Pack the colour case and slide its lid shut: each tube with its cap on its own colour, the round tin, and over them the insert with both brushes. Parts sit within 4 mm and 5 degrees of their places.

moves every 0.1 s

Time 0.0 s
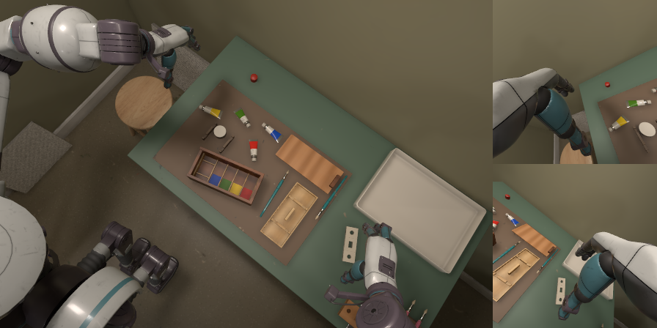C577 R573690236501600500552500586119t521486652i530630654m506630655e481604139 L457691370499600499448499415119t522514652i530370654m506370654e335671370

hold
Li499500500m500502500
Li497500500m500524498
Li495500500m500553482
Li494500499m502565454
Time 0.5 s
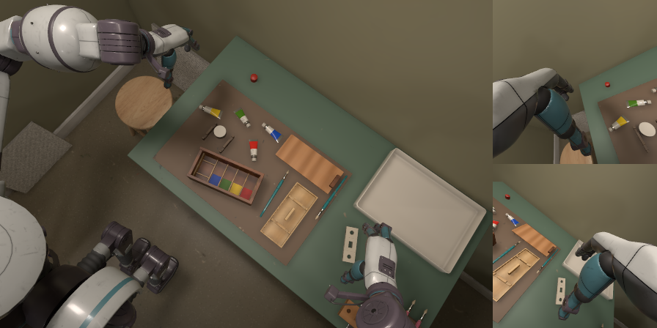C577 R573690236501600500552500586119t521486652i530630654m506630655e481604139 L457691370499600499448499415108t522514652i527370653m506399650e335671370

Li495500499m503546449
Li497498499m502520465
hold
Lm500502492
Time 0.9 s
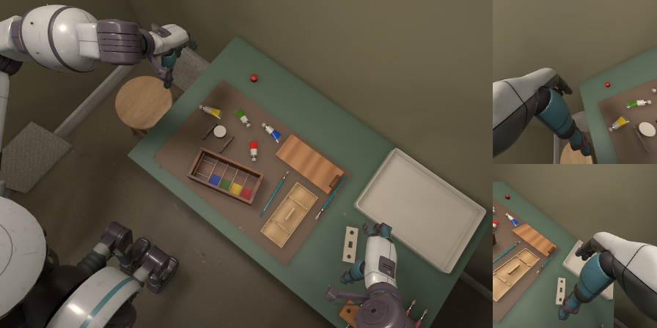C577 R573690236501600500552500586119t521486652i530630654m506630655e481604139 L457691370499600499448499415085t522514652i522372653m508446599e335671370

Li500501500m500500494
L507506495500504500500t500497501i500505501
L518516487500510500500t500493501i500508501
L529526478500515500500t500490501i500509501
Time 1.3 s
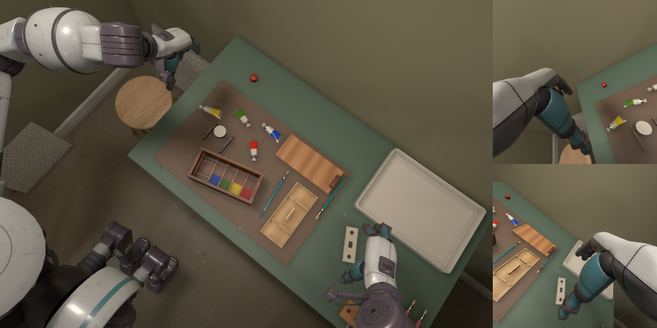C577 R573690236501600500552500586119t521486652i530630654m506630655e481604139 L460694367499600499443499418079t522510653i522377654m508446593e337673370

L536532473500519500500t500490500i500509500e521518500
L540535470500522500500t499490500i499510500e524519499
L541536469500522500500t499490500i499510500e526521498
L541537469500522499500t500489500i500510500e528525497
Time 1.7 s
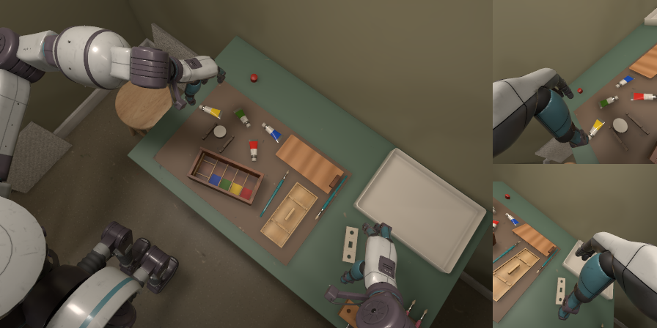C577 R573691236501600500552500586119t521486652i530630654m506630655e481604139 L476708355498600500421498438059t521497653i521390654m508446593e347681370

L540536470499522499500t500489500i500510500e527525496
L540537470499523499500t500489500i500510500e527525495
L541536470500523499500t500489500i500511500e529524493
L541537469500522499500t501490500i501511500e531524491
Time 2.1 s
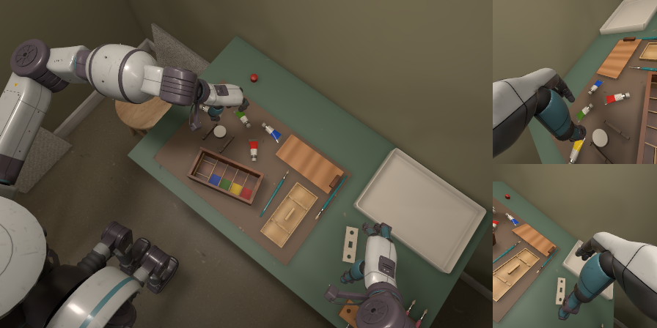C577 R573690236501600500552500586119t521486652i530630654m506630655e481604140 L492723342498600500406498467039t521483653i521403654m508446593e360690367

L541536469499522499500t500491500i501511500
L537533472499520499500t500491500i500504500
L532529476499517499500t500497500i500504500
L521519484500512499500t500497500
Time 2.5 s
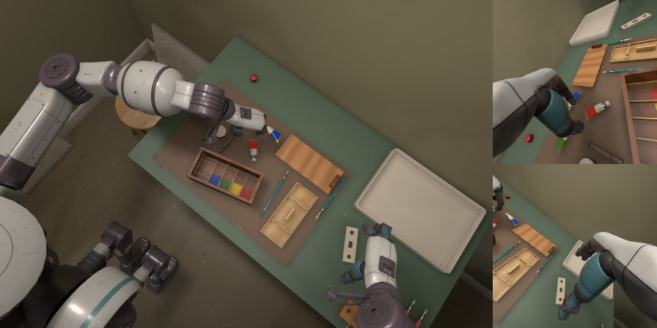C577 R573691236501600500552500586119t521486652i530630654m506630655e481604139 L508736330498600499400498495024t521473653i522411654m508446593e374699362

L509509493t500501500i500501500
Lt500491499i501509499m500500498
L499499500t500499500i500501500m500500501
Lt500496500i500503500m500500501
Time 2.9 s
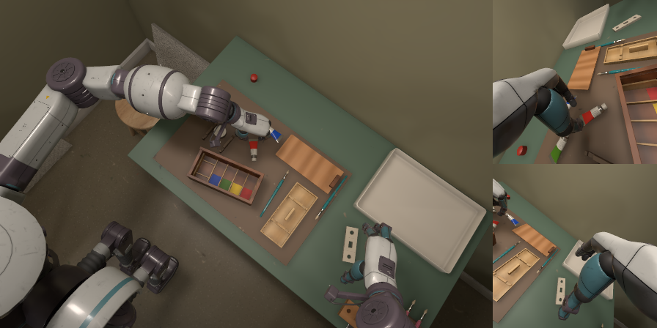C577 R573690236501600500552500586119t521486652i530630654m506630655e481604139 L510738328499600500400499499017t521469653i523417654m508446592e376701361

L501506493t500502500i500496500
L501515483500500499500t500501500i500498500e503506498
L502524476e503511497
L502528477500499499500e504515496
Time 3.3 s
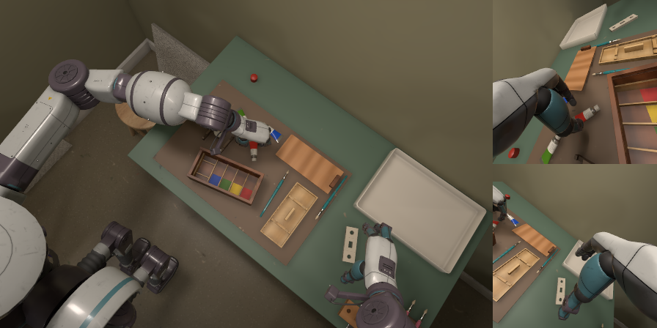C577 R573690236501600500552500586119t521486652i530630654m506630655e481604139 L510744322500600500400500499020t521470653i523414654m508446593e376703360

L501527483e502515497
L500521493
L500512499
L500505501
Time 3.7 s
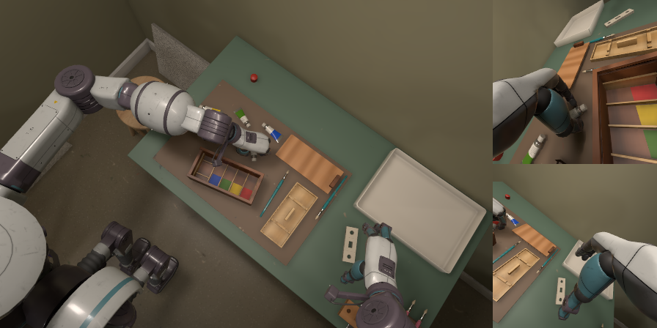C577 R573690236501600500552500586119t521486652i530630654m506630655e481604139 L511752318500600500400500498020t521470653i523414654m508446593e377708359

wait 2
L500504501i499498501
L500502501t500497500i500502500
L500500501t500496500i500504500
Lt500496500
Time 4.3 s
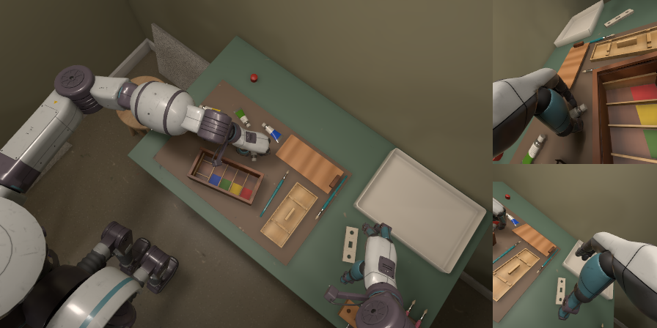C577 R573690236501600500552500586119t521486652i530630654m506630655e481604139 L511752318500600499400500499017t521468653i523415655m508446593e377708359

Lt500496500i500504500
Lt500497500i500504500
Lt500497500i501504500
Lt500497500i501505500
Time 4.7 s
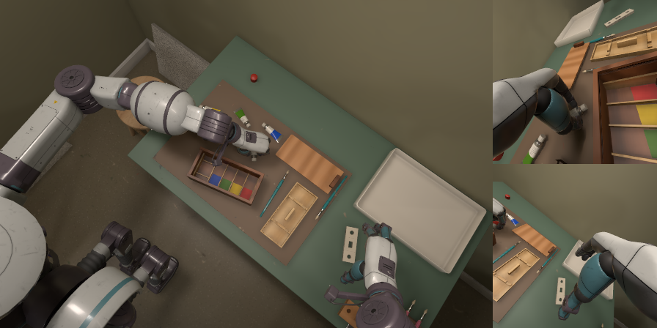C577 R573690236501600500552500586119t521486652i530630654m506630655e481604139 L511752318500600500400500498011t522464653i523420655m508446593e377708359

Lt500497500
Lt500496500i500505500
Lt500501500i500501500
Lt500498499i500504499m500500499
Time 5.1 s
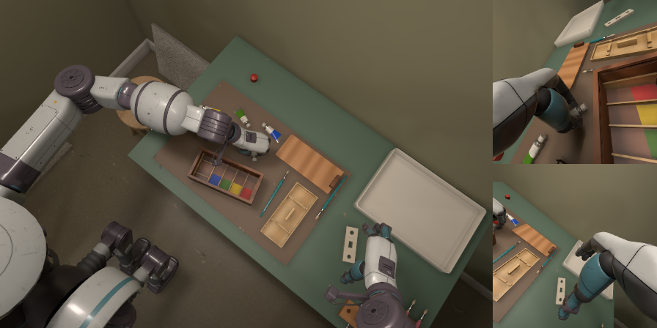C577 R573690236501600500552500586119t521486652i530630654m506630655e481604139 L511752318500600500400500498008t522463653i523422655m508446593e377708359

Lt500494498i501507498m500500496
L500499500t500491498i501509498
L500491500i501508498m500500496
L500479500t501491498i501508498m500500496
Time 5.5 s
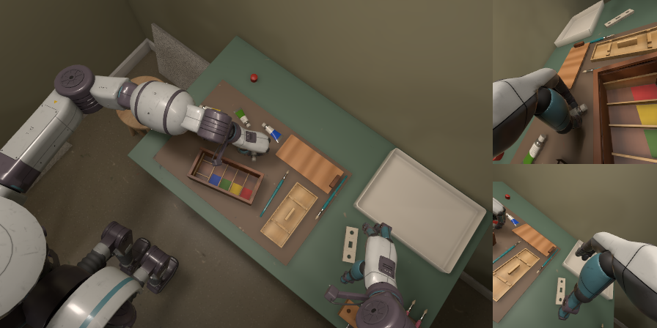C577 R573691236501600500552500586119t521486652i530630654m506630655e481604139 L511751318500600499400500498007t521462653i524424655m508446589e377707359

L499463499i501509497m500500496e502480502
L498453495499502498500m500500496e500477503
L493451481494507489500m500500496e485494507
L487458466489512480500e469519510
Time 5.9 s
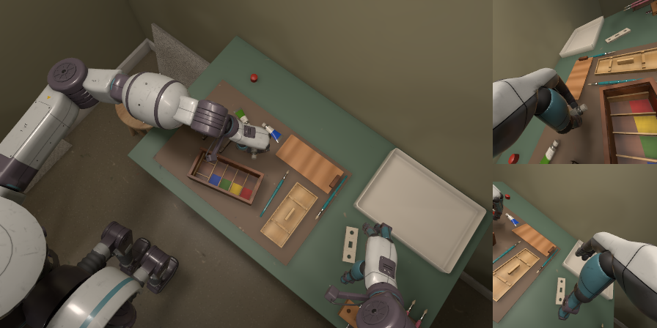C577 R574691236500600500552500586119t521486652i530630654m506630655e481604139 L510733315506600496400507503007t521462653i524424655m508445584e375701361

L483465457485514474500t502490498i501508498m500500496
L482471454482515473500
L484486453481513476500
L487502457482510480500t501491498m500499498
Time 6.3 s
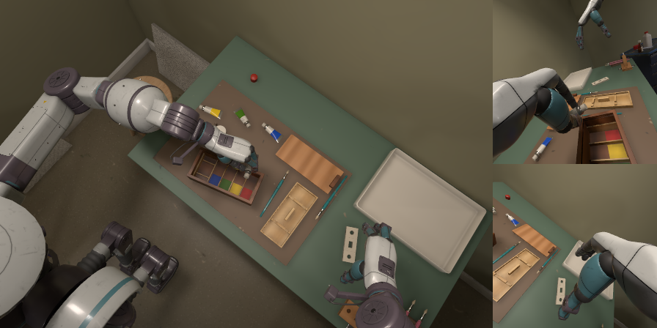C577 R573690236501600500552500586119t521486652i530630654m506630655e481604139 L504720295537588470411543515006t521461653i524424655m509445580e362720362

L492518470488506488500e484546489
L496525485
L499518494
L500508497499501500500
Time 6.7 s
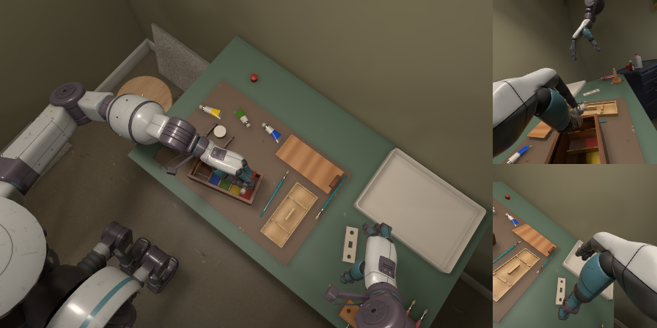C577 R573690236501600500552500586119t521486652i530630654m506630655e481604139 L502727287544580460417553515007t521461653i524424655m509444578e357733359

hold
hold
L500508500501502500500
L500518500502503500500
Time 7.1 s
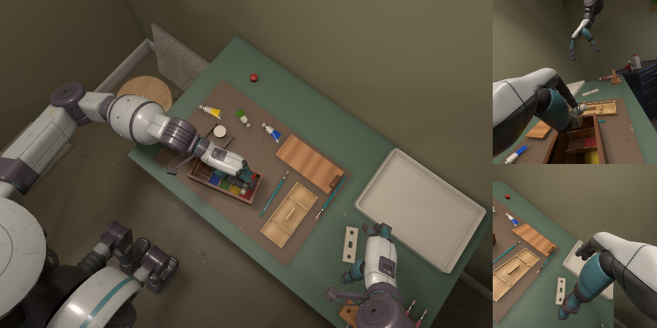C577 R573690236501600500552500586119t521486652i530630654m506630655e481604139 L502728286544580459417554515007t521461653i524424655m509444578e357733358

L501526500502502500500
L501528500
L500526500
L499520500
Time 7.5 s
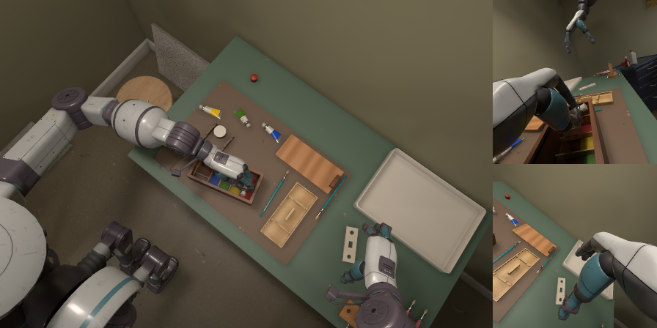C577 R573691236501600500552500586119t521486652i530630654m506630655e481604139 L502739286543581460417553519007t521461653i524424655m509444578e356739357

L499517500
L500514500
L500509500e498501500
hold
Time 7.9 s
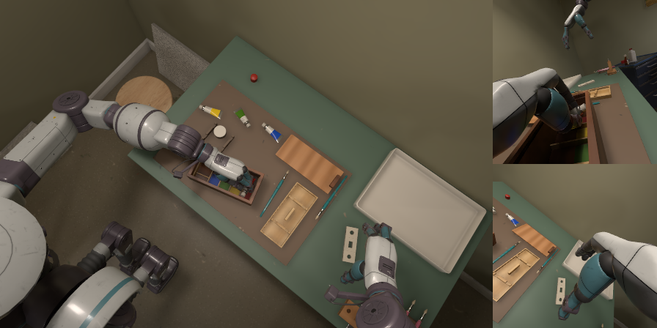C577 R573691236501600500552500586119t521486652i530630654m506630655e481604139 L502745286543581460417553519007t521461653i524424655m509444578e354741356

hold
Lt501494498i501507498
L500499501t500498499i500502499
Lt500501500i500499500
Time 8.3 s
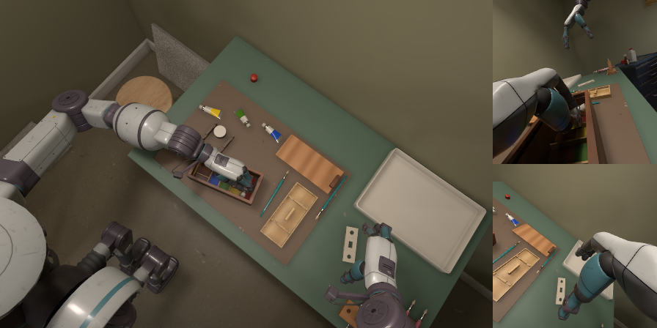C577 R573690236501600500552500586119t521486652i530630654m506630655e481604139 L502745286543581460417553518008t521462653i524423655m509444578e354741356

hold
Lt500501500i500499500
Li500499500
Lt500503500i499497500
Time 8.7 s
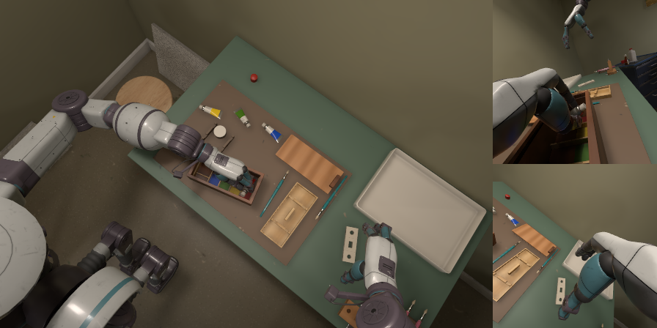C577 R573690236501600500552500586119t521486652i530630654m506630655e481604139 L502745286543581460417553518010t521463653i523421655m509444578e354741356

Lt500504500
Li500498500
hold
Lt500501500
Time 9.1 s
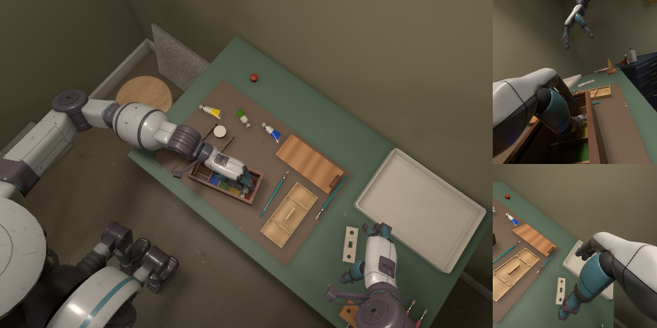C577 R573690236501600500552500586119t521486652i530630654m506630655e481604139 L502745286543581460417553518014t521466653i523419655m509444578e354741356

Lt501499500
L500498500
L498487501t500499500
L495473502
L493456503i500499500m500501505
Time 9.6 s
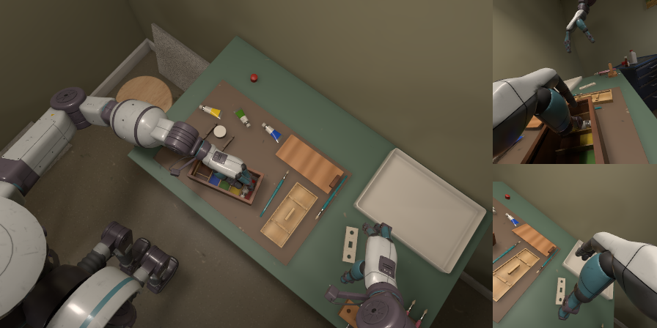C577 R573691236501600500552500586119t521486652i530630654m506630655e481604139 L501737287543581460417553518013t521465653i523419655m509444579e354738357

L492449505501502500500m500502509
L492463515503509502500m500503507e503473510
L492484525505516505500m500500506e504481506
L492496531505520505500m500499506e509488502
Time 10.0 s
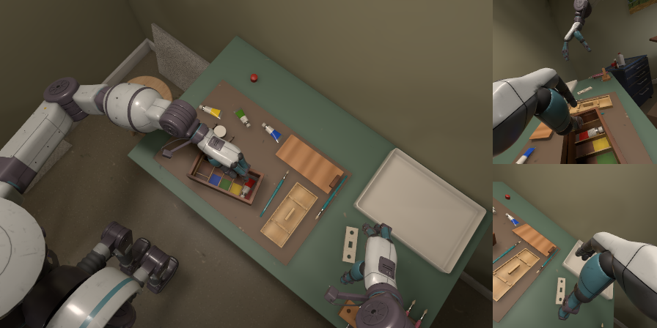C577 R573690236501600500552500586119t521486652i530630654m506630655e481604139 L497725294534584459419549533013t521465653i523418655m509447588e356728361

L491499536507525505500
L489506543510531506500
L488510549512536506500m500500502
L486512554514539505500m500500501
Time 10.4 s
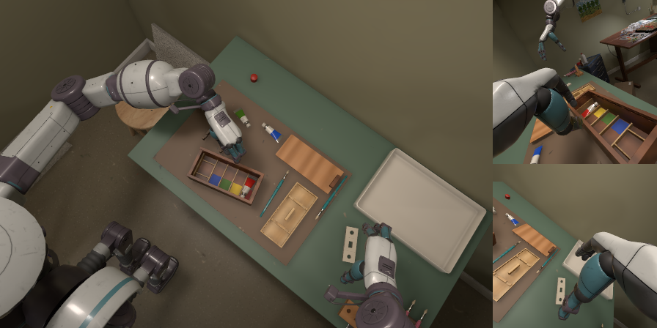C577 R573690236501600500552500586119t521486652i530630654m506630655e481604139 L491727313511592461441537571013t521465653i523418655m509446593e365724360

L484513557515541504500
L483513558516541502500e544458493
L483514557517541500500e536446495
L481513557517541498500e527434498
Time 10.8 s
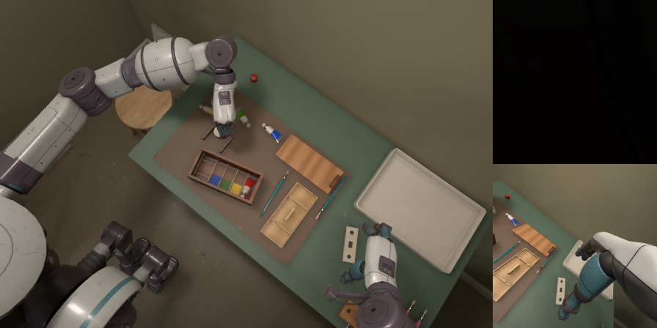C577 R573691236501600500552500586119t521486652i530630654m506630655e481604140 L484734337496598481492519598013t521465653i523418655m509446593e380709357

L481512556516540496500e519435497
L482511550514534495500e512448498
L486509539511526496500e507462498
L492506522506515498500e503479498
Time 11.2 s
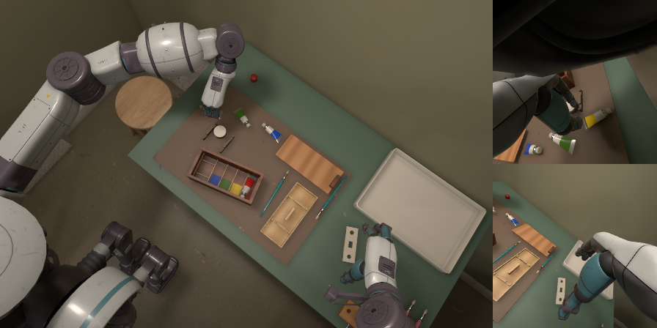C577 R573691236501600500552500586119t521486652i530630654m506630655e481604139 L477738357500600498535502594013t521465653i523418655m509446593e385687357

hold
L500501501
hold
hold
hold
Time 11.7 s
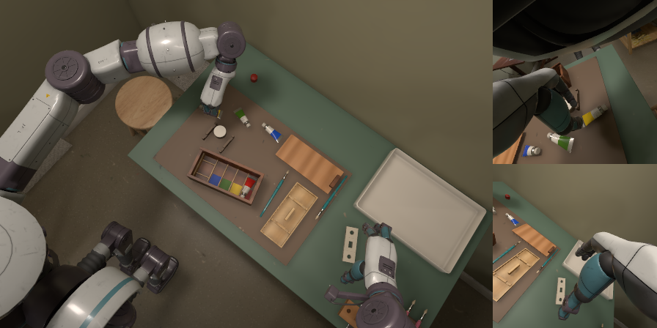C577 R573691236501600500552500586119t521486652i530630654m506630655e481604139 L477738357500600499537501593013t521465653i523418655m509446593e386685356

L500501500
L500502501
hold
hold
hold
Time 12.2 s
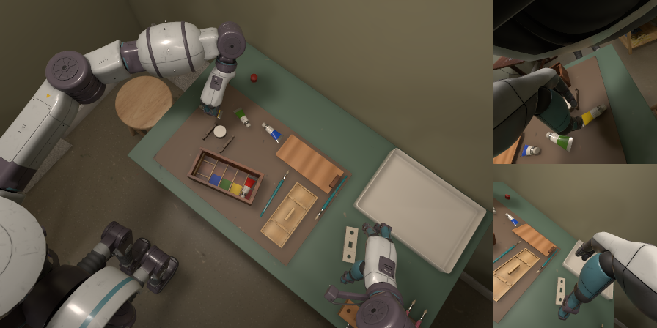C577 R573691236501600500552500586119t521486652i530630654m506630655e481604139 L477738358499600499537501593013t521465653i523418655m509446593e386686356

L490508502t500503501i499498500
L481518505501499499500t500505501i499496500
L477527508
L479528507t500503500e478513510
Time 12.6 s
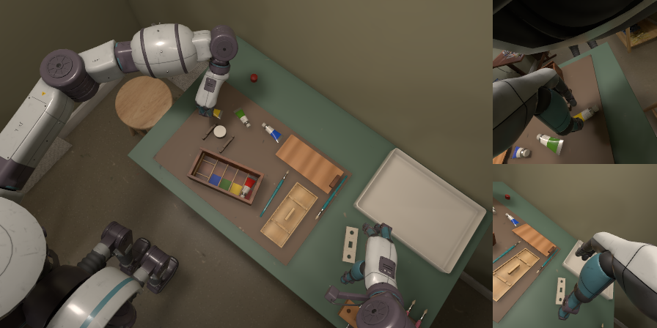C577 R573690236500600500552500586119t521486652i530630654m506630655e481604139 L471745360500600500536500593019t521469654i523415655m509446593e378689360

L487525504e488510506
L496516501
L500509499
hold
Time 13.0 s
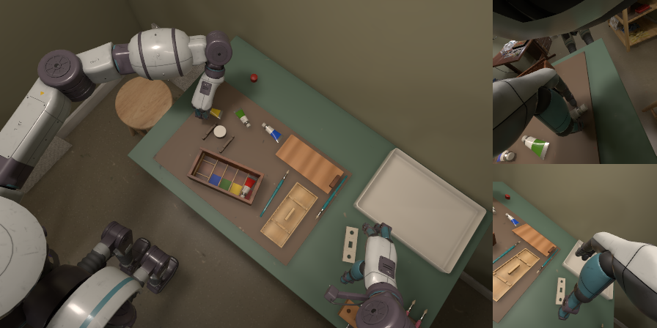C577 R573690236501600500552500586119t521486652i530630654m506630655e481605139 L468752360500600500537500593020t521471654i523415655m509446593e375692362

hold
hold
L501502501t501496500i500501500
L501500501t500493500i500505500
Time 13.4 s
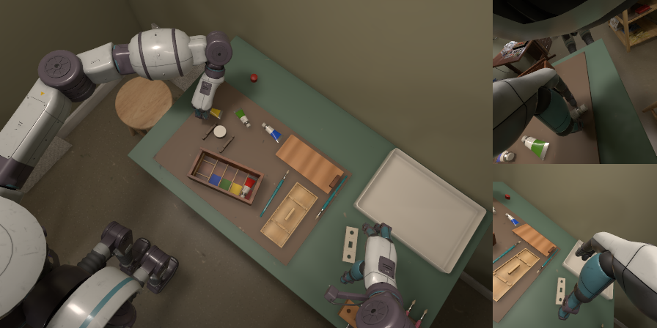C577 R573690236501600500552500586119t521486652i530630654m506630655e481605139 L468752360500600499537501593019t521470654i523415655m509446593e375693361

hold
Lt500494500i501505500
Lt500495500i501505500
Lt500495500i501505500
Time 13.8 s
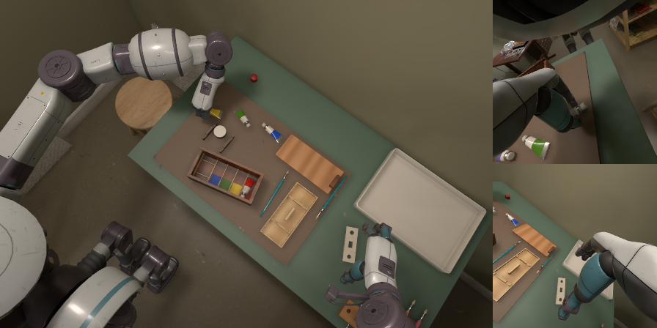C577 R573690236501600500552500586119t521486652i530630654m506630655e481605139 L468751361500600500536500593008t521462654i523421655m509446593e375693361

Lt500498500i500506500
Lt500497499i500503499
L500501500t501493498i501506498m500500497
Lt501489497i501509497m500501496
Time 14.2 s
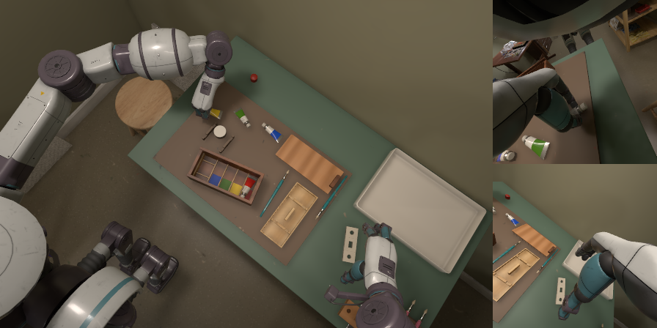C577 R573690236501600500552500586119t521486652i530630654m506630655e481605139 L468751361500600500536500593006t521461653i523422655m509446591e375692361

L500499500t501490497m500500496
L500491500t501490497i501510497m500500496
L501481498500498500500m500500496
L506473485499490501500m500500496e496488501
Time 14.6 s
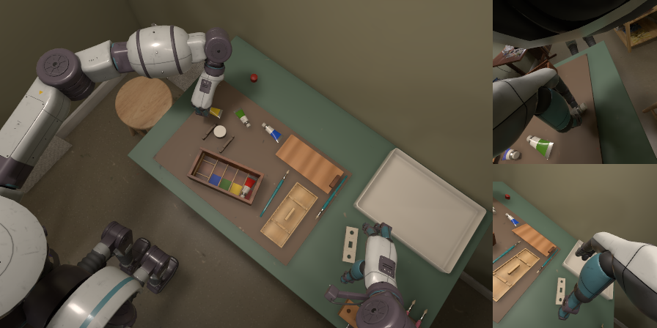C577 R573691236501600500552500586119t521486652i530630654m506630655e481605139 L468748360500600500535500593006t521460653i523422655m509446587e375691362

L512472470498481503500e495488502
L518475455497472504500m500500496e492492503
L521480447495465505500e487497505
L523481443494462504500m500500496e483497506
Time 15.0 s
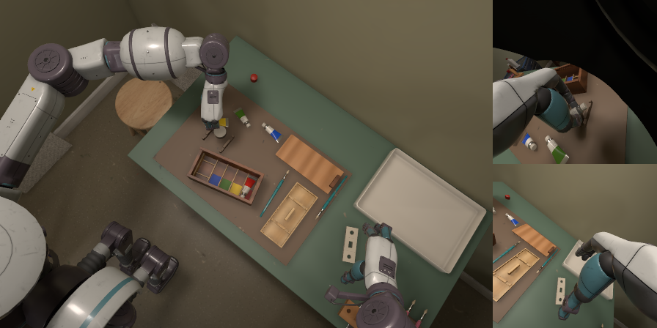C577 R573691236500600500552500586119t521486652i530630654m506630655e481604139 L476737341494600495492505600006t521460653i523423655m509446582e372687363

L522482443493461503500e481497507
L522481443493461501500m500499498e477493508
L522481442492461500500e478488507
L521481442492461499500e478482506
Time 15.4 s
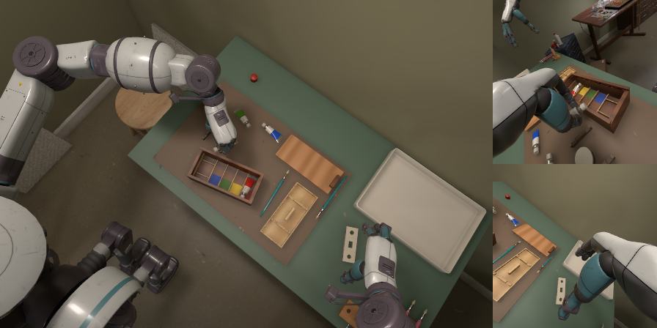C577 R573690236500600500552500586119t521486652i530630654m506630655e481605139 L485729316495599484440510580006t521460653i523423655m509445579e365683365

L521481443492462498500e484470502
L518485448492466497500e488462499
L516488453493470496500e495451494
L513497460495476497500e502452490
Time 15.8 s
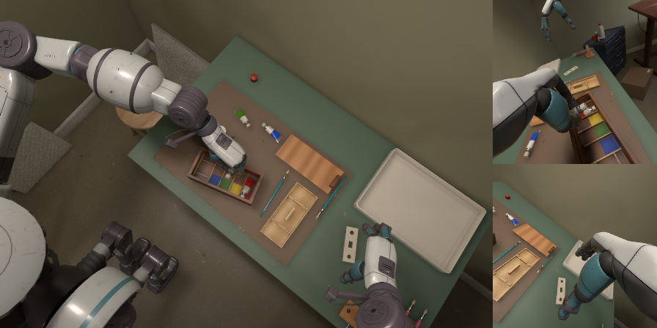C577 R573691236500600500552500586119t521486652i530630654m506630655e482604139 L492723296506597476411517543006t521460653i523423655m509445579e361666364

L510508470496485497500e507466490
L506515482498493498500e509484493
L502512493e505495497
L501503498e502499499
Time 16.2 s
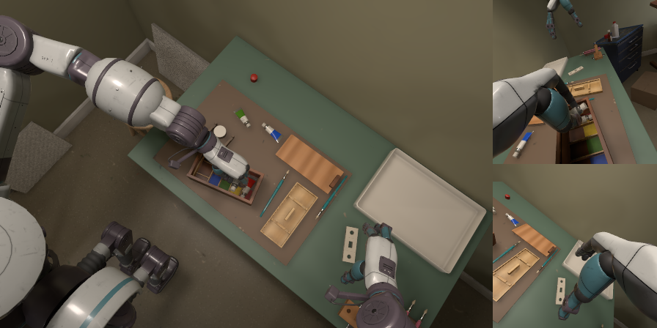C577 R573691236500600500552500586119t521486652i530630654m506630655e481604139 L495727289510596474408519533006t521460653i523423655m509445579e365657361

hold
hold
hold
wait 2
L501500500
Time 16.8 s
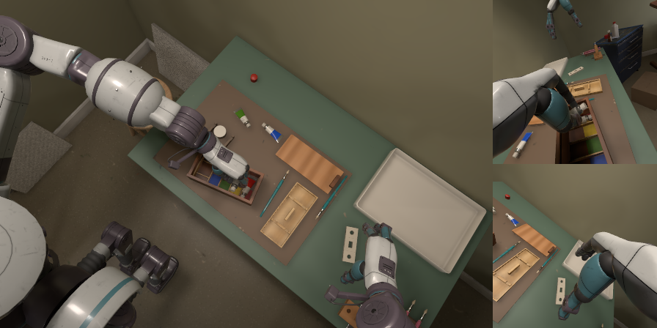C577 R573690236501600500552500586119t521486652i530630654m506630655e481604139 L495727289510596474408519534006t521460653i523423655m509445579e365657361

hold
hold
hold
L500503502502504505500t502490498m500499499
L501508504503507509500
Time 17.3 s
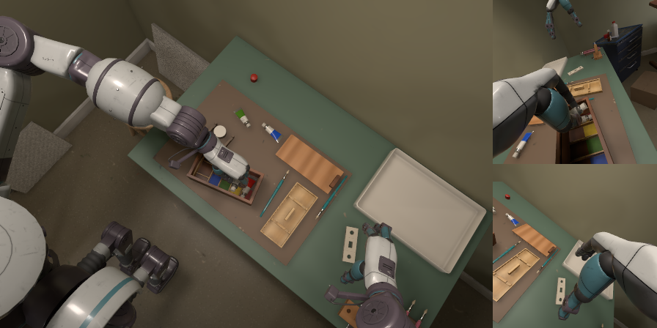C577 R573690236501600500552500586119t521486652i530630654m506630655e481604139 L495728289508597475408516536006t521460653i523423655m509445579e366658361

L501520503502506507500e513514499
L501530502e510514501
L500534500500500501500e506515501
L500530500e505514501
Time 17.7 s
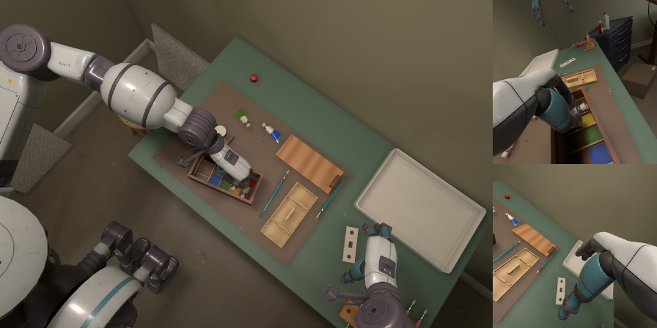C577 R573691236501600500552500586119t521486652i530630654m506630655e481604139 L495739290500597477409510541007t521460653i523423655m509444578e370665361

L500524500e503511501
L500520500e502509501
L500510500e502504500
L500504500e501502500
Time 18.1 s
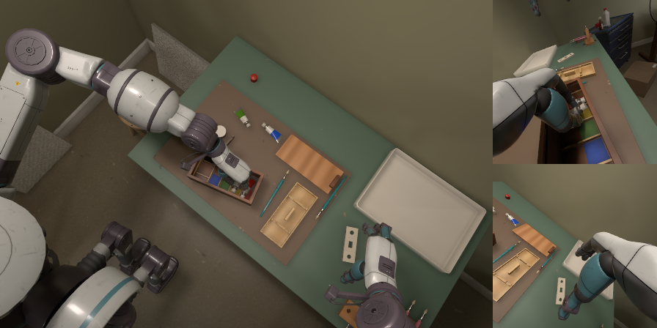C577 R573691236501600500552500586119t521486652i530630654m506630655e481604139 L495747290500597476409510540007t521460653i523423655m509444578e371669361

hold
hold
Lt502492498i501507498
L500499500t501497499i501502499
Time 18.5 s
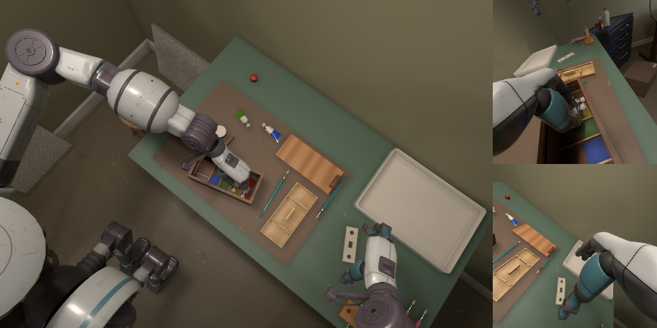C577 R573690236501600500552500586119t521486652i530630654m506630655e481604139 L495747290500597477409510540007t521460653i523422655m509444578e371669361

Lt500501500i500499500
hold
Lt500501500
Lt500501500i500499500
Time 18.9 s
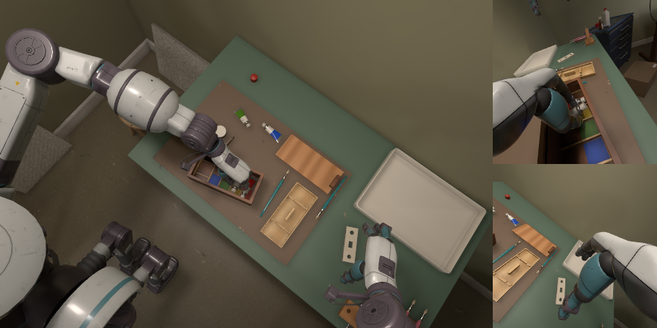C577 R573690236501600500552500586119t521486652i530630654m506630655e481604139 L495746290500597477409510540009t521462654i523421655m509444578e371669361

Lt500503500i499497500
Lt500504500i499497500
Lm500501506
Li500500499m500501507
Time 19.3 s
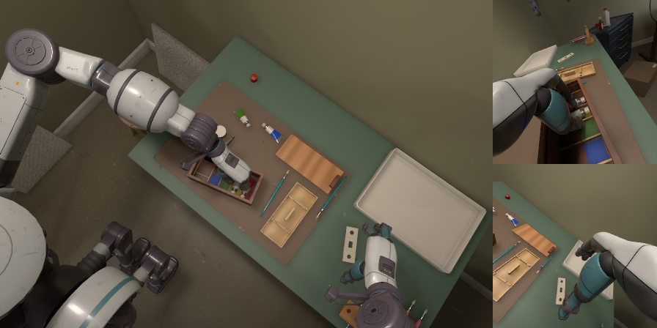C577 R573690236501600500552500586119t521486652i530630654m506630655e481604139 L495746290500597477409510540014t521466654i523418655m509444580e371669361

Li500501500m500500507
L500498500t501501500i500499500m500500503
L500488500t501504500i500496501m500500503
L500475500i499496500m500500503e497489499
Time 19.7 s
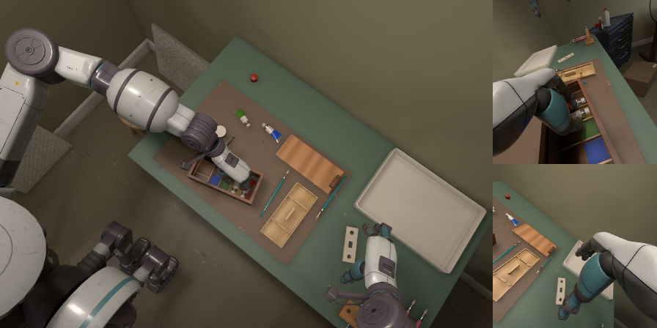C577 R573691236501600500552500586119t521486652i530630654m506630655e481604139 L495745290500597477409510540016t521467654i523417655m509445586e371668361

Re500500500 L500459500e494479498
L499451503500499500500m500500503e492474497
L500460520502492500500e486466496
L501478539504484501500m500500503e482462495
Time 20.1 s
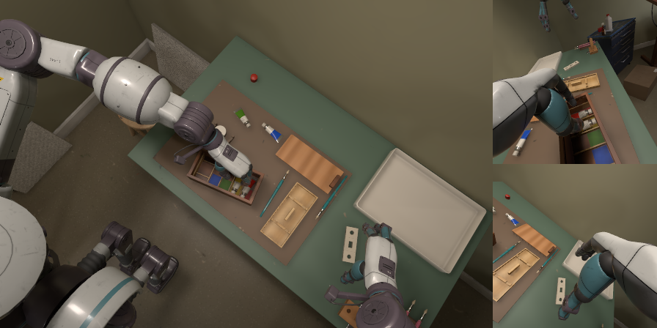C577 R573691236501600500552500586119t521486652i530630654m506630655e481605139 L495728293501598478407510536020t522470653i522414655m509445590e367657360

L501496552505478501500e483459492
L501507557505476501500e488458488
L501512559506475502500m499500501e491470491
L502513559506475502500e495489497
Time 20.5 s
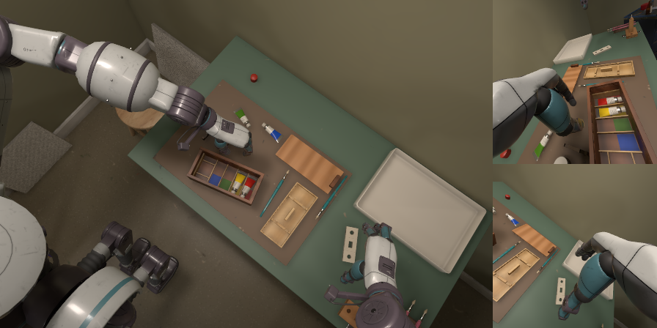C577 R573690236501600500552500586119t521486652i530630654m506630655e481604139 L496728316505599486400506505020t522470653i522414655m509445592e362643357

L503514560506475503500e499499500
L503514561506475503500e502506502
L503513560506475504500e506509502
L502513558506475504500e509505499
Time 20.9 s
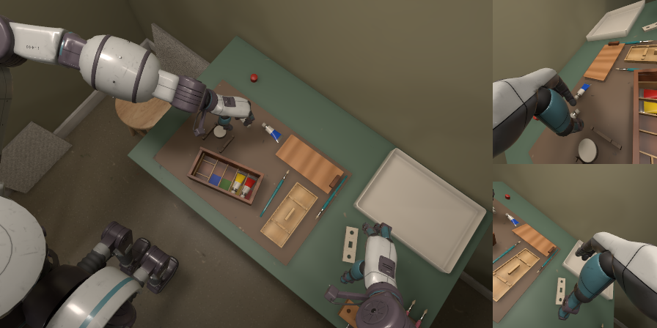C577 R573690236501600500552500586119t521486652i530630654m506630655e481604139 L497734342504600494405502470020t522470653i522414655m508445593e361645358

L503512549505478504500e513501496
L502509539504483503500e513498495
L502505522503490502500
L500503508
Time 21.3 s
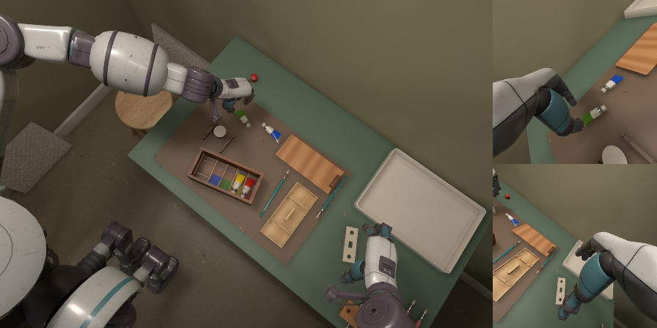C577 R573690236501600500552500586119t521486652i530630654m506630655e481604139 L498737358500600499415499447020t522470653i522414655m508445593e366645357

L500502500
hold
L501502498
L506510492
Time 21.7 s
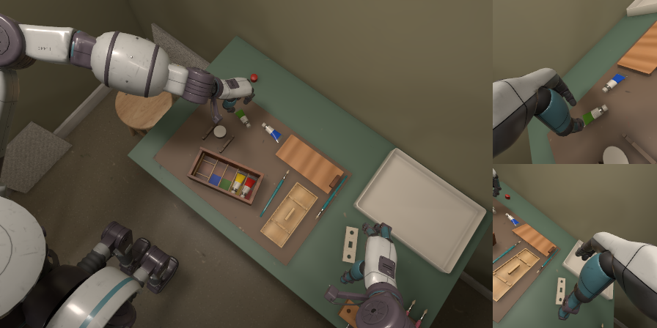C577 R573690236501600500552500586119t521486652i530630654m506630655e481604139 L498738358500600500415500447020t522470653i522414655m508445593e366645356

L511519484e512517502
L514528480e514529505
L513531482e516527503
L508527490e512518501
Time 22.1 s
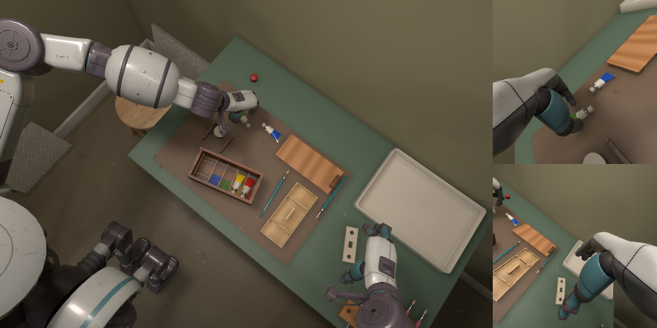C577 R573691236501600500552500586119t521486652i530630654m506630655e481604139 L503748351499600500415499447020t522470653i522414655m508445593e372654357

L502517497e505510501
L499509499e501505501
L499504499
L500504500500501500500
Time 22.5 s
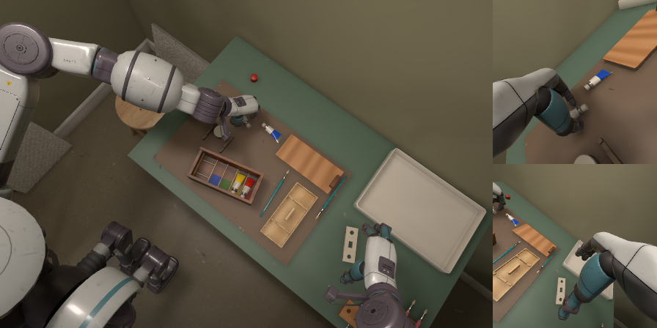C577 R573690236501600500552500586119t521486652i530630654m506630655e481604139 L503752350500600500415500447020t522469653i522413655m508445593e374656357

Lt500501500i500501500
Lt499502500
Lt499499500i500502500
L500503499t500495500i501505500
L500501499
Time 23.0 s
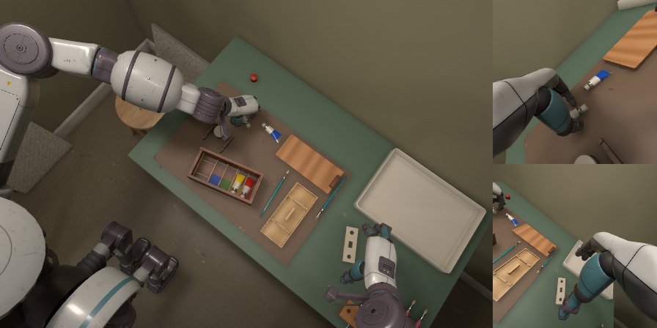C577 R573690236501600500552500586119t521486652i530630654m506630655e481604139 L503752350500600500415500448018t521468653i523415655m508445593e374656357

Lt500495500i501506500
Lt500495500i501506500
Li500506500
Lt500496500i501507500
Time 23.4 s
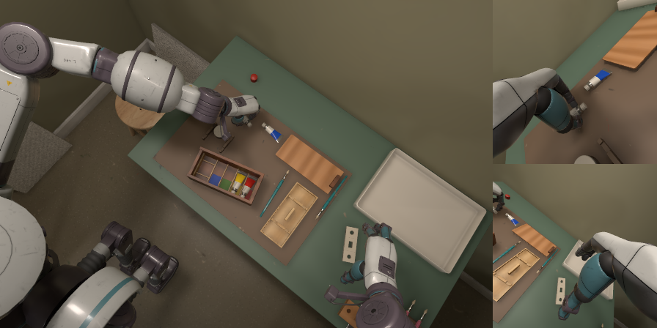C577 R573690236501600500552500586119t521486652i530630654m506630655e481604139 L503752350500600500415500448010t522463653i523420655m508445593e374656357

Lt500495500i501507500
L499502500t500499500i501503499
Lt500496499i501506498m500501499
Lt500493498i501509497m501501496
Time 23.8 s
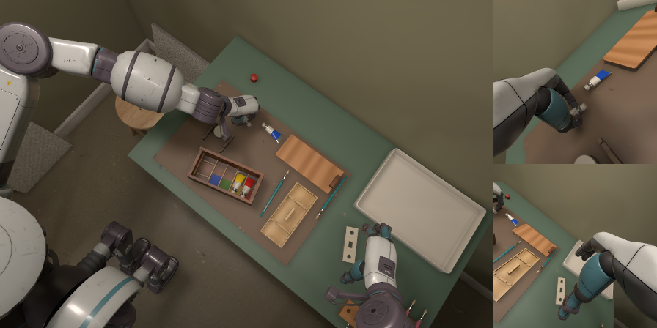C577 R573690236501600500552500586119t521486652i530630654m506630655e481604139 L503752350500600500415500448007t522462654i524423655m508446592e373656358

Lt501490497i501511497
Li501510497m500500496
L500500500i501511497m500500496
L499492500m500500496
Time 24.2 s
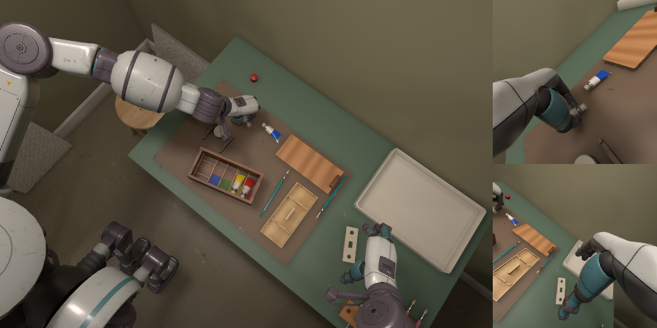C577 R573691236501600500552500586119t521486652i530630654m506630655e481604139 L503752350500600500415500448006t521461653i524424655m509446586e373656358

L499482498500501500500
L496473487499506499500m500500496e488485500
L491470473498513498500e481484502
L486470460497521496500m500500496e473489506
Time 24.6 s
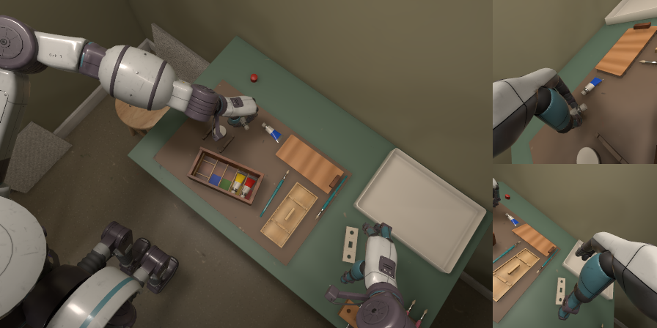C577 R573691236500600500552500586119t521486652i530630654m506630655e481604139 L501741343502600499409502459006t521461653i524424655m509446582e369651358

L484474450495526496500e472496508
L483477447494528496500m500499497e475503509
L483477445493528496500e479509509
L483477445493529497500e482515510
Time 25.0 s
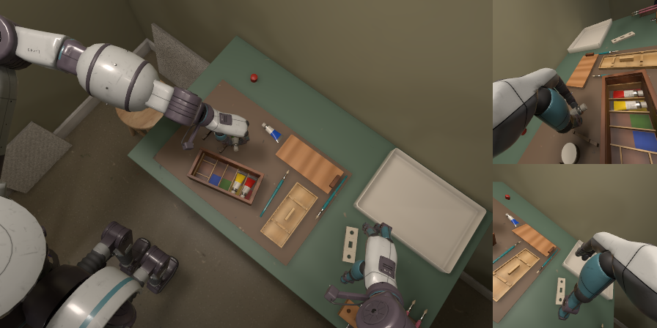C577 R573691236500600500552500586119t521486652i530630654m506630655e481604139 L494731320506599490400506497007t521461653i524424655m509445579e359651361

L483479445492529498500
L484480446492528499500
L485486449492525500500e504533507
L490499462494517500500e506523504
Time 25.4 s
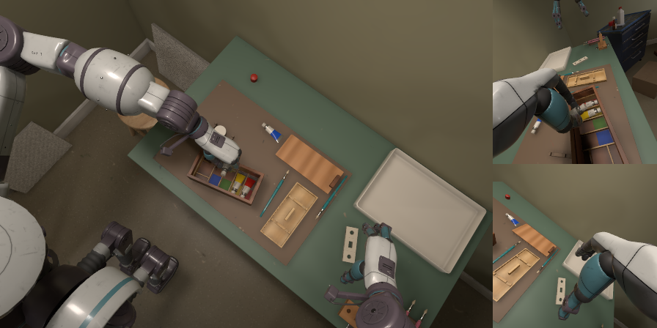C577 R573691236501600500552500586119t521486652i530630654m506630655e481604139 L487723298502598479406509533007t521461653i524424655m509445579e357661365

L494513476497508500500e506517502
L497513488e504510501
L499506496499501500500e501506501
Le501502500
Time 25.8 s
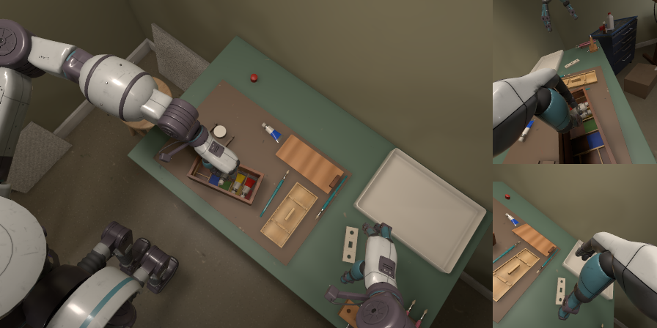C577 R573690236501600500552500586119t521486652i530630654m506630655e481604139 L486727294502598478407510536007t521461653i524424655m509445579e358665365

hold
L500501500499500501500
L500507500498503501500
L501516501497505500500
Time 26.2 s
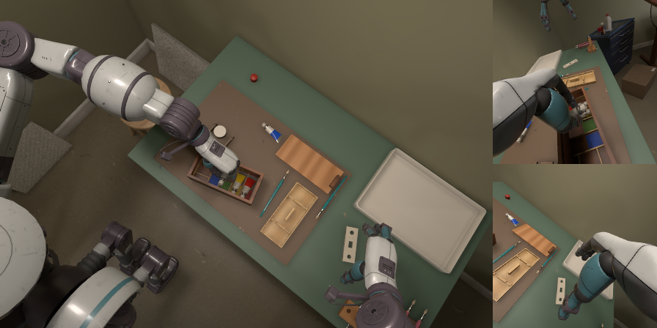C577 R573690236501600500552500586119t521486652i530630654m506630655e481604139 L486729294500597476408510539007t521461653i524424655m509445579e359668365

L501526501
L501530500e504517501
L500528499e504512500
L500524499t502490498i501509498m500499500e501511501
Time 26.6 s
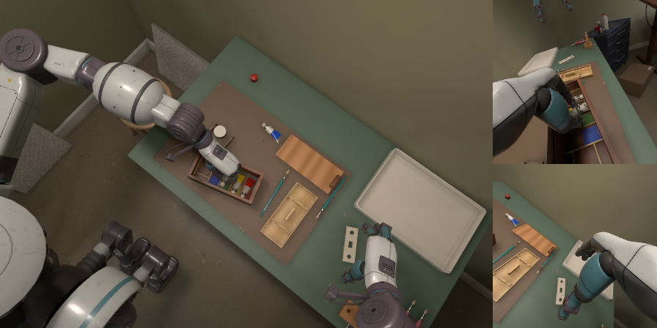C577 R573690236501600500552500586119t521486652i530630654m506630655e481604139 L486741294500597475409510540007t521461653i524424655m509445579e360676366

L500520500e500509501
L500516501e502507500
L500510501e501505500
Le501504500
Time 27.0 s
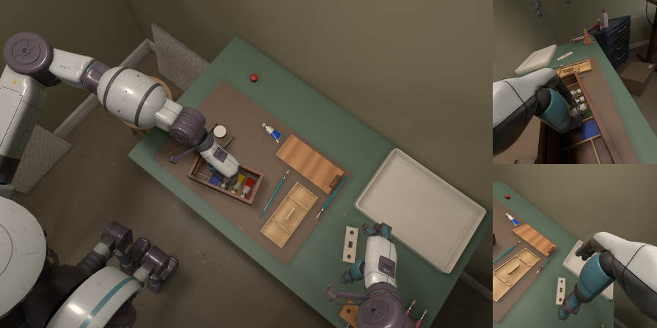C577 R573690236501600500552500586119t521486652i530630654m506630655e481604139 L486747294500597475409510540007t522461653i523423655m509444578e361680366

hold
hold
Lt501493498i501508498
L500499500t500498499i500503499
Lt500501500i500499500
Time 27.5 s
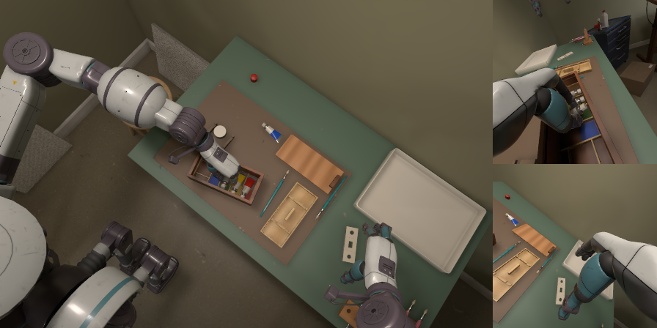C577 R573690236501600500552500586119t521486652i530630654m506630655e481604139 L486747294500597475409510540008t522462653i523423655m509444579e361680366

hold
Li500499500
Lt500501500i500499500
Lt500503500i499497500
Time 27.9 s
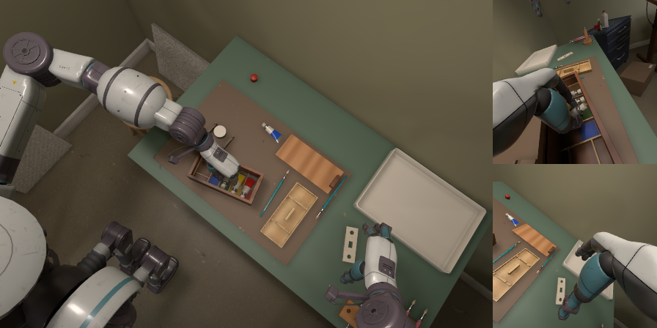C577 R573690236501600500552500586119t521486652i530630654m506630655e481604139 L486746294500597475409510540010t521463653i523421656m509444579e361680366

Lt500504500i499497500
Lt501501500m500502504
Lt500499500i500500499m500501504
L500498500t500497500i501503499m500501513
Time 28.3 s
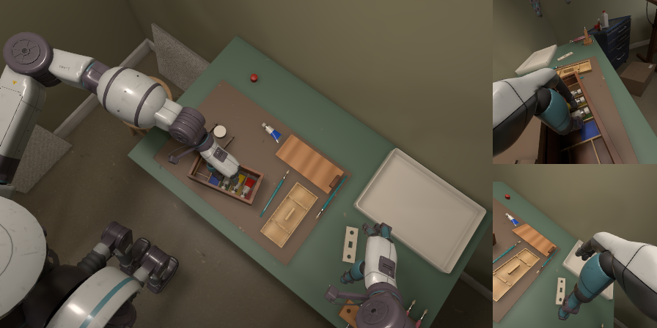C577 R573690236501600500552500586119t521486652i530630654m506630655e481604139 L486746294500597475409510540013t522465653i523418655m509445582e361680366

L500488500m500500507
L500475500t500498500i500502500e498484499
L500460499501497501500m500500503e498469497
L500453497502493502500m500500503e498455494
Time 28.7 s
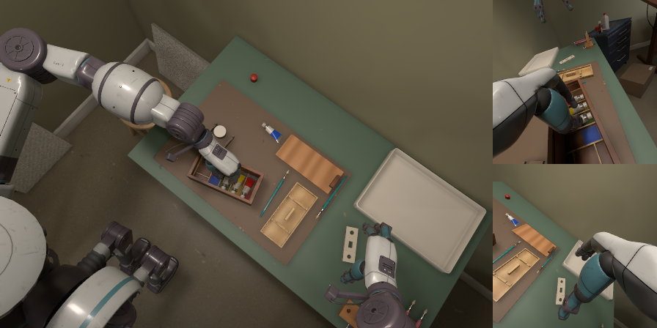C577 R573690236501600500552500586119t521486652i530630654m506630655e481604139 L486737294500597475408510539009t522463653i523421655m509446590e360673366

L500466494504484505500
L500486492505477507500m499500502
L501498491506472508500
L501500492506471509500m500500501
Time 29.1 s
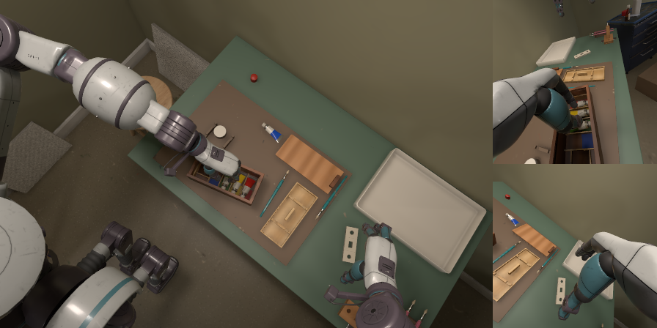C577 R573690236501600500552500586119t521486652i530630654m506630655e481604139 L486728291498598481401500511009t522463654i523421655m508446593e363647359

L501500493505470510500e523468478
L501501493504467511500e527497488
L502502493503465512500e533513492
L503502492501464512500e536516491
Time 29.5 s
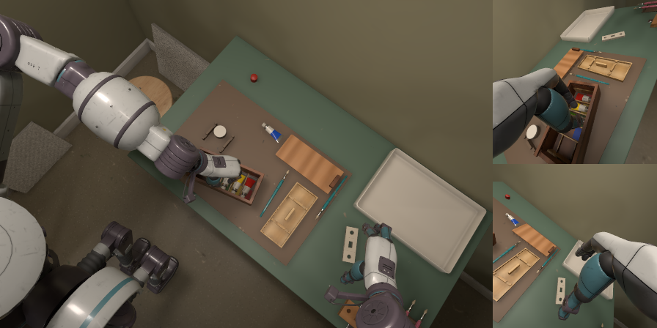C577 R573690236501600500552500586119t521486652i530630654m506630655e481604139 L486728289490598483408484465009t522462654i523421655m509446593e373642352

L503502492499464513500e536508486
L502502492498464513500
L501501492497465513500
L500501493496469511500
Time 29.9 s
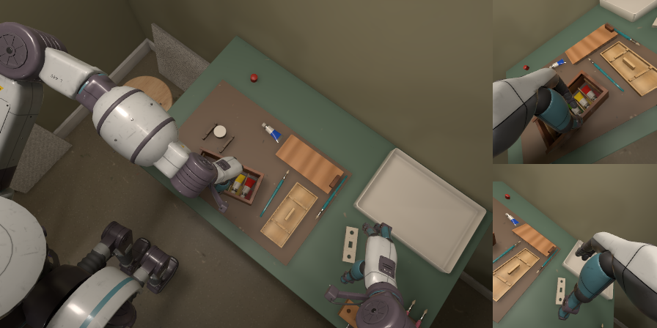C577 R573691236501600500552500586119t521486652i530630654m506630655e481604139 L486728285484595472441468425009t522462654i523421655m509446593e386643346

L500501496496476508500
L500501498498487504500
hold
hold
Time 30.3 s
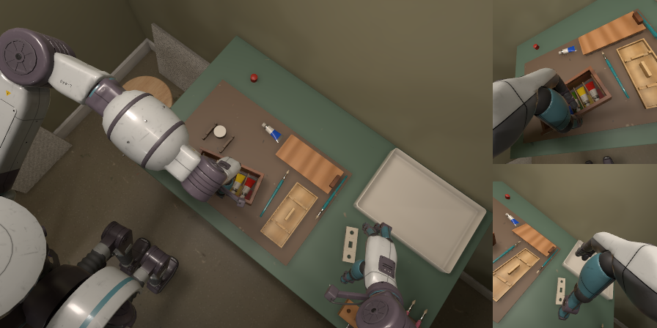C577 R573691236501600500552500586119t521486652i530630654m506630655e481604139 L486729284485593466462462416009t522462654i523421655m509446593e390643343

L501502500500500501500e501497498
L507510497
L514520494
L519530491e522533499
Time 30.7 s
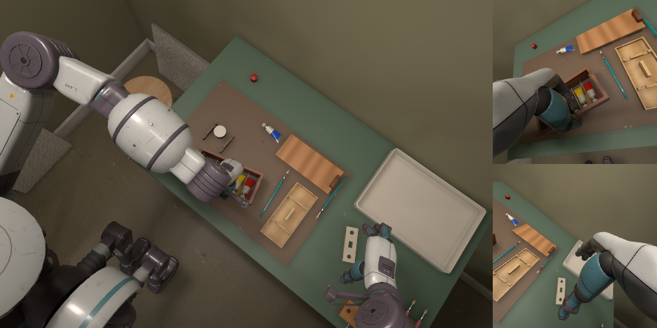C577 R573690236501600500552500586119t521486652i530630654m506630655e481604139 L489733282484592465462462416009t522462654i523421655m509446593e394644341

L520533491e523549503
L513530494e517552506
Re500500500 L506521498e508541507
L502512498e504530505
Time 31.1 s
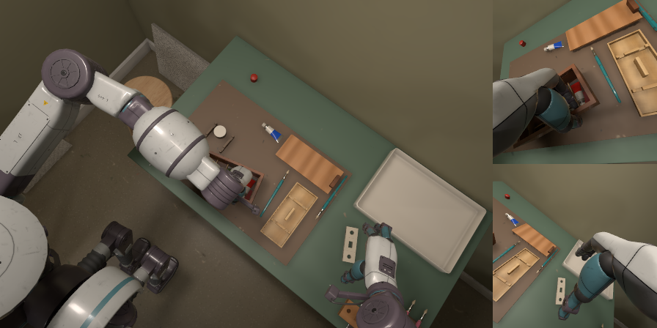C577 R574691236500600500552500586119t521486652i530630654m506630655e481605139 L495744280483592465462461416009t522462654i523421655m509446593e401664343

L504504497e503518502
L505502497500500500500e504515500
L506501497e505515499
L504501499
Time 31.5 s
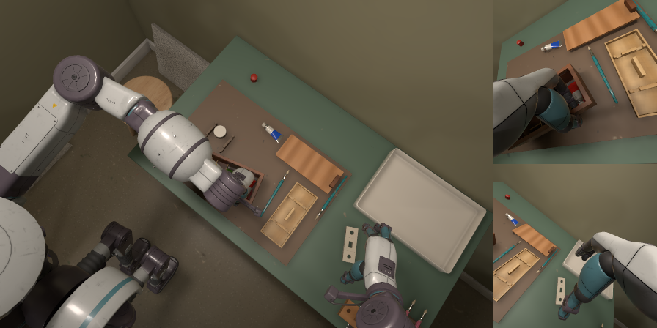C577 R573690236501600500552500586119t521486652i530630654m506630655e481604139 L496745279483592465462462416009t522462654i523421655m509446593e402671343

hold
hold
hold
hold
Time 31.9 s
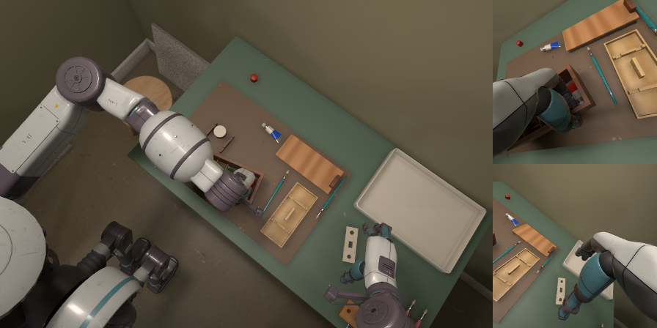C577 R573690236501600500552500586119t521486652i530630654m506630655e481604139 L497746278483592465462462416008t522462654i523422655m509446593e403672343

hold
L500488500
L499474501
L499457501e495477499
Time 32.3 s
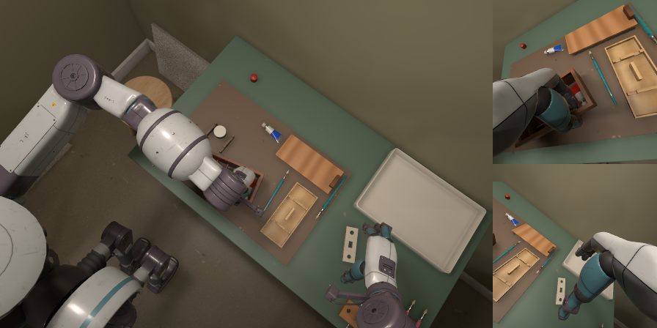C577 R573691236500600500552500586119t521486652i530630654m506630655e481604139 L497739279484592465462462416009t522462654i523421655m509446593e402669343

Re500500500 L500450504501501500500e494472498
L506461522503503499500e491477501
L512484542506505498500e488489506
L515502557507506496500e486498510
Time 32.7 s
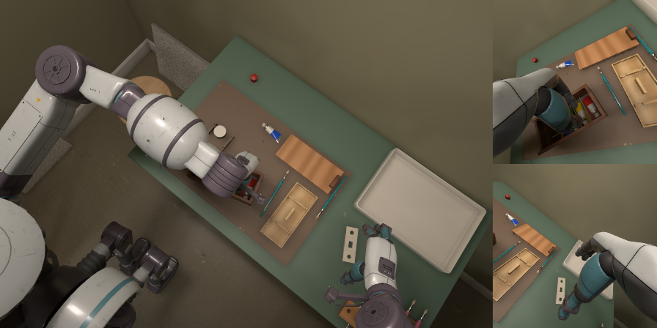C577 R573690236501600500552500586119t521486652i530630654m506630655e481604139 L500726290484595472457468416009t522462654i523421655m509446593e399660344

L516510560508507495500e485504512
L515513560508508495500e486506512
L515513559509507495500e485507512
L515513559509507494500e485508511
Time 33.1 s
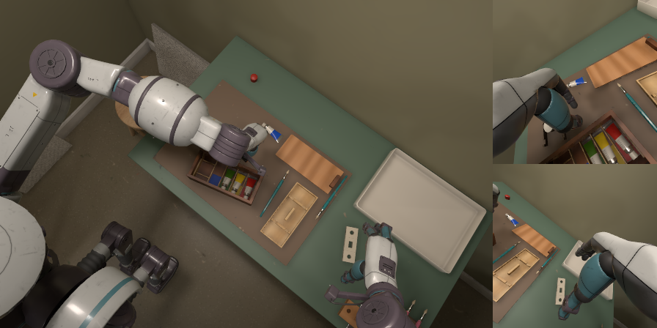C577 R573690236501600500552500586119t521486652i530630654m506630655e481604139 L507731316488598484446480418009t522462654i523421655m509446593e393662348

L514516560508507494500e485511512
L515514561508507494500
L514514559508507493500
L513513551507506494500e488512509
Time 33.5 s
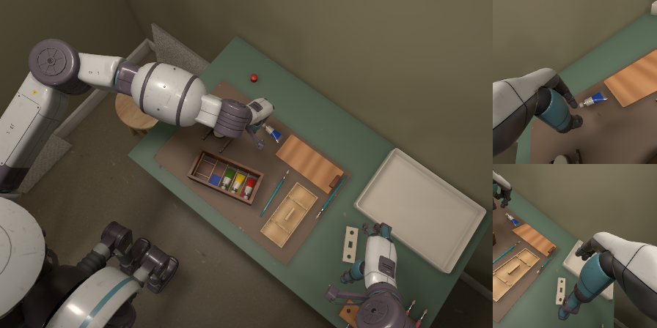C577 R573691236501600500552500586119t521486652i530630654m506630655e482604139 L514736341495600495437493423008t522462654i523421655m509446593e388667353

L510511540506505495500e493509506
L506505523
L502502508502501498500
hold
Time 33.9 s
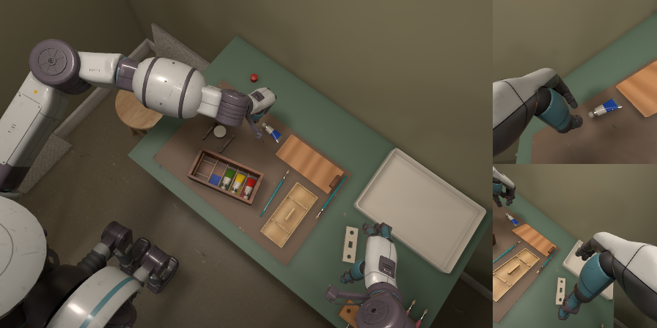C577 R573690236501600500552500586119t521486652i530630654m506630655e481604139 L516738349498600499434498425008t522462654i523421655m509446593e386670354

hold
Lt500501500i500499500
Lt500505500i500495500
Lt500508500i499492500
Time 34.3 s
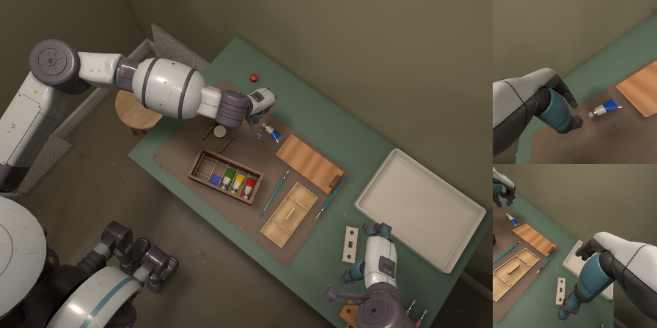C577 R573691236501600500552500586119t521486652i530630654m506630655e481604139 L516739349499600500434499425013t522465654i523419655m509446593e386670354

Li499494500
hold
hold
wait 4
L501501499
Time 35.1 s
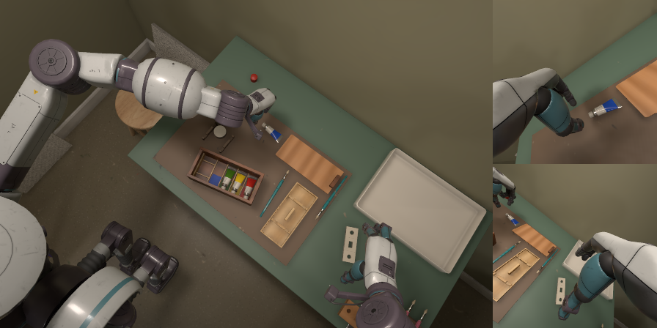C577 R573690236501600500552500586119t521486652i530630654m506630655e481604139 L516739349499600500434499425020t522470653i523414655m509446593e386670354

L508508493
L516517487500500499500
L520527484e520514490
L518530485e519515490
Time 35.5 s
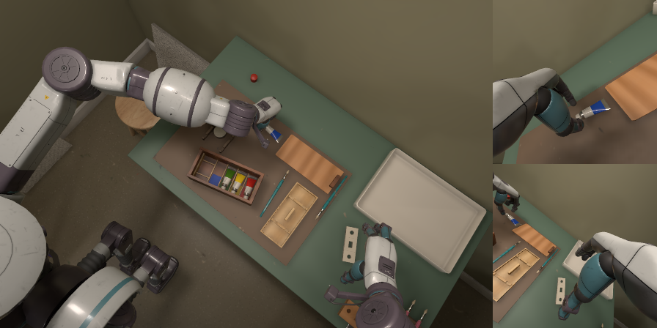C577 R573691236501600500552500586119t521486652i530630654m506630655e481604139 L522747343499600499434499425020t522470653i523414655m509446593e392674352

L510524491e512513494
L503517497e505510498
L499508501e501504500
L499504500500500499500
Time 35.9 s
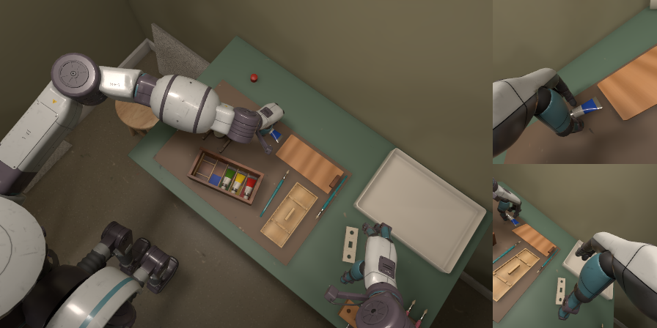C577 R573690236501600500552500586119t521486652i530630654m506630655e481604139 L524752342500600500434500425020t522470653i523414655m509446593e395677350

Li500499500
L500504500
Lt499497500i500502500
L500502500t500495500i501504500
L500501500i501505500
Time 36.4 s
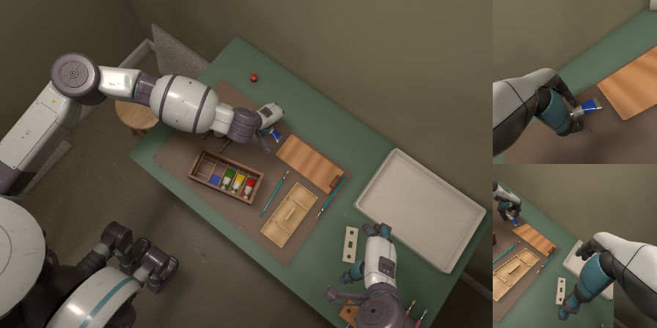C577 R573690236501600500552500586119t521486652i530630654m506630655e481604139 L524752342500600499434500425018t521469654i523415655m509446593e395677350

Lt500494500i500505500
Lt500495500i500505500
Lt500495500i500505500
Lt500494499i501505500
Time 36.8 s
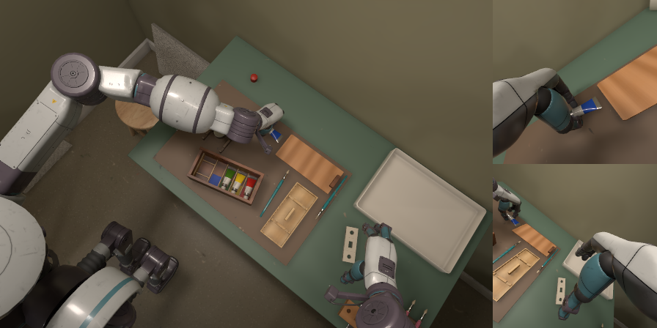C577 R573690236501600500552500586119t521486652i530630654m506630655e481604139 L524752342500600499434500425010t521464654i523422655m509446593e395677350

Lt500494499i501505500
Lt500498500i500501500
Lt500495499i500504499m500500499
Lt501492498i501507498m500501496
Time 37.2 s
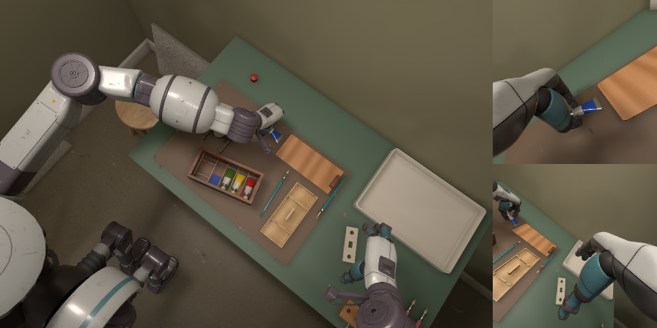C577 R573690236501600500552500586119t521486652i530630654m506630655e481604139 L524752342500600500434500425008t521462654i523423655m509446593e395677350

L500500500t501490497i501509497
L500492500m500500496
L499481500500501500500t501490497i501510497m500500496
L497467498500506500500m500500496e492482503
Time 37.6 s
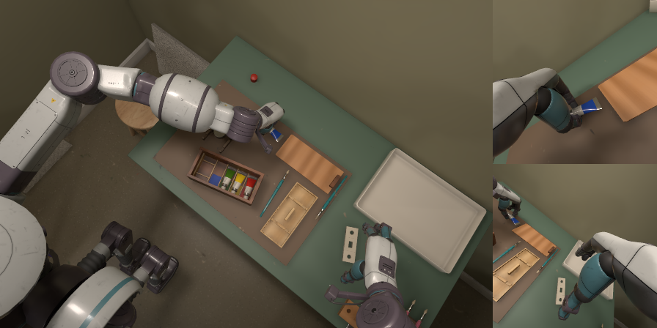C577 R573691236500600500552500586119t521486652i530630654m506630655e481604139 L524748342500600500434500425006t521461653i524424655m509446588e394676350

L494461495500514501500m500500496e486479506
L491470491501526502500e478486511
L487485487501536502500m500500496e472500516
L485494486501541502500e471508517
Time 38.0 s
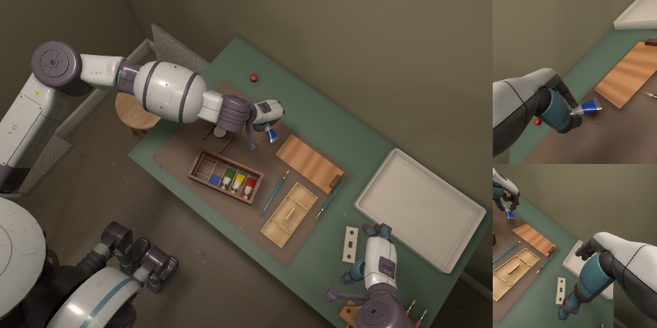C577 R573690236500600500552500586119t521486652i530630654m506630655e481604139 L520737338498600502413499451006t521461653i524424655m509446583e386670354

L485494487501542502500m500500496e474513515
L485495486501542501500e480515512
L485494486501541501500t502490498m500499498
L485494485501541501500
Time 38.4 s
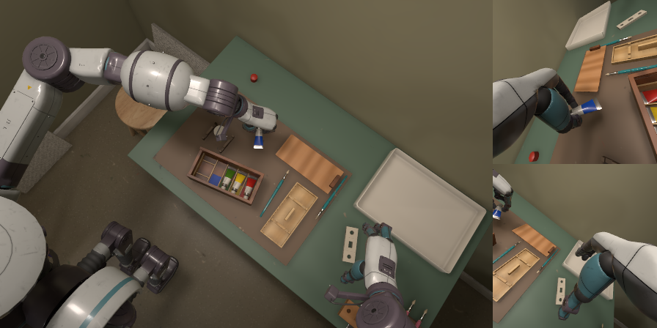C577 R573690236501600500552500586119t521486652i530630654m506630655e481604139 L514734333499600506400498509006t521461653i524424655m509446579e378675360

L485494486501542501500
L485495486501543501500
L485495486501543501500e509521497
L484495485501542501500e512516495
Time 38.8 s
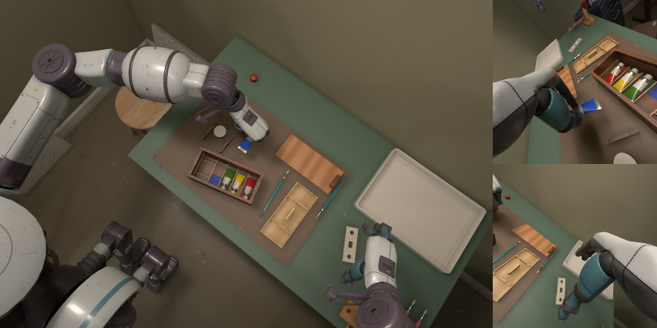C577 R573690236501600500552500586119t521486652i530630654m506630655e481604139 L508731327504600509423497564006t521461653i524424655m509445579e378685360

L484494485501542501500e515512493
L484494485501542500500e519510491
L485494486501543500500e521505489
L485494486502543500500
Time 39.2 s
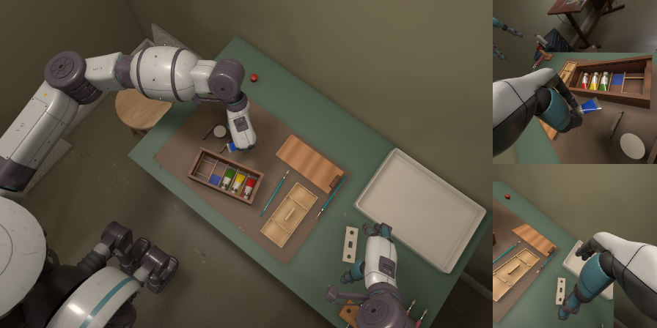C577 R573690236501600500552500586119t521486652i530630654m506630655e481604139 L501728321511599507473496596006t522461653i524424655m509445579e384689357

L485494485502542500500
L485494486501542500500e524498486
L485494486501542501500e524495485
L485494486501543500500e522484486
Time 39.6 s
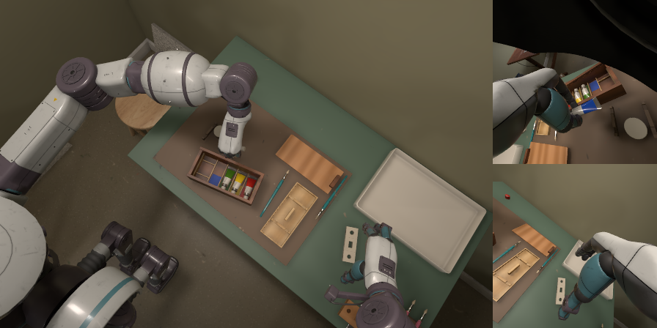C577 R573690236501600500552500586119t521486652i530630654m506630655e481604139 L495725315516599501533494594006t522461653i524424655m509445579e392689352

L485495486501543500500e516464488
L485494486501542500500e515450487
L485493486500542500500e512453486
L485493486499542500500e513467486
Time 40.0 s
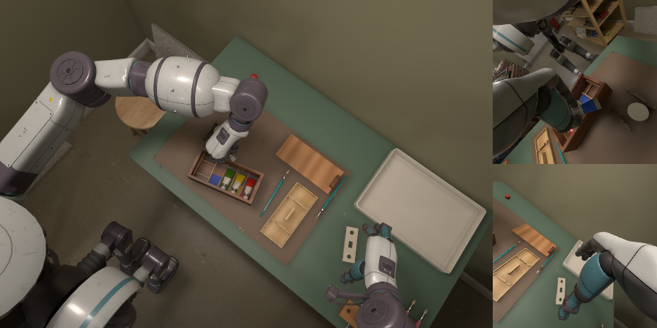C577 R573690236501600500552500586119t521486652i530630654m506630655e481604139 L489723309517598491581492559006t522461653i524424655m509445579e397673348

L486494487500542500500e513473486
L487494487500542500500e510475487
L486494486499543501500e508474487
L485498485499542501500e505472488
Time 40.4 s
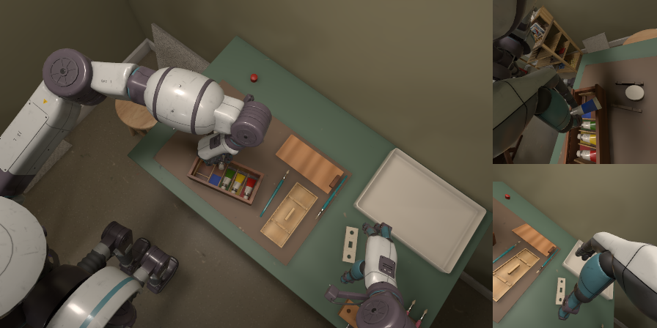C577 R573691236501600500552500586119t521486652i530630654m506630655e481604139 L483720304509598481600491502006t522461653i524424655m509445579e400662343

L485505485500536501500e502477491
L488514488500522500500e501492497
L491522491500509500500e501507502
L496518496e500509503
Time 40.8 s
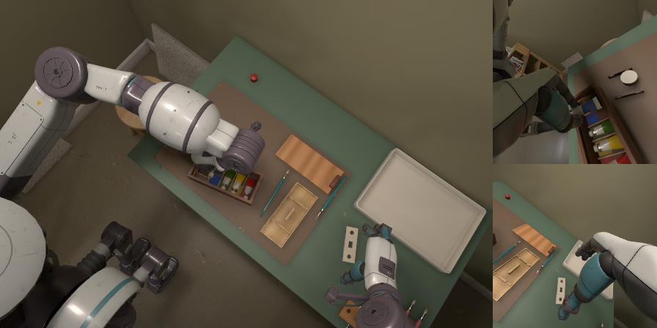C577 R573690236501600500552500586119t521486652i530630654m506630655e481604139 L477725298502598478594491468006t522461653i524424655m509445579e401658342

Le500504501
L500501500
hold
hold
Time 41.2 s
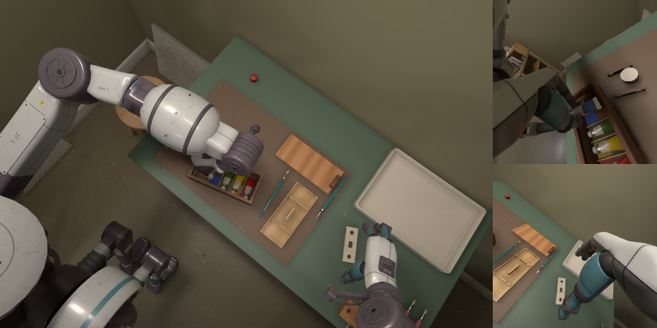C577 R573690236501600500552500586119t521486652i530630654m506630655e481605139 L477727298502598478594491467006t522461653i524424655m509445579e401659342

hold
L500508498499502501500
Re500499500 L499518496498504501500e504524504
L500527497499504501500e504532505
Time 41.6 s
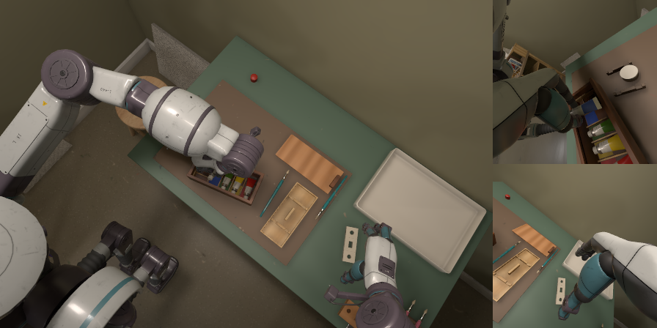C577 R573690236501600500552500586119t521486652i530630654m506630655e481605139 L476730297500597477593491465006t522461653i524424655m509445579e401663342

L500531500
L500529500
L499524499
L500519499
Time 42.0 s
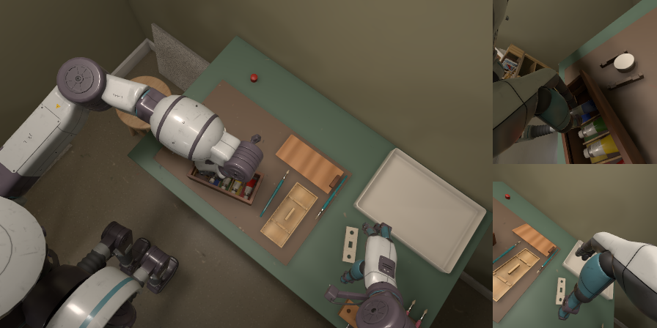C577 R573691236500600500552500586119t521486652i530630654m506630655e481604140 L476742297499597477593492463006t522461653i524424655m509445579e403673343

L500516500
L500510500
hold
hold
L500500500t501492498i501508498m500499500
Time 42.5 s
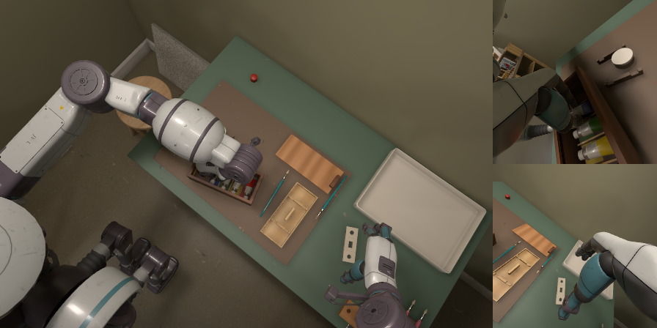C577 R573690236501600500552500586119t521486652i530630654m506630655e481604139 L476747297499597477593492463006t522461653i524424655m509445579e403676344

L500499500t500497499i500503499m500499500
Lt500501500i500499500m500501500
Lm500501500
Lt500501500i500499500
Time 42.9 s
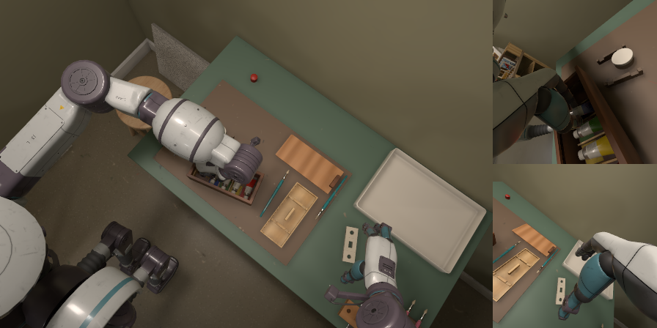C577 R573691236501600500552500586119t521486652i530630654m506630655e481604139 L476746297499597477593492463009t521463653i523422655m509445579e403676344

hold
Lt500503500i499497500
Lt500503500
Lm500502504
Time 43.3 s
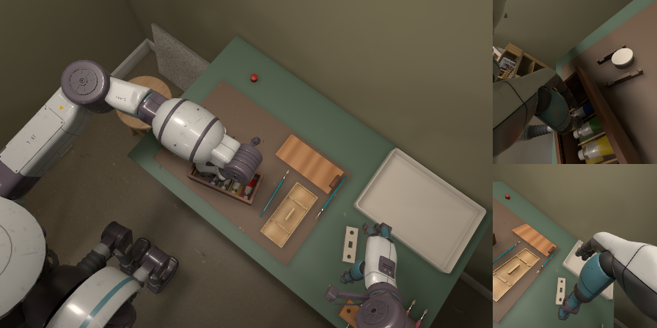C577 R573691236501600500552500586119t521486652i530630654m506630655e481604139 L476746297500597477593492463012t521465653i523420655m509445579e403676344

Li500499500m500500507
L500498501i500499500m500500507
L500488500t500503500i499496500m500500505
L500474500t500507500i499493500m500500503
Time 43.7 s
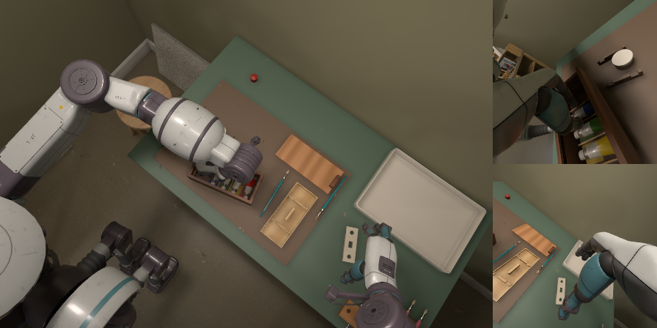C577 R573691236501600500552500586119t521486652i530630654m506630655e481604139 L476745297500597477593492464014t521467653i523417655m509446587e403675344

L500457500t500510500i499490500m500500503e497470497
L500448502500497500500t501511500i499489500m500500503e496457495
L503457511502485500500t500509500i499491500e495462495
L506475522504471501500m499499503e493480500
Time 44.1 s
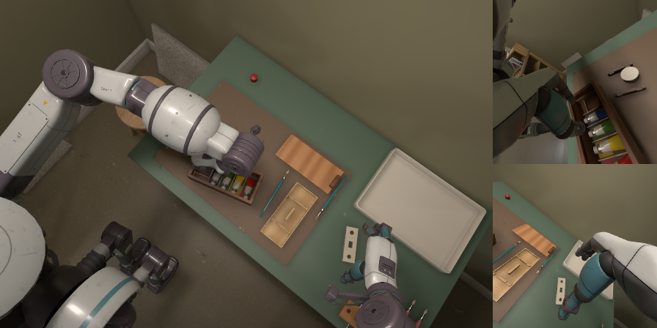C577 R573690236501600500552500586119t521486652i530630654m506630655e481604139 L477726298502598478595492471033t521479653i521405655m509446590e401661342

L509493531505463502500e493496504
L510501533505461503500e496502504
L510505532505460504500m500500501e497511506
L510504532505460504500
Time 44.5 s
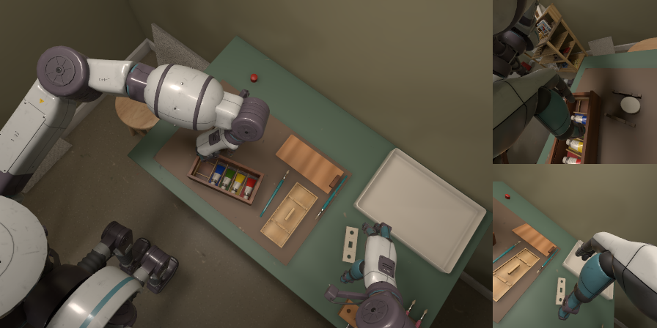C577 R573691236500600500552500586119t521486652i530630654m506630655e481605140 L481725312507599489597496526037t521481653i521402655m508446592e399661344

L510503532505460505500
L510506533504460505500e497507505
L512510533502462505500
L511515533502466505500
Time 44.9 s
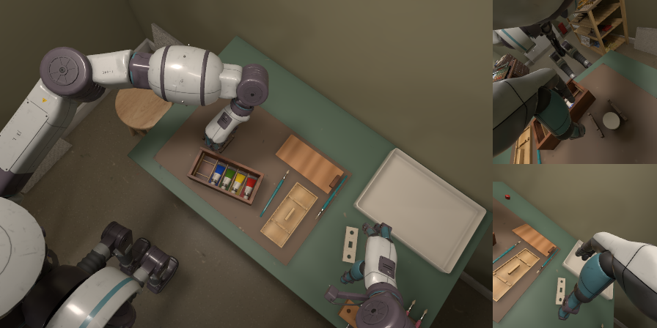C577 R573690236501600500552500586119t521486652i530630654m506630655e481604139 L486727326502600498567500574037t521481653i521402655m508446593e397666346

L508523524501478503500
L505525515
L502517506
hold
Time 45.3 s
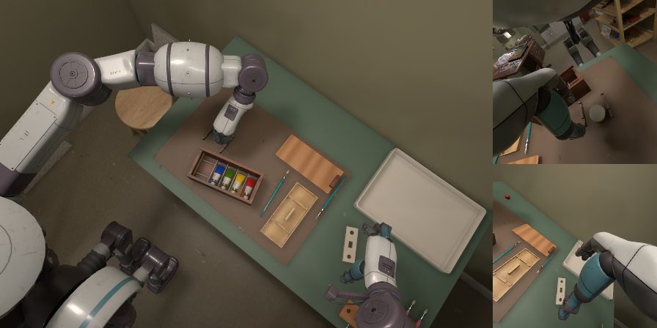C577 R573691236501600500552500586119t521486652i530630654m506630655e481604139 L488736333499600499551502586037t521482653i521402655m508446593e398673347

hold
hold
L500500500500500500500
hold
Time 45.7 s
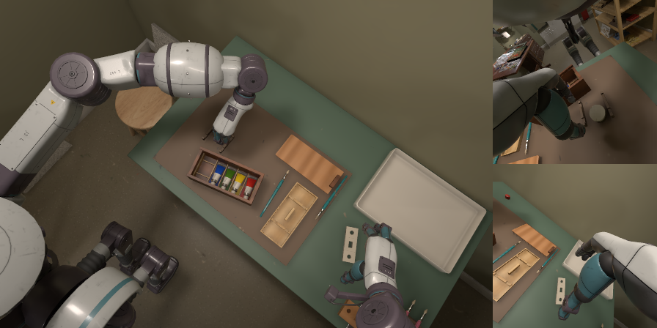C577 R573690236501600500552500586119t521486652i530630654m506630655e481604139 L488736333499600499551501586037t521482653i521402655m508446593e398673347

L496504502
L490511506
L484519510500500499500
L481525512e480510514
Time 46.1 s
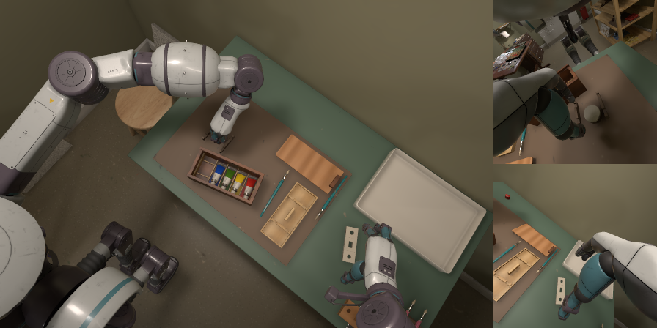C577 R573691236500600500552500586119t521486652i530630654m506630655e482604139 L485740335500600499551501586037t521482653i521402655m508446593e394675350

L483526510499499499500e484509512
L491522505e492511507
L498514501500500500500e498508502
L500507499
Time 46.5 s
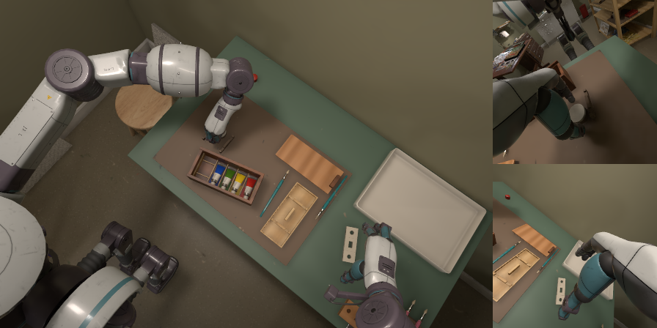C577 R573691236501600500552500586119t521486652i530630654m506630655e481604139 L480749338501600498551501586037t521481653i521402655m508446593e390679354

hold
L500500500
hold
Lt500496500i500504500
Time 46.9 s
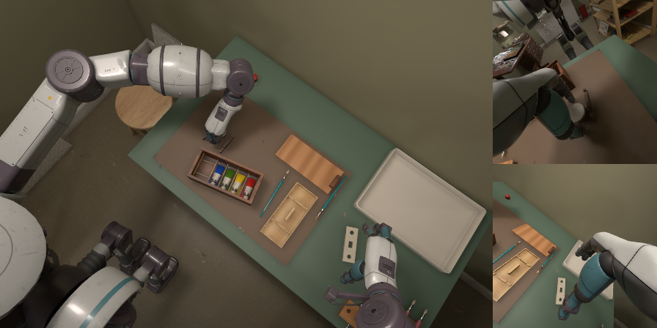C577 R573690236501600500552500586119t521486652i530630654m506630655e481604139 L480749338501600499551501586037t521481653i521402655m508446593e390679353

L500501500t500495500i500506500
Lt501495500i501506500
L500501500t500496500i501507500
Lt500496500i501507500
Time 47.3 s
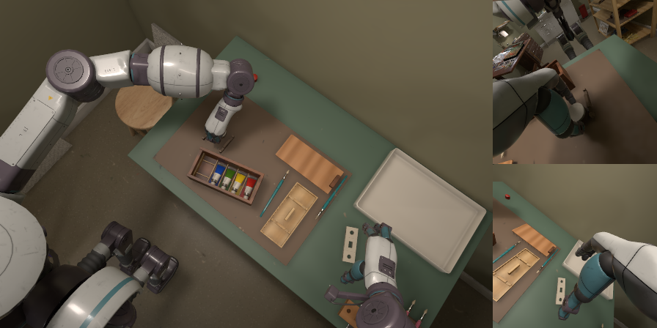C577 R573690236501600500552500586119t521486652i530630654m506630655e481604139 L480750338501600499551501586028t521476653i522409655m508446593e390679353

Lt500496500i501507500
Lt500495500i500503500
Lt500497499i500505499
Lt501494499i501508498m500500497
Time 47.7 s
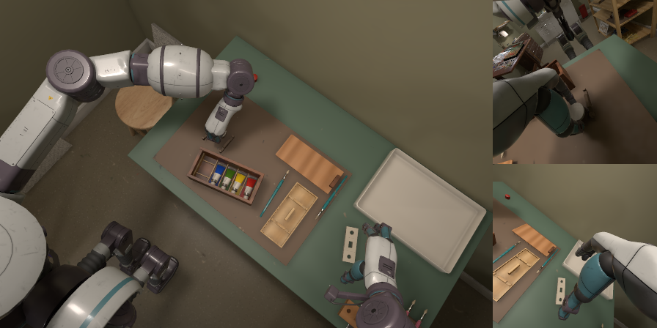C577 R573690236501600500552500586119t521486652i530630654m506630655e481604139 L480750338501600499551501586025t521474653i522413655m508446593e390679353

Lt501491498i502511497m500501496
Lt501490498i501510498m500500496
L500495500t501489498i501510498m500500496
L500486500m500500496
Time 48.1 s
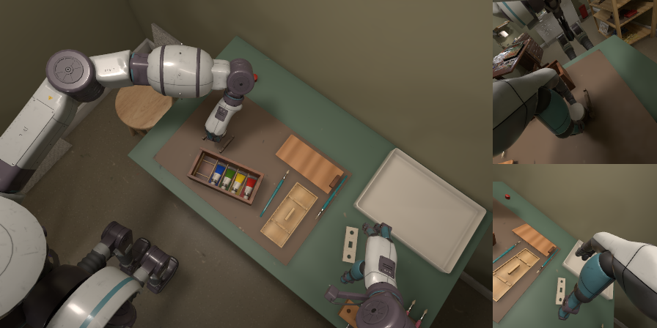C577 R573691236501600500552500586119t521486652i530630654m506630655e481604139 L480749338500600499551501586024t521474653i523414655m508446587e390679353

L500472500m500500496e498484499
L500458500e498477498
L499449498500496499500m500500496e494472500
L498449494500490498500e484473504
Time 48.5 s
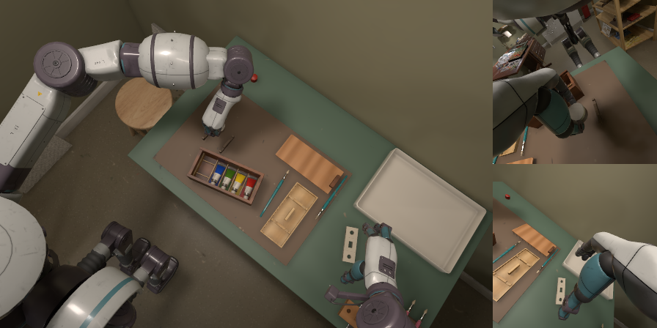C577 R573691236500600500552500586119t521486652i530630654m506630655e481604139 L480731337502600499548500588024t521474653i523414655m508446582e388671353

Re500500501 L496460490502481496500m500500496e472476510
L494481485503470495500e457482518
L493495481504463493500m500499498e448482519
L493499479504460493500e447480516
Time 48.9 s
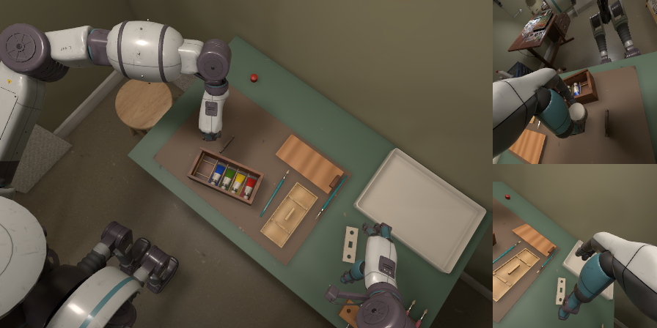C577 R573691236500600500552500586119t521486652i530630654m506630655e481604140 L479723331507599508506492600024t521474653i523414655m508445579e373661359

L494498478505459493500e451474510
L495499477506459494500e459465502
L495499478507460495500e468454493
L496499479507462496500e480443482
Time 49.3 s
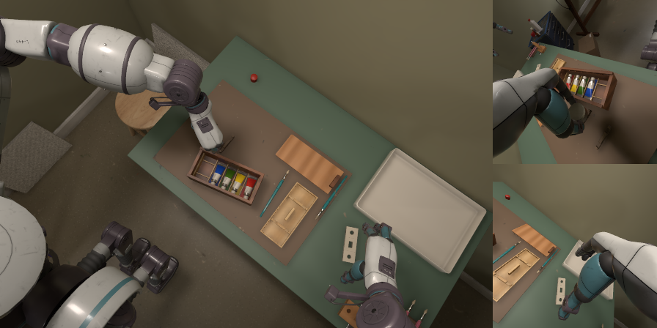C577 R573690236500600500552500586119t521486652i530630654m506630655e481604139 L476723323504597522449483584024t521474653i523414655m508445579e357646360

L497499479506464496500e492434470
L497500480506465498500e505427457
L497500481507466499500e516426445
L498500483507468500500e519445451
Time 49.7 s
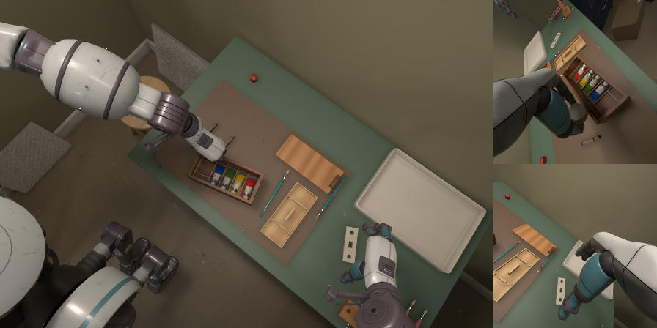C577 R573690236500600500552500586119t521486652i530630654m506630655e481604140 L475722316492595531415477548024t521474653i523414655m508445579e359617343

L498500485506470501500e517473470
L499500487505470502500e517490484
L499500487506466503500e524497487
L499503484507463504500e532507491
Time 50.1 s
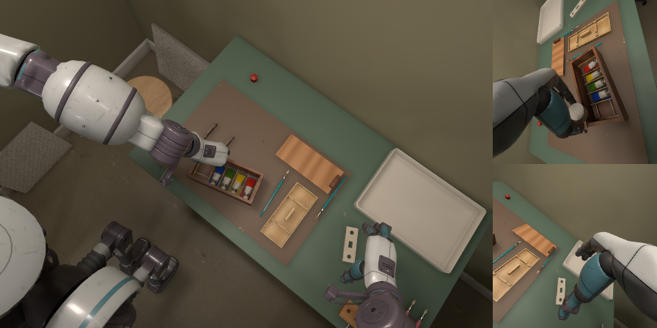C577 R573690236501600500552500586119t521486652i530630654m506630655e481604140 L473722310473591530404471502024t521474653i523414655m508445579e367610333

L499517481506467504500e536523502
L498532482505475504500e536537512
L498538488503486503500e529541517
L498532493501495501500e518536517
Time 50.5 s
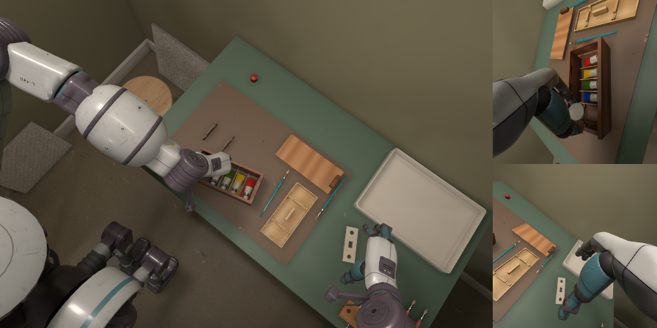C577 R574691236501600500552500586119t521486652i530630654m506630655e481604140 L472734303460589524410468471024t521474653i523414655m508445579e380622337

L498518496e508522511
L499506498
hold
hold
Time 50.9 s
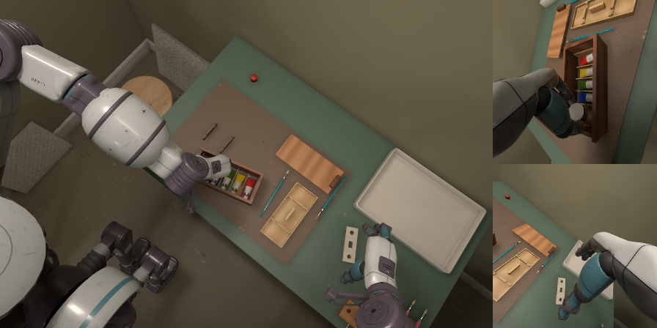C577 R573690236501600500552500586119t521486652i530630654m506630655e481604140 L471737302461589525410468472024t521474653i523414655m508445579e382628340

L499509501502501500500e503512506
L498517501503501500500e505525513
L499520501e504532517
L500516501e502531516
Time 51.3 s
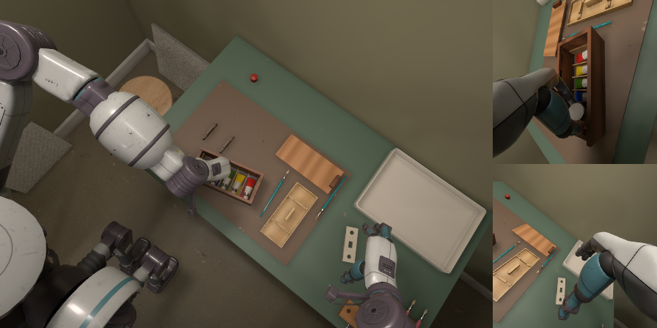C577 R573691236501600500552500586119t521486652i530630654m506630655e481604140 L471743303461588527409469472024t521474653i523414655m508445579e383636344

L500510500e501522511
Le501509504
hold
hold
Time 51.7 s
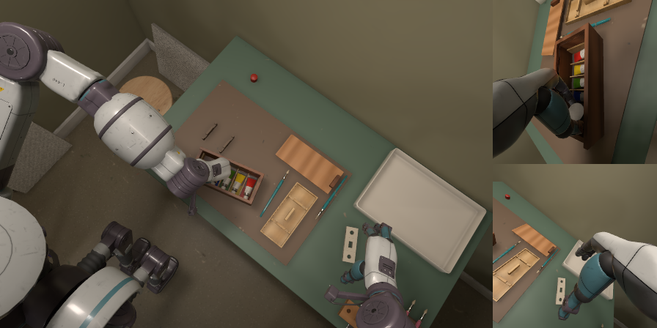C577 R573690236501600500552500586119t521486652i530630654m506630655e481604140 L471745303461588527409468472024t521474653i523414655m508445579e384642347

Lt500492499i501508499m500499500e499505503
L500499500t500497500i500503500m500499500
Lt500501500i500500499m500501500e498506504
Li500500499m500501500
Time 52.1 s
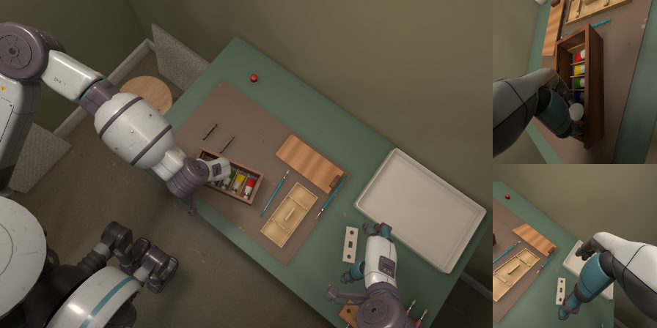C577 R573691236501600500552500586119t521486652i530630654m506630655e481604140 L471744303461588527409469472026t521476653i522413655m508445579e383644348

Lt500501500i500499500
Lt500501500
Lt500502500i500498500
Lt500501500i500498500m500500501
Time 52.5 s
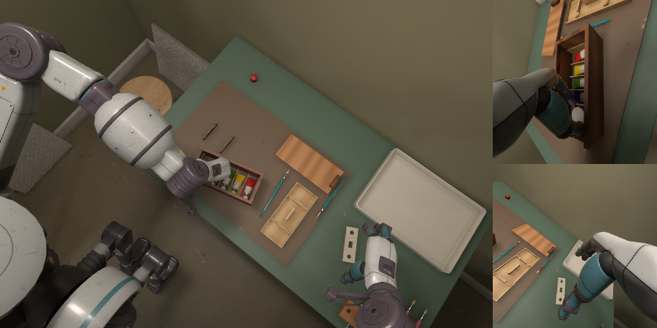C577 R573690236501600500552500586119t521486652i530630654m506630655e481604140 L471744303461588527409469472028t521477653i522411655m508445579e383644348

Lt500499500i499497500m500501507
Ri499500500m500492500 Lm500502509
Ri496500500m500468494 Li500499500m500501509
Ri493500499m501439471 Lt500499500m500499507
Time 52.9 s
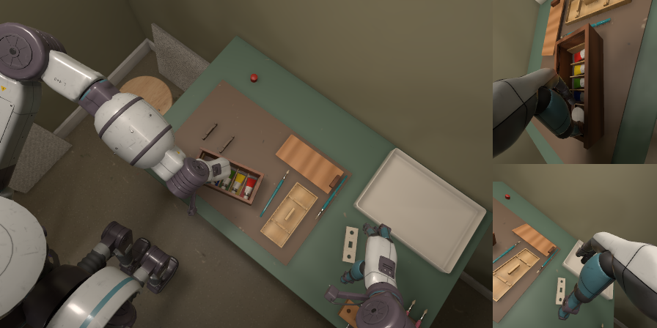C577 R573690236501600500552500586111t521486652i527629654m506606651e481604140 L471744303461588527409469472027t521476653i522409655m508447589e383644348

Ri493500499m502438446
Rm502463453
Lm500500501
Rm501497491 Lm500500501
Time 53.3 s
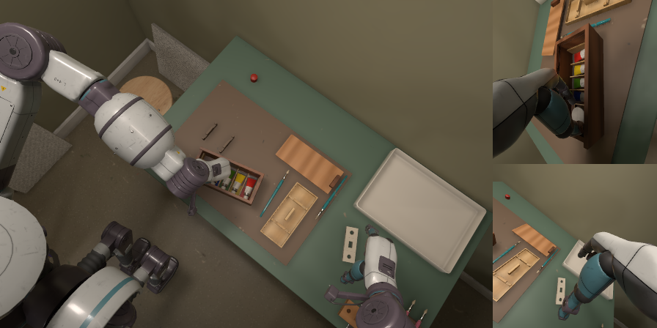C577 R573690236501600500552500586086t521486652i522629653m508555599e481604140 L471744303461588527409469472028t521475653i522409655m509446592e383644348

Rm501499494
hold
Rm500500497
hold
R498503501t500502501i500491502 L500497500e499503502
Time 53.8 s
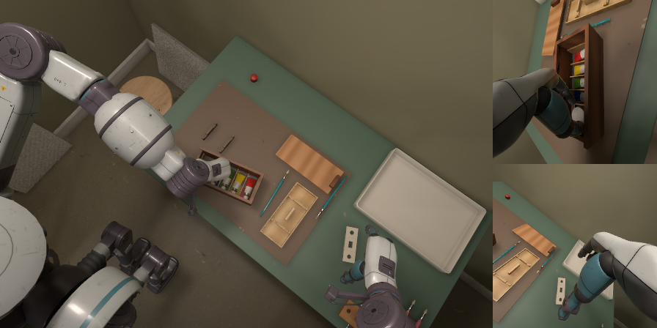C577 R573690236501600500552500586085t521486652i521629653m509554593e481604140 L471744303461588527409469472028t521475653i522409655m509446592e383644348

R492514507500501500500t500505501i500488502 L500486500e495509507
R484526513500502500500t500508501i500487501 L499473501e490505508
R477538519499504500500t500510501i500489500 L495458504500499499500e483491505
R472545523499504500500t500512501i500490500 L487451507499497499500e474484506
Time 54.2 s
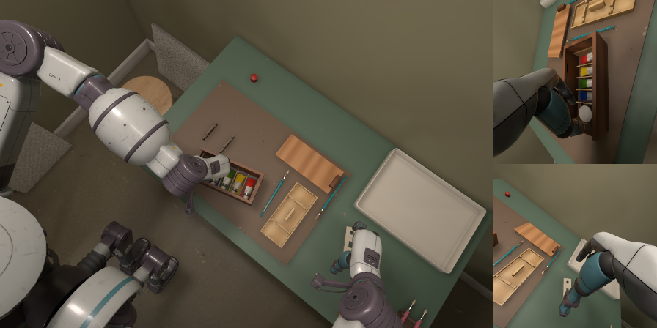C577 R568700241500600499554500584070t521493653i522613654m508554593e481601145 L470734303461588527409469471028t521475653i522409655m509446593e379645350

R470548524499504501500i500490500 L470457515498493498500e458499519
R470549524500504501500i500489500 L455470524497490496500
R470548525500505500500t500502498i500495500e504481561 L446479530497489495500
R471546524499504500500t500505499i500495500e507485561 L444480530497488495500
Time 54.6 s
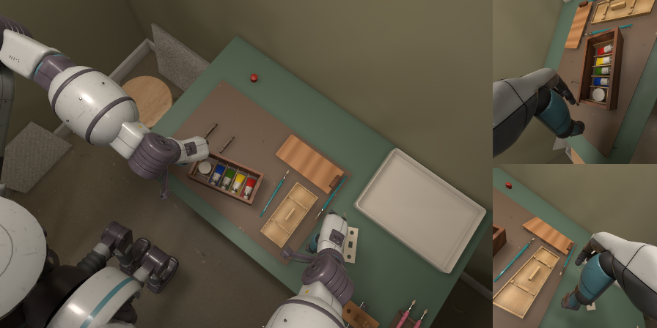C577 R556721251499600499559502581054t522503654i522601654m508554593e484593165 L454719312464591519412473462027t521475653i522409655m509446593e358644359

R476540519499503501500t500508499i500496500e512496546 L444480528497488495500
R483531513501502502500t500509500 L445480527497488496500
R492517506t500510500 L446480527498488496500e427501503
R498505502501500500500t500506500 L445480527498487495500e428514503
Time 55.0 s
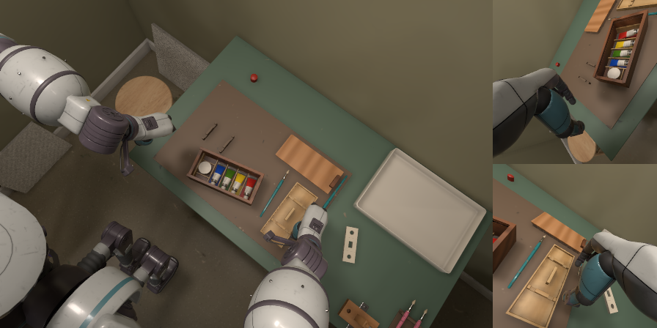C577 R548734258497600498562503579042t522514653i522597655m508554593e488593179 L432711323469595510417478448027t521475653i522409655m509446593e327644363

Rt500504500 L444480528499487495500e429523502
Ri500497500 L443481529499487495500e428520495
Rt500507499i501491499m500500497 L445481529499487495500e426512487
Rt499500500i499500500m500500501 L445480527499488495500
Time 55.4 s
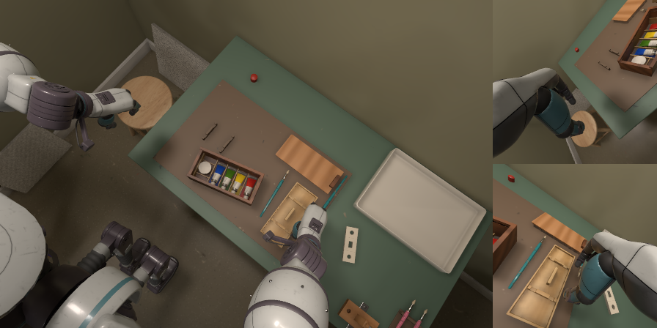C577 R548734258497600499562502579035t522519653i522594654m508554592e489593179 L409703335477597503427484434027t521475653i522409655m509446593e296652362

Rt499500500i500504500m500500501 L445480527500488495500
Rt500498501 L445480527500487495500e437523478
Ri500502500 L444480528500487495500e440528476
L444481528500487495500e443524471
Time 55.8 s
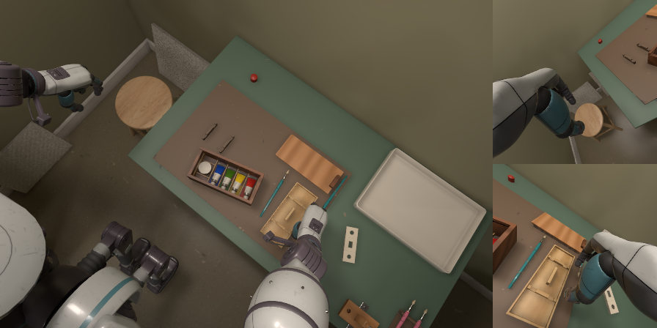C577 R548734258497600499562502579037t521518653i522597654m508554593e489593179 L387694347485599499438490422027t521475653i522409655m509446593e268661352

L445481528501487495500
L445480527502487495500
L445480526502487495500
L446481526502487495500
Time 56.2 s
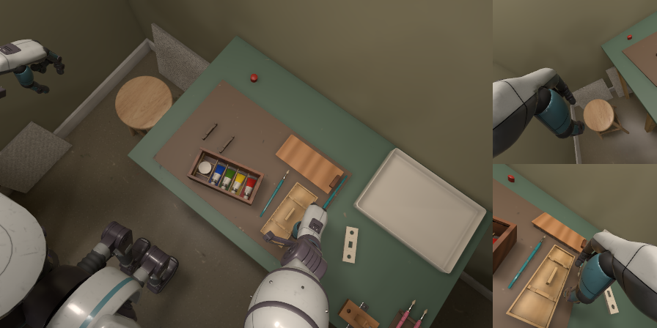C577 R548734258497600499562502579037t521518654i521597654m508554593e489593179 L367687357493600499451495413027t521475653i522409655m509446593e246671339

L451483524502488495500
L460486520502490496500
L478492511
L493497504
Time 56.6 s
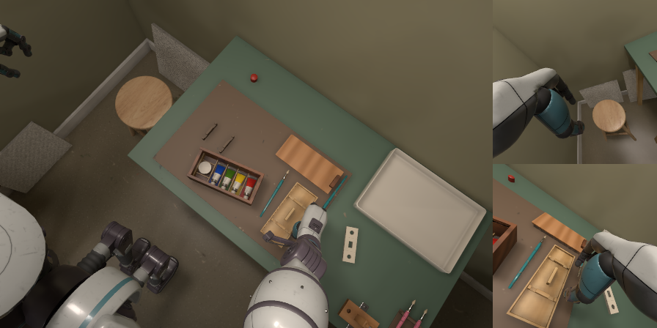C577 R548734258497600499562502579037t521518654i521597654m508554593e488593179 L348680367501600500465501406027t521475653i522409655m509446593e236677329

R501501500
hold
hold
hold
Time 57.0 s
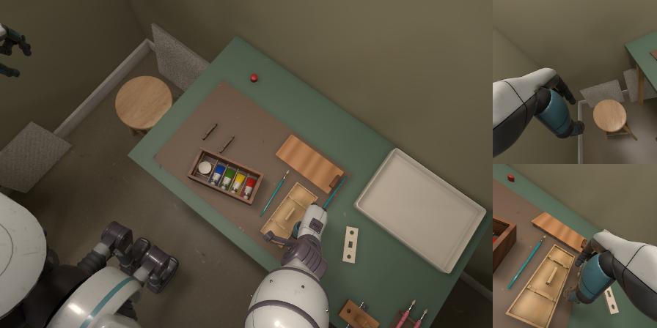C577 R548734258497600499562502579037t521518654i521597654m508554593e488593179 L348680367500600501465501406027t521475653i522409655m509446593e236677329

hold
L500500500
hold
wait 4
R498500502500487500500
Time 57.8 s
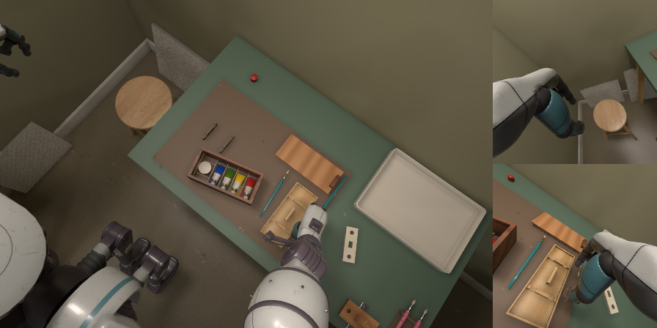C577 R548734258497600499560503580037t521518654i521597654m508554593e488593179 L348680367500600501465501406027t521475653i522409655m509446593e236677329

R495500504500474500500e526536443
R494501504500465500500e532549438
R493501505500461501500e533556445
R492501507500459501500
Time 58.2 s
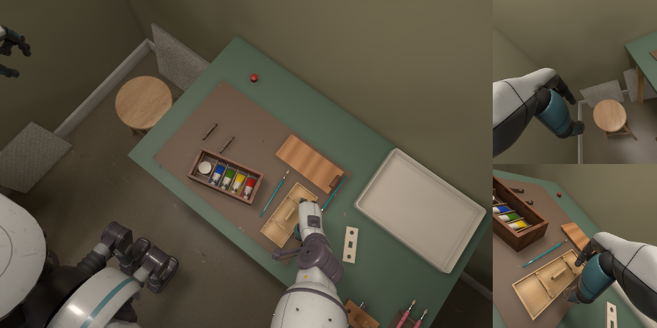C577 R545734259499600497514503599037t521518654i521597654m508554593e500611156 L348680366500600501465501406027t521475653i522409655m509446593e236677329

R492500508500458501500
R492499507500458500500
R492500506500458500500
R492500506499458501500
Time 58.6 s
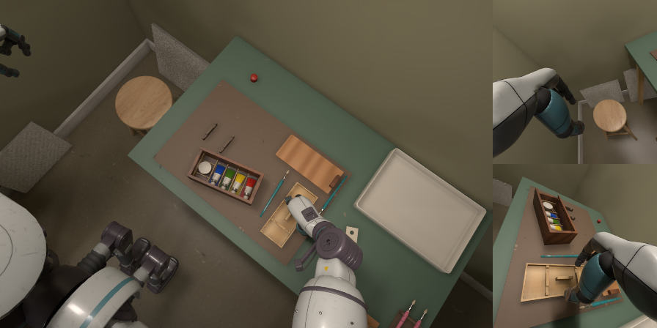C577 R542734262502600497456503590037t521518654i521597654m508554593e513635147 L348680367500600501465501406027t521475653i522409655m509446593e236677329

R493500506499459501500
R493500506499461501500
R493500505499463500500e517511531
R493500504499462500500e512494540
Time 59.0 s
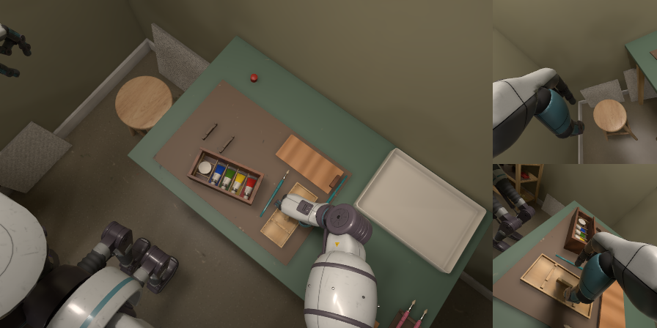C577 R539734264503600498415504553037t521518654i521597654m508554593e522647155 L348680367500600501465501406027t521475653i522409655m509446593e236677329

R492500505499460500500e510488545
R491500506499459501500e508487547
R492501506499459501500
R493501506499459500500
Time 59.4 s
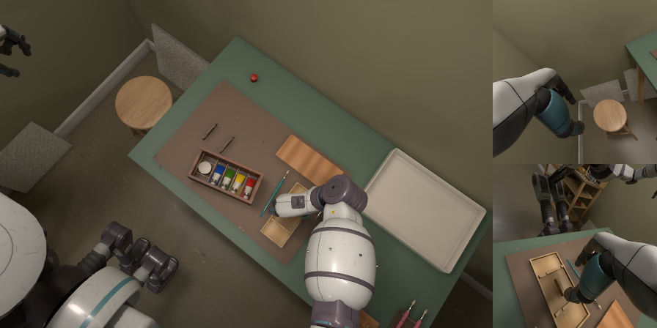C577 R536734266504600499400504504037t521518654i521597654m508554593e526643172 L348680367500600501465501406027t521475653i522409655m509446593e236677329

R492500506500458500500
R491499506500458500500e497481541 L499500500
R492500505499459500500
R492500505499462499500
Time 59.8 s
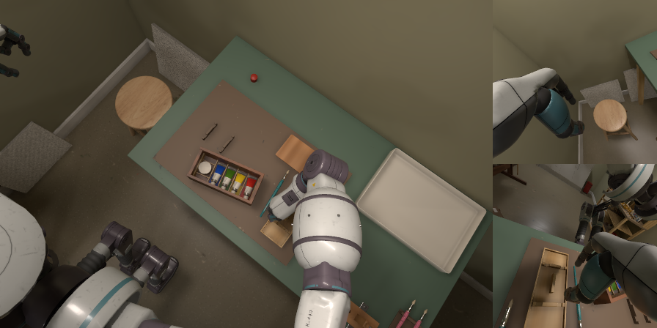C577 R533734269503600502419504441037t521518654i521597654m508554593e525636188 L348680367500600501465501406027t521475653i522409655m509446593e236677329

R493501505499466499500
R496500504500477500500
R498500501500490500500
hold
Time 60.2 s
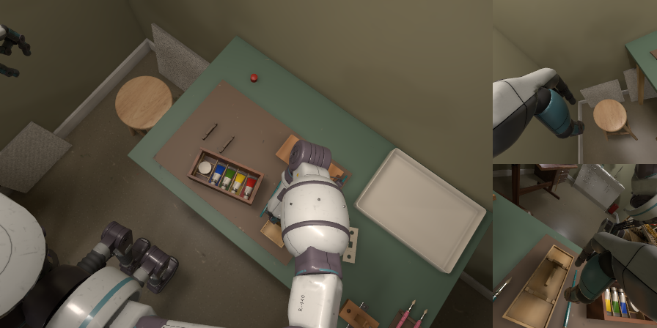C577 R531734270503600503438504422037t521518654i521597654m508554593e525634194 L348680367500600501465500406027t521475653i522409655m509446593e236677329

hold
R508506496
R516514492
R522522488499501501500
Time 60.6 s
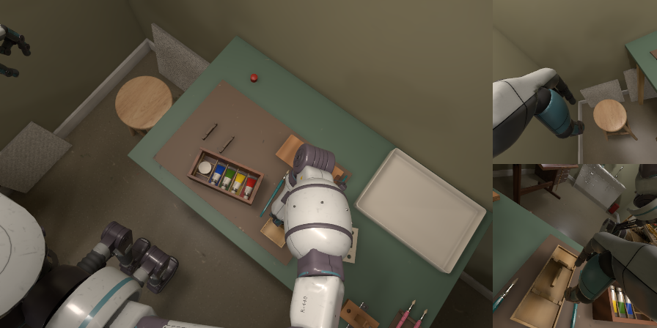C577 R535738268503600503438504422037t521518654i521597654m508554593e525635193 L348680367500600501465501406027t521475653i522409655m509446593e236677329

R523525487
R517524491
R507520496
R501510499
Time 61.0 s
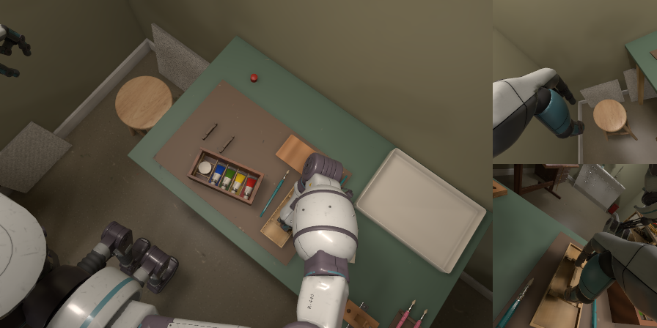C577 R541747265502600502437503422037t521518654i521597654m508554593e528640194 L348680367500600501465501406027t521475653i522409655m509446593e236677329

R499503500
hold
hold
Rt500502499i500499500
R500502500t500506499i500495500
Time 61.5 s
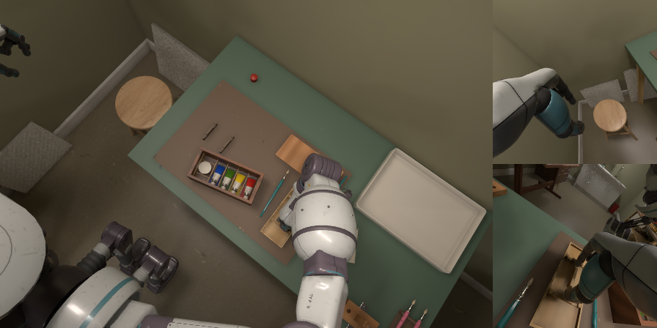C577 R541747265502600503437503422037t522518653i521597654m508554593e528640194 L348680367500600501465501406027t521475653i522409655m509446593e236677329

Rt500505500
Ri500495500
Rt500504500i500501500
Rt500504500
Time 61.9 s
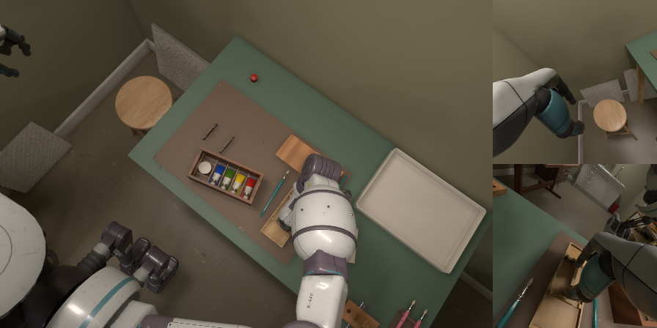C577 R541748265502600502437503422030t522523653i522593654m509554593e528640194 L348680367500600501465501406027t521475653i522409655m509446593e236677329

Rt500504500
Rt500504500
Rt500499500
Rt500505499i501493500m500500499
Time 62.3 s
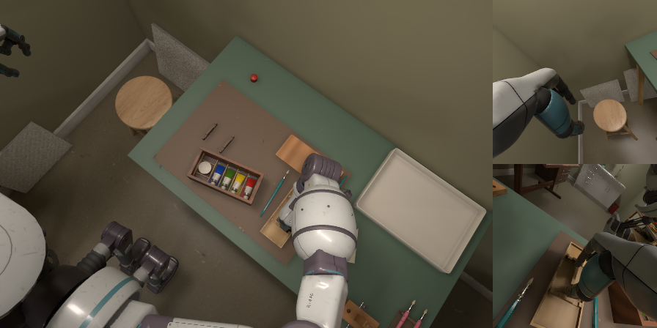C577 R541748265502600502437503422028t521526653i522595654m509554593e528640194 L348680367500600501465501406027t521475653i522409655m509446593e236677329

R500500498t501512497i502486498m500499496
R498499489500502500500t501517496i502483497
R496498480500505500500m500500496
R495499476500506500500t501517496i502483497m500500496
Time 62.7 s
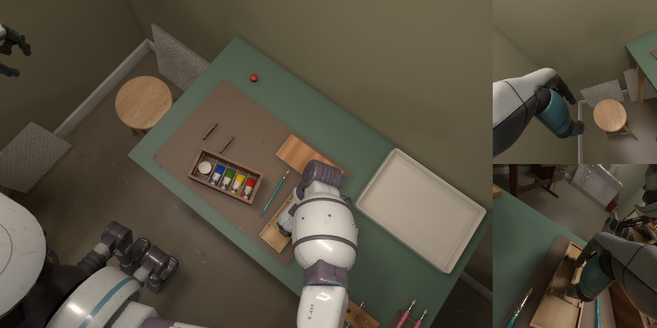C577 R540747259503600502434503425025t522528653i522592654m509554588e528641189 L348680367500600501465500406027t521475653i522409655m509446593e236677329

R496501479500506500500t501517497m500500496
R498501488m500500496
R499500496m500500496
hold
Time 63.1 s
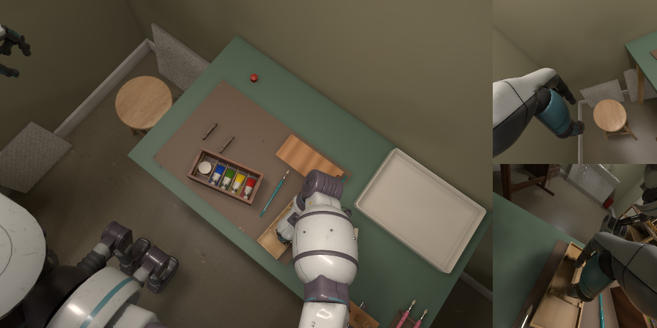C577 R539748255503600502431504428025t521528653i522592654m509554583e528642182 L348680367500600501465501406027t521475653i522409655m509446593e236677328

Rm500500497
Rt501513497i502488498
Rt500504499i500496499m500500501
R501499500t500499500i500501500
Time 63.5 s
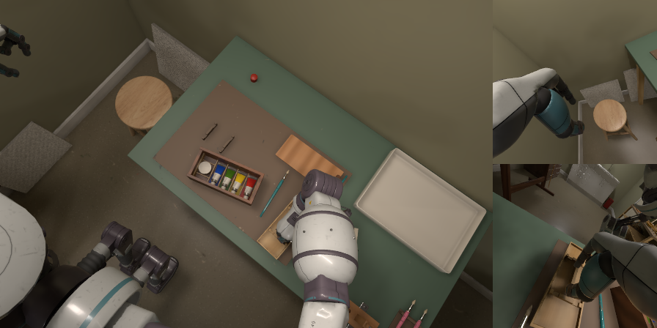C577 R539748255503600502431503428026t521527653i522593654m509554582e528642182 L348680367500600501465501406027t521475653i522409655m509446593e236677329

hold
Rt500499500
Ri500501500
Rt500499500
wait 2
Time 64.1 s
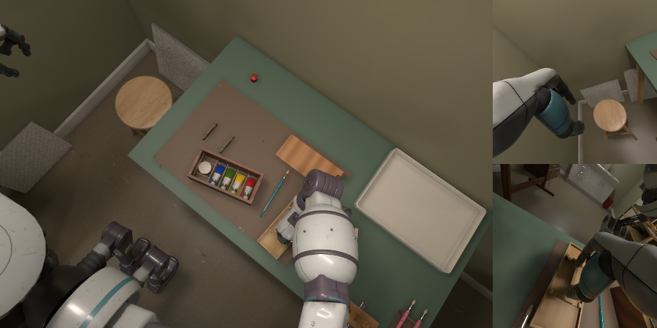C577 R539747255503600502431503428029t521525653i522595654m509554582e527642182 L348680367500600501465501406027t521475653i522409655m509446593e236677329

R500491500t500496500i500503500m500500501
R500481500t500492500i500505500m500500505e498498493
R499475500i500504500m500500507e496494491
R499478499i500501500m500501507e496494494
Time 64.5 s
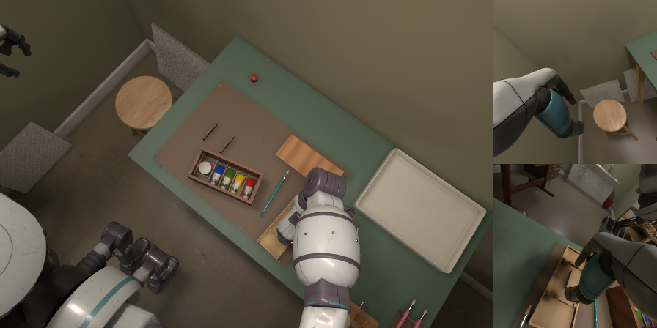C577 R539741255503600502431504428037t521519653i522599654m509554587e527641179 L348680367500600501465500406027t521475653i522409655m509446593e236677329

R500486500m500501505
hold
Rm500500502
hold
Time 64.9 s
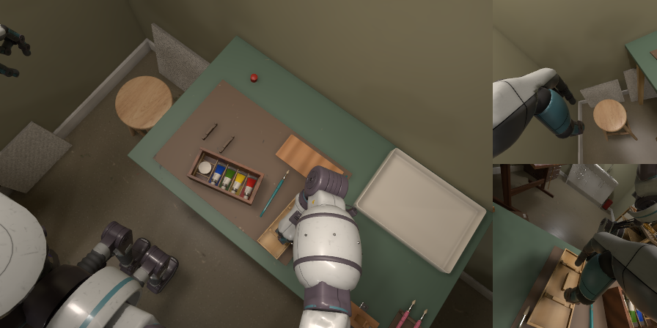C577 R539737255503600502431503428039t521517653i522599654m509554592e526640179 L348680367500600501465501406027t521475653i522409655m509446593e236677329

hold
Rt500497501i500504501
Rt500487502i499515502
Rt500478501i500524500
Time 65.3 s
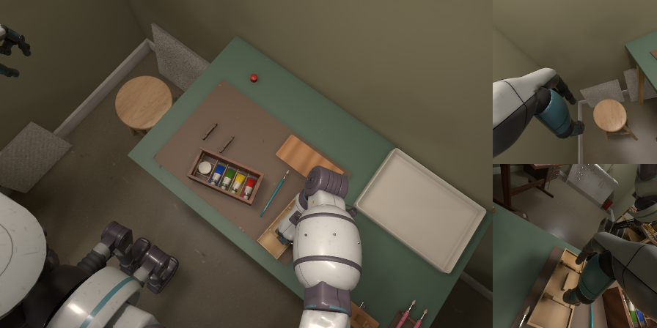C577 R539737255503600502431503428054t521508655i521611656m509554593e526640179 L348680367500600501465501406027t521475653i522409655m509446593e236677329

Rt500477498i500523497
Rt500483497i501514497
hold
hold
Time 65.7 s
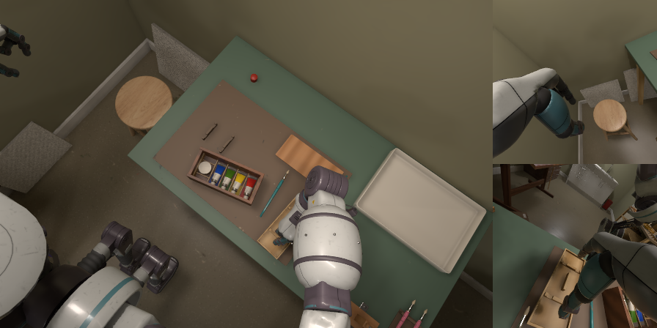C577 R539737255503600502431503428084t521487652i522629653m509554593e526640179 L348680367500600501465501406027t521475653i522409655m509446593e236677329

hold
R507501502500489500500t500505501i500499500
R514502504500476500500t501509501i500496501
R519503507499466501500t500511501i499493502
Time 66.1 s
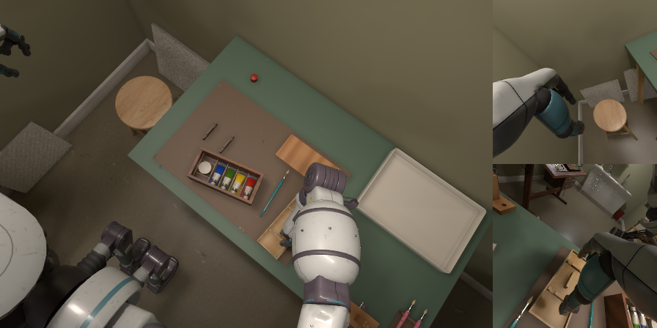C577 R542738256501600503448503414076t522494653i522626654m509554593e526639182 L348680367500600501465501406027t521475653i522409655m509446593e236677329

R523504508499460500500t500510500i500491501
R524504508499457500500t500510500i500489501
R524503508499457499500t500510500i500490500
R524503508499457499500t500510499i500490500
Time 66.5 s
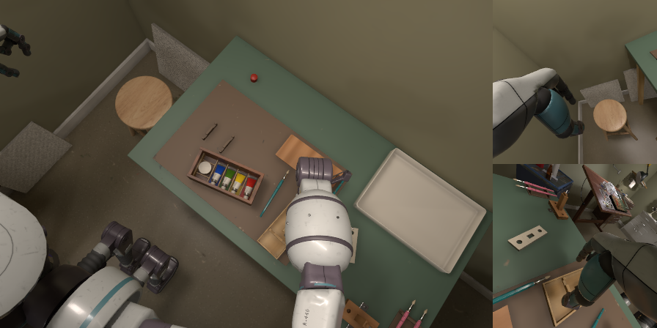C577 R552739259499600501506501400056t522507653i521613655m509554593e526637188 L348680367500600501465501406027t521475653i522409655m509446593e236677329

R524504508499457499500t500510495i500490500
R524504508500456499500t501511487i500489493
R524504508500457498500t502511483i501490488
R521503506500463498500t502507486i503491484
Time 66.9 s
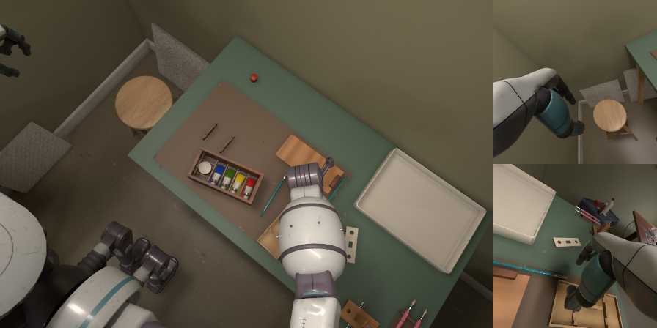C577 R562741262499600499563500422033t523522638i522597645m509554593e525637184 L348680367500600501465500406027t521475653i522409655m509446593e236677329

R516502505500470498500t501506492i503492487e501508477
R509502503501482499500t500508497i502491493
Rt500510499i501491498
Ri501490500
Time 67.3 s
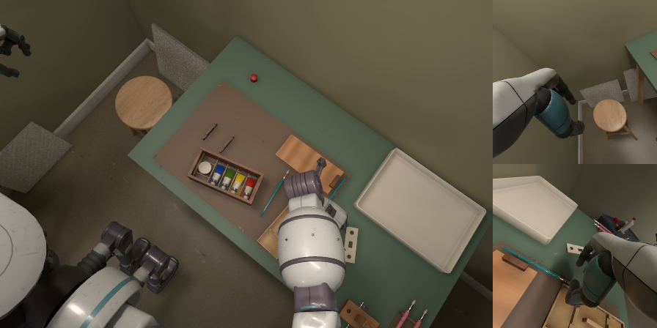C577 R566742263500600499578500437018t524532633i525585636m509554593e526640178 L348680367500600501465501406027t521475653i522409655m509446593e236677329

Ri500495500
Rt500504500i501495500
R500500500t500496500i500498499
Rt500499499i501494498m500500498
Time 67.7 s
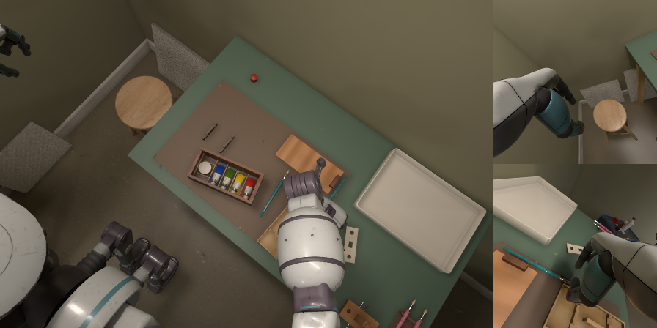C577 R566742263500600500578500437013t524533633i526580635m509554593e526640177 L348680367500600501465501406027t521475653i522409655m509446593e236677329

Rt500499500i500499500m500500501
Rt500504500m500500501
Rt500502500i500501501m500500501
Rt501503499i501496499m500500498
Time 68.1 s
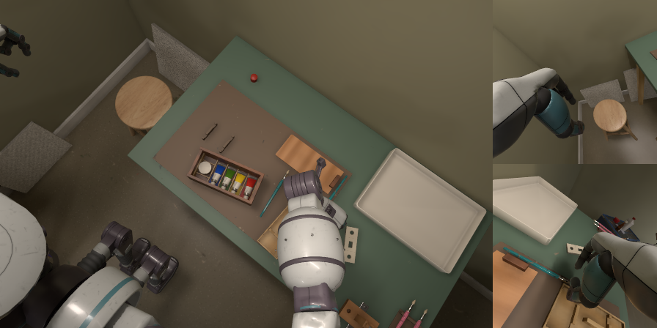C577 R566742263500600500578500437010t524536633i526578635m509554593e526640177 L348680367500600501465501406027t521475653i522409655m509446593e236677329

Rt500501500i500501500m500500499
Rt500502500i500501500m500500501
R501501501m500500501
R505508508t500501500
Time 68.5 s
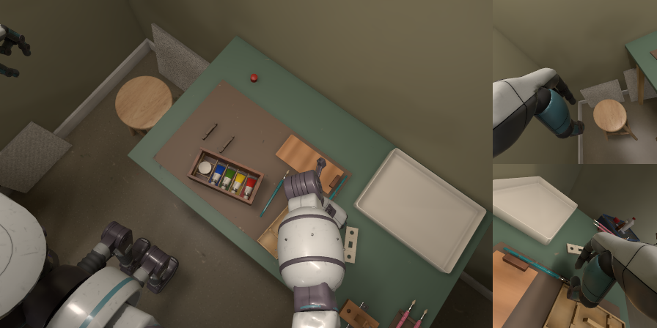C577 R566742263500600500578500437008t524538633i526579635m509554593e526640178 L348680367500600501465501406027t521475653i522409655m509446593e236677329

R510518517
R512527521501500499500
R512530519
R508525511
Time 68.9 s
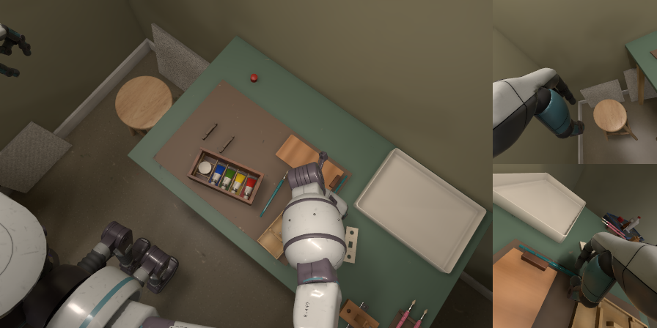C577 R570752270500600500578499437008t524538633i527579635m509554593e528641189 L348680367500600501465500406027t521475653i522409655m509446593e236677329

R503517504
R500509500
hold
hold
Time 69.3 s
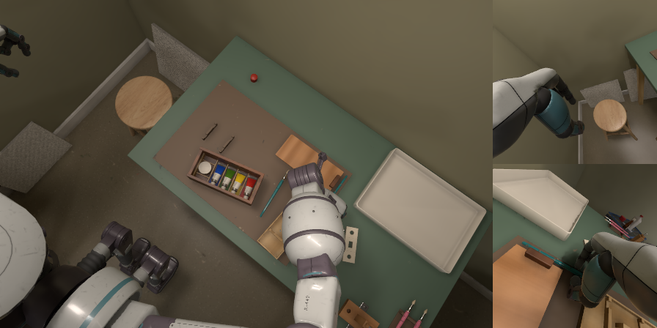C577 R571756271501600500578499437008t524538633i527578635m509554593e529643192 L348680367500600501465501406027t521475653i522409655m509446593e236677329

hold
R500502500i499501501
R500503500
R500504500
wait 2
R500501500t500503500i500498501
R500499500t500504500i500496501
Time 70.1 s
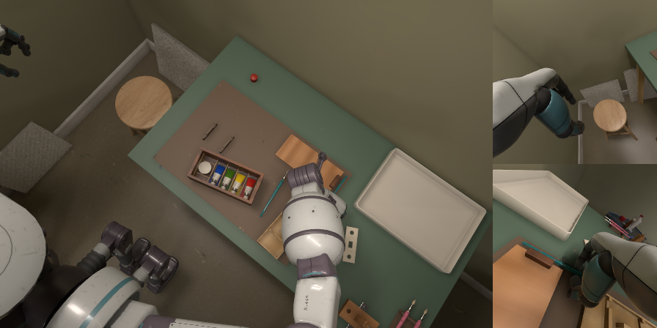C577 R571756271501600501578499437006t524539633i526578635m509554593e529643192 L348680367500600501465501406027t521475653i522409655m509446593e236677329

Rt500504500
Rt500503500i501495500
Rt500503500i501495500
Ri501495500
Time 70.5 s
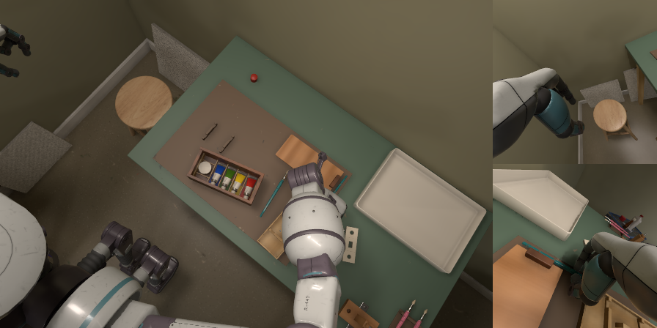C577 R571756271501600500578500437000t524543633i527571635m509554593e529643192 L348680367500600501465501406027t521475653i522409655m509446593e236677329

Rt500503500i500495500
Rt500499500i499500500
Rt500501499i500499499m500500499
Rt500502498i500498498m500499496
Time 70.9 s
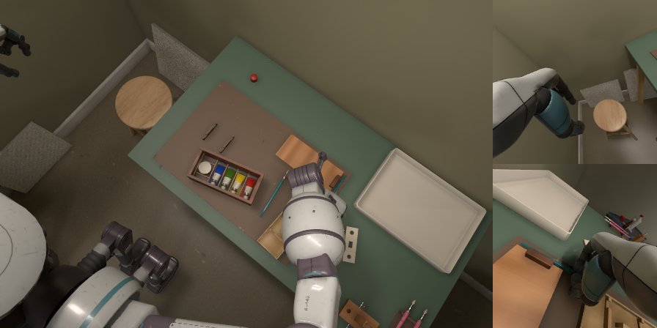C577 R571756271501600500578500437000t524544633i527570635m509554592e529643192 L348680367500600501465501406027t521475653i522409655m509446593e236677329

hold
Rt500503499i500497499m500500496
Rm500500496
Rm500500496
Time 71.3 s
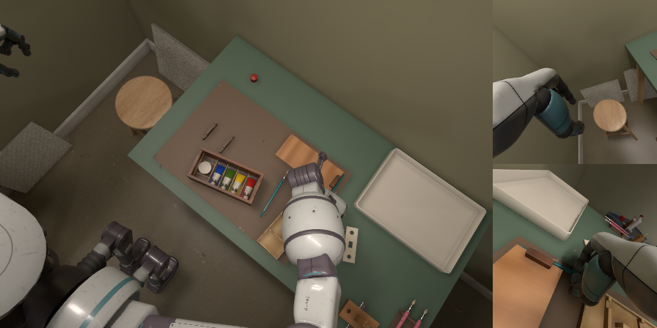C577 R571756271501600500578500437000t524544632i527569635m509554587e529643192 L348680367500600501465501406027t521475653i522409655m509446593e236677329

R500499500m500500496
R500495500m500500496
R500488499i501497499m500501497
R500479499
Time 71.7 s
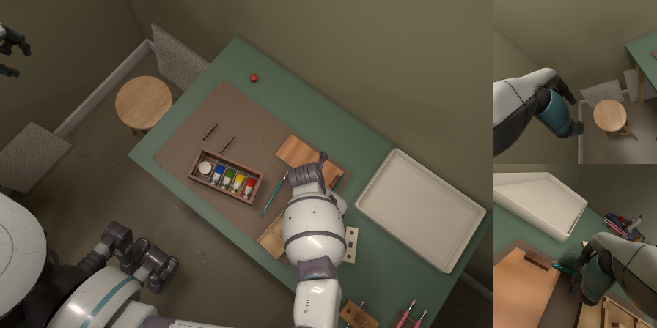C577 R571753271501600500578500437000t524545632i528569635m509554582e528642191 L348680367500600501465500406027t521475653i522409655m509446593e236677329

R499470500e496491489
R499456500500502500500e494488488
R498449500500506500500
R494464499499519500500
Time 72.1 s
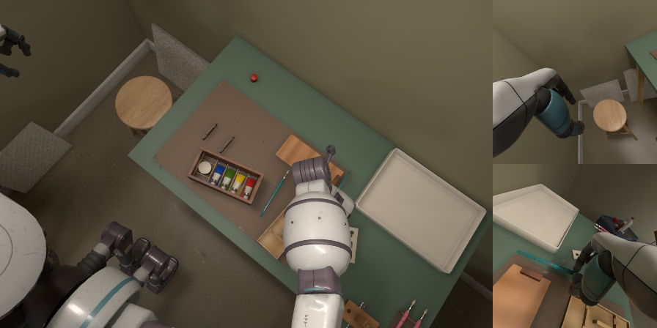C577 R570735271501600501573500432000t524545632i528569635m509555582e525637186 L348680367500600501465501406027t521475653i522409655m509446593e236677329

R489486499499532500500
R487502500499539501500
R488506500500541501500
R488506499500542501500
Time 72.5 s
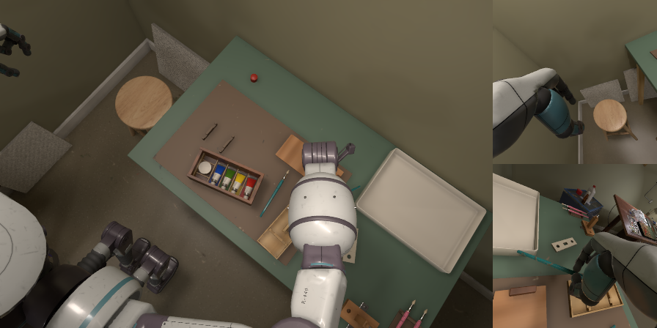C577 R565735271501600501526501404000t524545632i528569635m509555582e525634197 L348680367500600501465500406027t521475653i522409655m509446593e236677329

R487505497499542501500
R486505498499541501500e504510515
R486506499500541501500
R487507499500541501500
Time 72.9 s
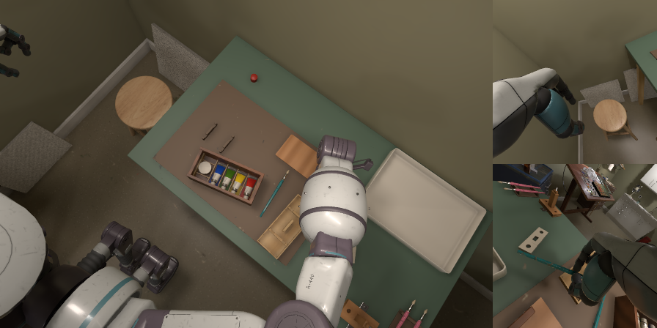C577 R559737270502600501468501405000t524545632i528569635m509555582e526637203 L348680367500600501465501406027t521475653i522409655m509446593e236677329

R487506498500542501500
R486506497500542501500
R486506497500541501500
R487506498501541501500
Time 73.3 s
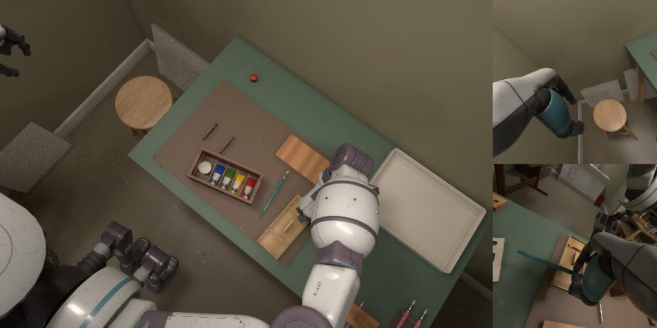C577 R554739269502600500421501439000t524545632i528569635m509555582e528640200 L348680367500600501465501406027t521475653i522409655m509446593e236677329

R487506498501542501500
R486506498501542501500e504511465
R486506497501541502500e503513459
R486506498501541501500e501512455
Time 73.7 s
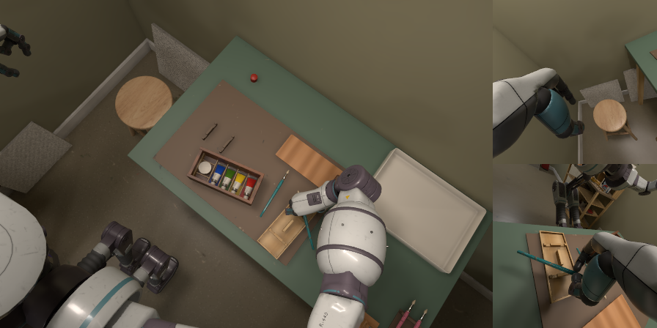C577 R548741268502600499400501494000t524545632i528569635m509555582e528643187 L348680367500600501465500406027t521475653i522409655m509446593e236677329

R486506498501542501500t501503499i500497498m500501499
R487506498501541501500
R487505498501540501500
R487505498501536501500
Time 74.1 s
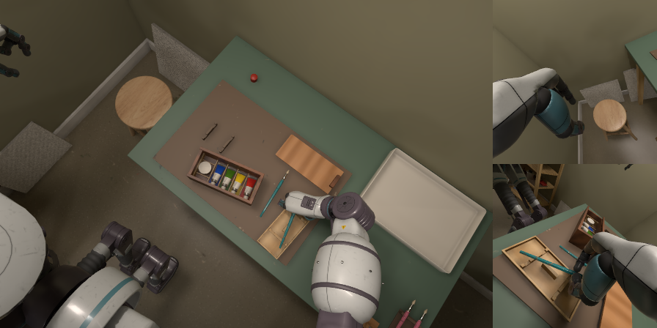C577 R543743268501600498413502549000t524545633i527569635m509556581e526647168 L348680367500600501465500406027t521475653i522409655m509446593e236677328

R488504499502532500500
R493503499502520500500
R497501500501508500500
hold
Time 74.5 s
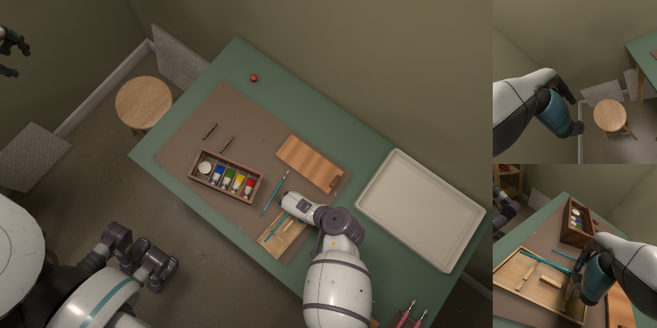C577 R540744267501600499427501568000t524545633i527569635m509556581e523647158 L348680367500600501465501406027t521475653i522409655m509446593e236677328

hold
R501508497500502500500
R501514495500504500500
R501516496
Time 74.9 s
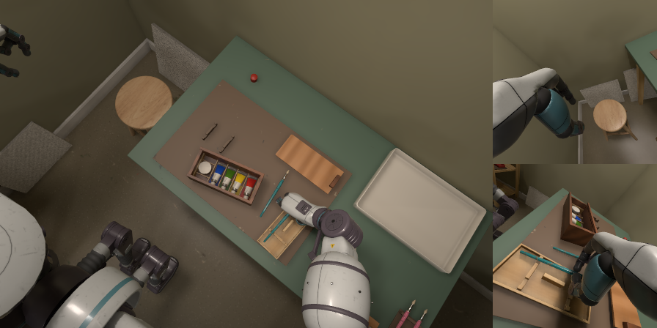C577 R540748266501600499430501571000t524545633i527569635m509556581e523648157 L348680367500600501465501406027t521475653i522409655m509446593e236677329

R500514499501502500500
R500513500
R500511500500500500500
R500506500
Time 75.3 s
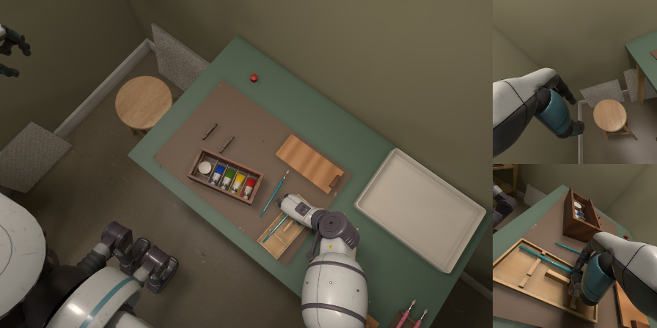C577 R540753266500600500430501571000t524545633i527569635m509556581e524651157 L348680367500600501465501406027t521475653i522409655m509446593e236677329

hold
hold
Rt500502500
Rt500501500i500499500
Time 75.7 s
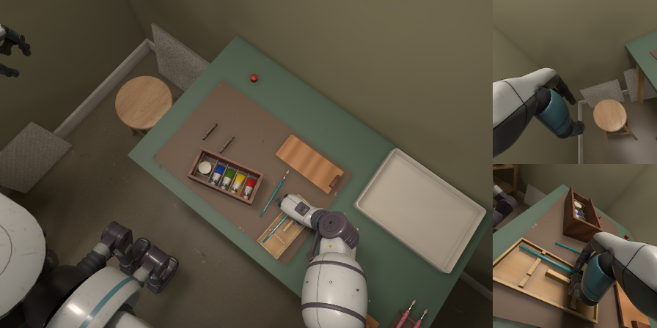C577 R540753266501600500430501571000t524544633i527569635m509556581e525651157 L348680367500600501465501406027t521475653i522409655m509446593e236677329

R500499500t500499500i500501500
hold
Rt500499500i500501500
Rt500498500i500502500
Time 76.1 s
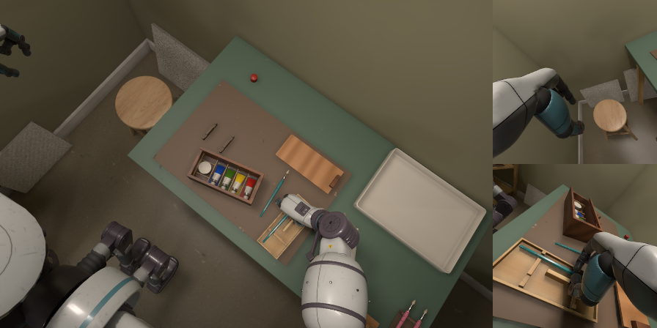C577 R540753266501600500430501571000t524543633i527570635m509556581e524651157 L348680367500600501465501406027t521475653i522409655m509446593e236677329

Rt500496500i499504500
Ri499504500
Rt500498500i499505500m500499503
hold
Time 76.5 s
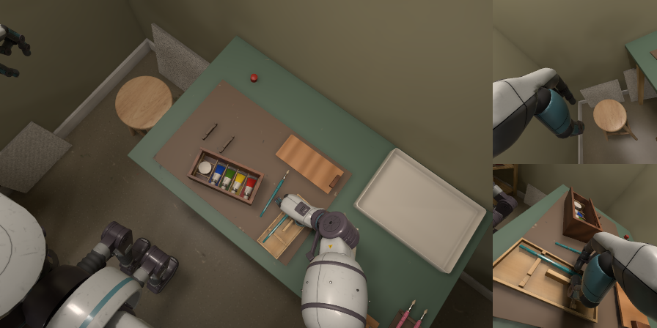C577 R540753266501600500430501571005t524540633i527575635m509555582e524651157 L348680367500600501465501406027t521475653i522409655m509446593e236677329

Ri500502500
hold
R500498500
R500488500
R500477503m500500503
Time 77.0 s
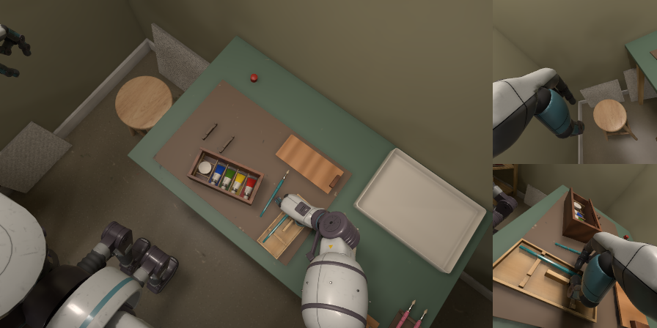C577 R541751266501600500430501571006t524540633i527576635m509555584e524650156 L348680367500600501465500406027t521475653i522409655m509446593e236677329

R500478517500499500500m500500506
R501486532500498501500m500500507
R502493541500497501500m500500505e505477550
R502495549500497500500m500500503e503473561
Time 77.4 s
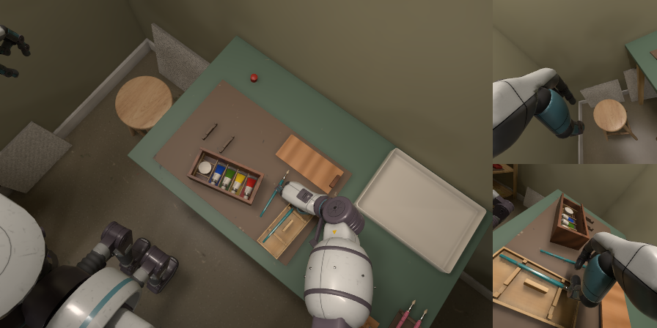C577 R541744277500600500428500570005t524540633i527577635m509554591e525643168 L348680367500600501465501406027t521475653i522409655m509446593e236677329

R501495555501496500500e504484563
R500497549501497500500m500500501e504496551
R501499537501498500500
R501499520501499500500
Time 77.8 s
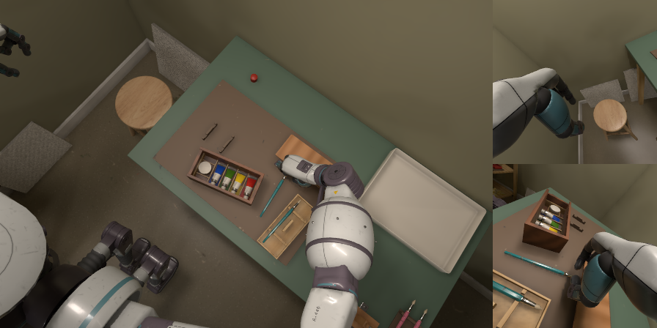C577 R541743297500600499425500566005t524540633i527577635m509554592e527639191 L348680367500600501465500406027t521475653i522409655m509446593e236677329

hold
hold
hold
R493509492t500498500i500502500
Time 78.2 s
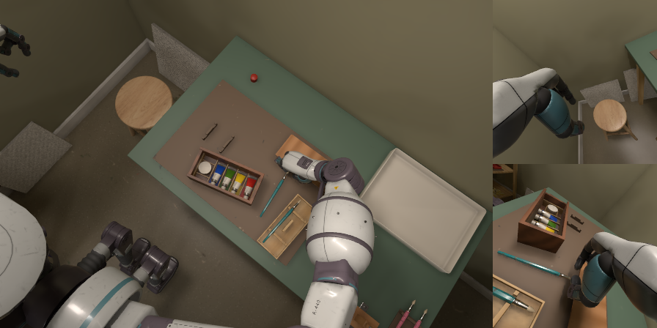C577 R541742299499600500425499566005t524540633i527577635m509554593e527639192 L348680367500600501465501406027t521475653i522409655m509446593e236677329

R487518485
R484526481501499499500
R485528483
R490526489
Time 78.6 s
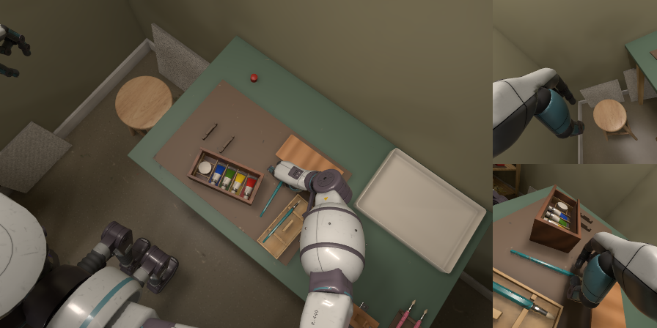C577 R536750293501600501424500565008t524538633i527578635m509554593e528642186 L348680367500600501465501406027t521475653i522409655m509446593e236677329

R497518496
R500509500
hold
Ri499501501
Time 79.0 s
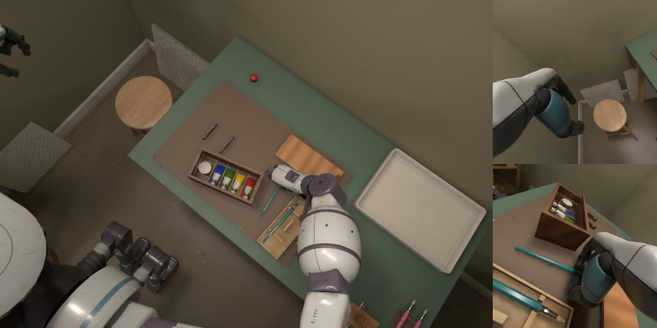C577 R535756291500600501424500565008t524538633i527578634m509554593e528643187 L348680367500600501465501406027t521475653i522409655m509446593e236677329

hold
Rt500502501i499500502
Rt500505500i500497501
R501501500t500505500i500496501
Rt500504500i500496501
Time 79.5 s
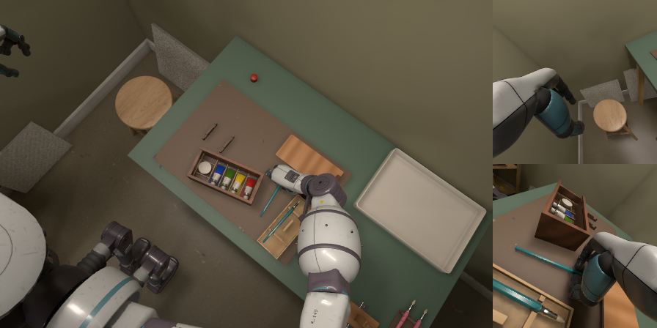C577 R534756292500600501424499565003t524542633i527575635m509554593e528643187 L348680367500600501465501406027t521475653i522409655m509446593e236677329

Ri500496501
Rt500503500i500496501
Rt500503500i501496501
Rt500499500i500501500
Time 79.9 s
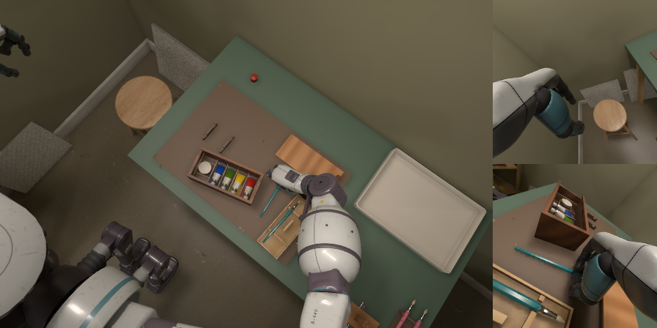C577 R535756292500600501424500565000t524544634i527571635m509554593e528643187 L348680367500600501465501406027t521475653i522409655m509446593e236677329

Rt500501499i500499499m500500499
Rt500502498i500498498m500500496
Ri500497499
Rm500500496
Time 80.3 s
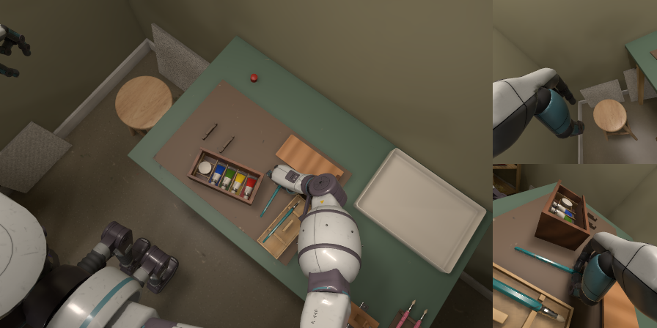C577 R535756291500600501424500565000t524545632i527571634m509554589e528643187 L348680367500600501465501406027t521475653i522409655m509446593e236677329

Rm500500496
Rm500500496
Rm500500496
R500500500m500500496
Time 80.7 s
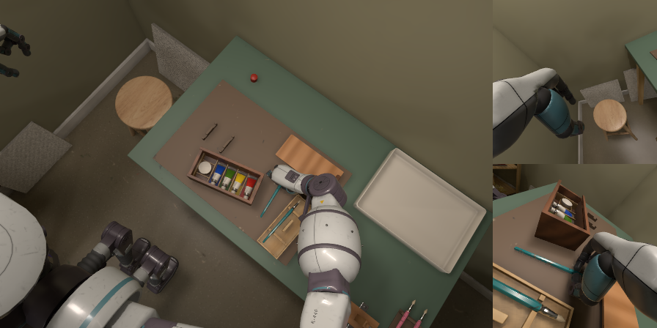C577 R535756291500600501424500565000t524544632i527570634m509555584e528643187 L348680367500600501465501406027t521475653i522409655m509446593e236677329

R500496500
R500489500
R500480500t501502500m500501499
R501472498
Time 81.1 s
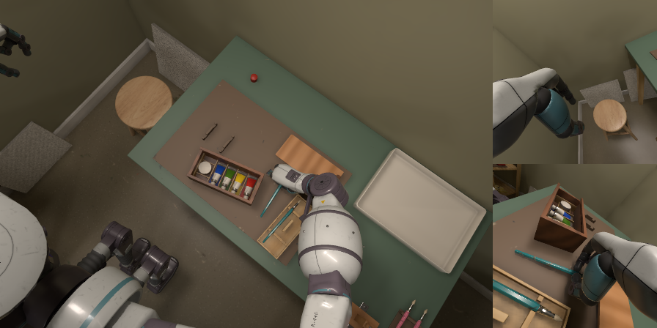C577 R535752291500600501424500565000t524545632i527570634m509555581e527641185 L348680367500600501465500406027t521475653i522409655m509446593e236677329

R504465491500501500500
R509464481t500502499i500497499e492491471
R517480466500502500500
R524500452500504500500
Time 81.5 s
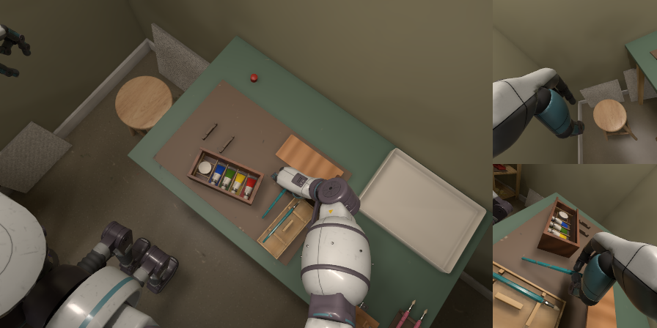C577 R538739284501600502425499567000t525545633i527570635m509555581e524638174 L348680367500600501465500406027t521475653i522409655m509446593e236677329

R527511446500504501500t500503499
R526511448499504501500
R521510456499503500500
R516507467499502499500
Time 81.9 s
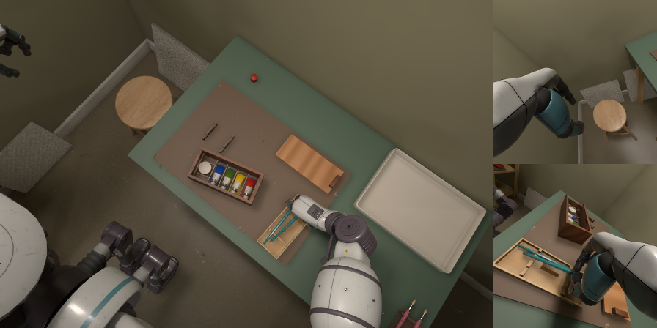C577 R548743262500600503429498571000t524545633i527570635m509555581e522645156 L348680367500600501465501406027t521475653i522409655m509446593e236677329

R509504481
hold
hold
hold
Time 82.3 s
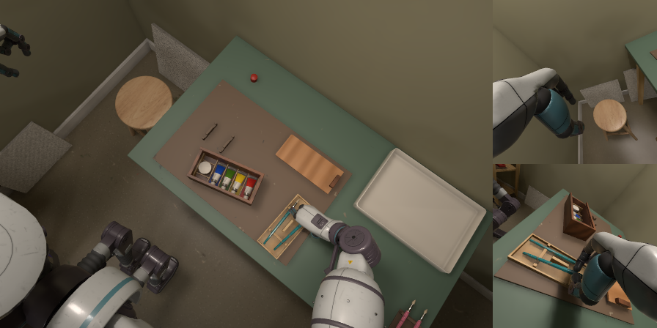C577 R550744258501600502430499571000t524545633i527570635m509555581e521646153 L348680367500600501465501406027t521475653i522409655m509446593e236677329

R499505501499496500500
R497510501499493500500
R498515501500494500500
R499515500500498500500
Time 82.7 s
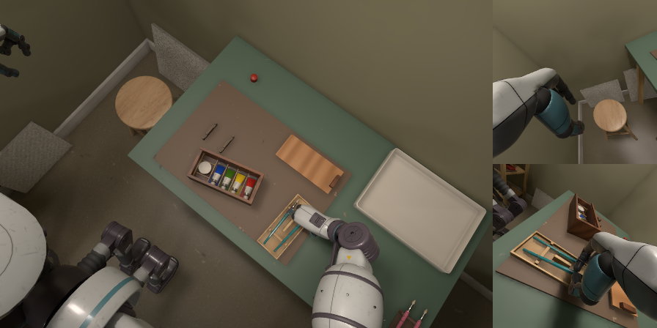C577 R550748258501600501425500566000t524545633i527570635m509555581e522648155 L348680367500600501465501406027t521475653i522409655m509446593e236677329

R500513500
R500511500
R500507500
hold
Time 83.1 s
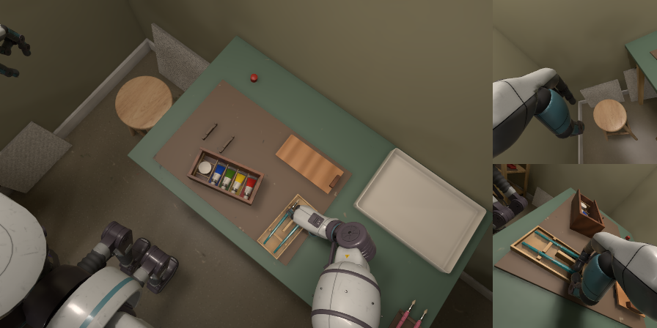C577 R550753258501600501425500566000t524545633i527570635m509555581e524650156 L348680367500600501465501406027t521475653i522409655m509446593e236677329

hold
hold
Rt500501499i500498499
R500499500t501500500i500499500
Rt500499500i500501500
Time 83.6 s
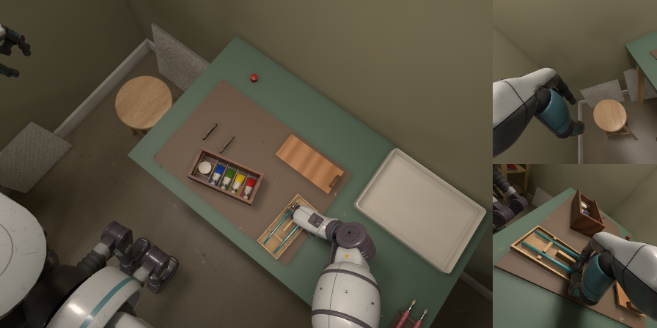C577 R550753258501600501425500566000t524545633i527570635m509555581e524650156 L348680367500600501465501406027t521475653i522409655m509446593e236677329

hold
Rt500499500i500502500
Rt500497500i500504500m500499502
Rt500495500i499505500m500499506
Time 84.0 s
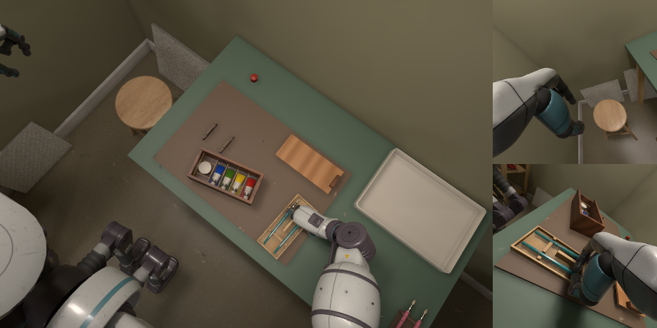C577 R550752258501600501425500566000t525543633i527572635m509555581e524650156 L348680367500600501465501406027t521475653i522409655m509446593e236677329

Rt500497500i499504500m500500507
Rm500500507
Ri500501500m500500506
hold
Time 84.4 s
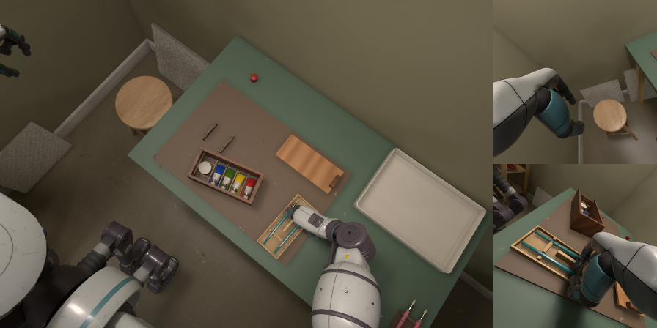C577 R550752258501600501425500566005t524540633i526576635m509554591e524650155 L348680367500600501465501406027t521475653i522409655m509446593e236677329

hold
R500489500
R500478500
R500472500
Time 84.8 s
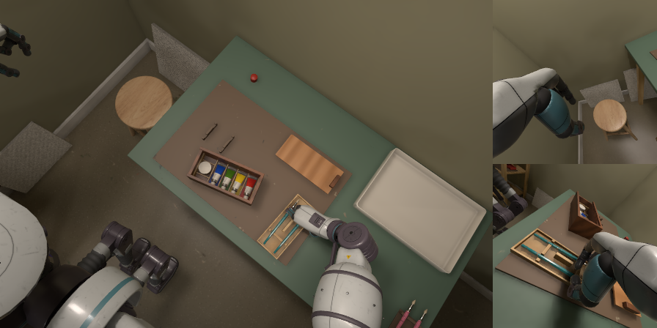C577 R550748258501600501425500566005t524540633i527576635m509554592e522648155 L348680367500600501465500406027t521475653i522409655m509446593e236677329

R499476500m500500501
R500485500
hold
hold
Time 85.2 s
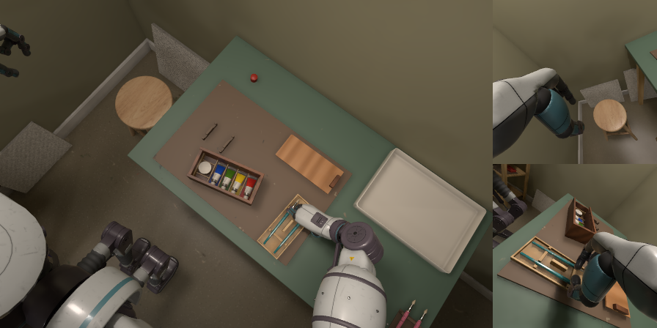C577 R550741258501600501425500566005t524540633i527576635m509554593e521644154 L348680367500600501465501406027t521475653i522409655m509446593e236677329

hold
Ri500501501
Rt500496505i498506507
Rt500481516i496522517
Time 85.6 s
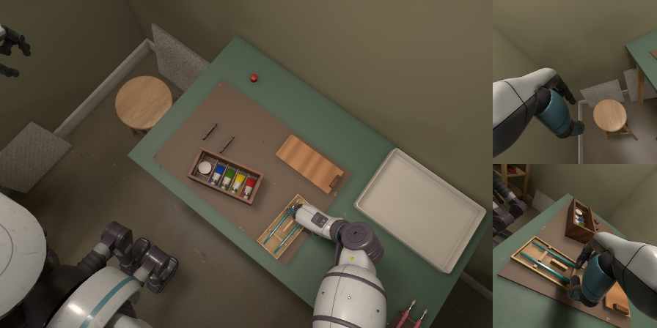C577 R550741258501600501425500566010t524537636i525581641m509554593e521644154 L348680367500600501465501406027t521475653i522409655m509446593e236677329

Rt501462520i495540517
Rt500460514i498539509
Rt498470504i500528500
Rt497484498
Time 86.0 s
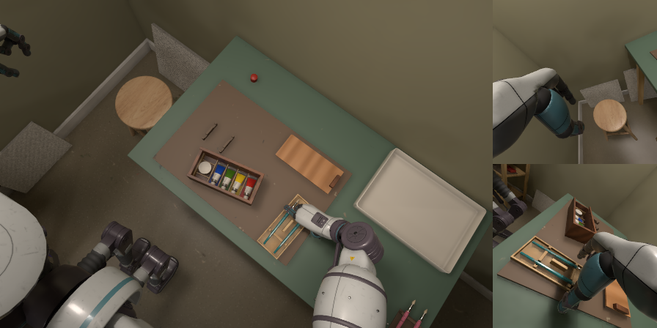C577 R550742258501600501425500566078t523492654i522628653m509554593e521644154 L348680367500600501465501406027t521475653i522409655m509446593e236677329

Rt497491498i500504499
hold
hold
R496498501500489500500t500503501i500499501
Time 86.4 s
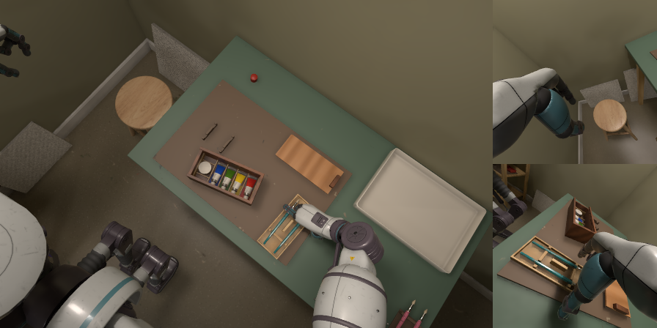C577 R550741258501600501424500565085t521486652i522629653m509554593e521644154 L348680367500600501465501406027t521475653i522409655m509446593e236677329

R491496501500478500500t500507501i500495501
R487496502499469500500t500510501i500492502
R484495502499463499500t500510500i500492500
R482494503499460499500t500510500i500494499
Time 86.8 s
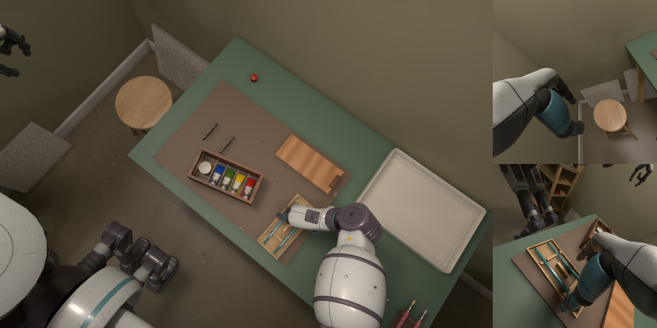C577 R544739259501600502403501524067t522499653i522617656m509554593e524645162 L348680367500600501465501406027t521475653i522409655m509446593e236677329

R482493502498459499500t500510500i500493499
R483494502498459499500t500510500i500493499
R483494502499459499500t500511500i500491500
R482494502499460499500t500511500i500490500
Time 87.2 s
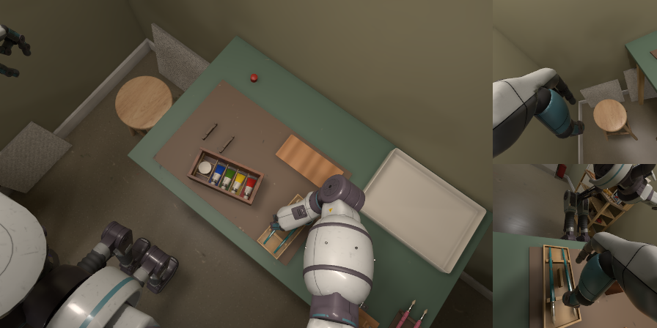C577 R537737260502600502406503466049t522512653i522607655m509554593e525639176 L348680367500600501465501406027t521475653i522409655m509446593e236677329

R483494502499461499500t500509500i500490500
R485494502499466499500t500503500i500495500
R488496501499473500500t500502500i500496500
R493498500499484500500m500500499
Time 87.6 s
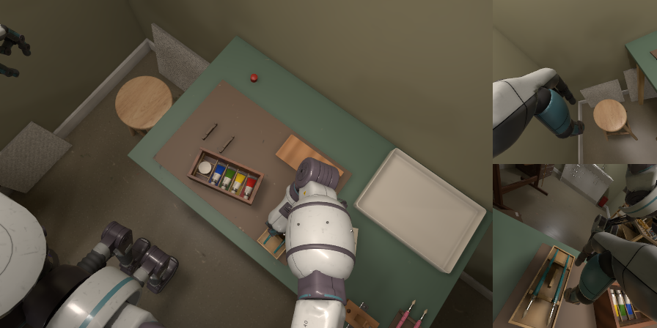C577 R531735260502600502430503429039t522517653i522599655m509554593e524634184 L348680367500600501465500406027t521475653i522409655m509446593e236677329

R498499500t500504500i500494500m500500496
Rt500501500i500499500m499500500
Rt500503500i500497500m500500501
R501501500t499499500i499502500m500500502
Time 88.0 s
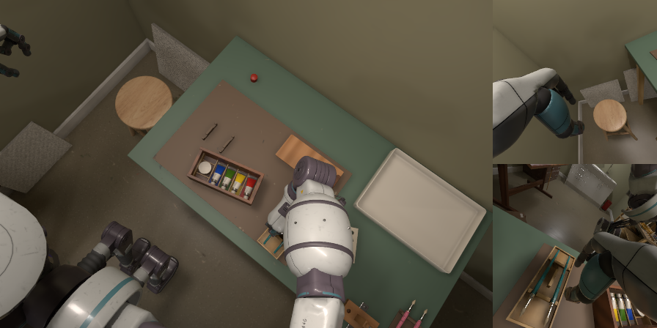C577 R531735260502600502431503427034t522520653i522595655m508554592e524633185 L348680367500600501465501406027t521475653i522409655m509446593e236677329

R506507496t500499500
R512515491501500500500
R518523488
R519526487
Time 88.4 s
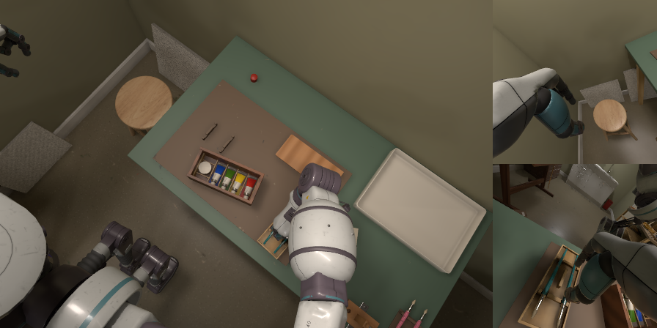C577 R536742257502600502431503427037t522519653i521597655m509554593e525637183 L348680367500600501465501406027t521475653i522409655m509446593e236677329

R513524491500500499500
R505519497
R500510500
hold
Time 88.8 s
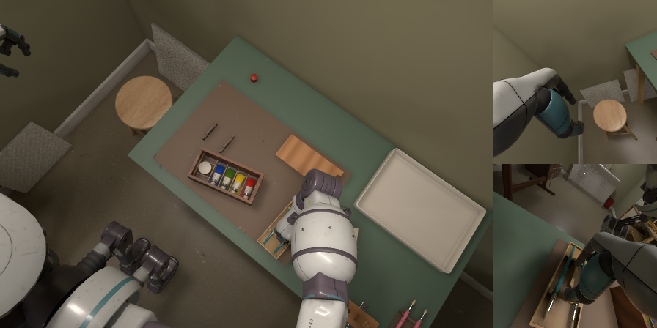C577 R538747255503600503431504427037t522519653i521597655m509554593e527640183 L348680367500600501465501406027t521475653i522409655m509446593e236677329

Rt499500500
hold
Rt499502500i500498500
R500504500t500505500i501495500
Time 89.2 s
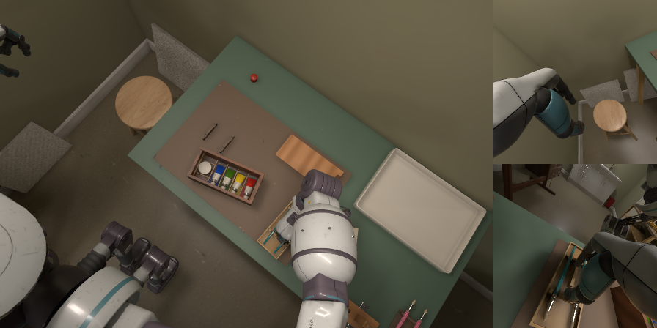C577 R539747255504600503432505427036t522519653i521596655m509554593e526640183 L348680367500600501465501406027t521475653i522409655m509446593e236677329

Ri501495500
Ri501495500
Ri499500500
Rt499505500
hold
hold
Rt499506500i500499500
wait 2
R500495500
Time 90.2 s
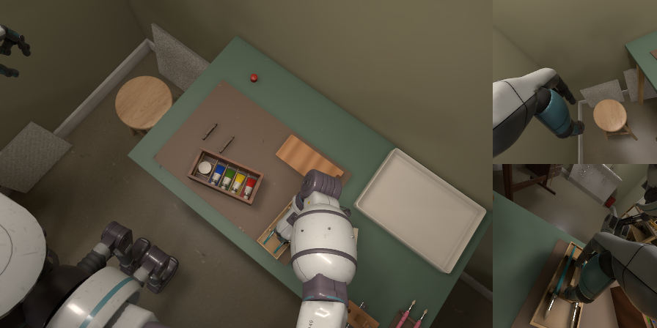C577 R539747255504600503432505427034t522520654i521595655m509554593e526640183 L348680367500600501465501406027t521475653i522409655m509446593e236677329

R500483500
R500465500t500505500
R497452501500501501500t500504500e493488488
R488452507500507501500t500504500
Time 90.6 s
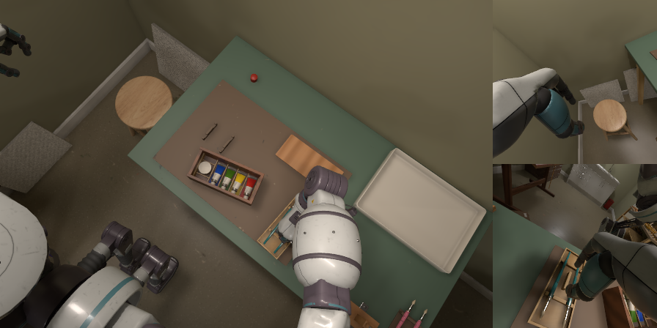C577 R538735255503600503431504428027t521527653i521595655m509554593e524636179 L348680367500600501465500406027t521475653i522409655m509446593e236677329

R479461515501514502500t500504500
R469477525502521503500t500504500
R462489531503527503500t500504500
R458496532503529503500t500504500
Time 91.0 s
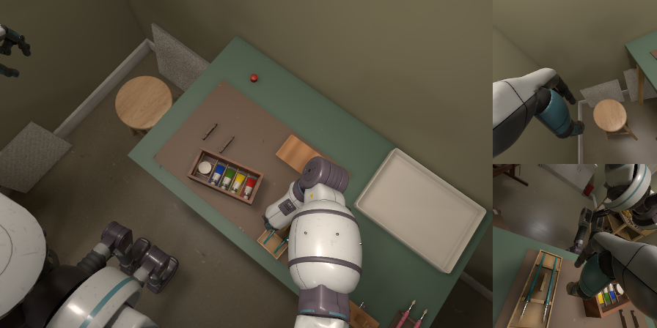C577 R527724265502600505414504450022t521532653i521595655m509554593e522631179 L348680367500600501465500406027t521475653i522409655m509446593e236677329

R457496532504530503500t500504500
R456495532505530503500t500504500
R456495533506530503500t500504500
R456496533506529502500t500504500
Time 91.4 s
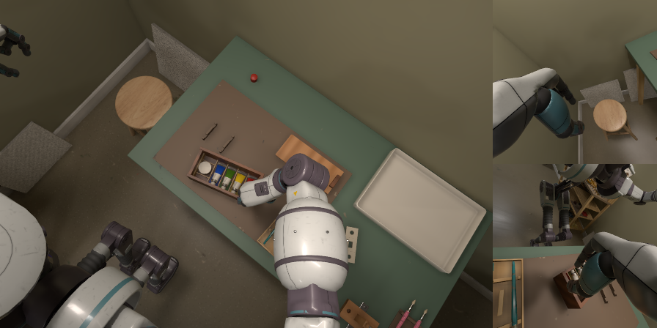C577 R509722279503600509401504490017t521537653i521595655m509554593e520627179 L348680367500600501465500406027t521475653i522409655m509446593e236677329

R456496532506529501500t500504500
R456495532507530501500t500504500
R458497531507529501500t500504500
R467504522507522500500t500504500
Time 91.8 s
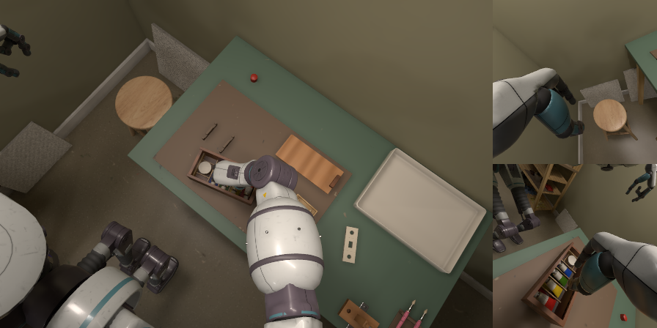C577 R492720293508599514405504531012t522542654i521595655m509554593e514619179 L348680367500600501465500406027t521475653i522409655m509446593e236677329

R479510513507513499500t500504500
R490510505506506500500t500504500
Rt500504500
Rt500504500
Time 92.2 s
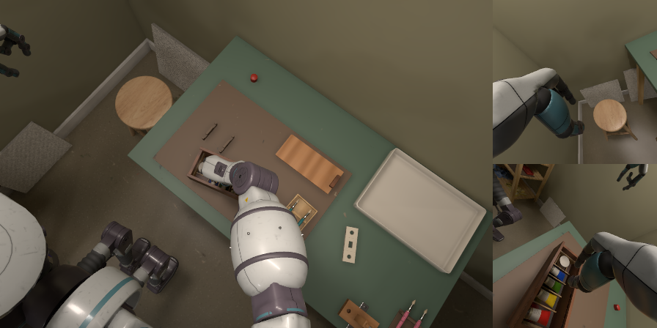C577 R486724296511598519410502543008t522547654i521595655m509554593e513617180 L348680367500600501465500406027t521475653i522409655m509446593e236677329

Rt500504500
Rt499500500i500498500
Rt500506498i501491499m500500499
Rt500501500i501498500m500500501
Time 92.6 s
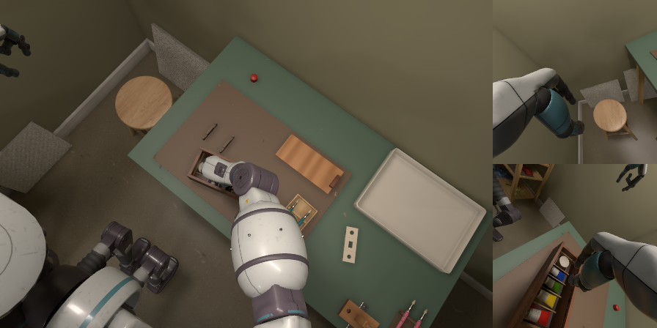C577 R486723296511598519410502543002t521550653i522592655m509554592e513617179 L348680367500600501465501406027t521475653i522409655m509446593e236677329

R500501501t500502500i500497500
Ri500496500m500500501
hold
Ri501495500
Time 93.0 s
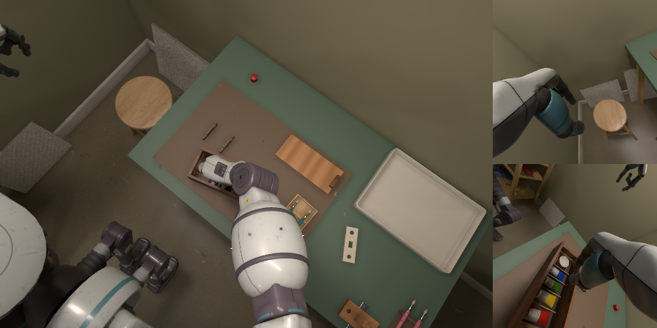C577 R486724297511598519410501543000t522552653i522587655m509554593e513618179 L348680367500600501465501406027t521475653i522409655m509446593e236677329

Ri501495500
hold
Ri500495500
Ri500496500
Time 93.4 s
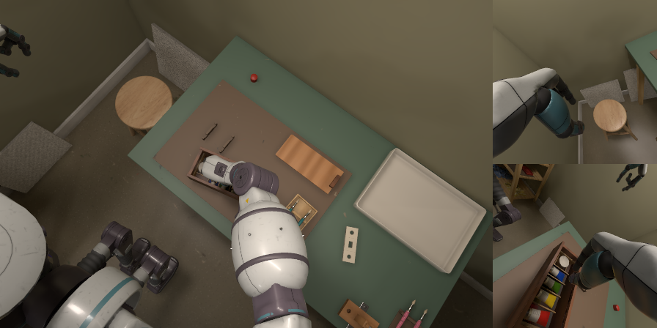C577 R486724297511597519410501543000t522552653i523581655m509554593e513618179 L348680367500600501465501406027t521475653i522409655m509446593e236677329

Ri500496500
Ri501495500
hold
Rt500495500i501495500
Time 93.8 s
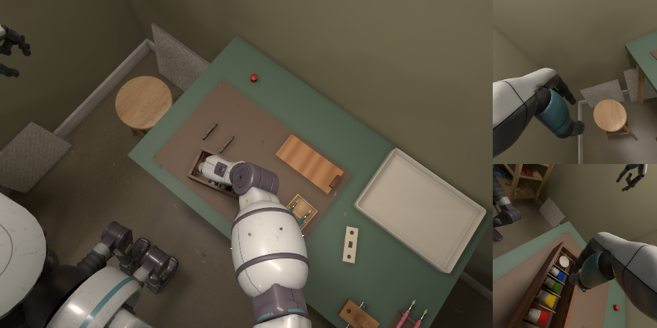C577 R486724297511597519410501543000t521552653i524576655m509554593e513618179 L348680367500600501465501406027t521475653i522409655m509446593e236677329

R508500494499494500500t500489500i499500500e507511496
R519502486497484501500t500486500i499504500
R533504477495474501500t500486500i499508500
R542506471494467501500t500488500i499510500
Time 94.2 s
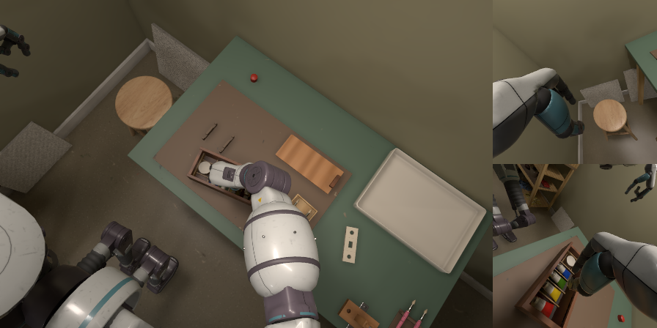C577 R493724291506598518403502523008t521538653i523578655m509554593e518625177 L348680367500600501465501406027t521475653i522409655m509446593e236677328

R546506468493463500500t500489500i499511500
R547505467492462498500t500489500i499511500
R547505467492462497500t500489500i499511500
R546505467492461496500t500491500i499508500
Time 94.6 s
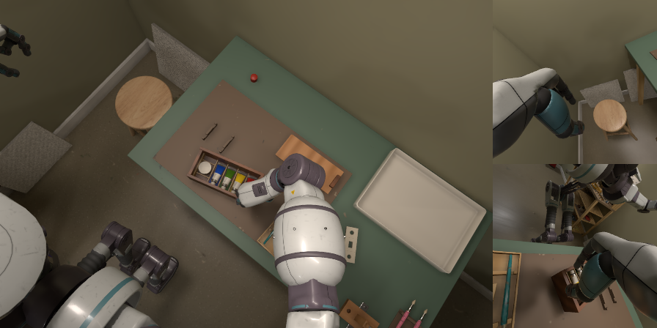C577 R512726276499599512405503470029t521524653i522592655m509554593e522632181 L348680367500600501465501406027t521475653i522409655m509446593e236677329

R545508467493462495500
R544510468493465494500
R535515475495475495500
R522519484496487497500
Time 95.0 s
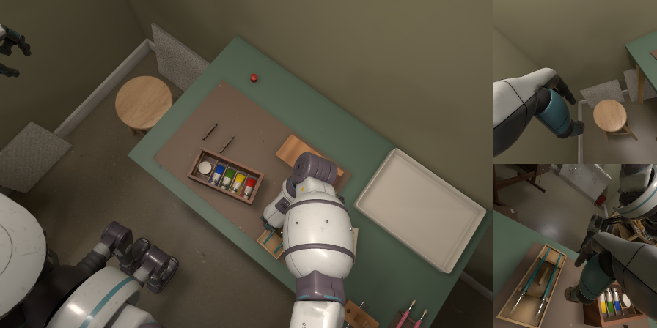C577 R529731263500600505429504430036t521519653i522596655m509554593e523633184 L348680367500600501465501406027t521475653i522409655m509446593e236677329

R510516492
R504508498499499498500
hold
hold
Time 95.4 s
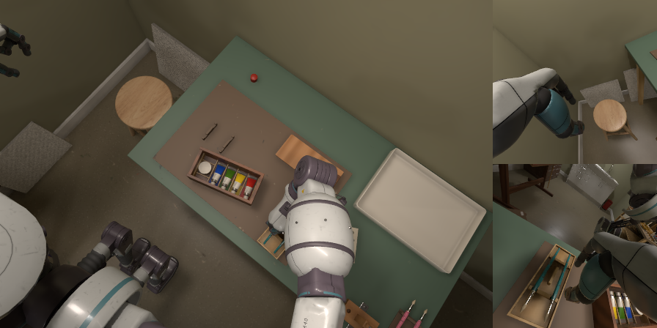C577 R531735261502600503432504427036t521519653i522596655m509554593e524634185 L348680367500600501465501406027t521475653i522409655m509446593e236677329

hold
hold
hold
R501500499
hold
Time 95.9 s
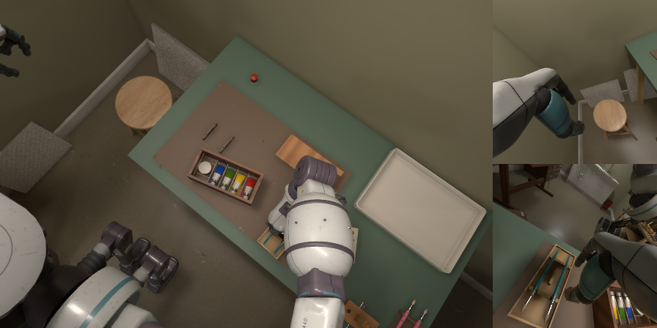C577 R532735261502600503432504427036t521519653i522596655m509554593e524634185 L348680367500600501465501406027t521475653i522409655m509446593e236677329

hold
hold
R505507495
R511514490
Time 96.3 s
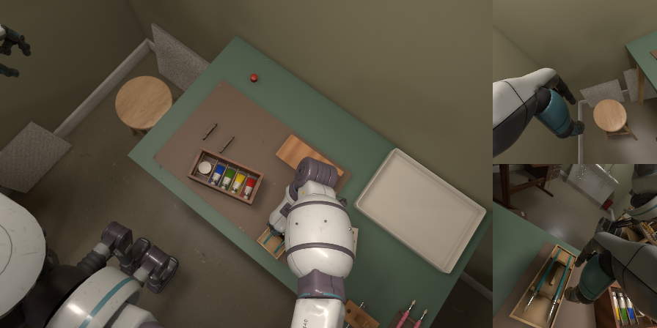C577 R533737260502600503432504427036t521519653i522596655m509554593e524634185 L348680367500600501465501406027t521475653i522409655m509446593e236677329

R517522486499500500500
R518525486
R512524491
R504518497
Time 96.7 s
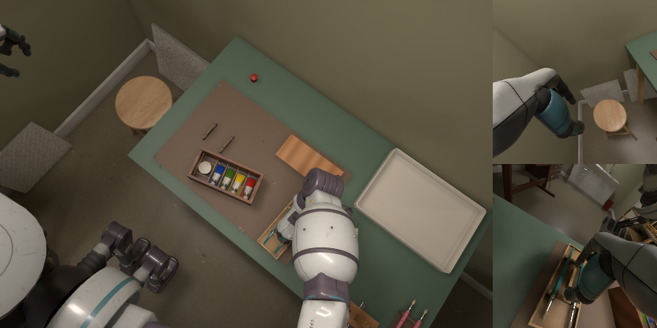C577 R539746255502600502432503427036t521519653i522596655m509554593e526639183 L348680367500600501465501406027t521475653i522409655m509446593e236677329

R500510500
hold
hold
hold
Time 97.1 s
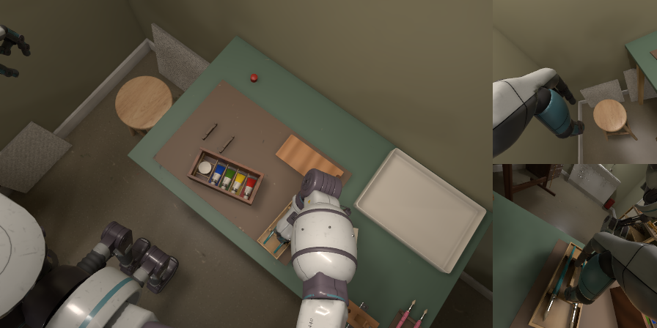C577 R538747255503600503432504427036t522519653i522596655m509554593e527640183 L348680367500600501465501406027t521475653i522409655m509446593e236677329

Rt500503500i500498500
R500502500t500506500i500495500
Ri500495500
Ri500499500
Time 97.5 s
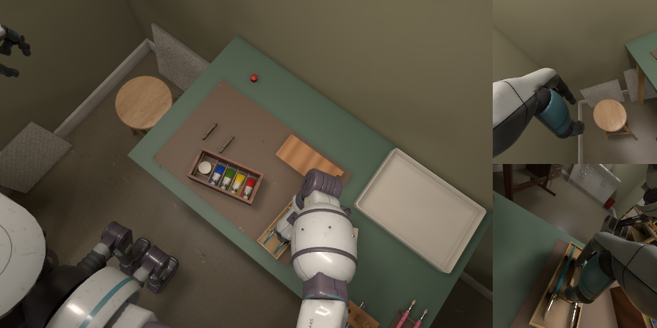C577 R539747255503600503432504427032t522521653i522594655m509554593e527640183 L348680367500600501465501406027t521475653i522409655m509446593e236677329

hold
Rt500504500
R500499500t500504499i501492499m500500499
Rt501511498i502485498m500499496
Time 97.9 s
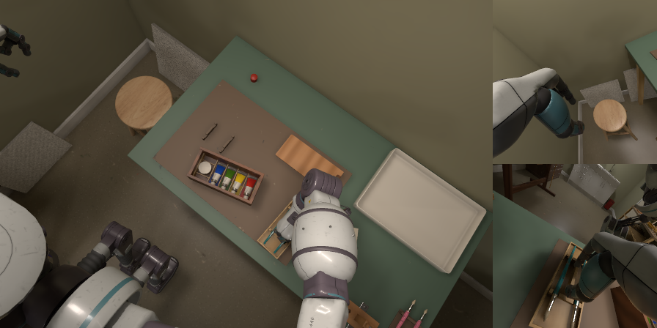C577 R539748255502600502432503427028t522525653i522592655m509554593e527640184 L348680367500600501465501406027t521475653i522409655m509446593e236677329

Rt501516497i502481496
Ri502483497m500500496
Rt501518497i502483497m500500496
Rm500500496
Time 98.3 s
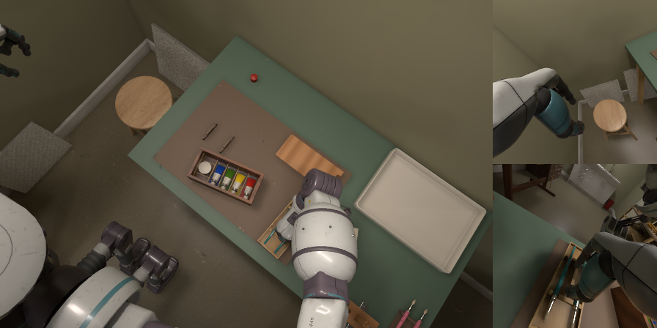C577 R539748255502600502432503427026t522525653i522590655m509554587e527640184 L348680367500600501465501406027t521475653i522409655m509446593e236677329

Rm500500496
hold
Rm500500496
hold
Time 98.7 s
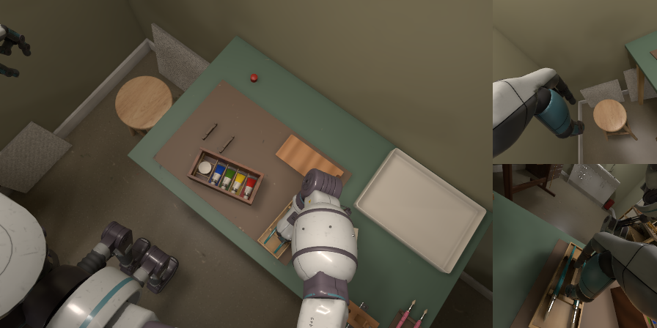C577 R539748255502600502432503427026t522526653i522590655m509554582e527640184 L348680367500600501465501406027t521475653i522409655m509446593e236677329

Rm500500497
R500498500m500501498
R500490500
R500479500m500502498e497496493
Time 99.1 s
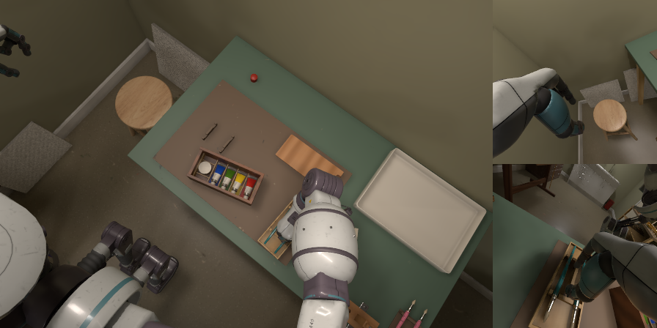C577 R539745255502600502432503427027t522526653i522590655m509555580e527640183 L348680367500600501465500406027t521475653i522409655m509446593e236677329

R500463500e494490489
R498453501500501500500e492486489
R489452509500507501500
R478462516501515502500
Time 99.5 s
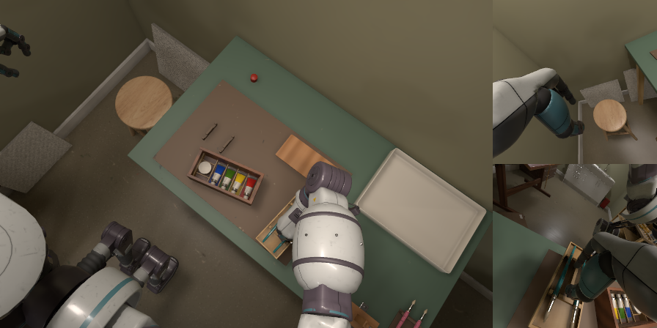C577 R536727257502600503427503432027t522526653i522590655m509556578e523634179 L348680367500600501465501406027t521475653i522409655m509446593e236677329

R468478525502522503500
R462490530503526504500
R458497532503529504500
R457497532504530503500
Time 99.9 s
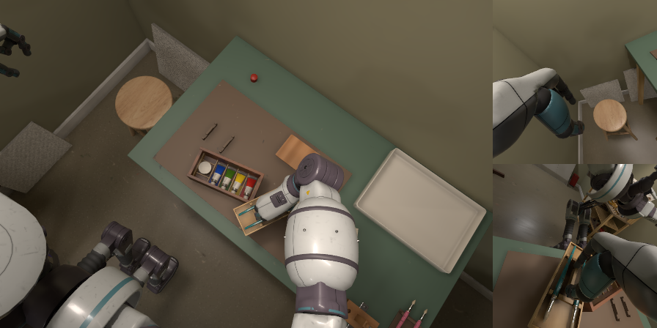C577 R520723270501600506407503464027t521526653i522590655m509556578e521630180 L348680367500600501465500406027t521475653i522409655m509446593e236677329

R457497532505529503500
R456496532506529503500
R456497532506530502500
R456497532506530502500
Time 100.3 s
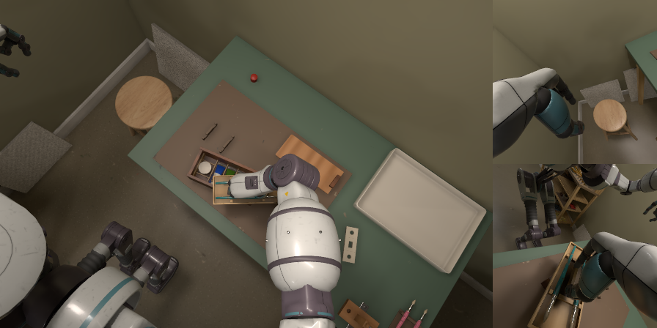C577 R502721284503599511400502505027t521526653i522590655m509556578e519626178 L348680367500600501465500406027t521475653i522409655m509446593e236677329

R456497532506529501500
R458498531506528501500
R468505523507522500500e493490498
R480511513508514500500e499500495
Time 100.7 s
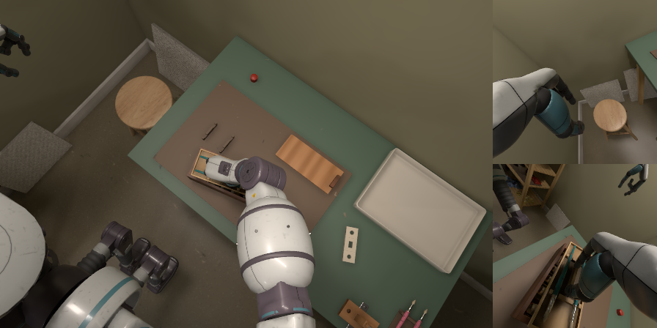C577 R487722295509598516408502539027t521526653i522590655m509556578e514618180 L348680367500600501465500406027t521475653i522409655m509446593e236677329

R491510504e502505494
R497505501503502501500e502504496
Re502504497
hold
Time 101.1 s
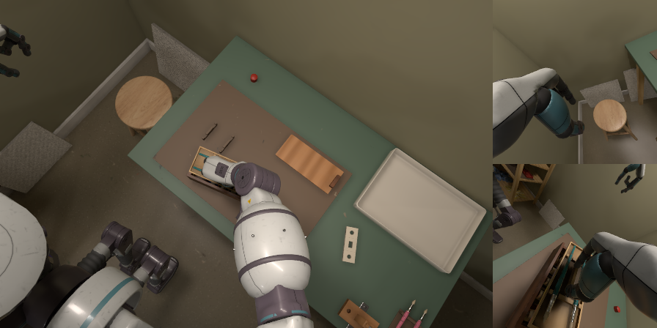C577 R486724296509598520409500542027t521526653i522590655m509556578e514619179 L348680367500600501465501406027t521475653i522409655m509446593e236677329

hold
hold
R499504499502500499500
R498508498503501498500
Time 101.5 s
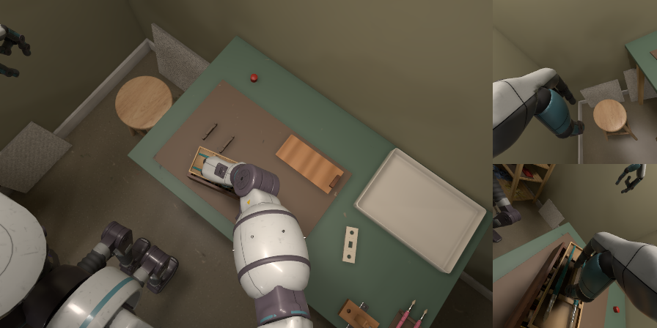C577 R486725296510597521409500542027t521526653i522590655m509556578e514620178 L348680367500600501465501406027t521475653i522409655m509446593e236677329

R498511498
R499512500
R500513500
R500511500
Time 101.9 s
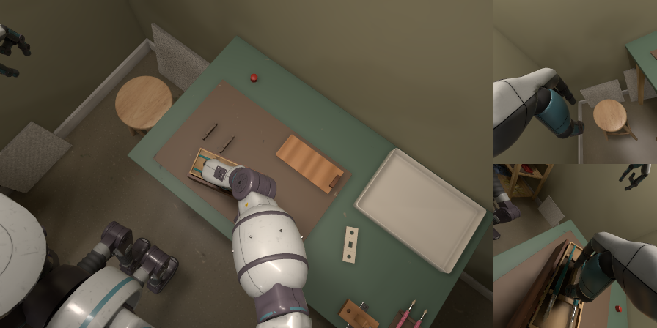C577 R485730296511597522410500543027t521526653i522590655m509556578e515621179 L348680367500600501465501406027t521475653i522409655m509446593e236677329

R501506498
hold
R501500497499500500500
R501500498498500500500
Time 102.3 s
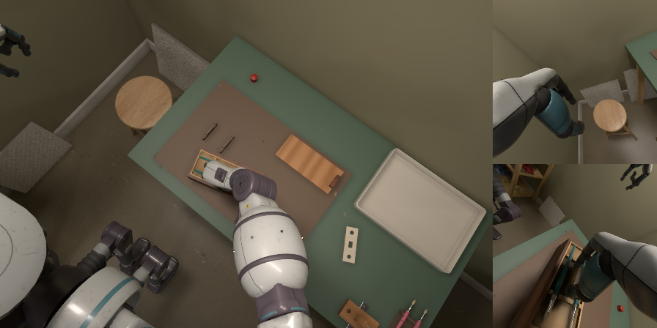C577 R486731295511597521410500543027t521526653i522590655m509556578e516621179 L348680367500600501465501406027t521475653i522409655m509446593e236677329

R502502501494500501500
R502505504490500503500
R502508506487500503500
R501509505487499503500
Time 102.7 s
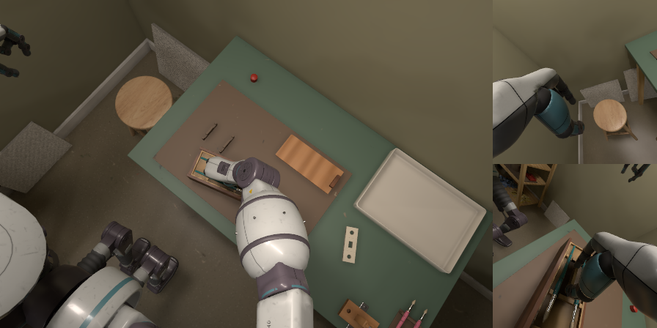C577 R486733296507600507409503542027t521526653i522591655m509556578e515619188 L348680367500600501465501406027t521475653i522409655m509446593e236677329

R501508503491499502500t503517496
R501508502495500501500
R500508501
R500509502499500500500
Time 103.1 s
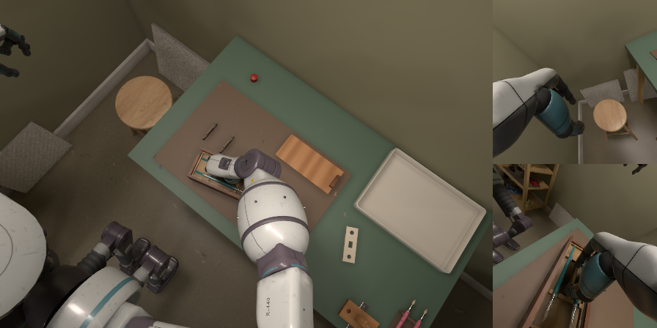C577 R486737296505600500409505542027t522526653i522591655m509556578e515618197 L348680367500600501465501406027t521475653i522409655m509446593e236677329

R500509502
R501508502
hold
R500501500
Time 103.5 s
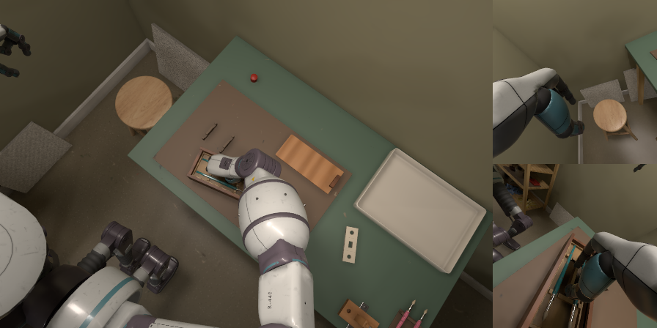C577 R486739297505600500409505541027t522526653i522591655m509556578e516620199 L348680367500600501465501406027t521475653i522409655m509446593e236677329

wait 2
Rt501513498i502487498
R500500500t500504499i500495499
Rt500499500i500501500
hold
Ri500501500
Rt500499500
Rt500498500i500502500
hold
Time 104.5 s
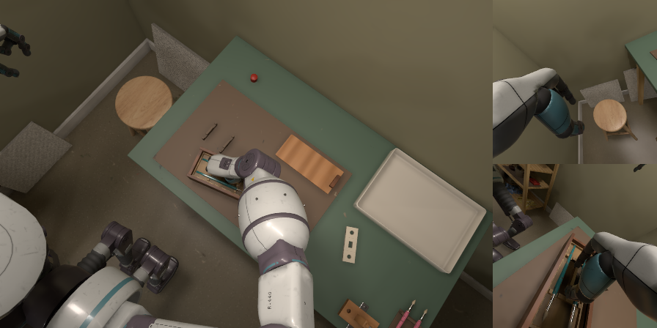C577 R486740297505600500409505542032t522523653i522594655m509556578e516620199 L348680367500600501465501406027t521475653i522409655m509446593e236677329

R500498500t500498500
R500487500t500495500i500504500m500499506
R500472500i500505500m500498509
R500455500m500498509e490485481
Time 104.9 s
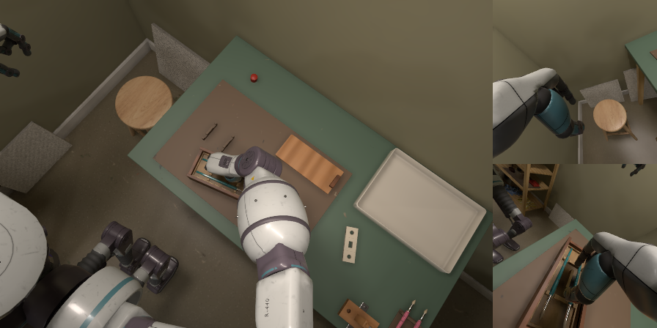C577 R486732297505600500409505541037t522518653i522598655m509554586e514617196 L348680367500600501465500406027t521475653i522409655m509446593e236677329

R499446500i500501500m500500507
R499450500m500500505
R500462500
R501480500t499499500m500500502
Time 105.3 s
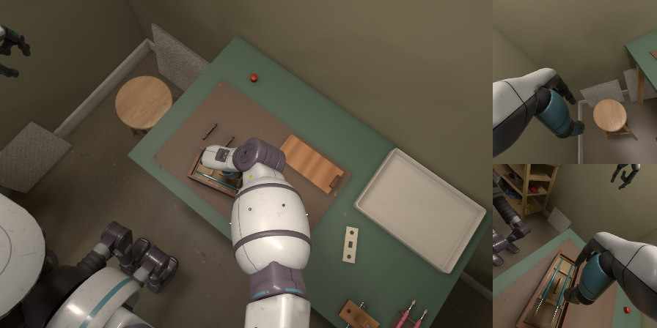C577 R486713297505600501409505542038t522518653i522599655m509554592e509611189 L348680367500600501465501406027t521475653i522409655m509446593e236677328

R501493501
hold
R500501500
hold
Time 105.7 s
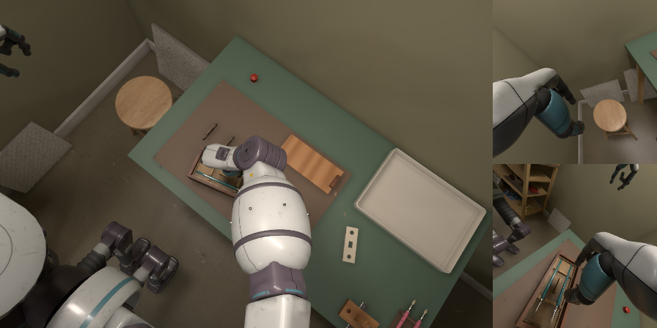C577 R486712297505600500409505542039t521517653i522599655m509554592e508610189 L348680367500600501465500406027t521475653i522409655m509446593e236677329

hold
hold
R500500500
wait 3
R501499499
R503498498500501500500
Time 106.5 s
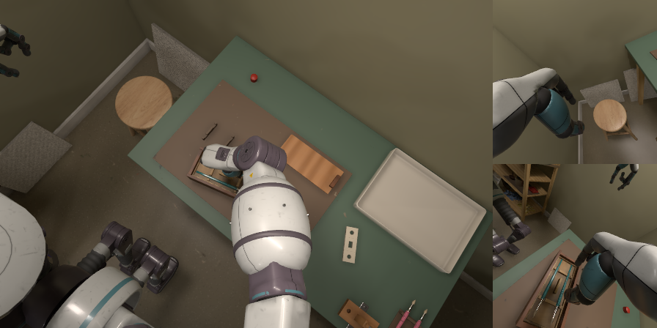C577 R486712297505600500409505542039t521517653i522599655m509554592e508610188 L348680367500600501465501406027t521475653i522409655m509446593e236677329

R506496497
R509495496501502500500
R512494495501502499500
R515492493501502499500e501504484
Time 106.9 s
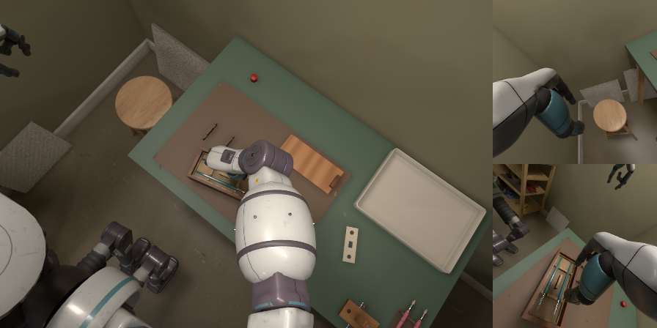C577 R491710295506600501410505544039t521517653i522599655m509554592e508610185 L348680367500600501465501406027t521475653i522409655m509446593e236677329

R517491492501502499500e502506482
R519490490502503499500e501506480
R520489488502503499500e500505478
R522488487502503499500e500506477
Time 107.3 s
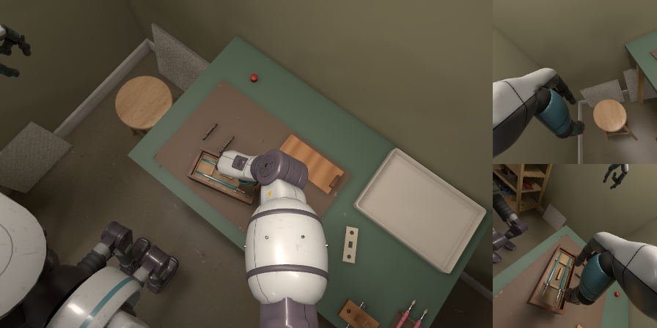C577 R499705290507600504412504548039t521517653i522599655m509554592e509613176 L348680367500600501465501406027t521475653i522409655m509446593e236677329

R524489485501504499500e501508476
R525489484501504499500e500509475
R526489482502504499500e500511473
R526489480502504499500e500513472
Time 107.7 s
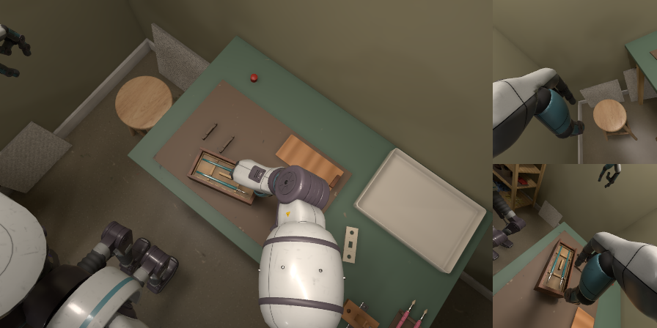C577 R508701284508600506415504552039t521517653i522599655m509554592e509618165 L348680367500600501465500406027t521475653i522409655m509446593e236677329

R526489479502504499500e501515472
R527491478501504500500e502517473
R527492477501504500500e501518472
R527495477501504500500e501520473
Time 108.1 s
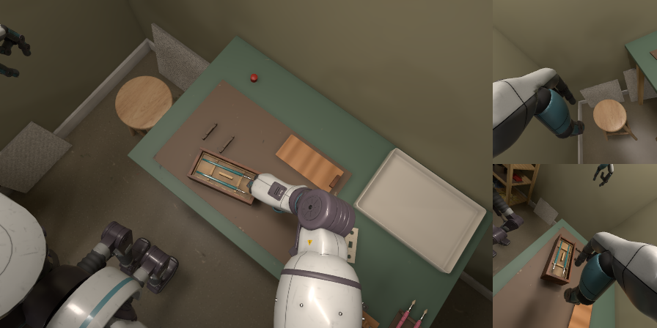C577 R520697273508599509419502558039t521517653i522599655m509554593e510625152 L348680367500600501465501406027t521475653i522409655m509446593e236677328

R525496477501504500500e502523474
R525498477501504501500e503525476
R524499477501504501500e503526477
R523502477501503501500e503528479
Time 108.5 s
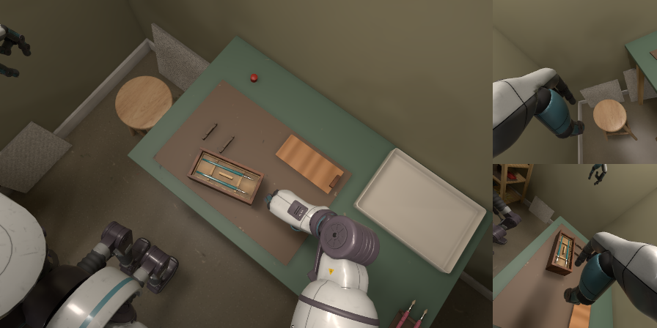C577 R531696264507599511422499563039t521517653i522598655m509554593e511636142 L348680367500600501465501406027t521475653i522409655m509446593e236677328

R521504479501503501500e504530482
R519506481501502502500e505531485
R518507483500502502500e506531488
R517509485500501502500e507533490
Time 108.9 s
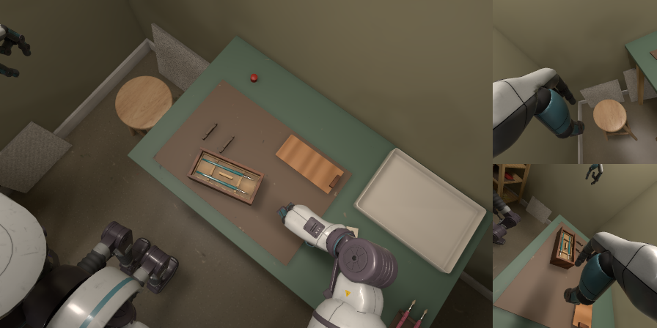C577 R538699256505599513424495565039t521517653i522598655m509554593e513650134 L348680367500600501465501406027t521475653i522409655m509446593e236677329

R516511488500501502500e508533494
R514512490499501502500e509533498
R512513493499500502500e509533500
R511512496499499502500e510532504
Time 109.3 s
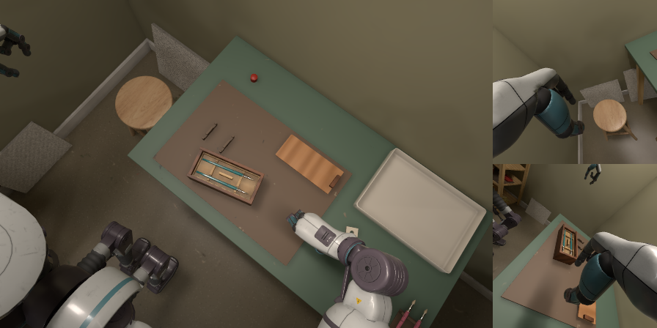C577 R544704252502599513425492565039t521517653i522598655m509554593e516664133 L348680367500600501465501406027t521475653i522409655m509446593e236677329

R509512499499499502500e510532506
R508512501499499502500e511530510
R507512503498498502500e510530510
R506512505498498501500e511528513
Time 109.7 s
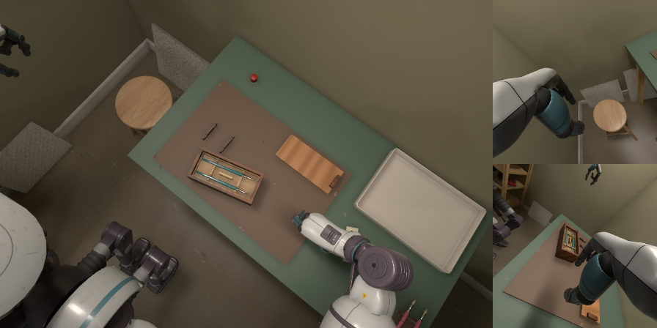C577 R547709252498599512424491564039t521517653i522598655m509554593e520676136 L348680367500600501465501406027t521475653i522409655m509446593e236677329

R505511508498497501500
R503508510498497501500
R503508511498497500500
R502507512498497500500
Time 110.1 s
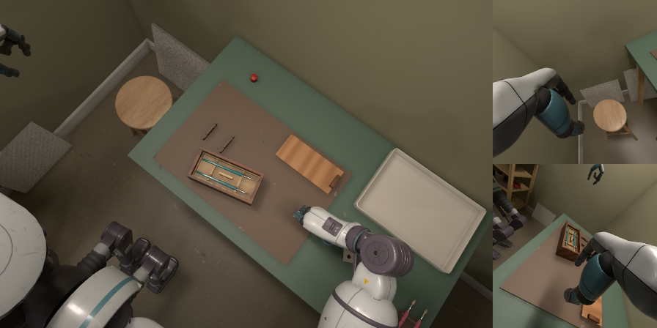C577 R549712256497599509421492561039t521517653i522598655m509554593e524686142 L348680367500600501465501406027t521475653i522409655m509446593e236677329

R501506512498497500500e509515519 Le500500499
R501504512497497499500e509511519
R501501513498497499500e508509519
R500502513498497499500e507509518
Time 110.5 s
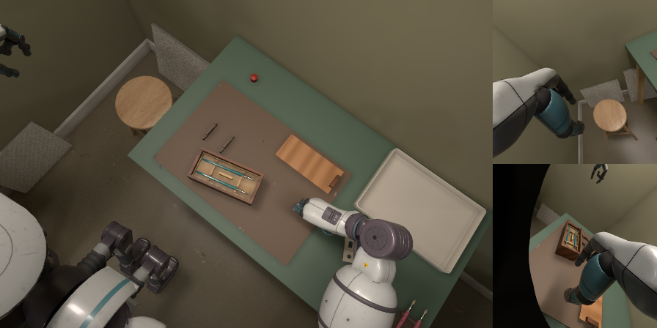C577 R549714261497600506418494557039t521517653i522598655m509554593e528691150 L348680367500600501465501406027t521475653i522409655m509446593e236677329

R500502512498497499500e507508519
R500501512498497499500e506505517
R500500511498498499500
R499498510498498498500
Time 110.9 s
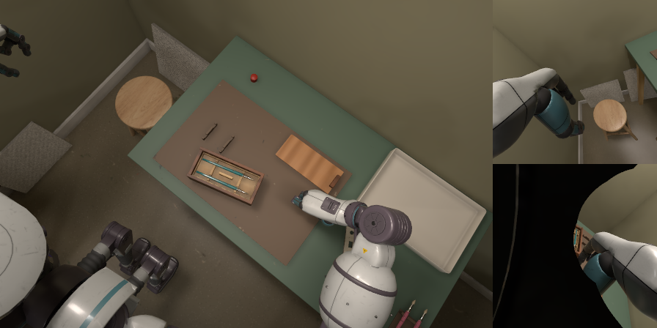C577 R549714266498600503416496554039t521517653i522598655m509554593e531694158 L348680367500600501465501406027t521475653i522409655m509446593e236677329

R499499509498498498500
R499499508498498499500
R500499507499499499500e503499510
R500499506499499499500e502498507
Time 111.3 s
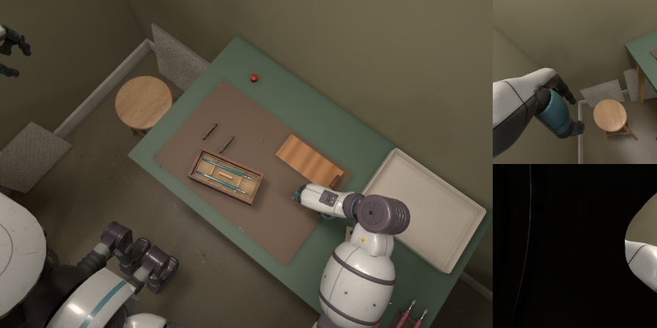C577 R549714269499600501415499552039t521517653i522598655m509554593e532695163 L348680367500600501465501406027t521475653i522409655m509446593e236677329

R500498504e502497506
R499499503e501501504
Re500501501
hold
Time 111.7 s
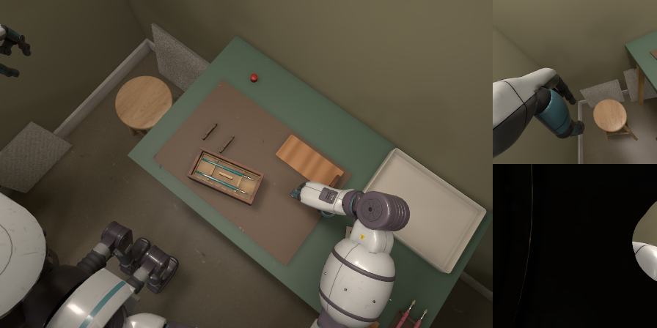C577 R549714270500600500415500552039t521517653i522598655m509554593e533695164 L348680367500600501465500406027t521475653i522409655m509446593e236677329

hold
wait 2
Rt500499500i500502500m500500501
Rt500492501i501511501m499502516
Rt500481501i504517501m498518542
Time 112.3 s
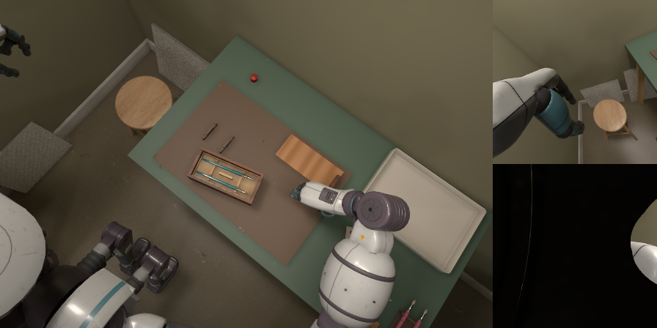C577 R549714270500600500415500552048t521512654i522606656m508554604e533695164 L348680367500600501465501406027t521475653i522409655m509446593e236677329

Rt501479501i506525499m497554556
Rt500479498i507517499m498564541
Rt500487498i505512498m499552517
Rt500493498m500527502
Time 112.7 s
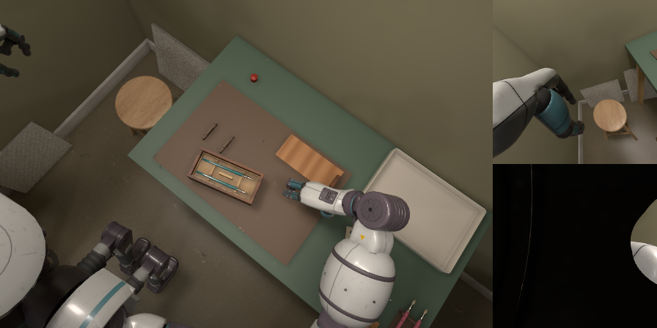C577 R549714270500600500415500552117t521488652i530628654m505622655e533695164 L348680367500600501465501406027t521475653i522409655m509446593e236677329

Ri500502499m500513499
hold
Rm500502500
hold
R500500500500499500500t500506501i500502499m500499500
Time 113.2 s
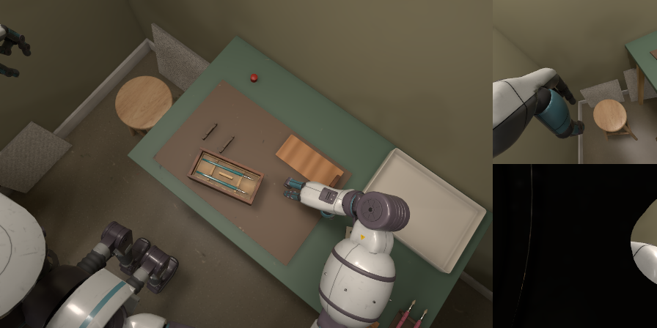C577 R549714270500600500415500552119t521486652i529625655m505630655e533695164 L348680367500600501465501406027t521475653i522409655m509446593e236677329

R503502502499490499500t500509502i500499500m500495500
R507505504499478498500t500511501i500496499m500492500
R508507506499474498500t500511500i501495499m500490500
R507506505499479498500t500511500i501495498m500490500
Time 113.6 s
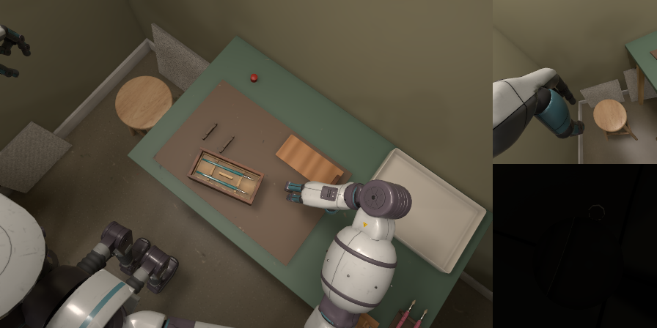C577 R551715271501600500405501530101t522499653i530618655m505622654e535698174 L348680367500600501465501406027t521475653i522409655m509446593e236677329

R505504503499483498500t500510500i500494499m500490500
R504503502499485498500t500510500i500493500m500489500e503497517
R504503502499485499500t500511500i500491500m500489500e503484511
R504503503499485499500t500511500i500490500m500489500e502474506
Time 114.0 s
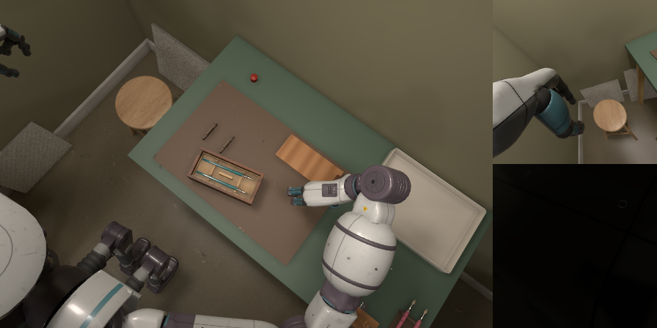C577 R553717272503600500400503507076t522512653i530609655m506608654e536696180 L348680367500600501465501406027t521475653i522409655m509446593e236677329

R504503502499485498500t500510500i500489500m500489500e502471507
R504504502500485498500t500509500i500489500m500489500e501470505
R504504502500485499500t500508500i500489500m500489500e501471508
R505503502500485499500t500508500i500489500m500490500e500473508
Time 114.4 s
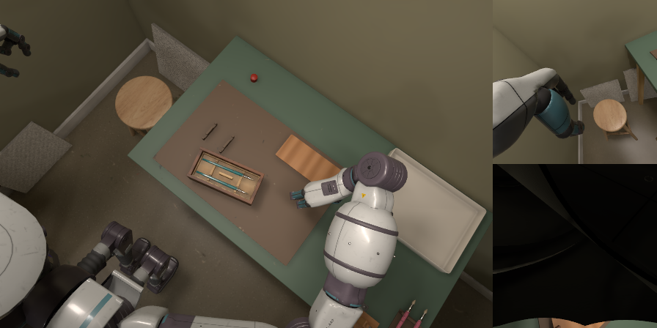C577 R555719273505600501401505485050t522524653i530595655m506594654e537684183 L348680367500600501465500406027t521475653i522409655m509446593e236677329

R505503502500484499500t500509500i500489500m500490500e500474508
R505505502500483498500t500508500i500495500m500495500e498471509 Le500501500
R506506503500479498500t500503500i500495500m500495500e497469512
R507505504501475498500t500499500i500498500m500499500e496468513
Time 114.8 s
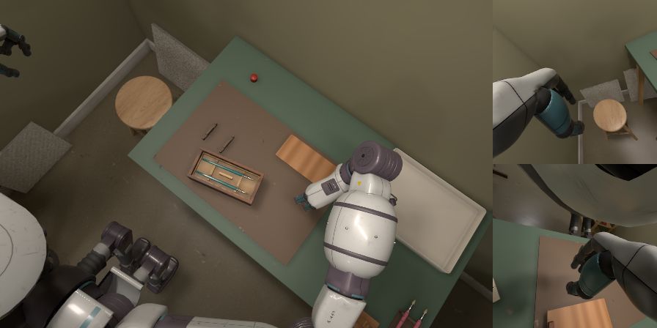C577 R557721274506600503409506460032t522533653i530585655m506585655e536672187 L348680367500600501465500406027t521475653i522409655m509446593e236677329

R508506504501472498500t500505498i500494499m500497499e496471515
R510508504501466497500t500501500i500499500m500499500e495472515
R512510505501460497500t500506499i500496499m500498500e496479515
R513511506502457497500t500499501i500501501m500500501e497487509
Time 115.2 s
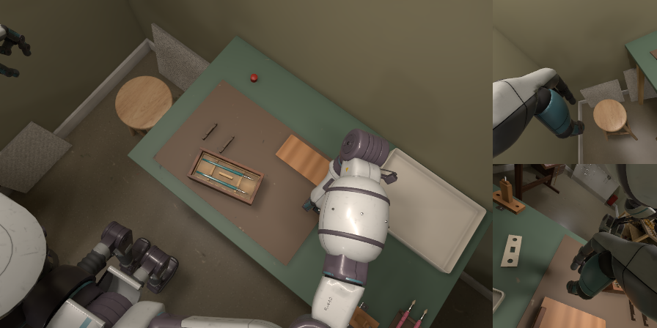C577 R561724276506600508438510422027t522535653i530581654m506583654e535661193 L348680367500600501465500406027t521475653i522409655m509446593e236677329

R514511507503456498500i500501500e499496502
R514510507503456498500e500500497
R513511506503456498500e500501491
R513511507503456499500e501506488
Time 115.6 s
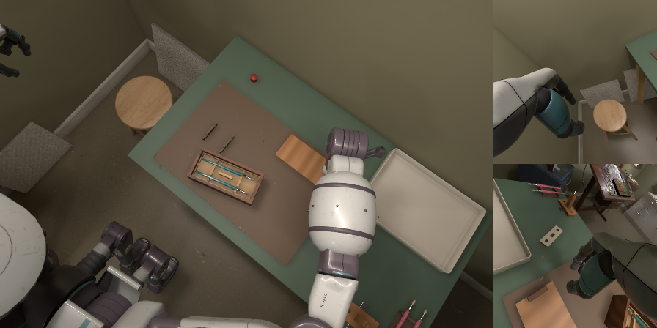C577 R567728279500599515497515401028t522534653i530582654m506583655e534660193 L348680367500600501465500406027t521475653i522409655m509446593e236677329

R513511507503457500500e503516484
R514511507504457500500
R514512507504458500500
R513510507504461501500e502519480
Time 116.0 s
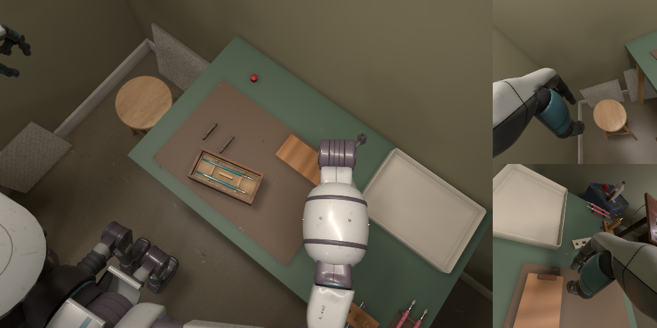C577 R573732282489598515555519418028t522534653i530582654m506583655e535665186 L348680367500600501465500406027t521475653i522409655m509446593e236677329

R510508506503468501500
R506505504503481500500
hold
hold
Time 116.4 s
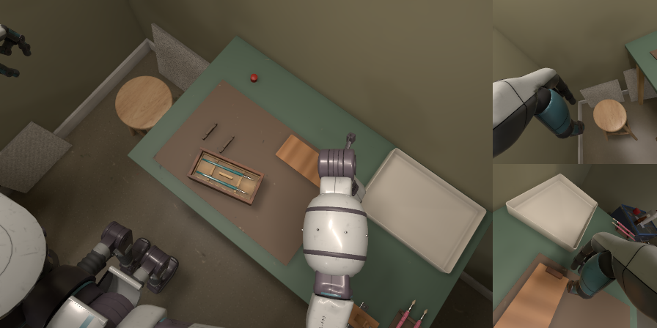C577 R575735283483598513577521439028t522534653i530582654m506583655e535670181 L348680367500600501465501406027t521475653i522409655m509446593e236677329

R500500500
hold
hold
R501500500
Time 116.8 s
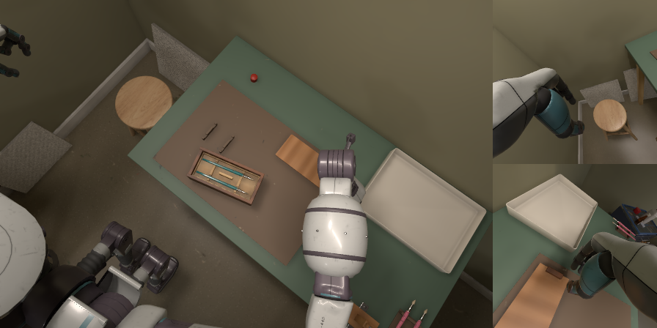C577 R575735283484598514576521439028t522534653i530582654m506583655e535670181 L348680367500600501465501406027t521475653i522409655m509446593e236677329

R501500501
hold
hold
hold
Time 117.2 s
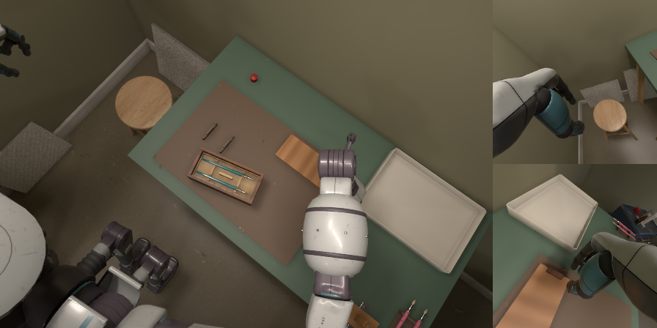C577 R576735283484598514576521439028t522534653i530582654m506583655e535670181 L348680367500600501465501406027t521475653i522409655m509446593e236677329

R504507507
R508514514
R511522521
R512525522500501500500
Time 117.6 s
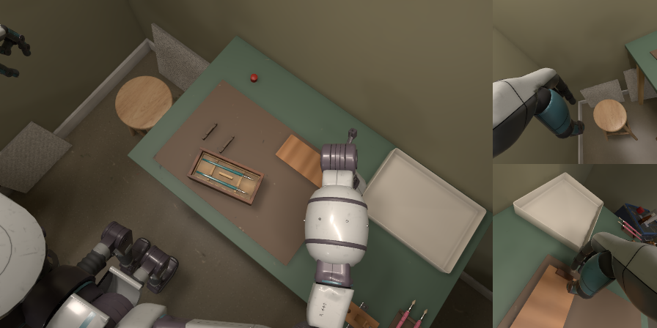C577 R579741289483598514576522439028t522534653i530582654m506583655e536670187 L348680367500600501465501406027t521475653i522409655m509446593e236677329

R508524515
R504519506
R501510501500500499500
hold
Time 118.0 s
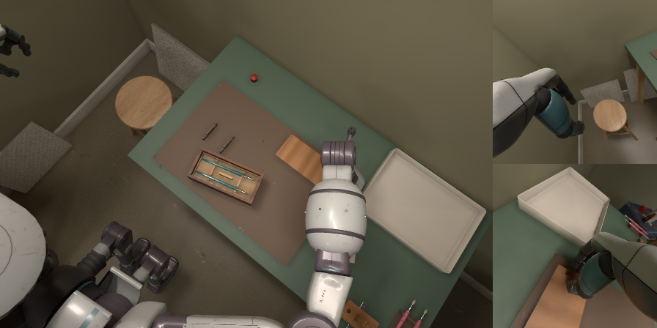C577 R581748292483598513576521438028t522534653i530582654m506583655e536672192 L348680367500600501465501406027t521475653i522409655m509446593e236677329

hold
hold
hold
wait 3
R499499500
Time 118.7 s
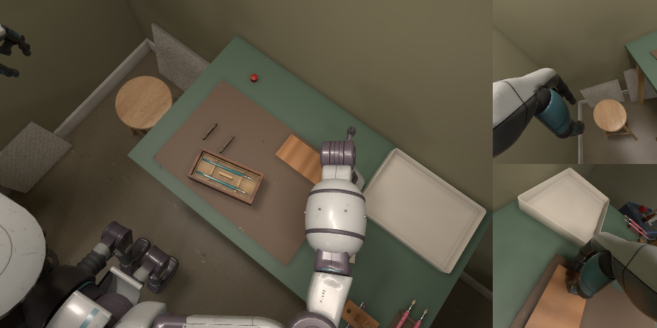C577 R581748292484598513576521438028t522534653i530582654m506583655e536672192 L348680367500600501465501406027t521475653i522409655m509446593e236677329

hold
R500500500
hold
Rt500504500i500498501m500495500
R500501500t500506500i500496501m500494500
Ri500495500m500494499
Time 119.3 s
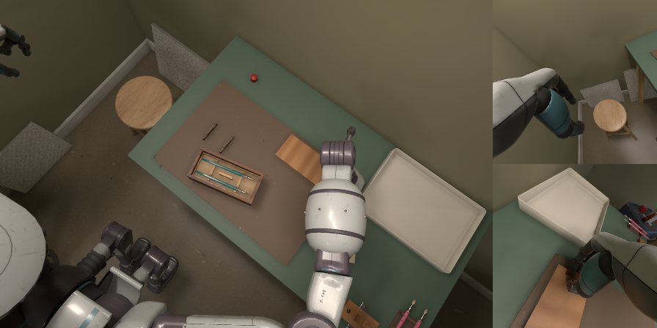C577 R581748292484598513576521438022t522537653i530580655m506579655e536672192 L348680367500600501465501406027t521475653i522409655m509446593e236677329

Rt500505499i500493499m500494499
Rt500505500i500493500m500499500
hold
Rt500502499i500498499m500498499
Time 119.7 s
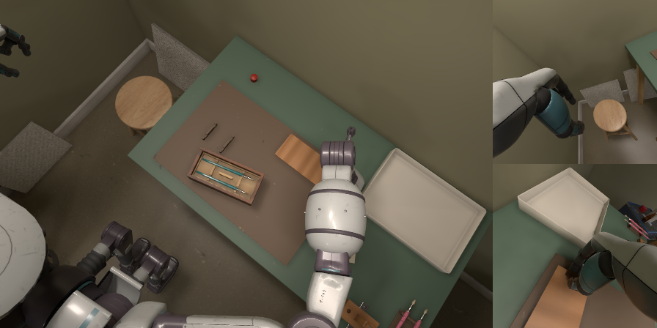C577 R581748292484598513576521438013t522541654i530574656m506576655e536672192 L348680367500600501465501406027t521475653i522409655m509446593e236677329

Rt501512496i500492496m500495498
Rt502521492i499486494m501492497
Rt502523491i499485494m501492497
Rt502523491i499484494m501492497
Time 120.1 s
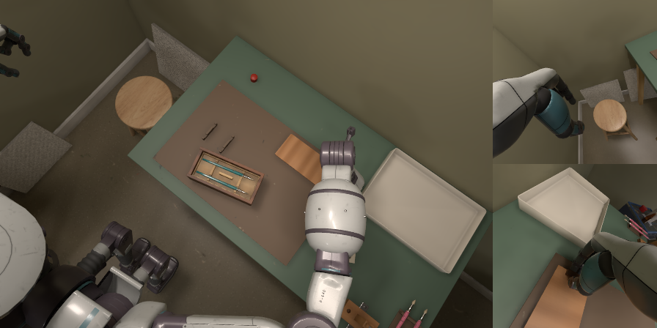C577 R581748292484598513576521438010t522543652i529573654m506574654e536673192 L348680367500600501465501406027t521475653i522409655m509446593e236677329

Ri500484494
Rm500492497
R500495500
R500485500e499493500
R500470500e498488497
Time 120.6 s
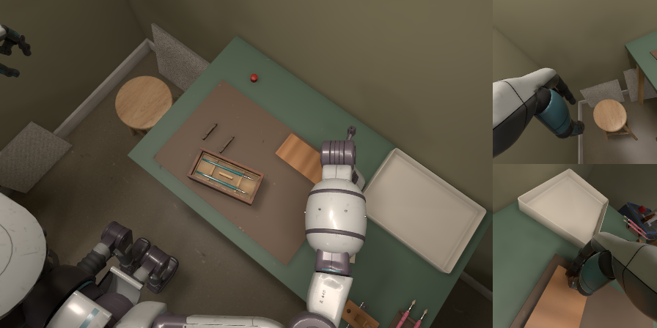C577 R581745292484598513576521438009t522543652i530573654m506573654e536671192 L348680367500600501465500406027t521475653i522409655m509446593e236677329

R499455500e498486498
R489451497500504500500e497484495
R470458492500512500500
R449473488499521501500
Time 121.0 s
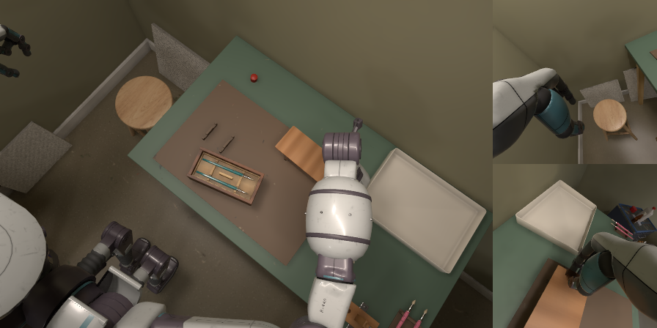C577 R575728291485598515571521433009t522543652i530573654m506573654e535666190 L348680367500600501465500406027t521475653i522409655m509446593e236677329

R432487487499528501500
R422499487499531501500e499496499
R418502489499531501500
R416501492499532502500
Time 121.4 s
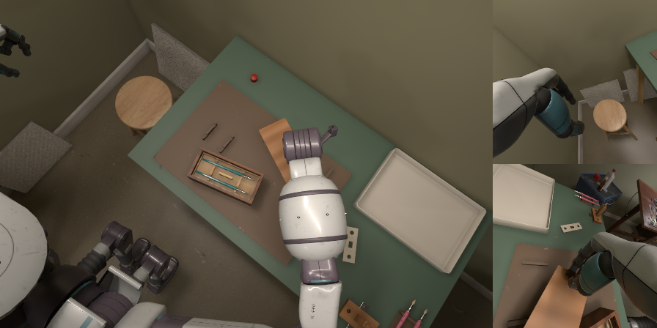C577 R545724287494598521537521410009t522543652i530573654m506573654e535664188 L348680367500600501465500406027t521475653i522409655m509446593e236677329

R414502495499532503500e500495515
R414502499499532503500e499491521
R414501502499532503500e497487527
R413502506499532503500e496487532
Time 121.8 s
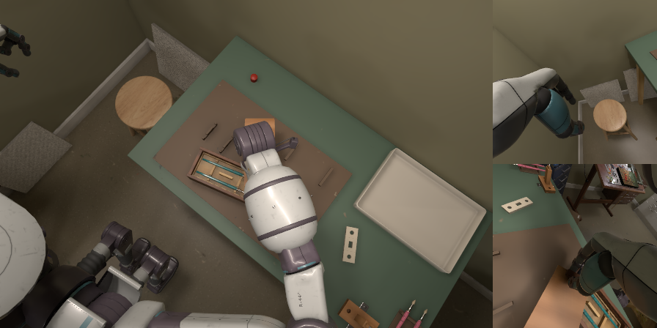C577 R510725287504597522493522403009t522543652i530573654m506573654e534661196 L348680367500600501465500406027t521475653i522409655m509446593e236677329

R414502510499532503500e495488536
R415501513499532503500e493486539
R416501516500532503500e491488542
R417501519500532503500e492498544
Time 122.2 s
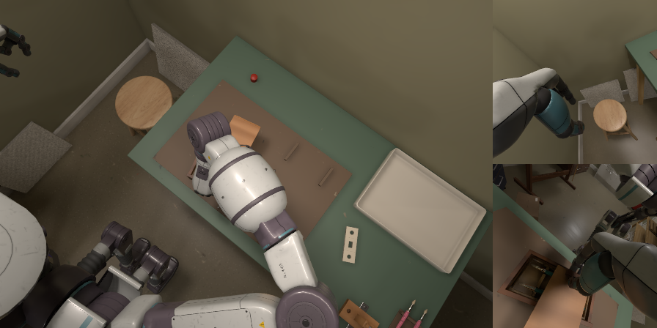C577 R476725292513598518450522416009t522543652i530573654m506573654e532654213 L348680367500600501465500406027t521475653i522409655m509446593e236677329

R419502522501532503500
R422502525501532503500
R425501528501532503500e482487545
R427502530501532503500e478484545
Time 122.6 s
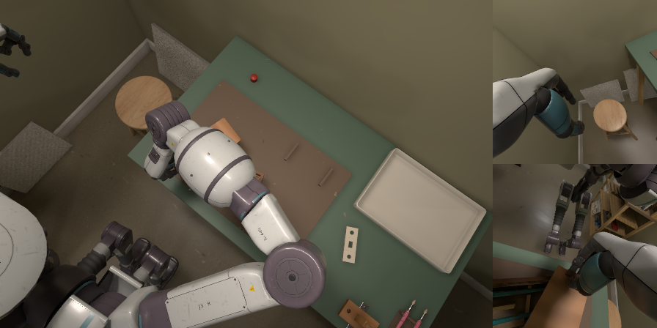C577 R444725303519598510418522447009t522543652i530573654m506573654e525650234 L348680367500600501465500406027t521475653i522409655m509446593e236677329

R430501532502532502500e474479543
R434501533502532502500e471478541
R438501534502532502500e473488540
R441504534502532502500e471490539
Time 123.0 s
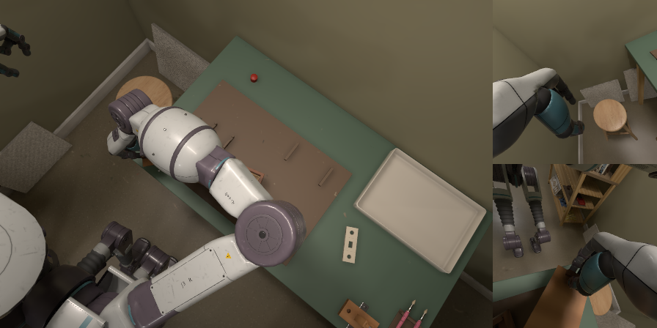C577 R417726317522597501403522489009t522543652i530573654m506573654e513642253 L348680367500600501465500406027t521475653i522409655m509446593e236677329

R445507535502532501500
R460513527502526500500
R482524512501514498500
R499525501501505498500
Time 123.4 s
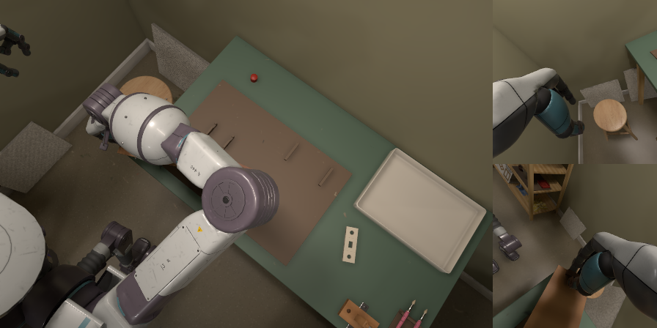C577 R400731327523597494406524523009t522543652i530573654m506573654e500635266 L347680367500600501465500406027t521475653i522409655m509446593e236677329

R503515499501501499500
hold
hold
hold
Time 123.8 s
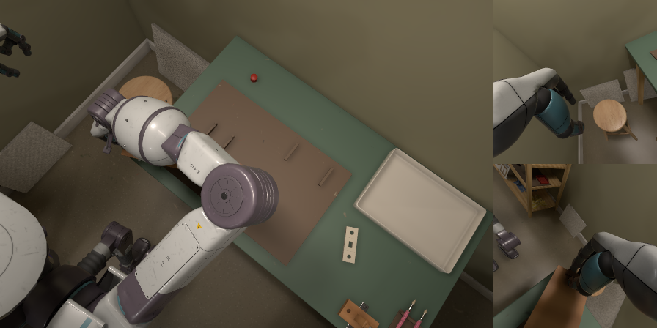C577 R401735327524597494406525524009t522543652i530573654m506573654e500635266 L348680367500600501465500406027t521475653i522409655m509446593e236677329

hold
R505499497499499498500
R510499494
R513499492500499498500
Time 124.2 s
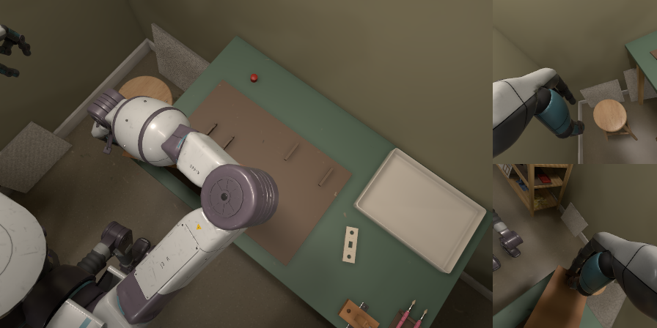C577 R403735326526596494406527523009t522543652i530573654m506573654e500635265 L348680367500600501465500406027t521475653i522409655m509446593e236677329

R513499493502500499500
R510499495502500502500
R506499497502500506500
R503500499501500507500
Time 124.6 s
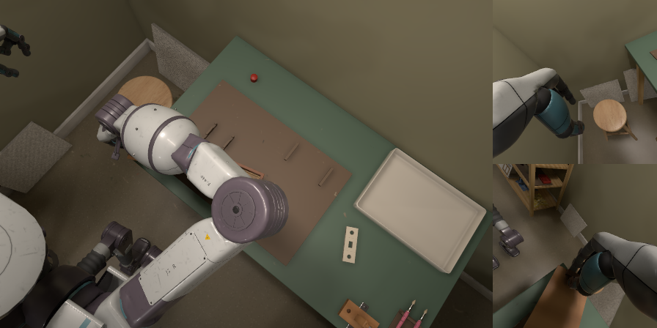C577 R407735323522597496406523524009t522543652i530573654m506573654e506637260 L348680367500600501465501406027t521475653i522409655m509446593e236677329

R502500499501500506500
R500500496
R498500493
R497500493500500500500
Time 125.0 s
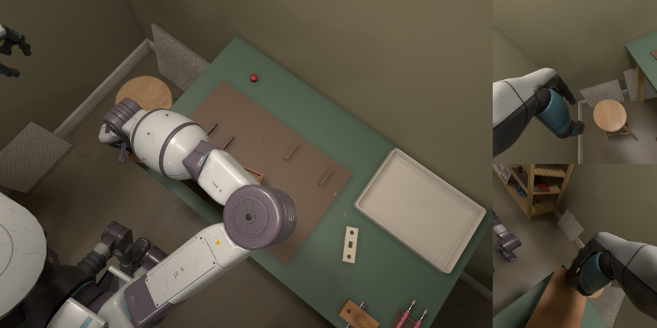C577 R407735322517598497404517524009t522543652i530573654m506574654e509639257 L348680367500600501465500406027t521475653i522409655m509446593e236677329

R497500495499500501500
R500500500496501503500
R503500505493502504500
R506500511494505502500
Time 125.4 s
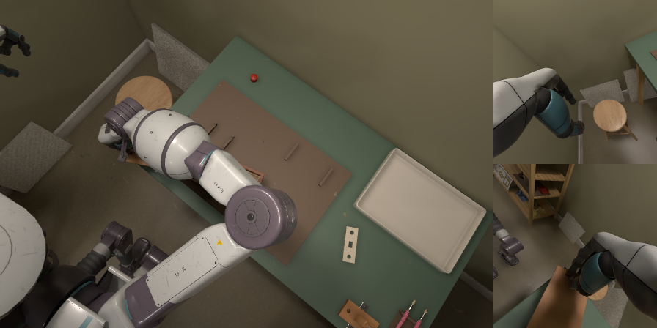C577 R407734321514599492404516524009t521543652i530573654m506574654e510642258 L348680367500600501465501406027t521475653i522409655m509446593e236677329

R508501515498508500500
R510500515501510499500
R513499513501510498500
R517499508502507497500
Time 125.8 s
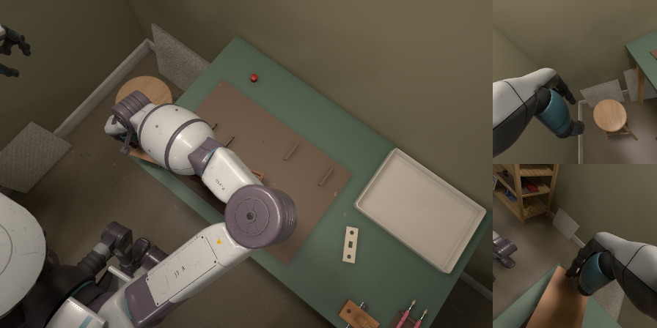C577 R411735327514598489408517536009t522543652i530573654m506573654e510641257 L348680367500600501465501406027t521475653i522409655m509446593e236677329

R518500503502504497500
R512500499501502497500
hold
hold
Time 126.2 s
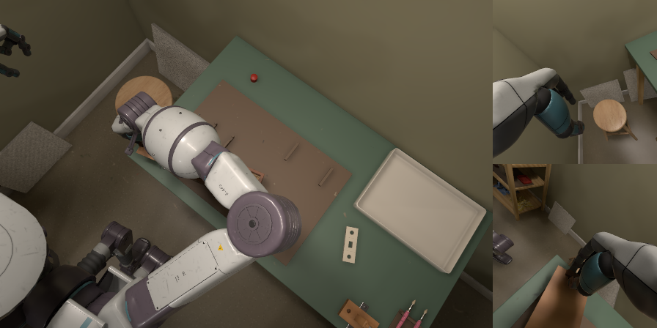C577 R416735327517598490410519540009t522543652i530572654m506573654e511639254 L348680367500600501465501406027t521475653i522409655m509446593e236677329

hold
hold
hold
R510500496t501512497i500492498m500496499
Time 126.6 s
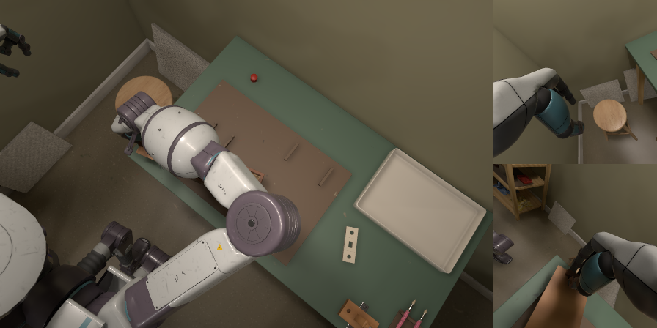C577 R416735328517598490410519540009t522543652i530572654m506573654e511639254 L348680367500600501465500406027t521475653i522409655m509446593e236677329

R520500492499500498500t500499500i500499500m500499500
R530500488i500501500m500501500
R535500485e518504470
R538500484t500501500i500501500m500502500e520507466
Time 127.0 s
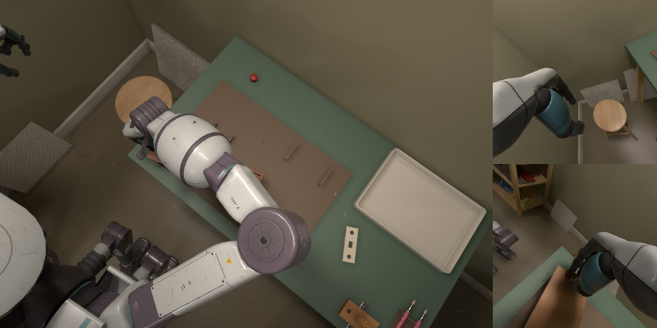C577 R427735323518598490410521539013t522541653i530574654m506574654e517641244 L348680367500600501465501406027t521475653i522409655m509446593e236677329

R539500484t500500499i500501500
R539500483t500499500i500502500m500502500e524522463
R539500483t500499499i500501499e523526463
R539500483
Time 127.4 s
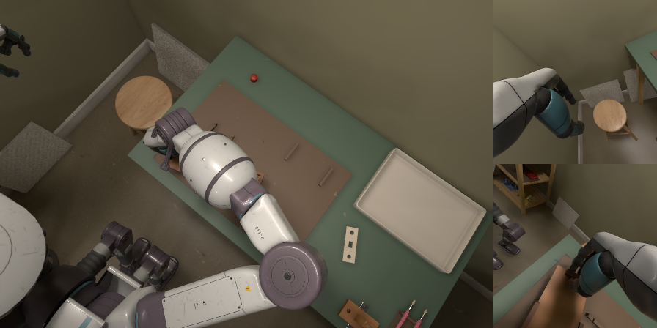C577 R443735316518598490410520540016t522540652i530576654m506577654e526649228 L348680367500600501465501406027t521475653i522409655m509446593e236677329

R538500484
R535500485
R531500487e512523472
R523500490e510521478
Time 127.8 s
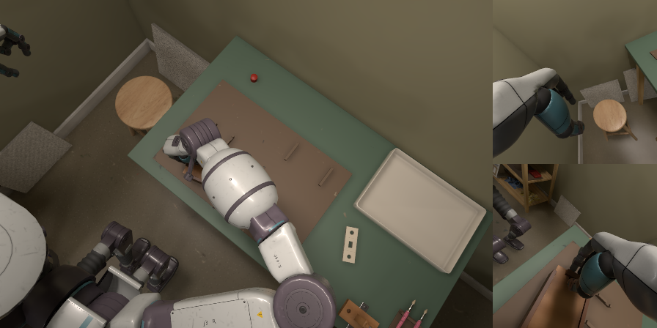C577 R458735309518598490410521540017t522540652i530576654m506577654e532656214 L348680367500600501465501406027t521475653i522409655m509446593e236677329

R516501493
R508500497t500500501i500499501
Rm500499499
Rm500498499
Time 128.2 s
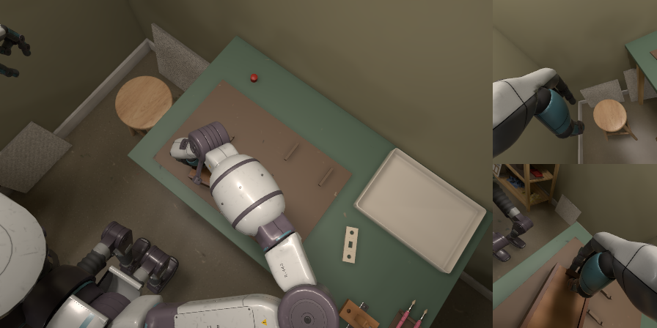C577 R462735307518598490411521540018t522539653i530577655m506578654e533659210 L348680367500600501465501406027t521475653i522409655m509446593e236677329

hold
R501500500t500499500i500499499m500500499
R499494500t500495500i499504499m500505500
R498485501t500491500i499509499m501510500
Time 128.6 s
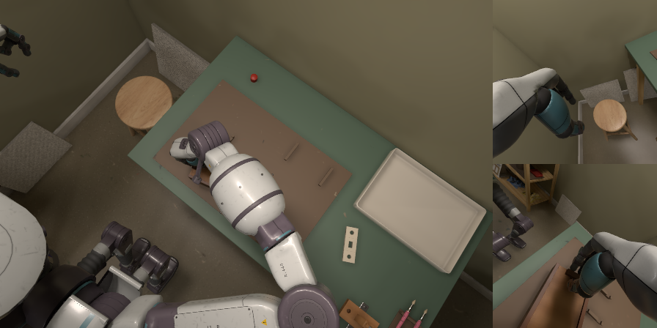C577 R462733307518598489411521539023t522537653i529579654m506580654e533659210 L348680367500600501465500406027t521475653i522409655m509446593e236677329

R496473501t500488500i500513499m500512500
R495463502t500488500i500513500m500511500
R491451504t500488501i500511501m500510501e496490506
R487444507t500491501i500508501m500508501
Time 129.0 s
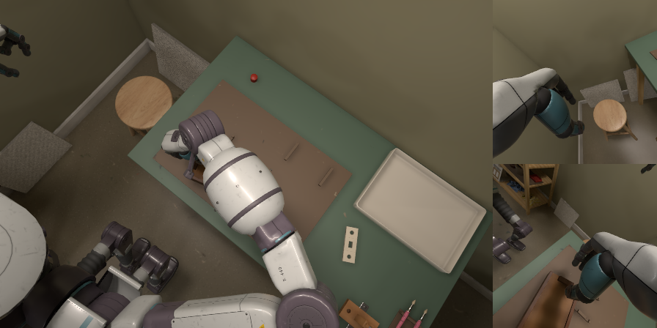C577 R459716308518598490411521539053t521522653i529595654m506595654e532655210 L348680367500600501465501406027t521475653i522409655m509446593e236677329

R486450507t500494500e494487513
R488462505e497496512
R494480502e499502509
R499493501e500502504
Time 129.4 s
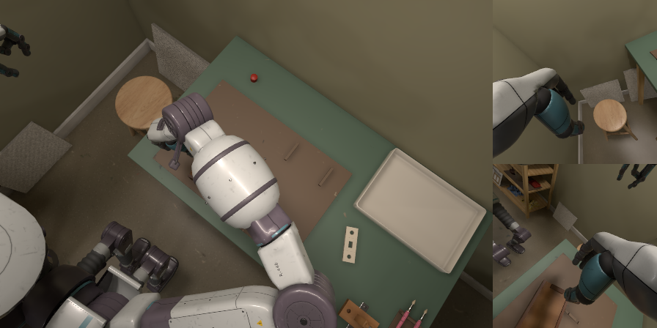C577 R455702310519598490411521539060t521518653i529598655m506598655e531652215 L348680367500600501465501406027t521475653i522409655m509446593e236677329

hold
hold
hold
hold
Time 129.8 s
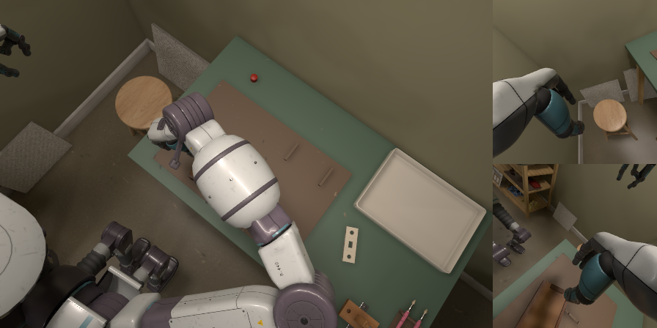C577 R456702310518598489411521539060t521518653i529598655m506598655e531652215 L348680367500600501465500406027t521475653i522409655m509446593e236677329

hold
hold
hold
hold
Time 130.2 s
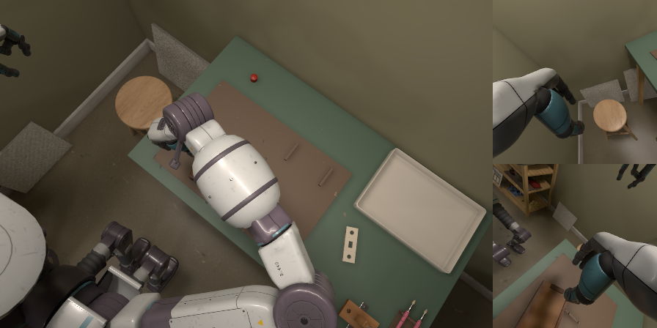C577 R456702310518598489411521539060t521518653i529598655m506598655e531652215 L348680367500600501465501406027t521475653i522409655m509446593e236677329

done
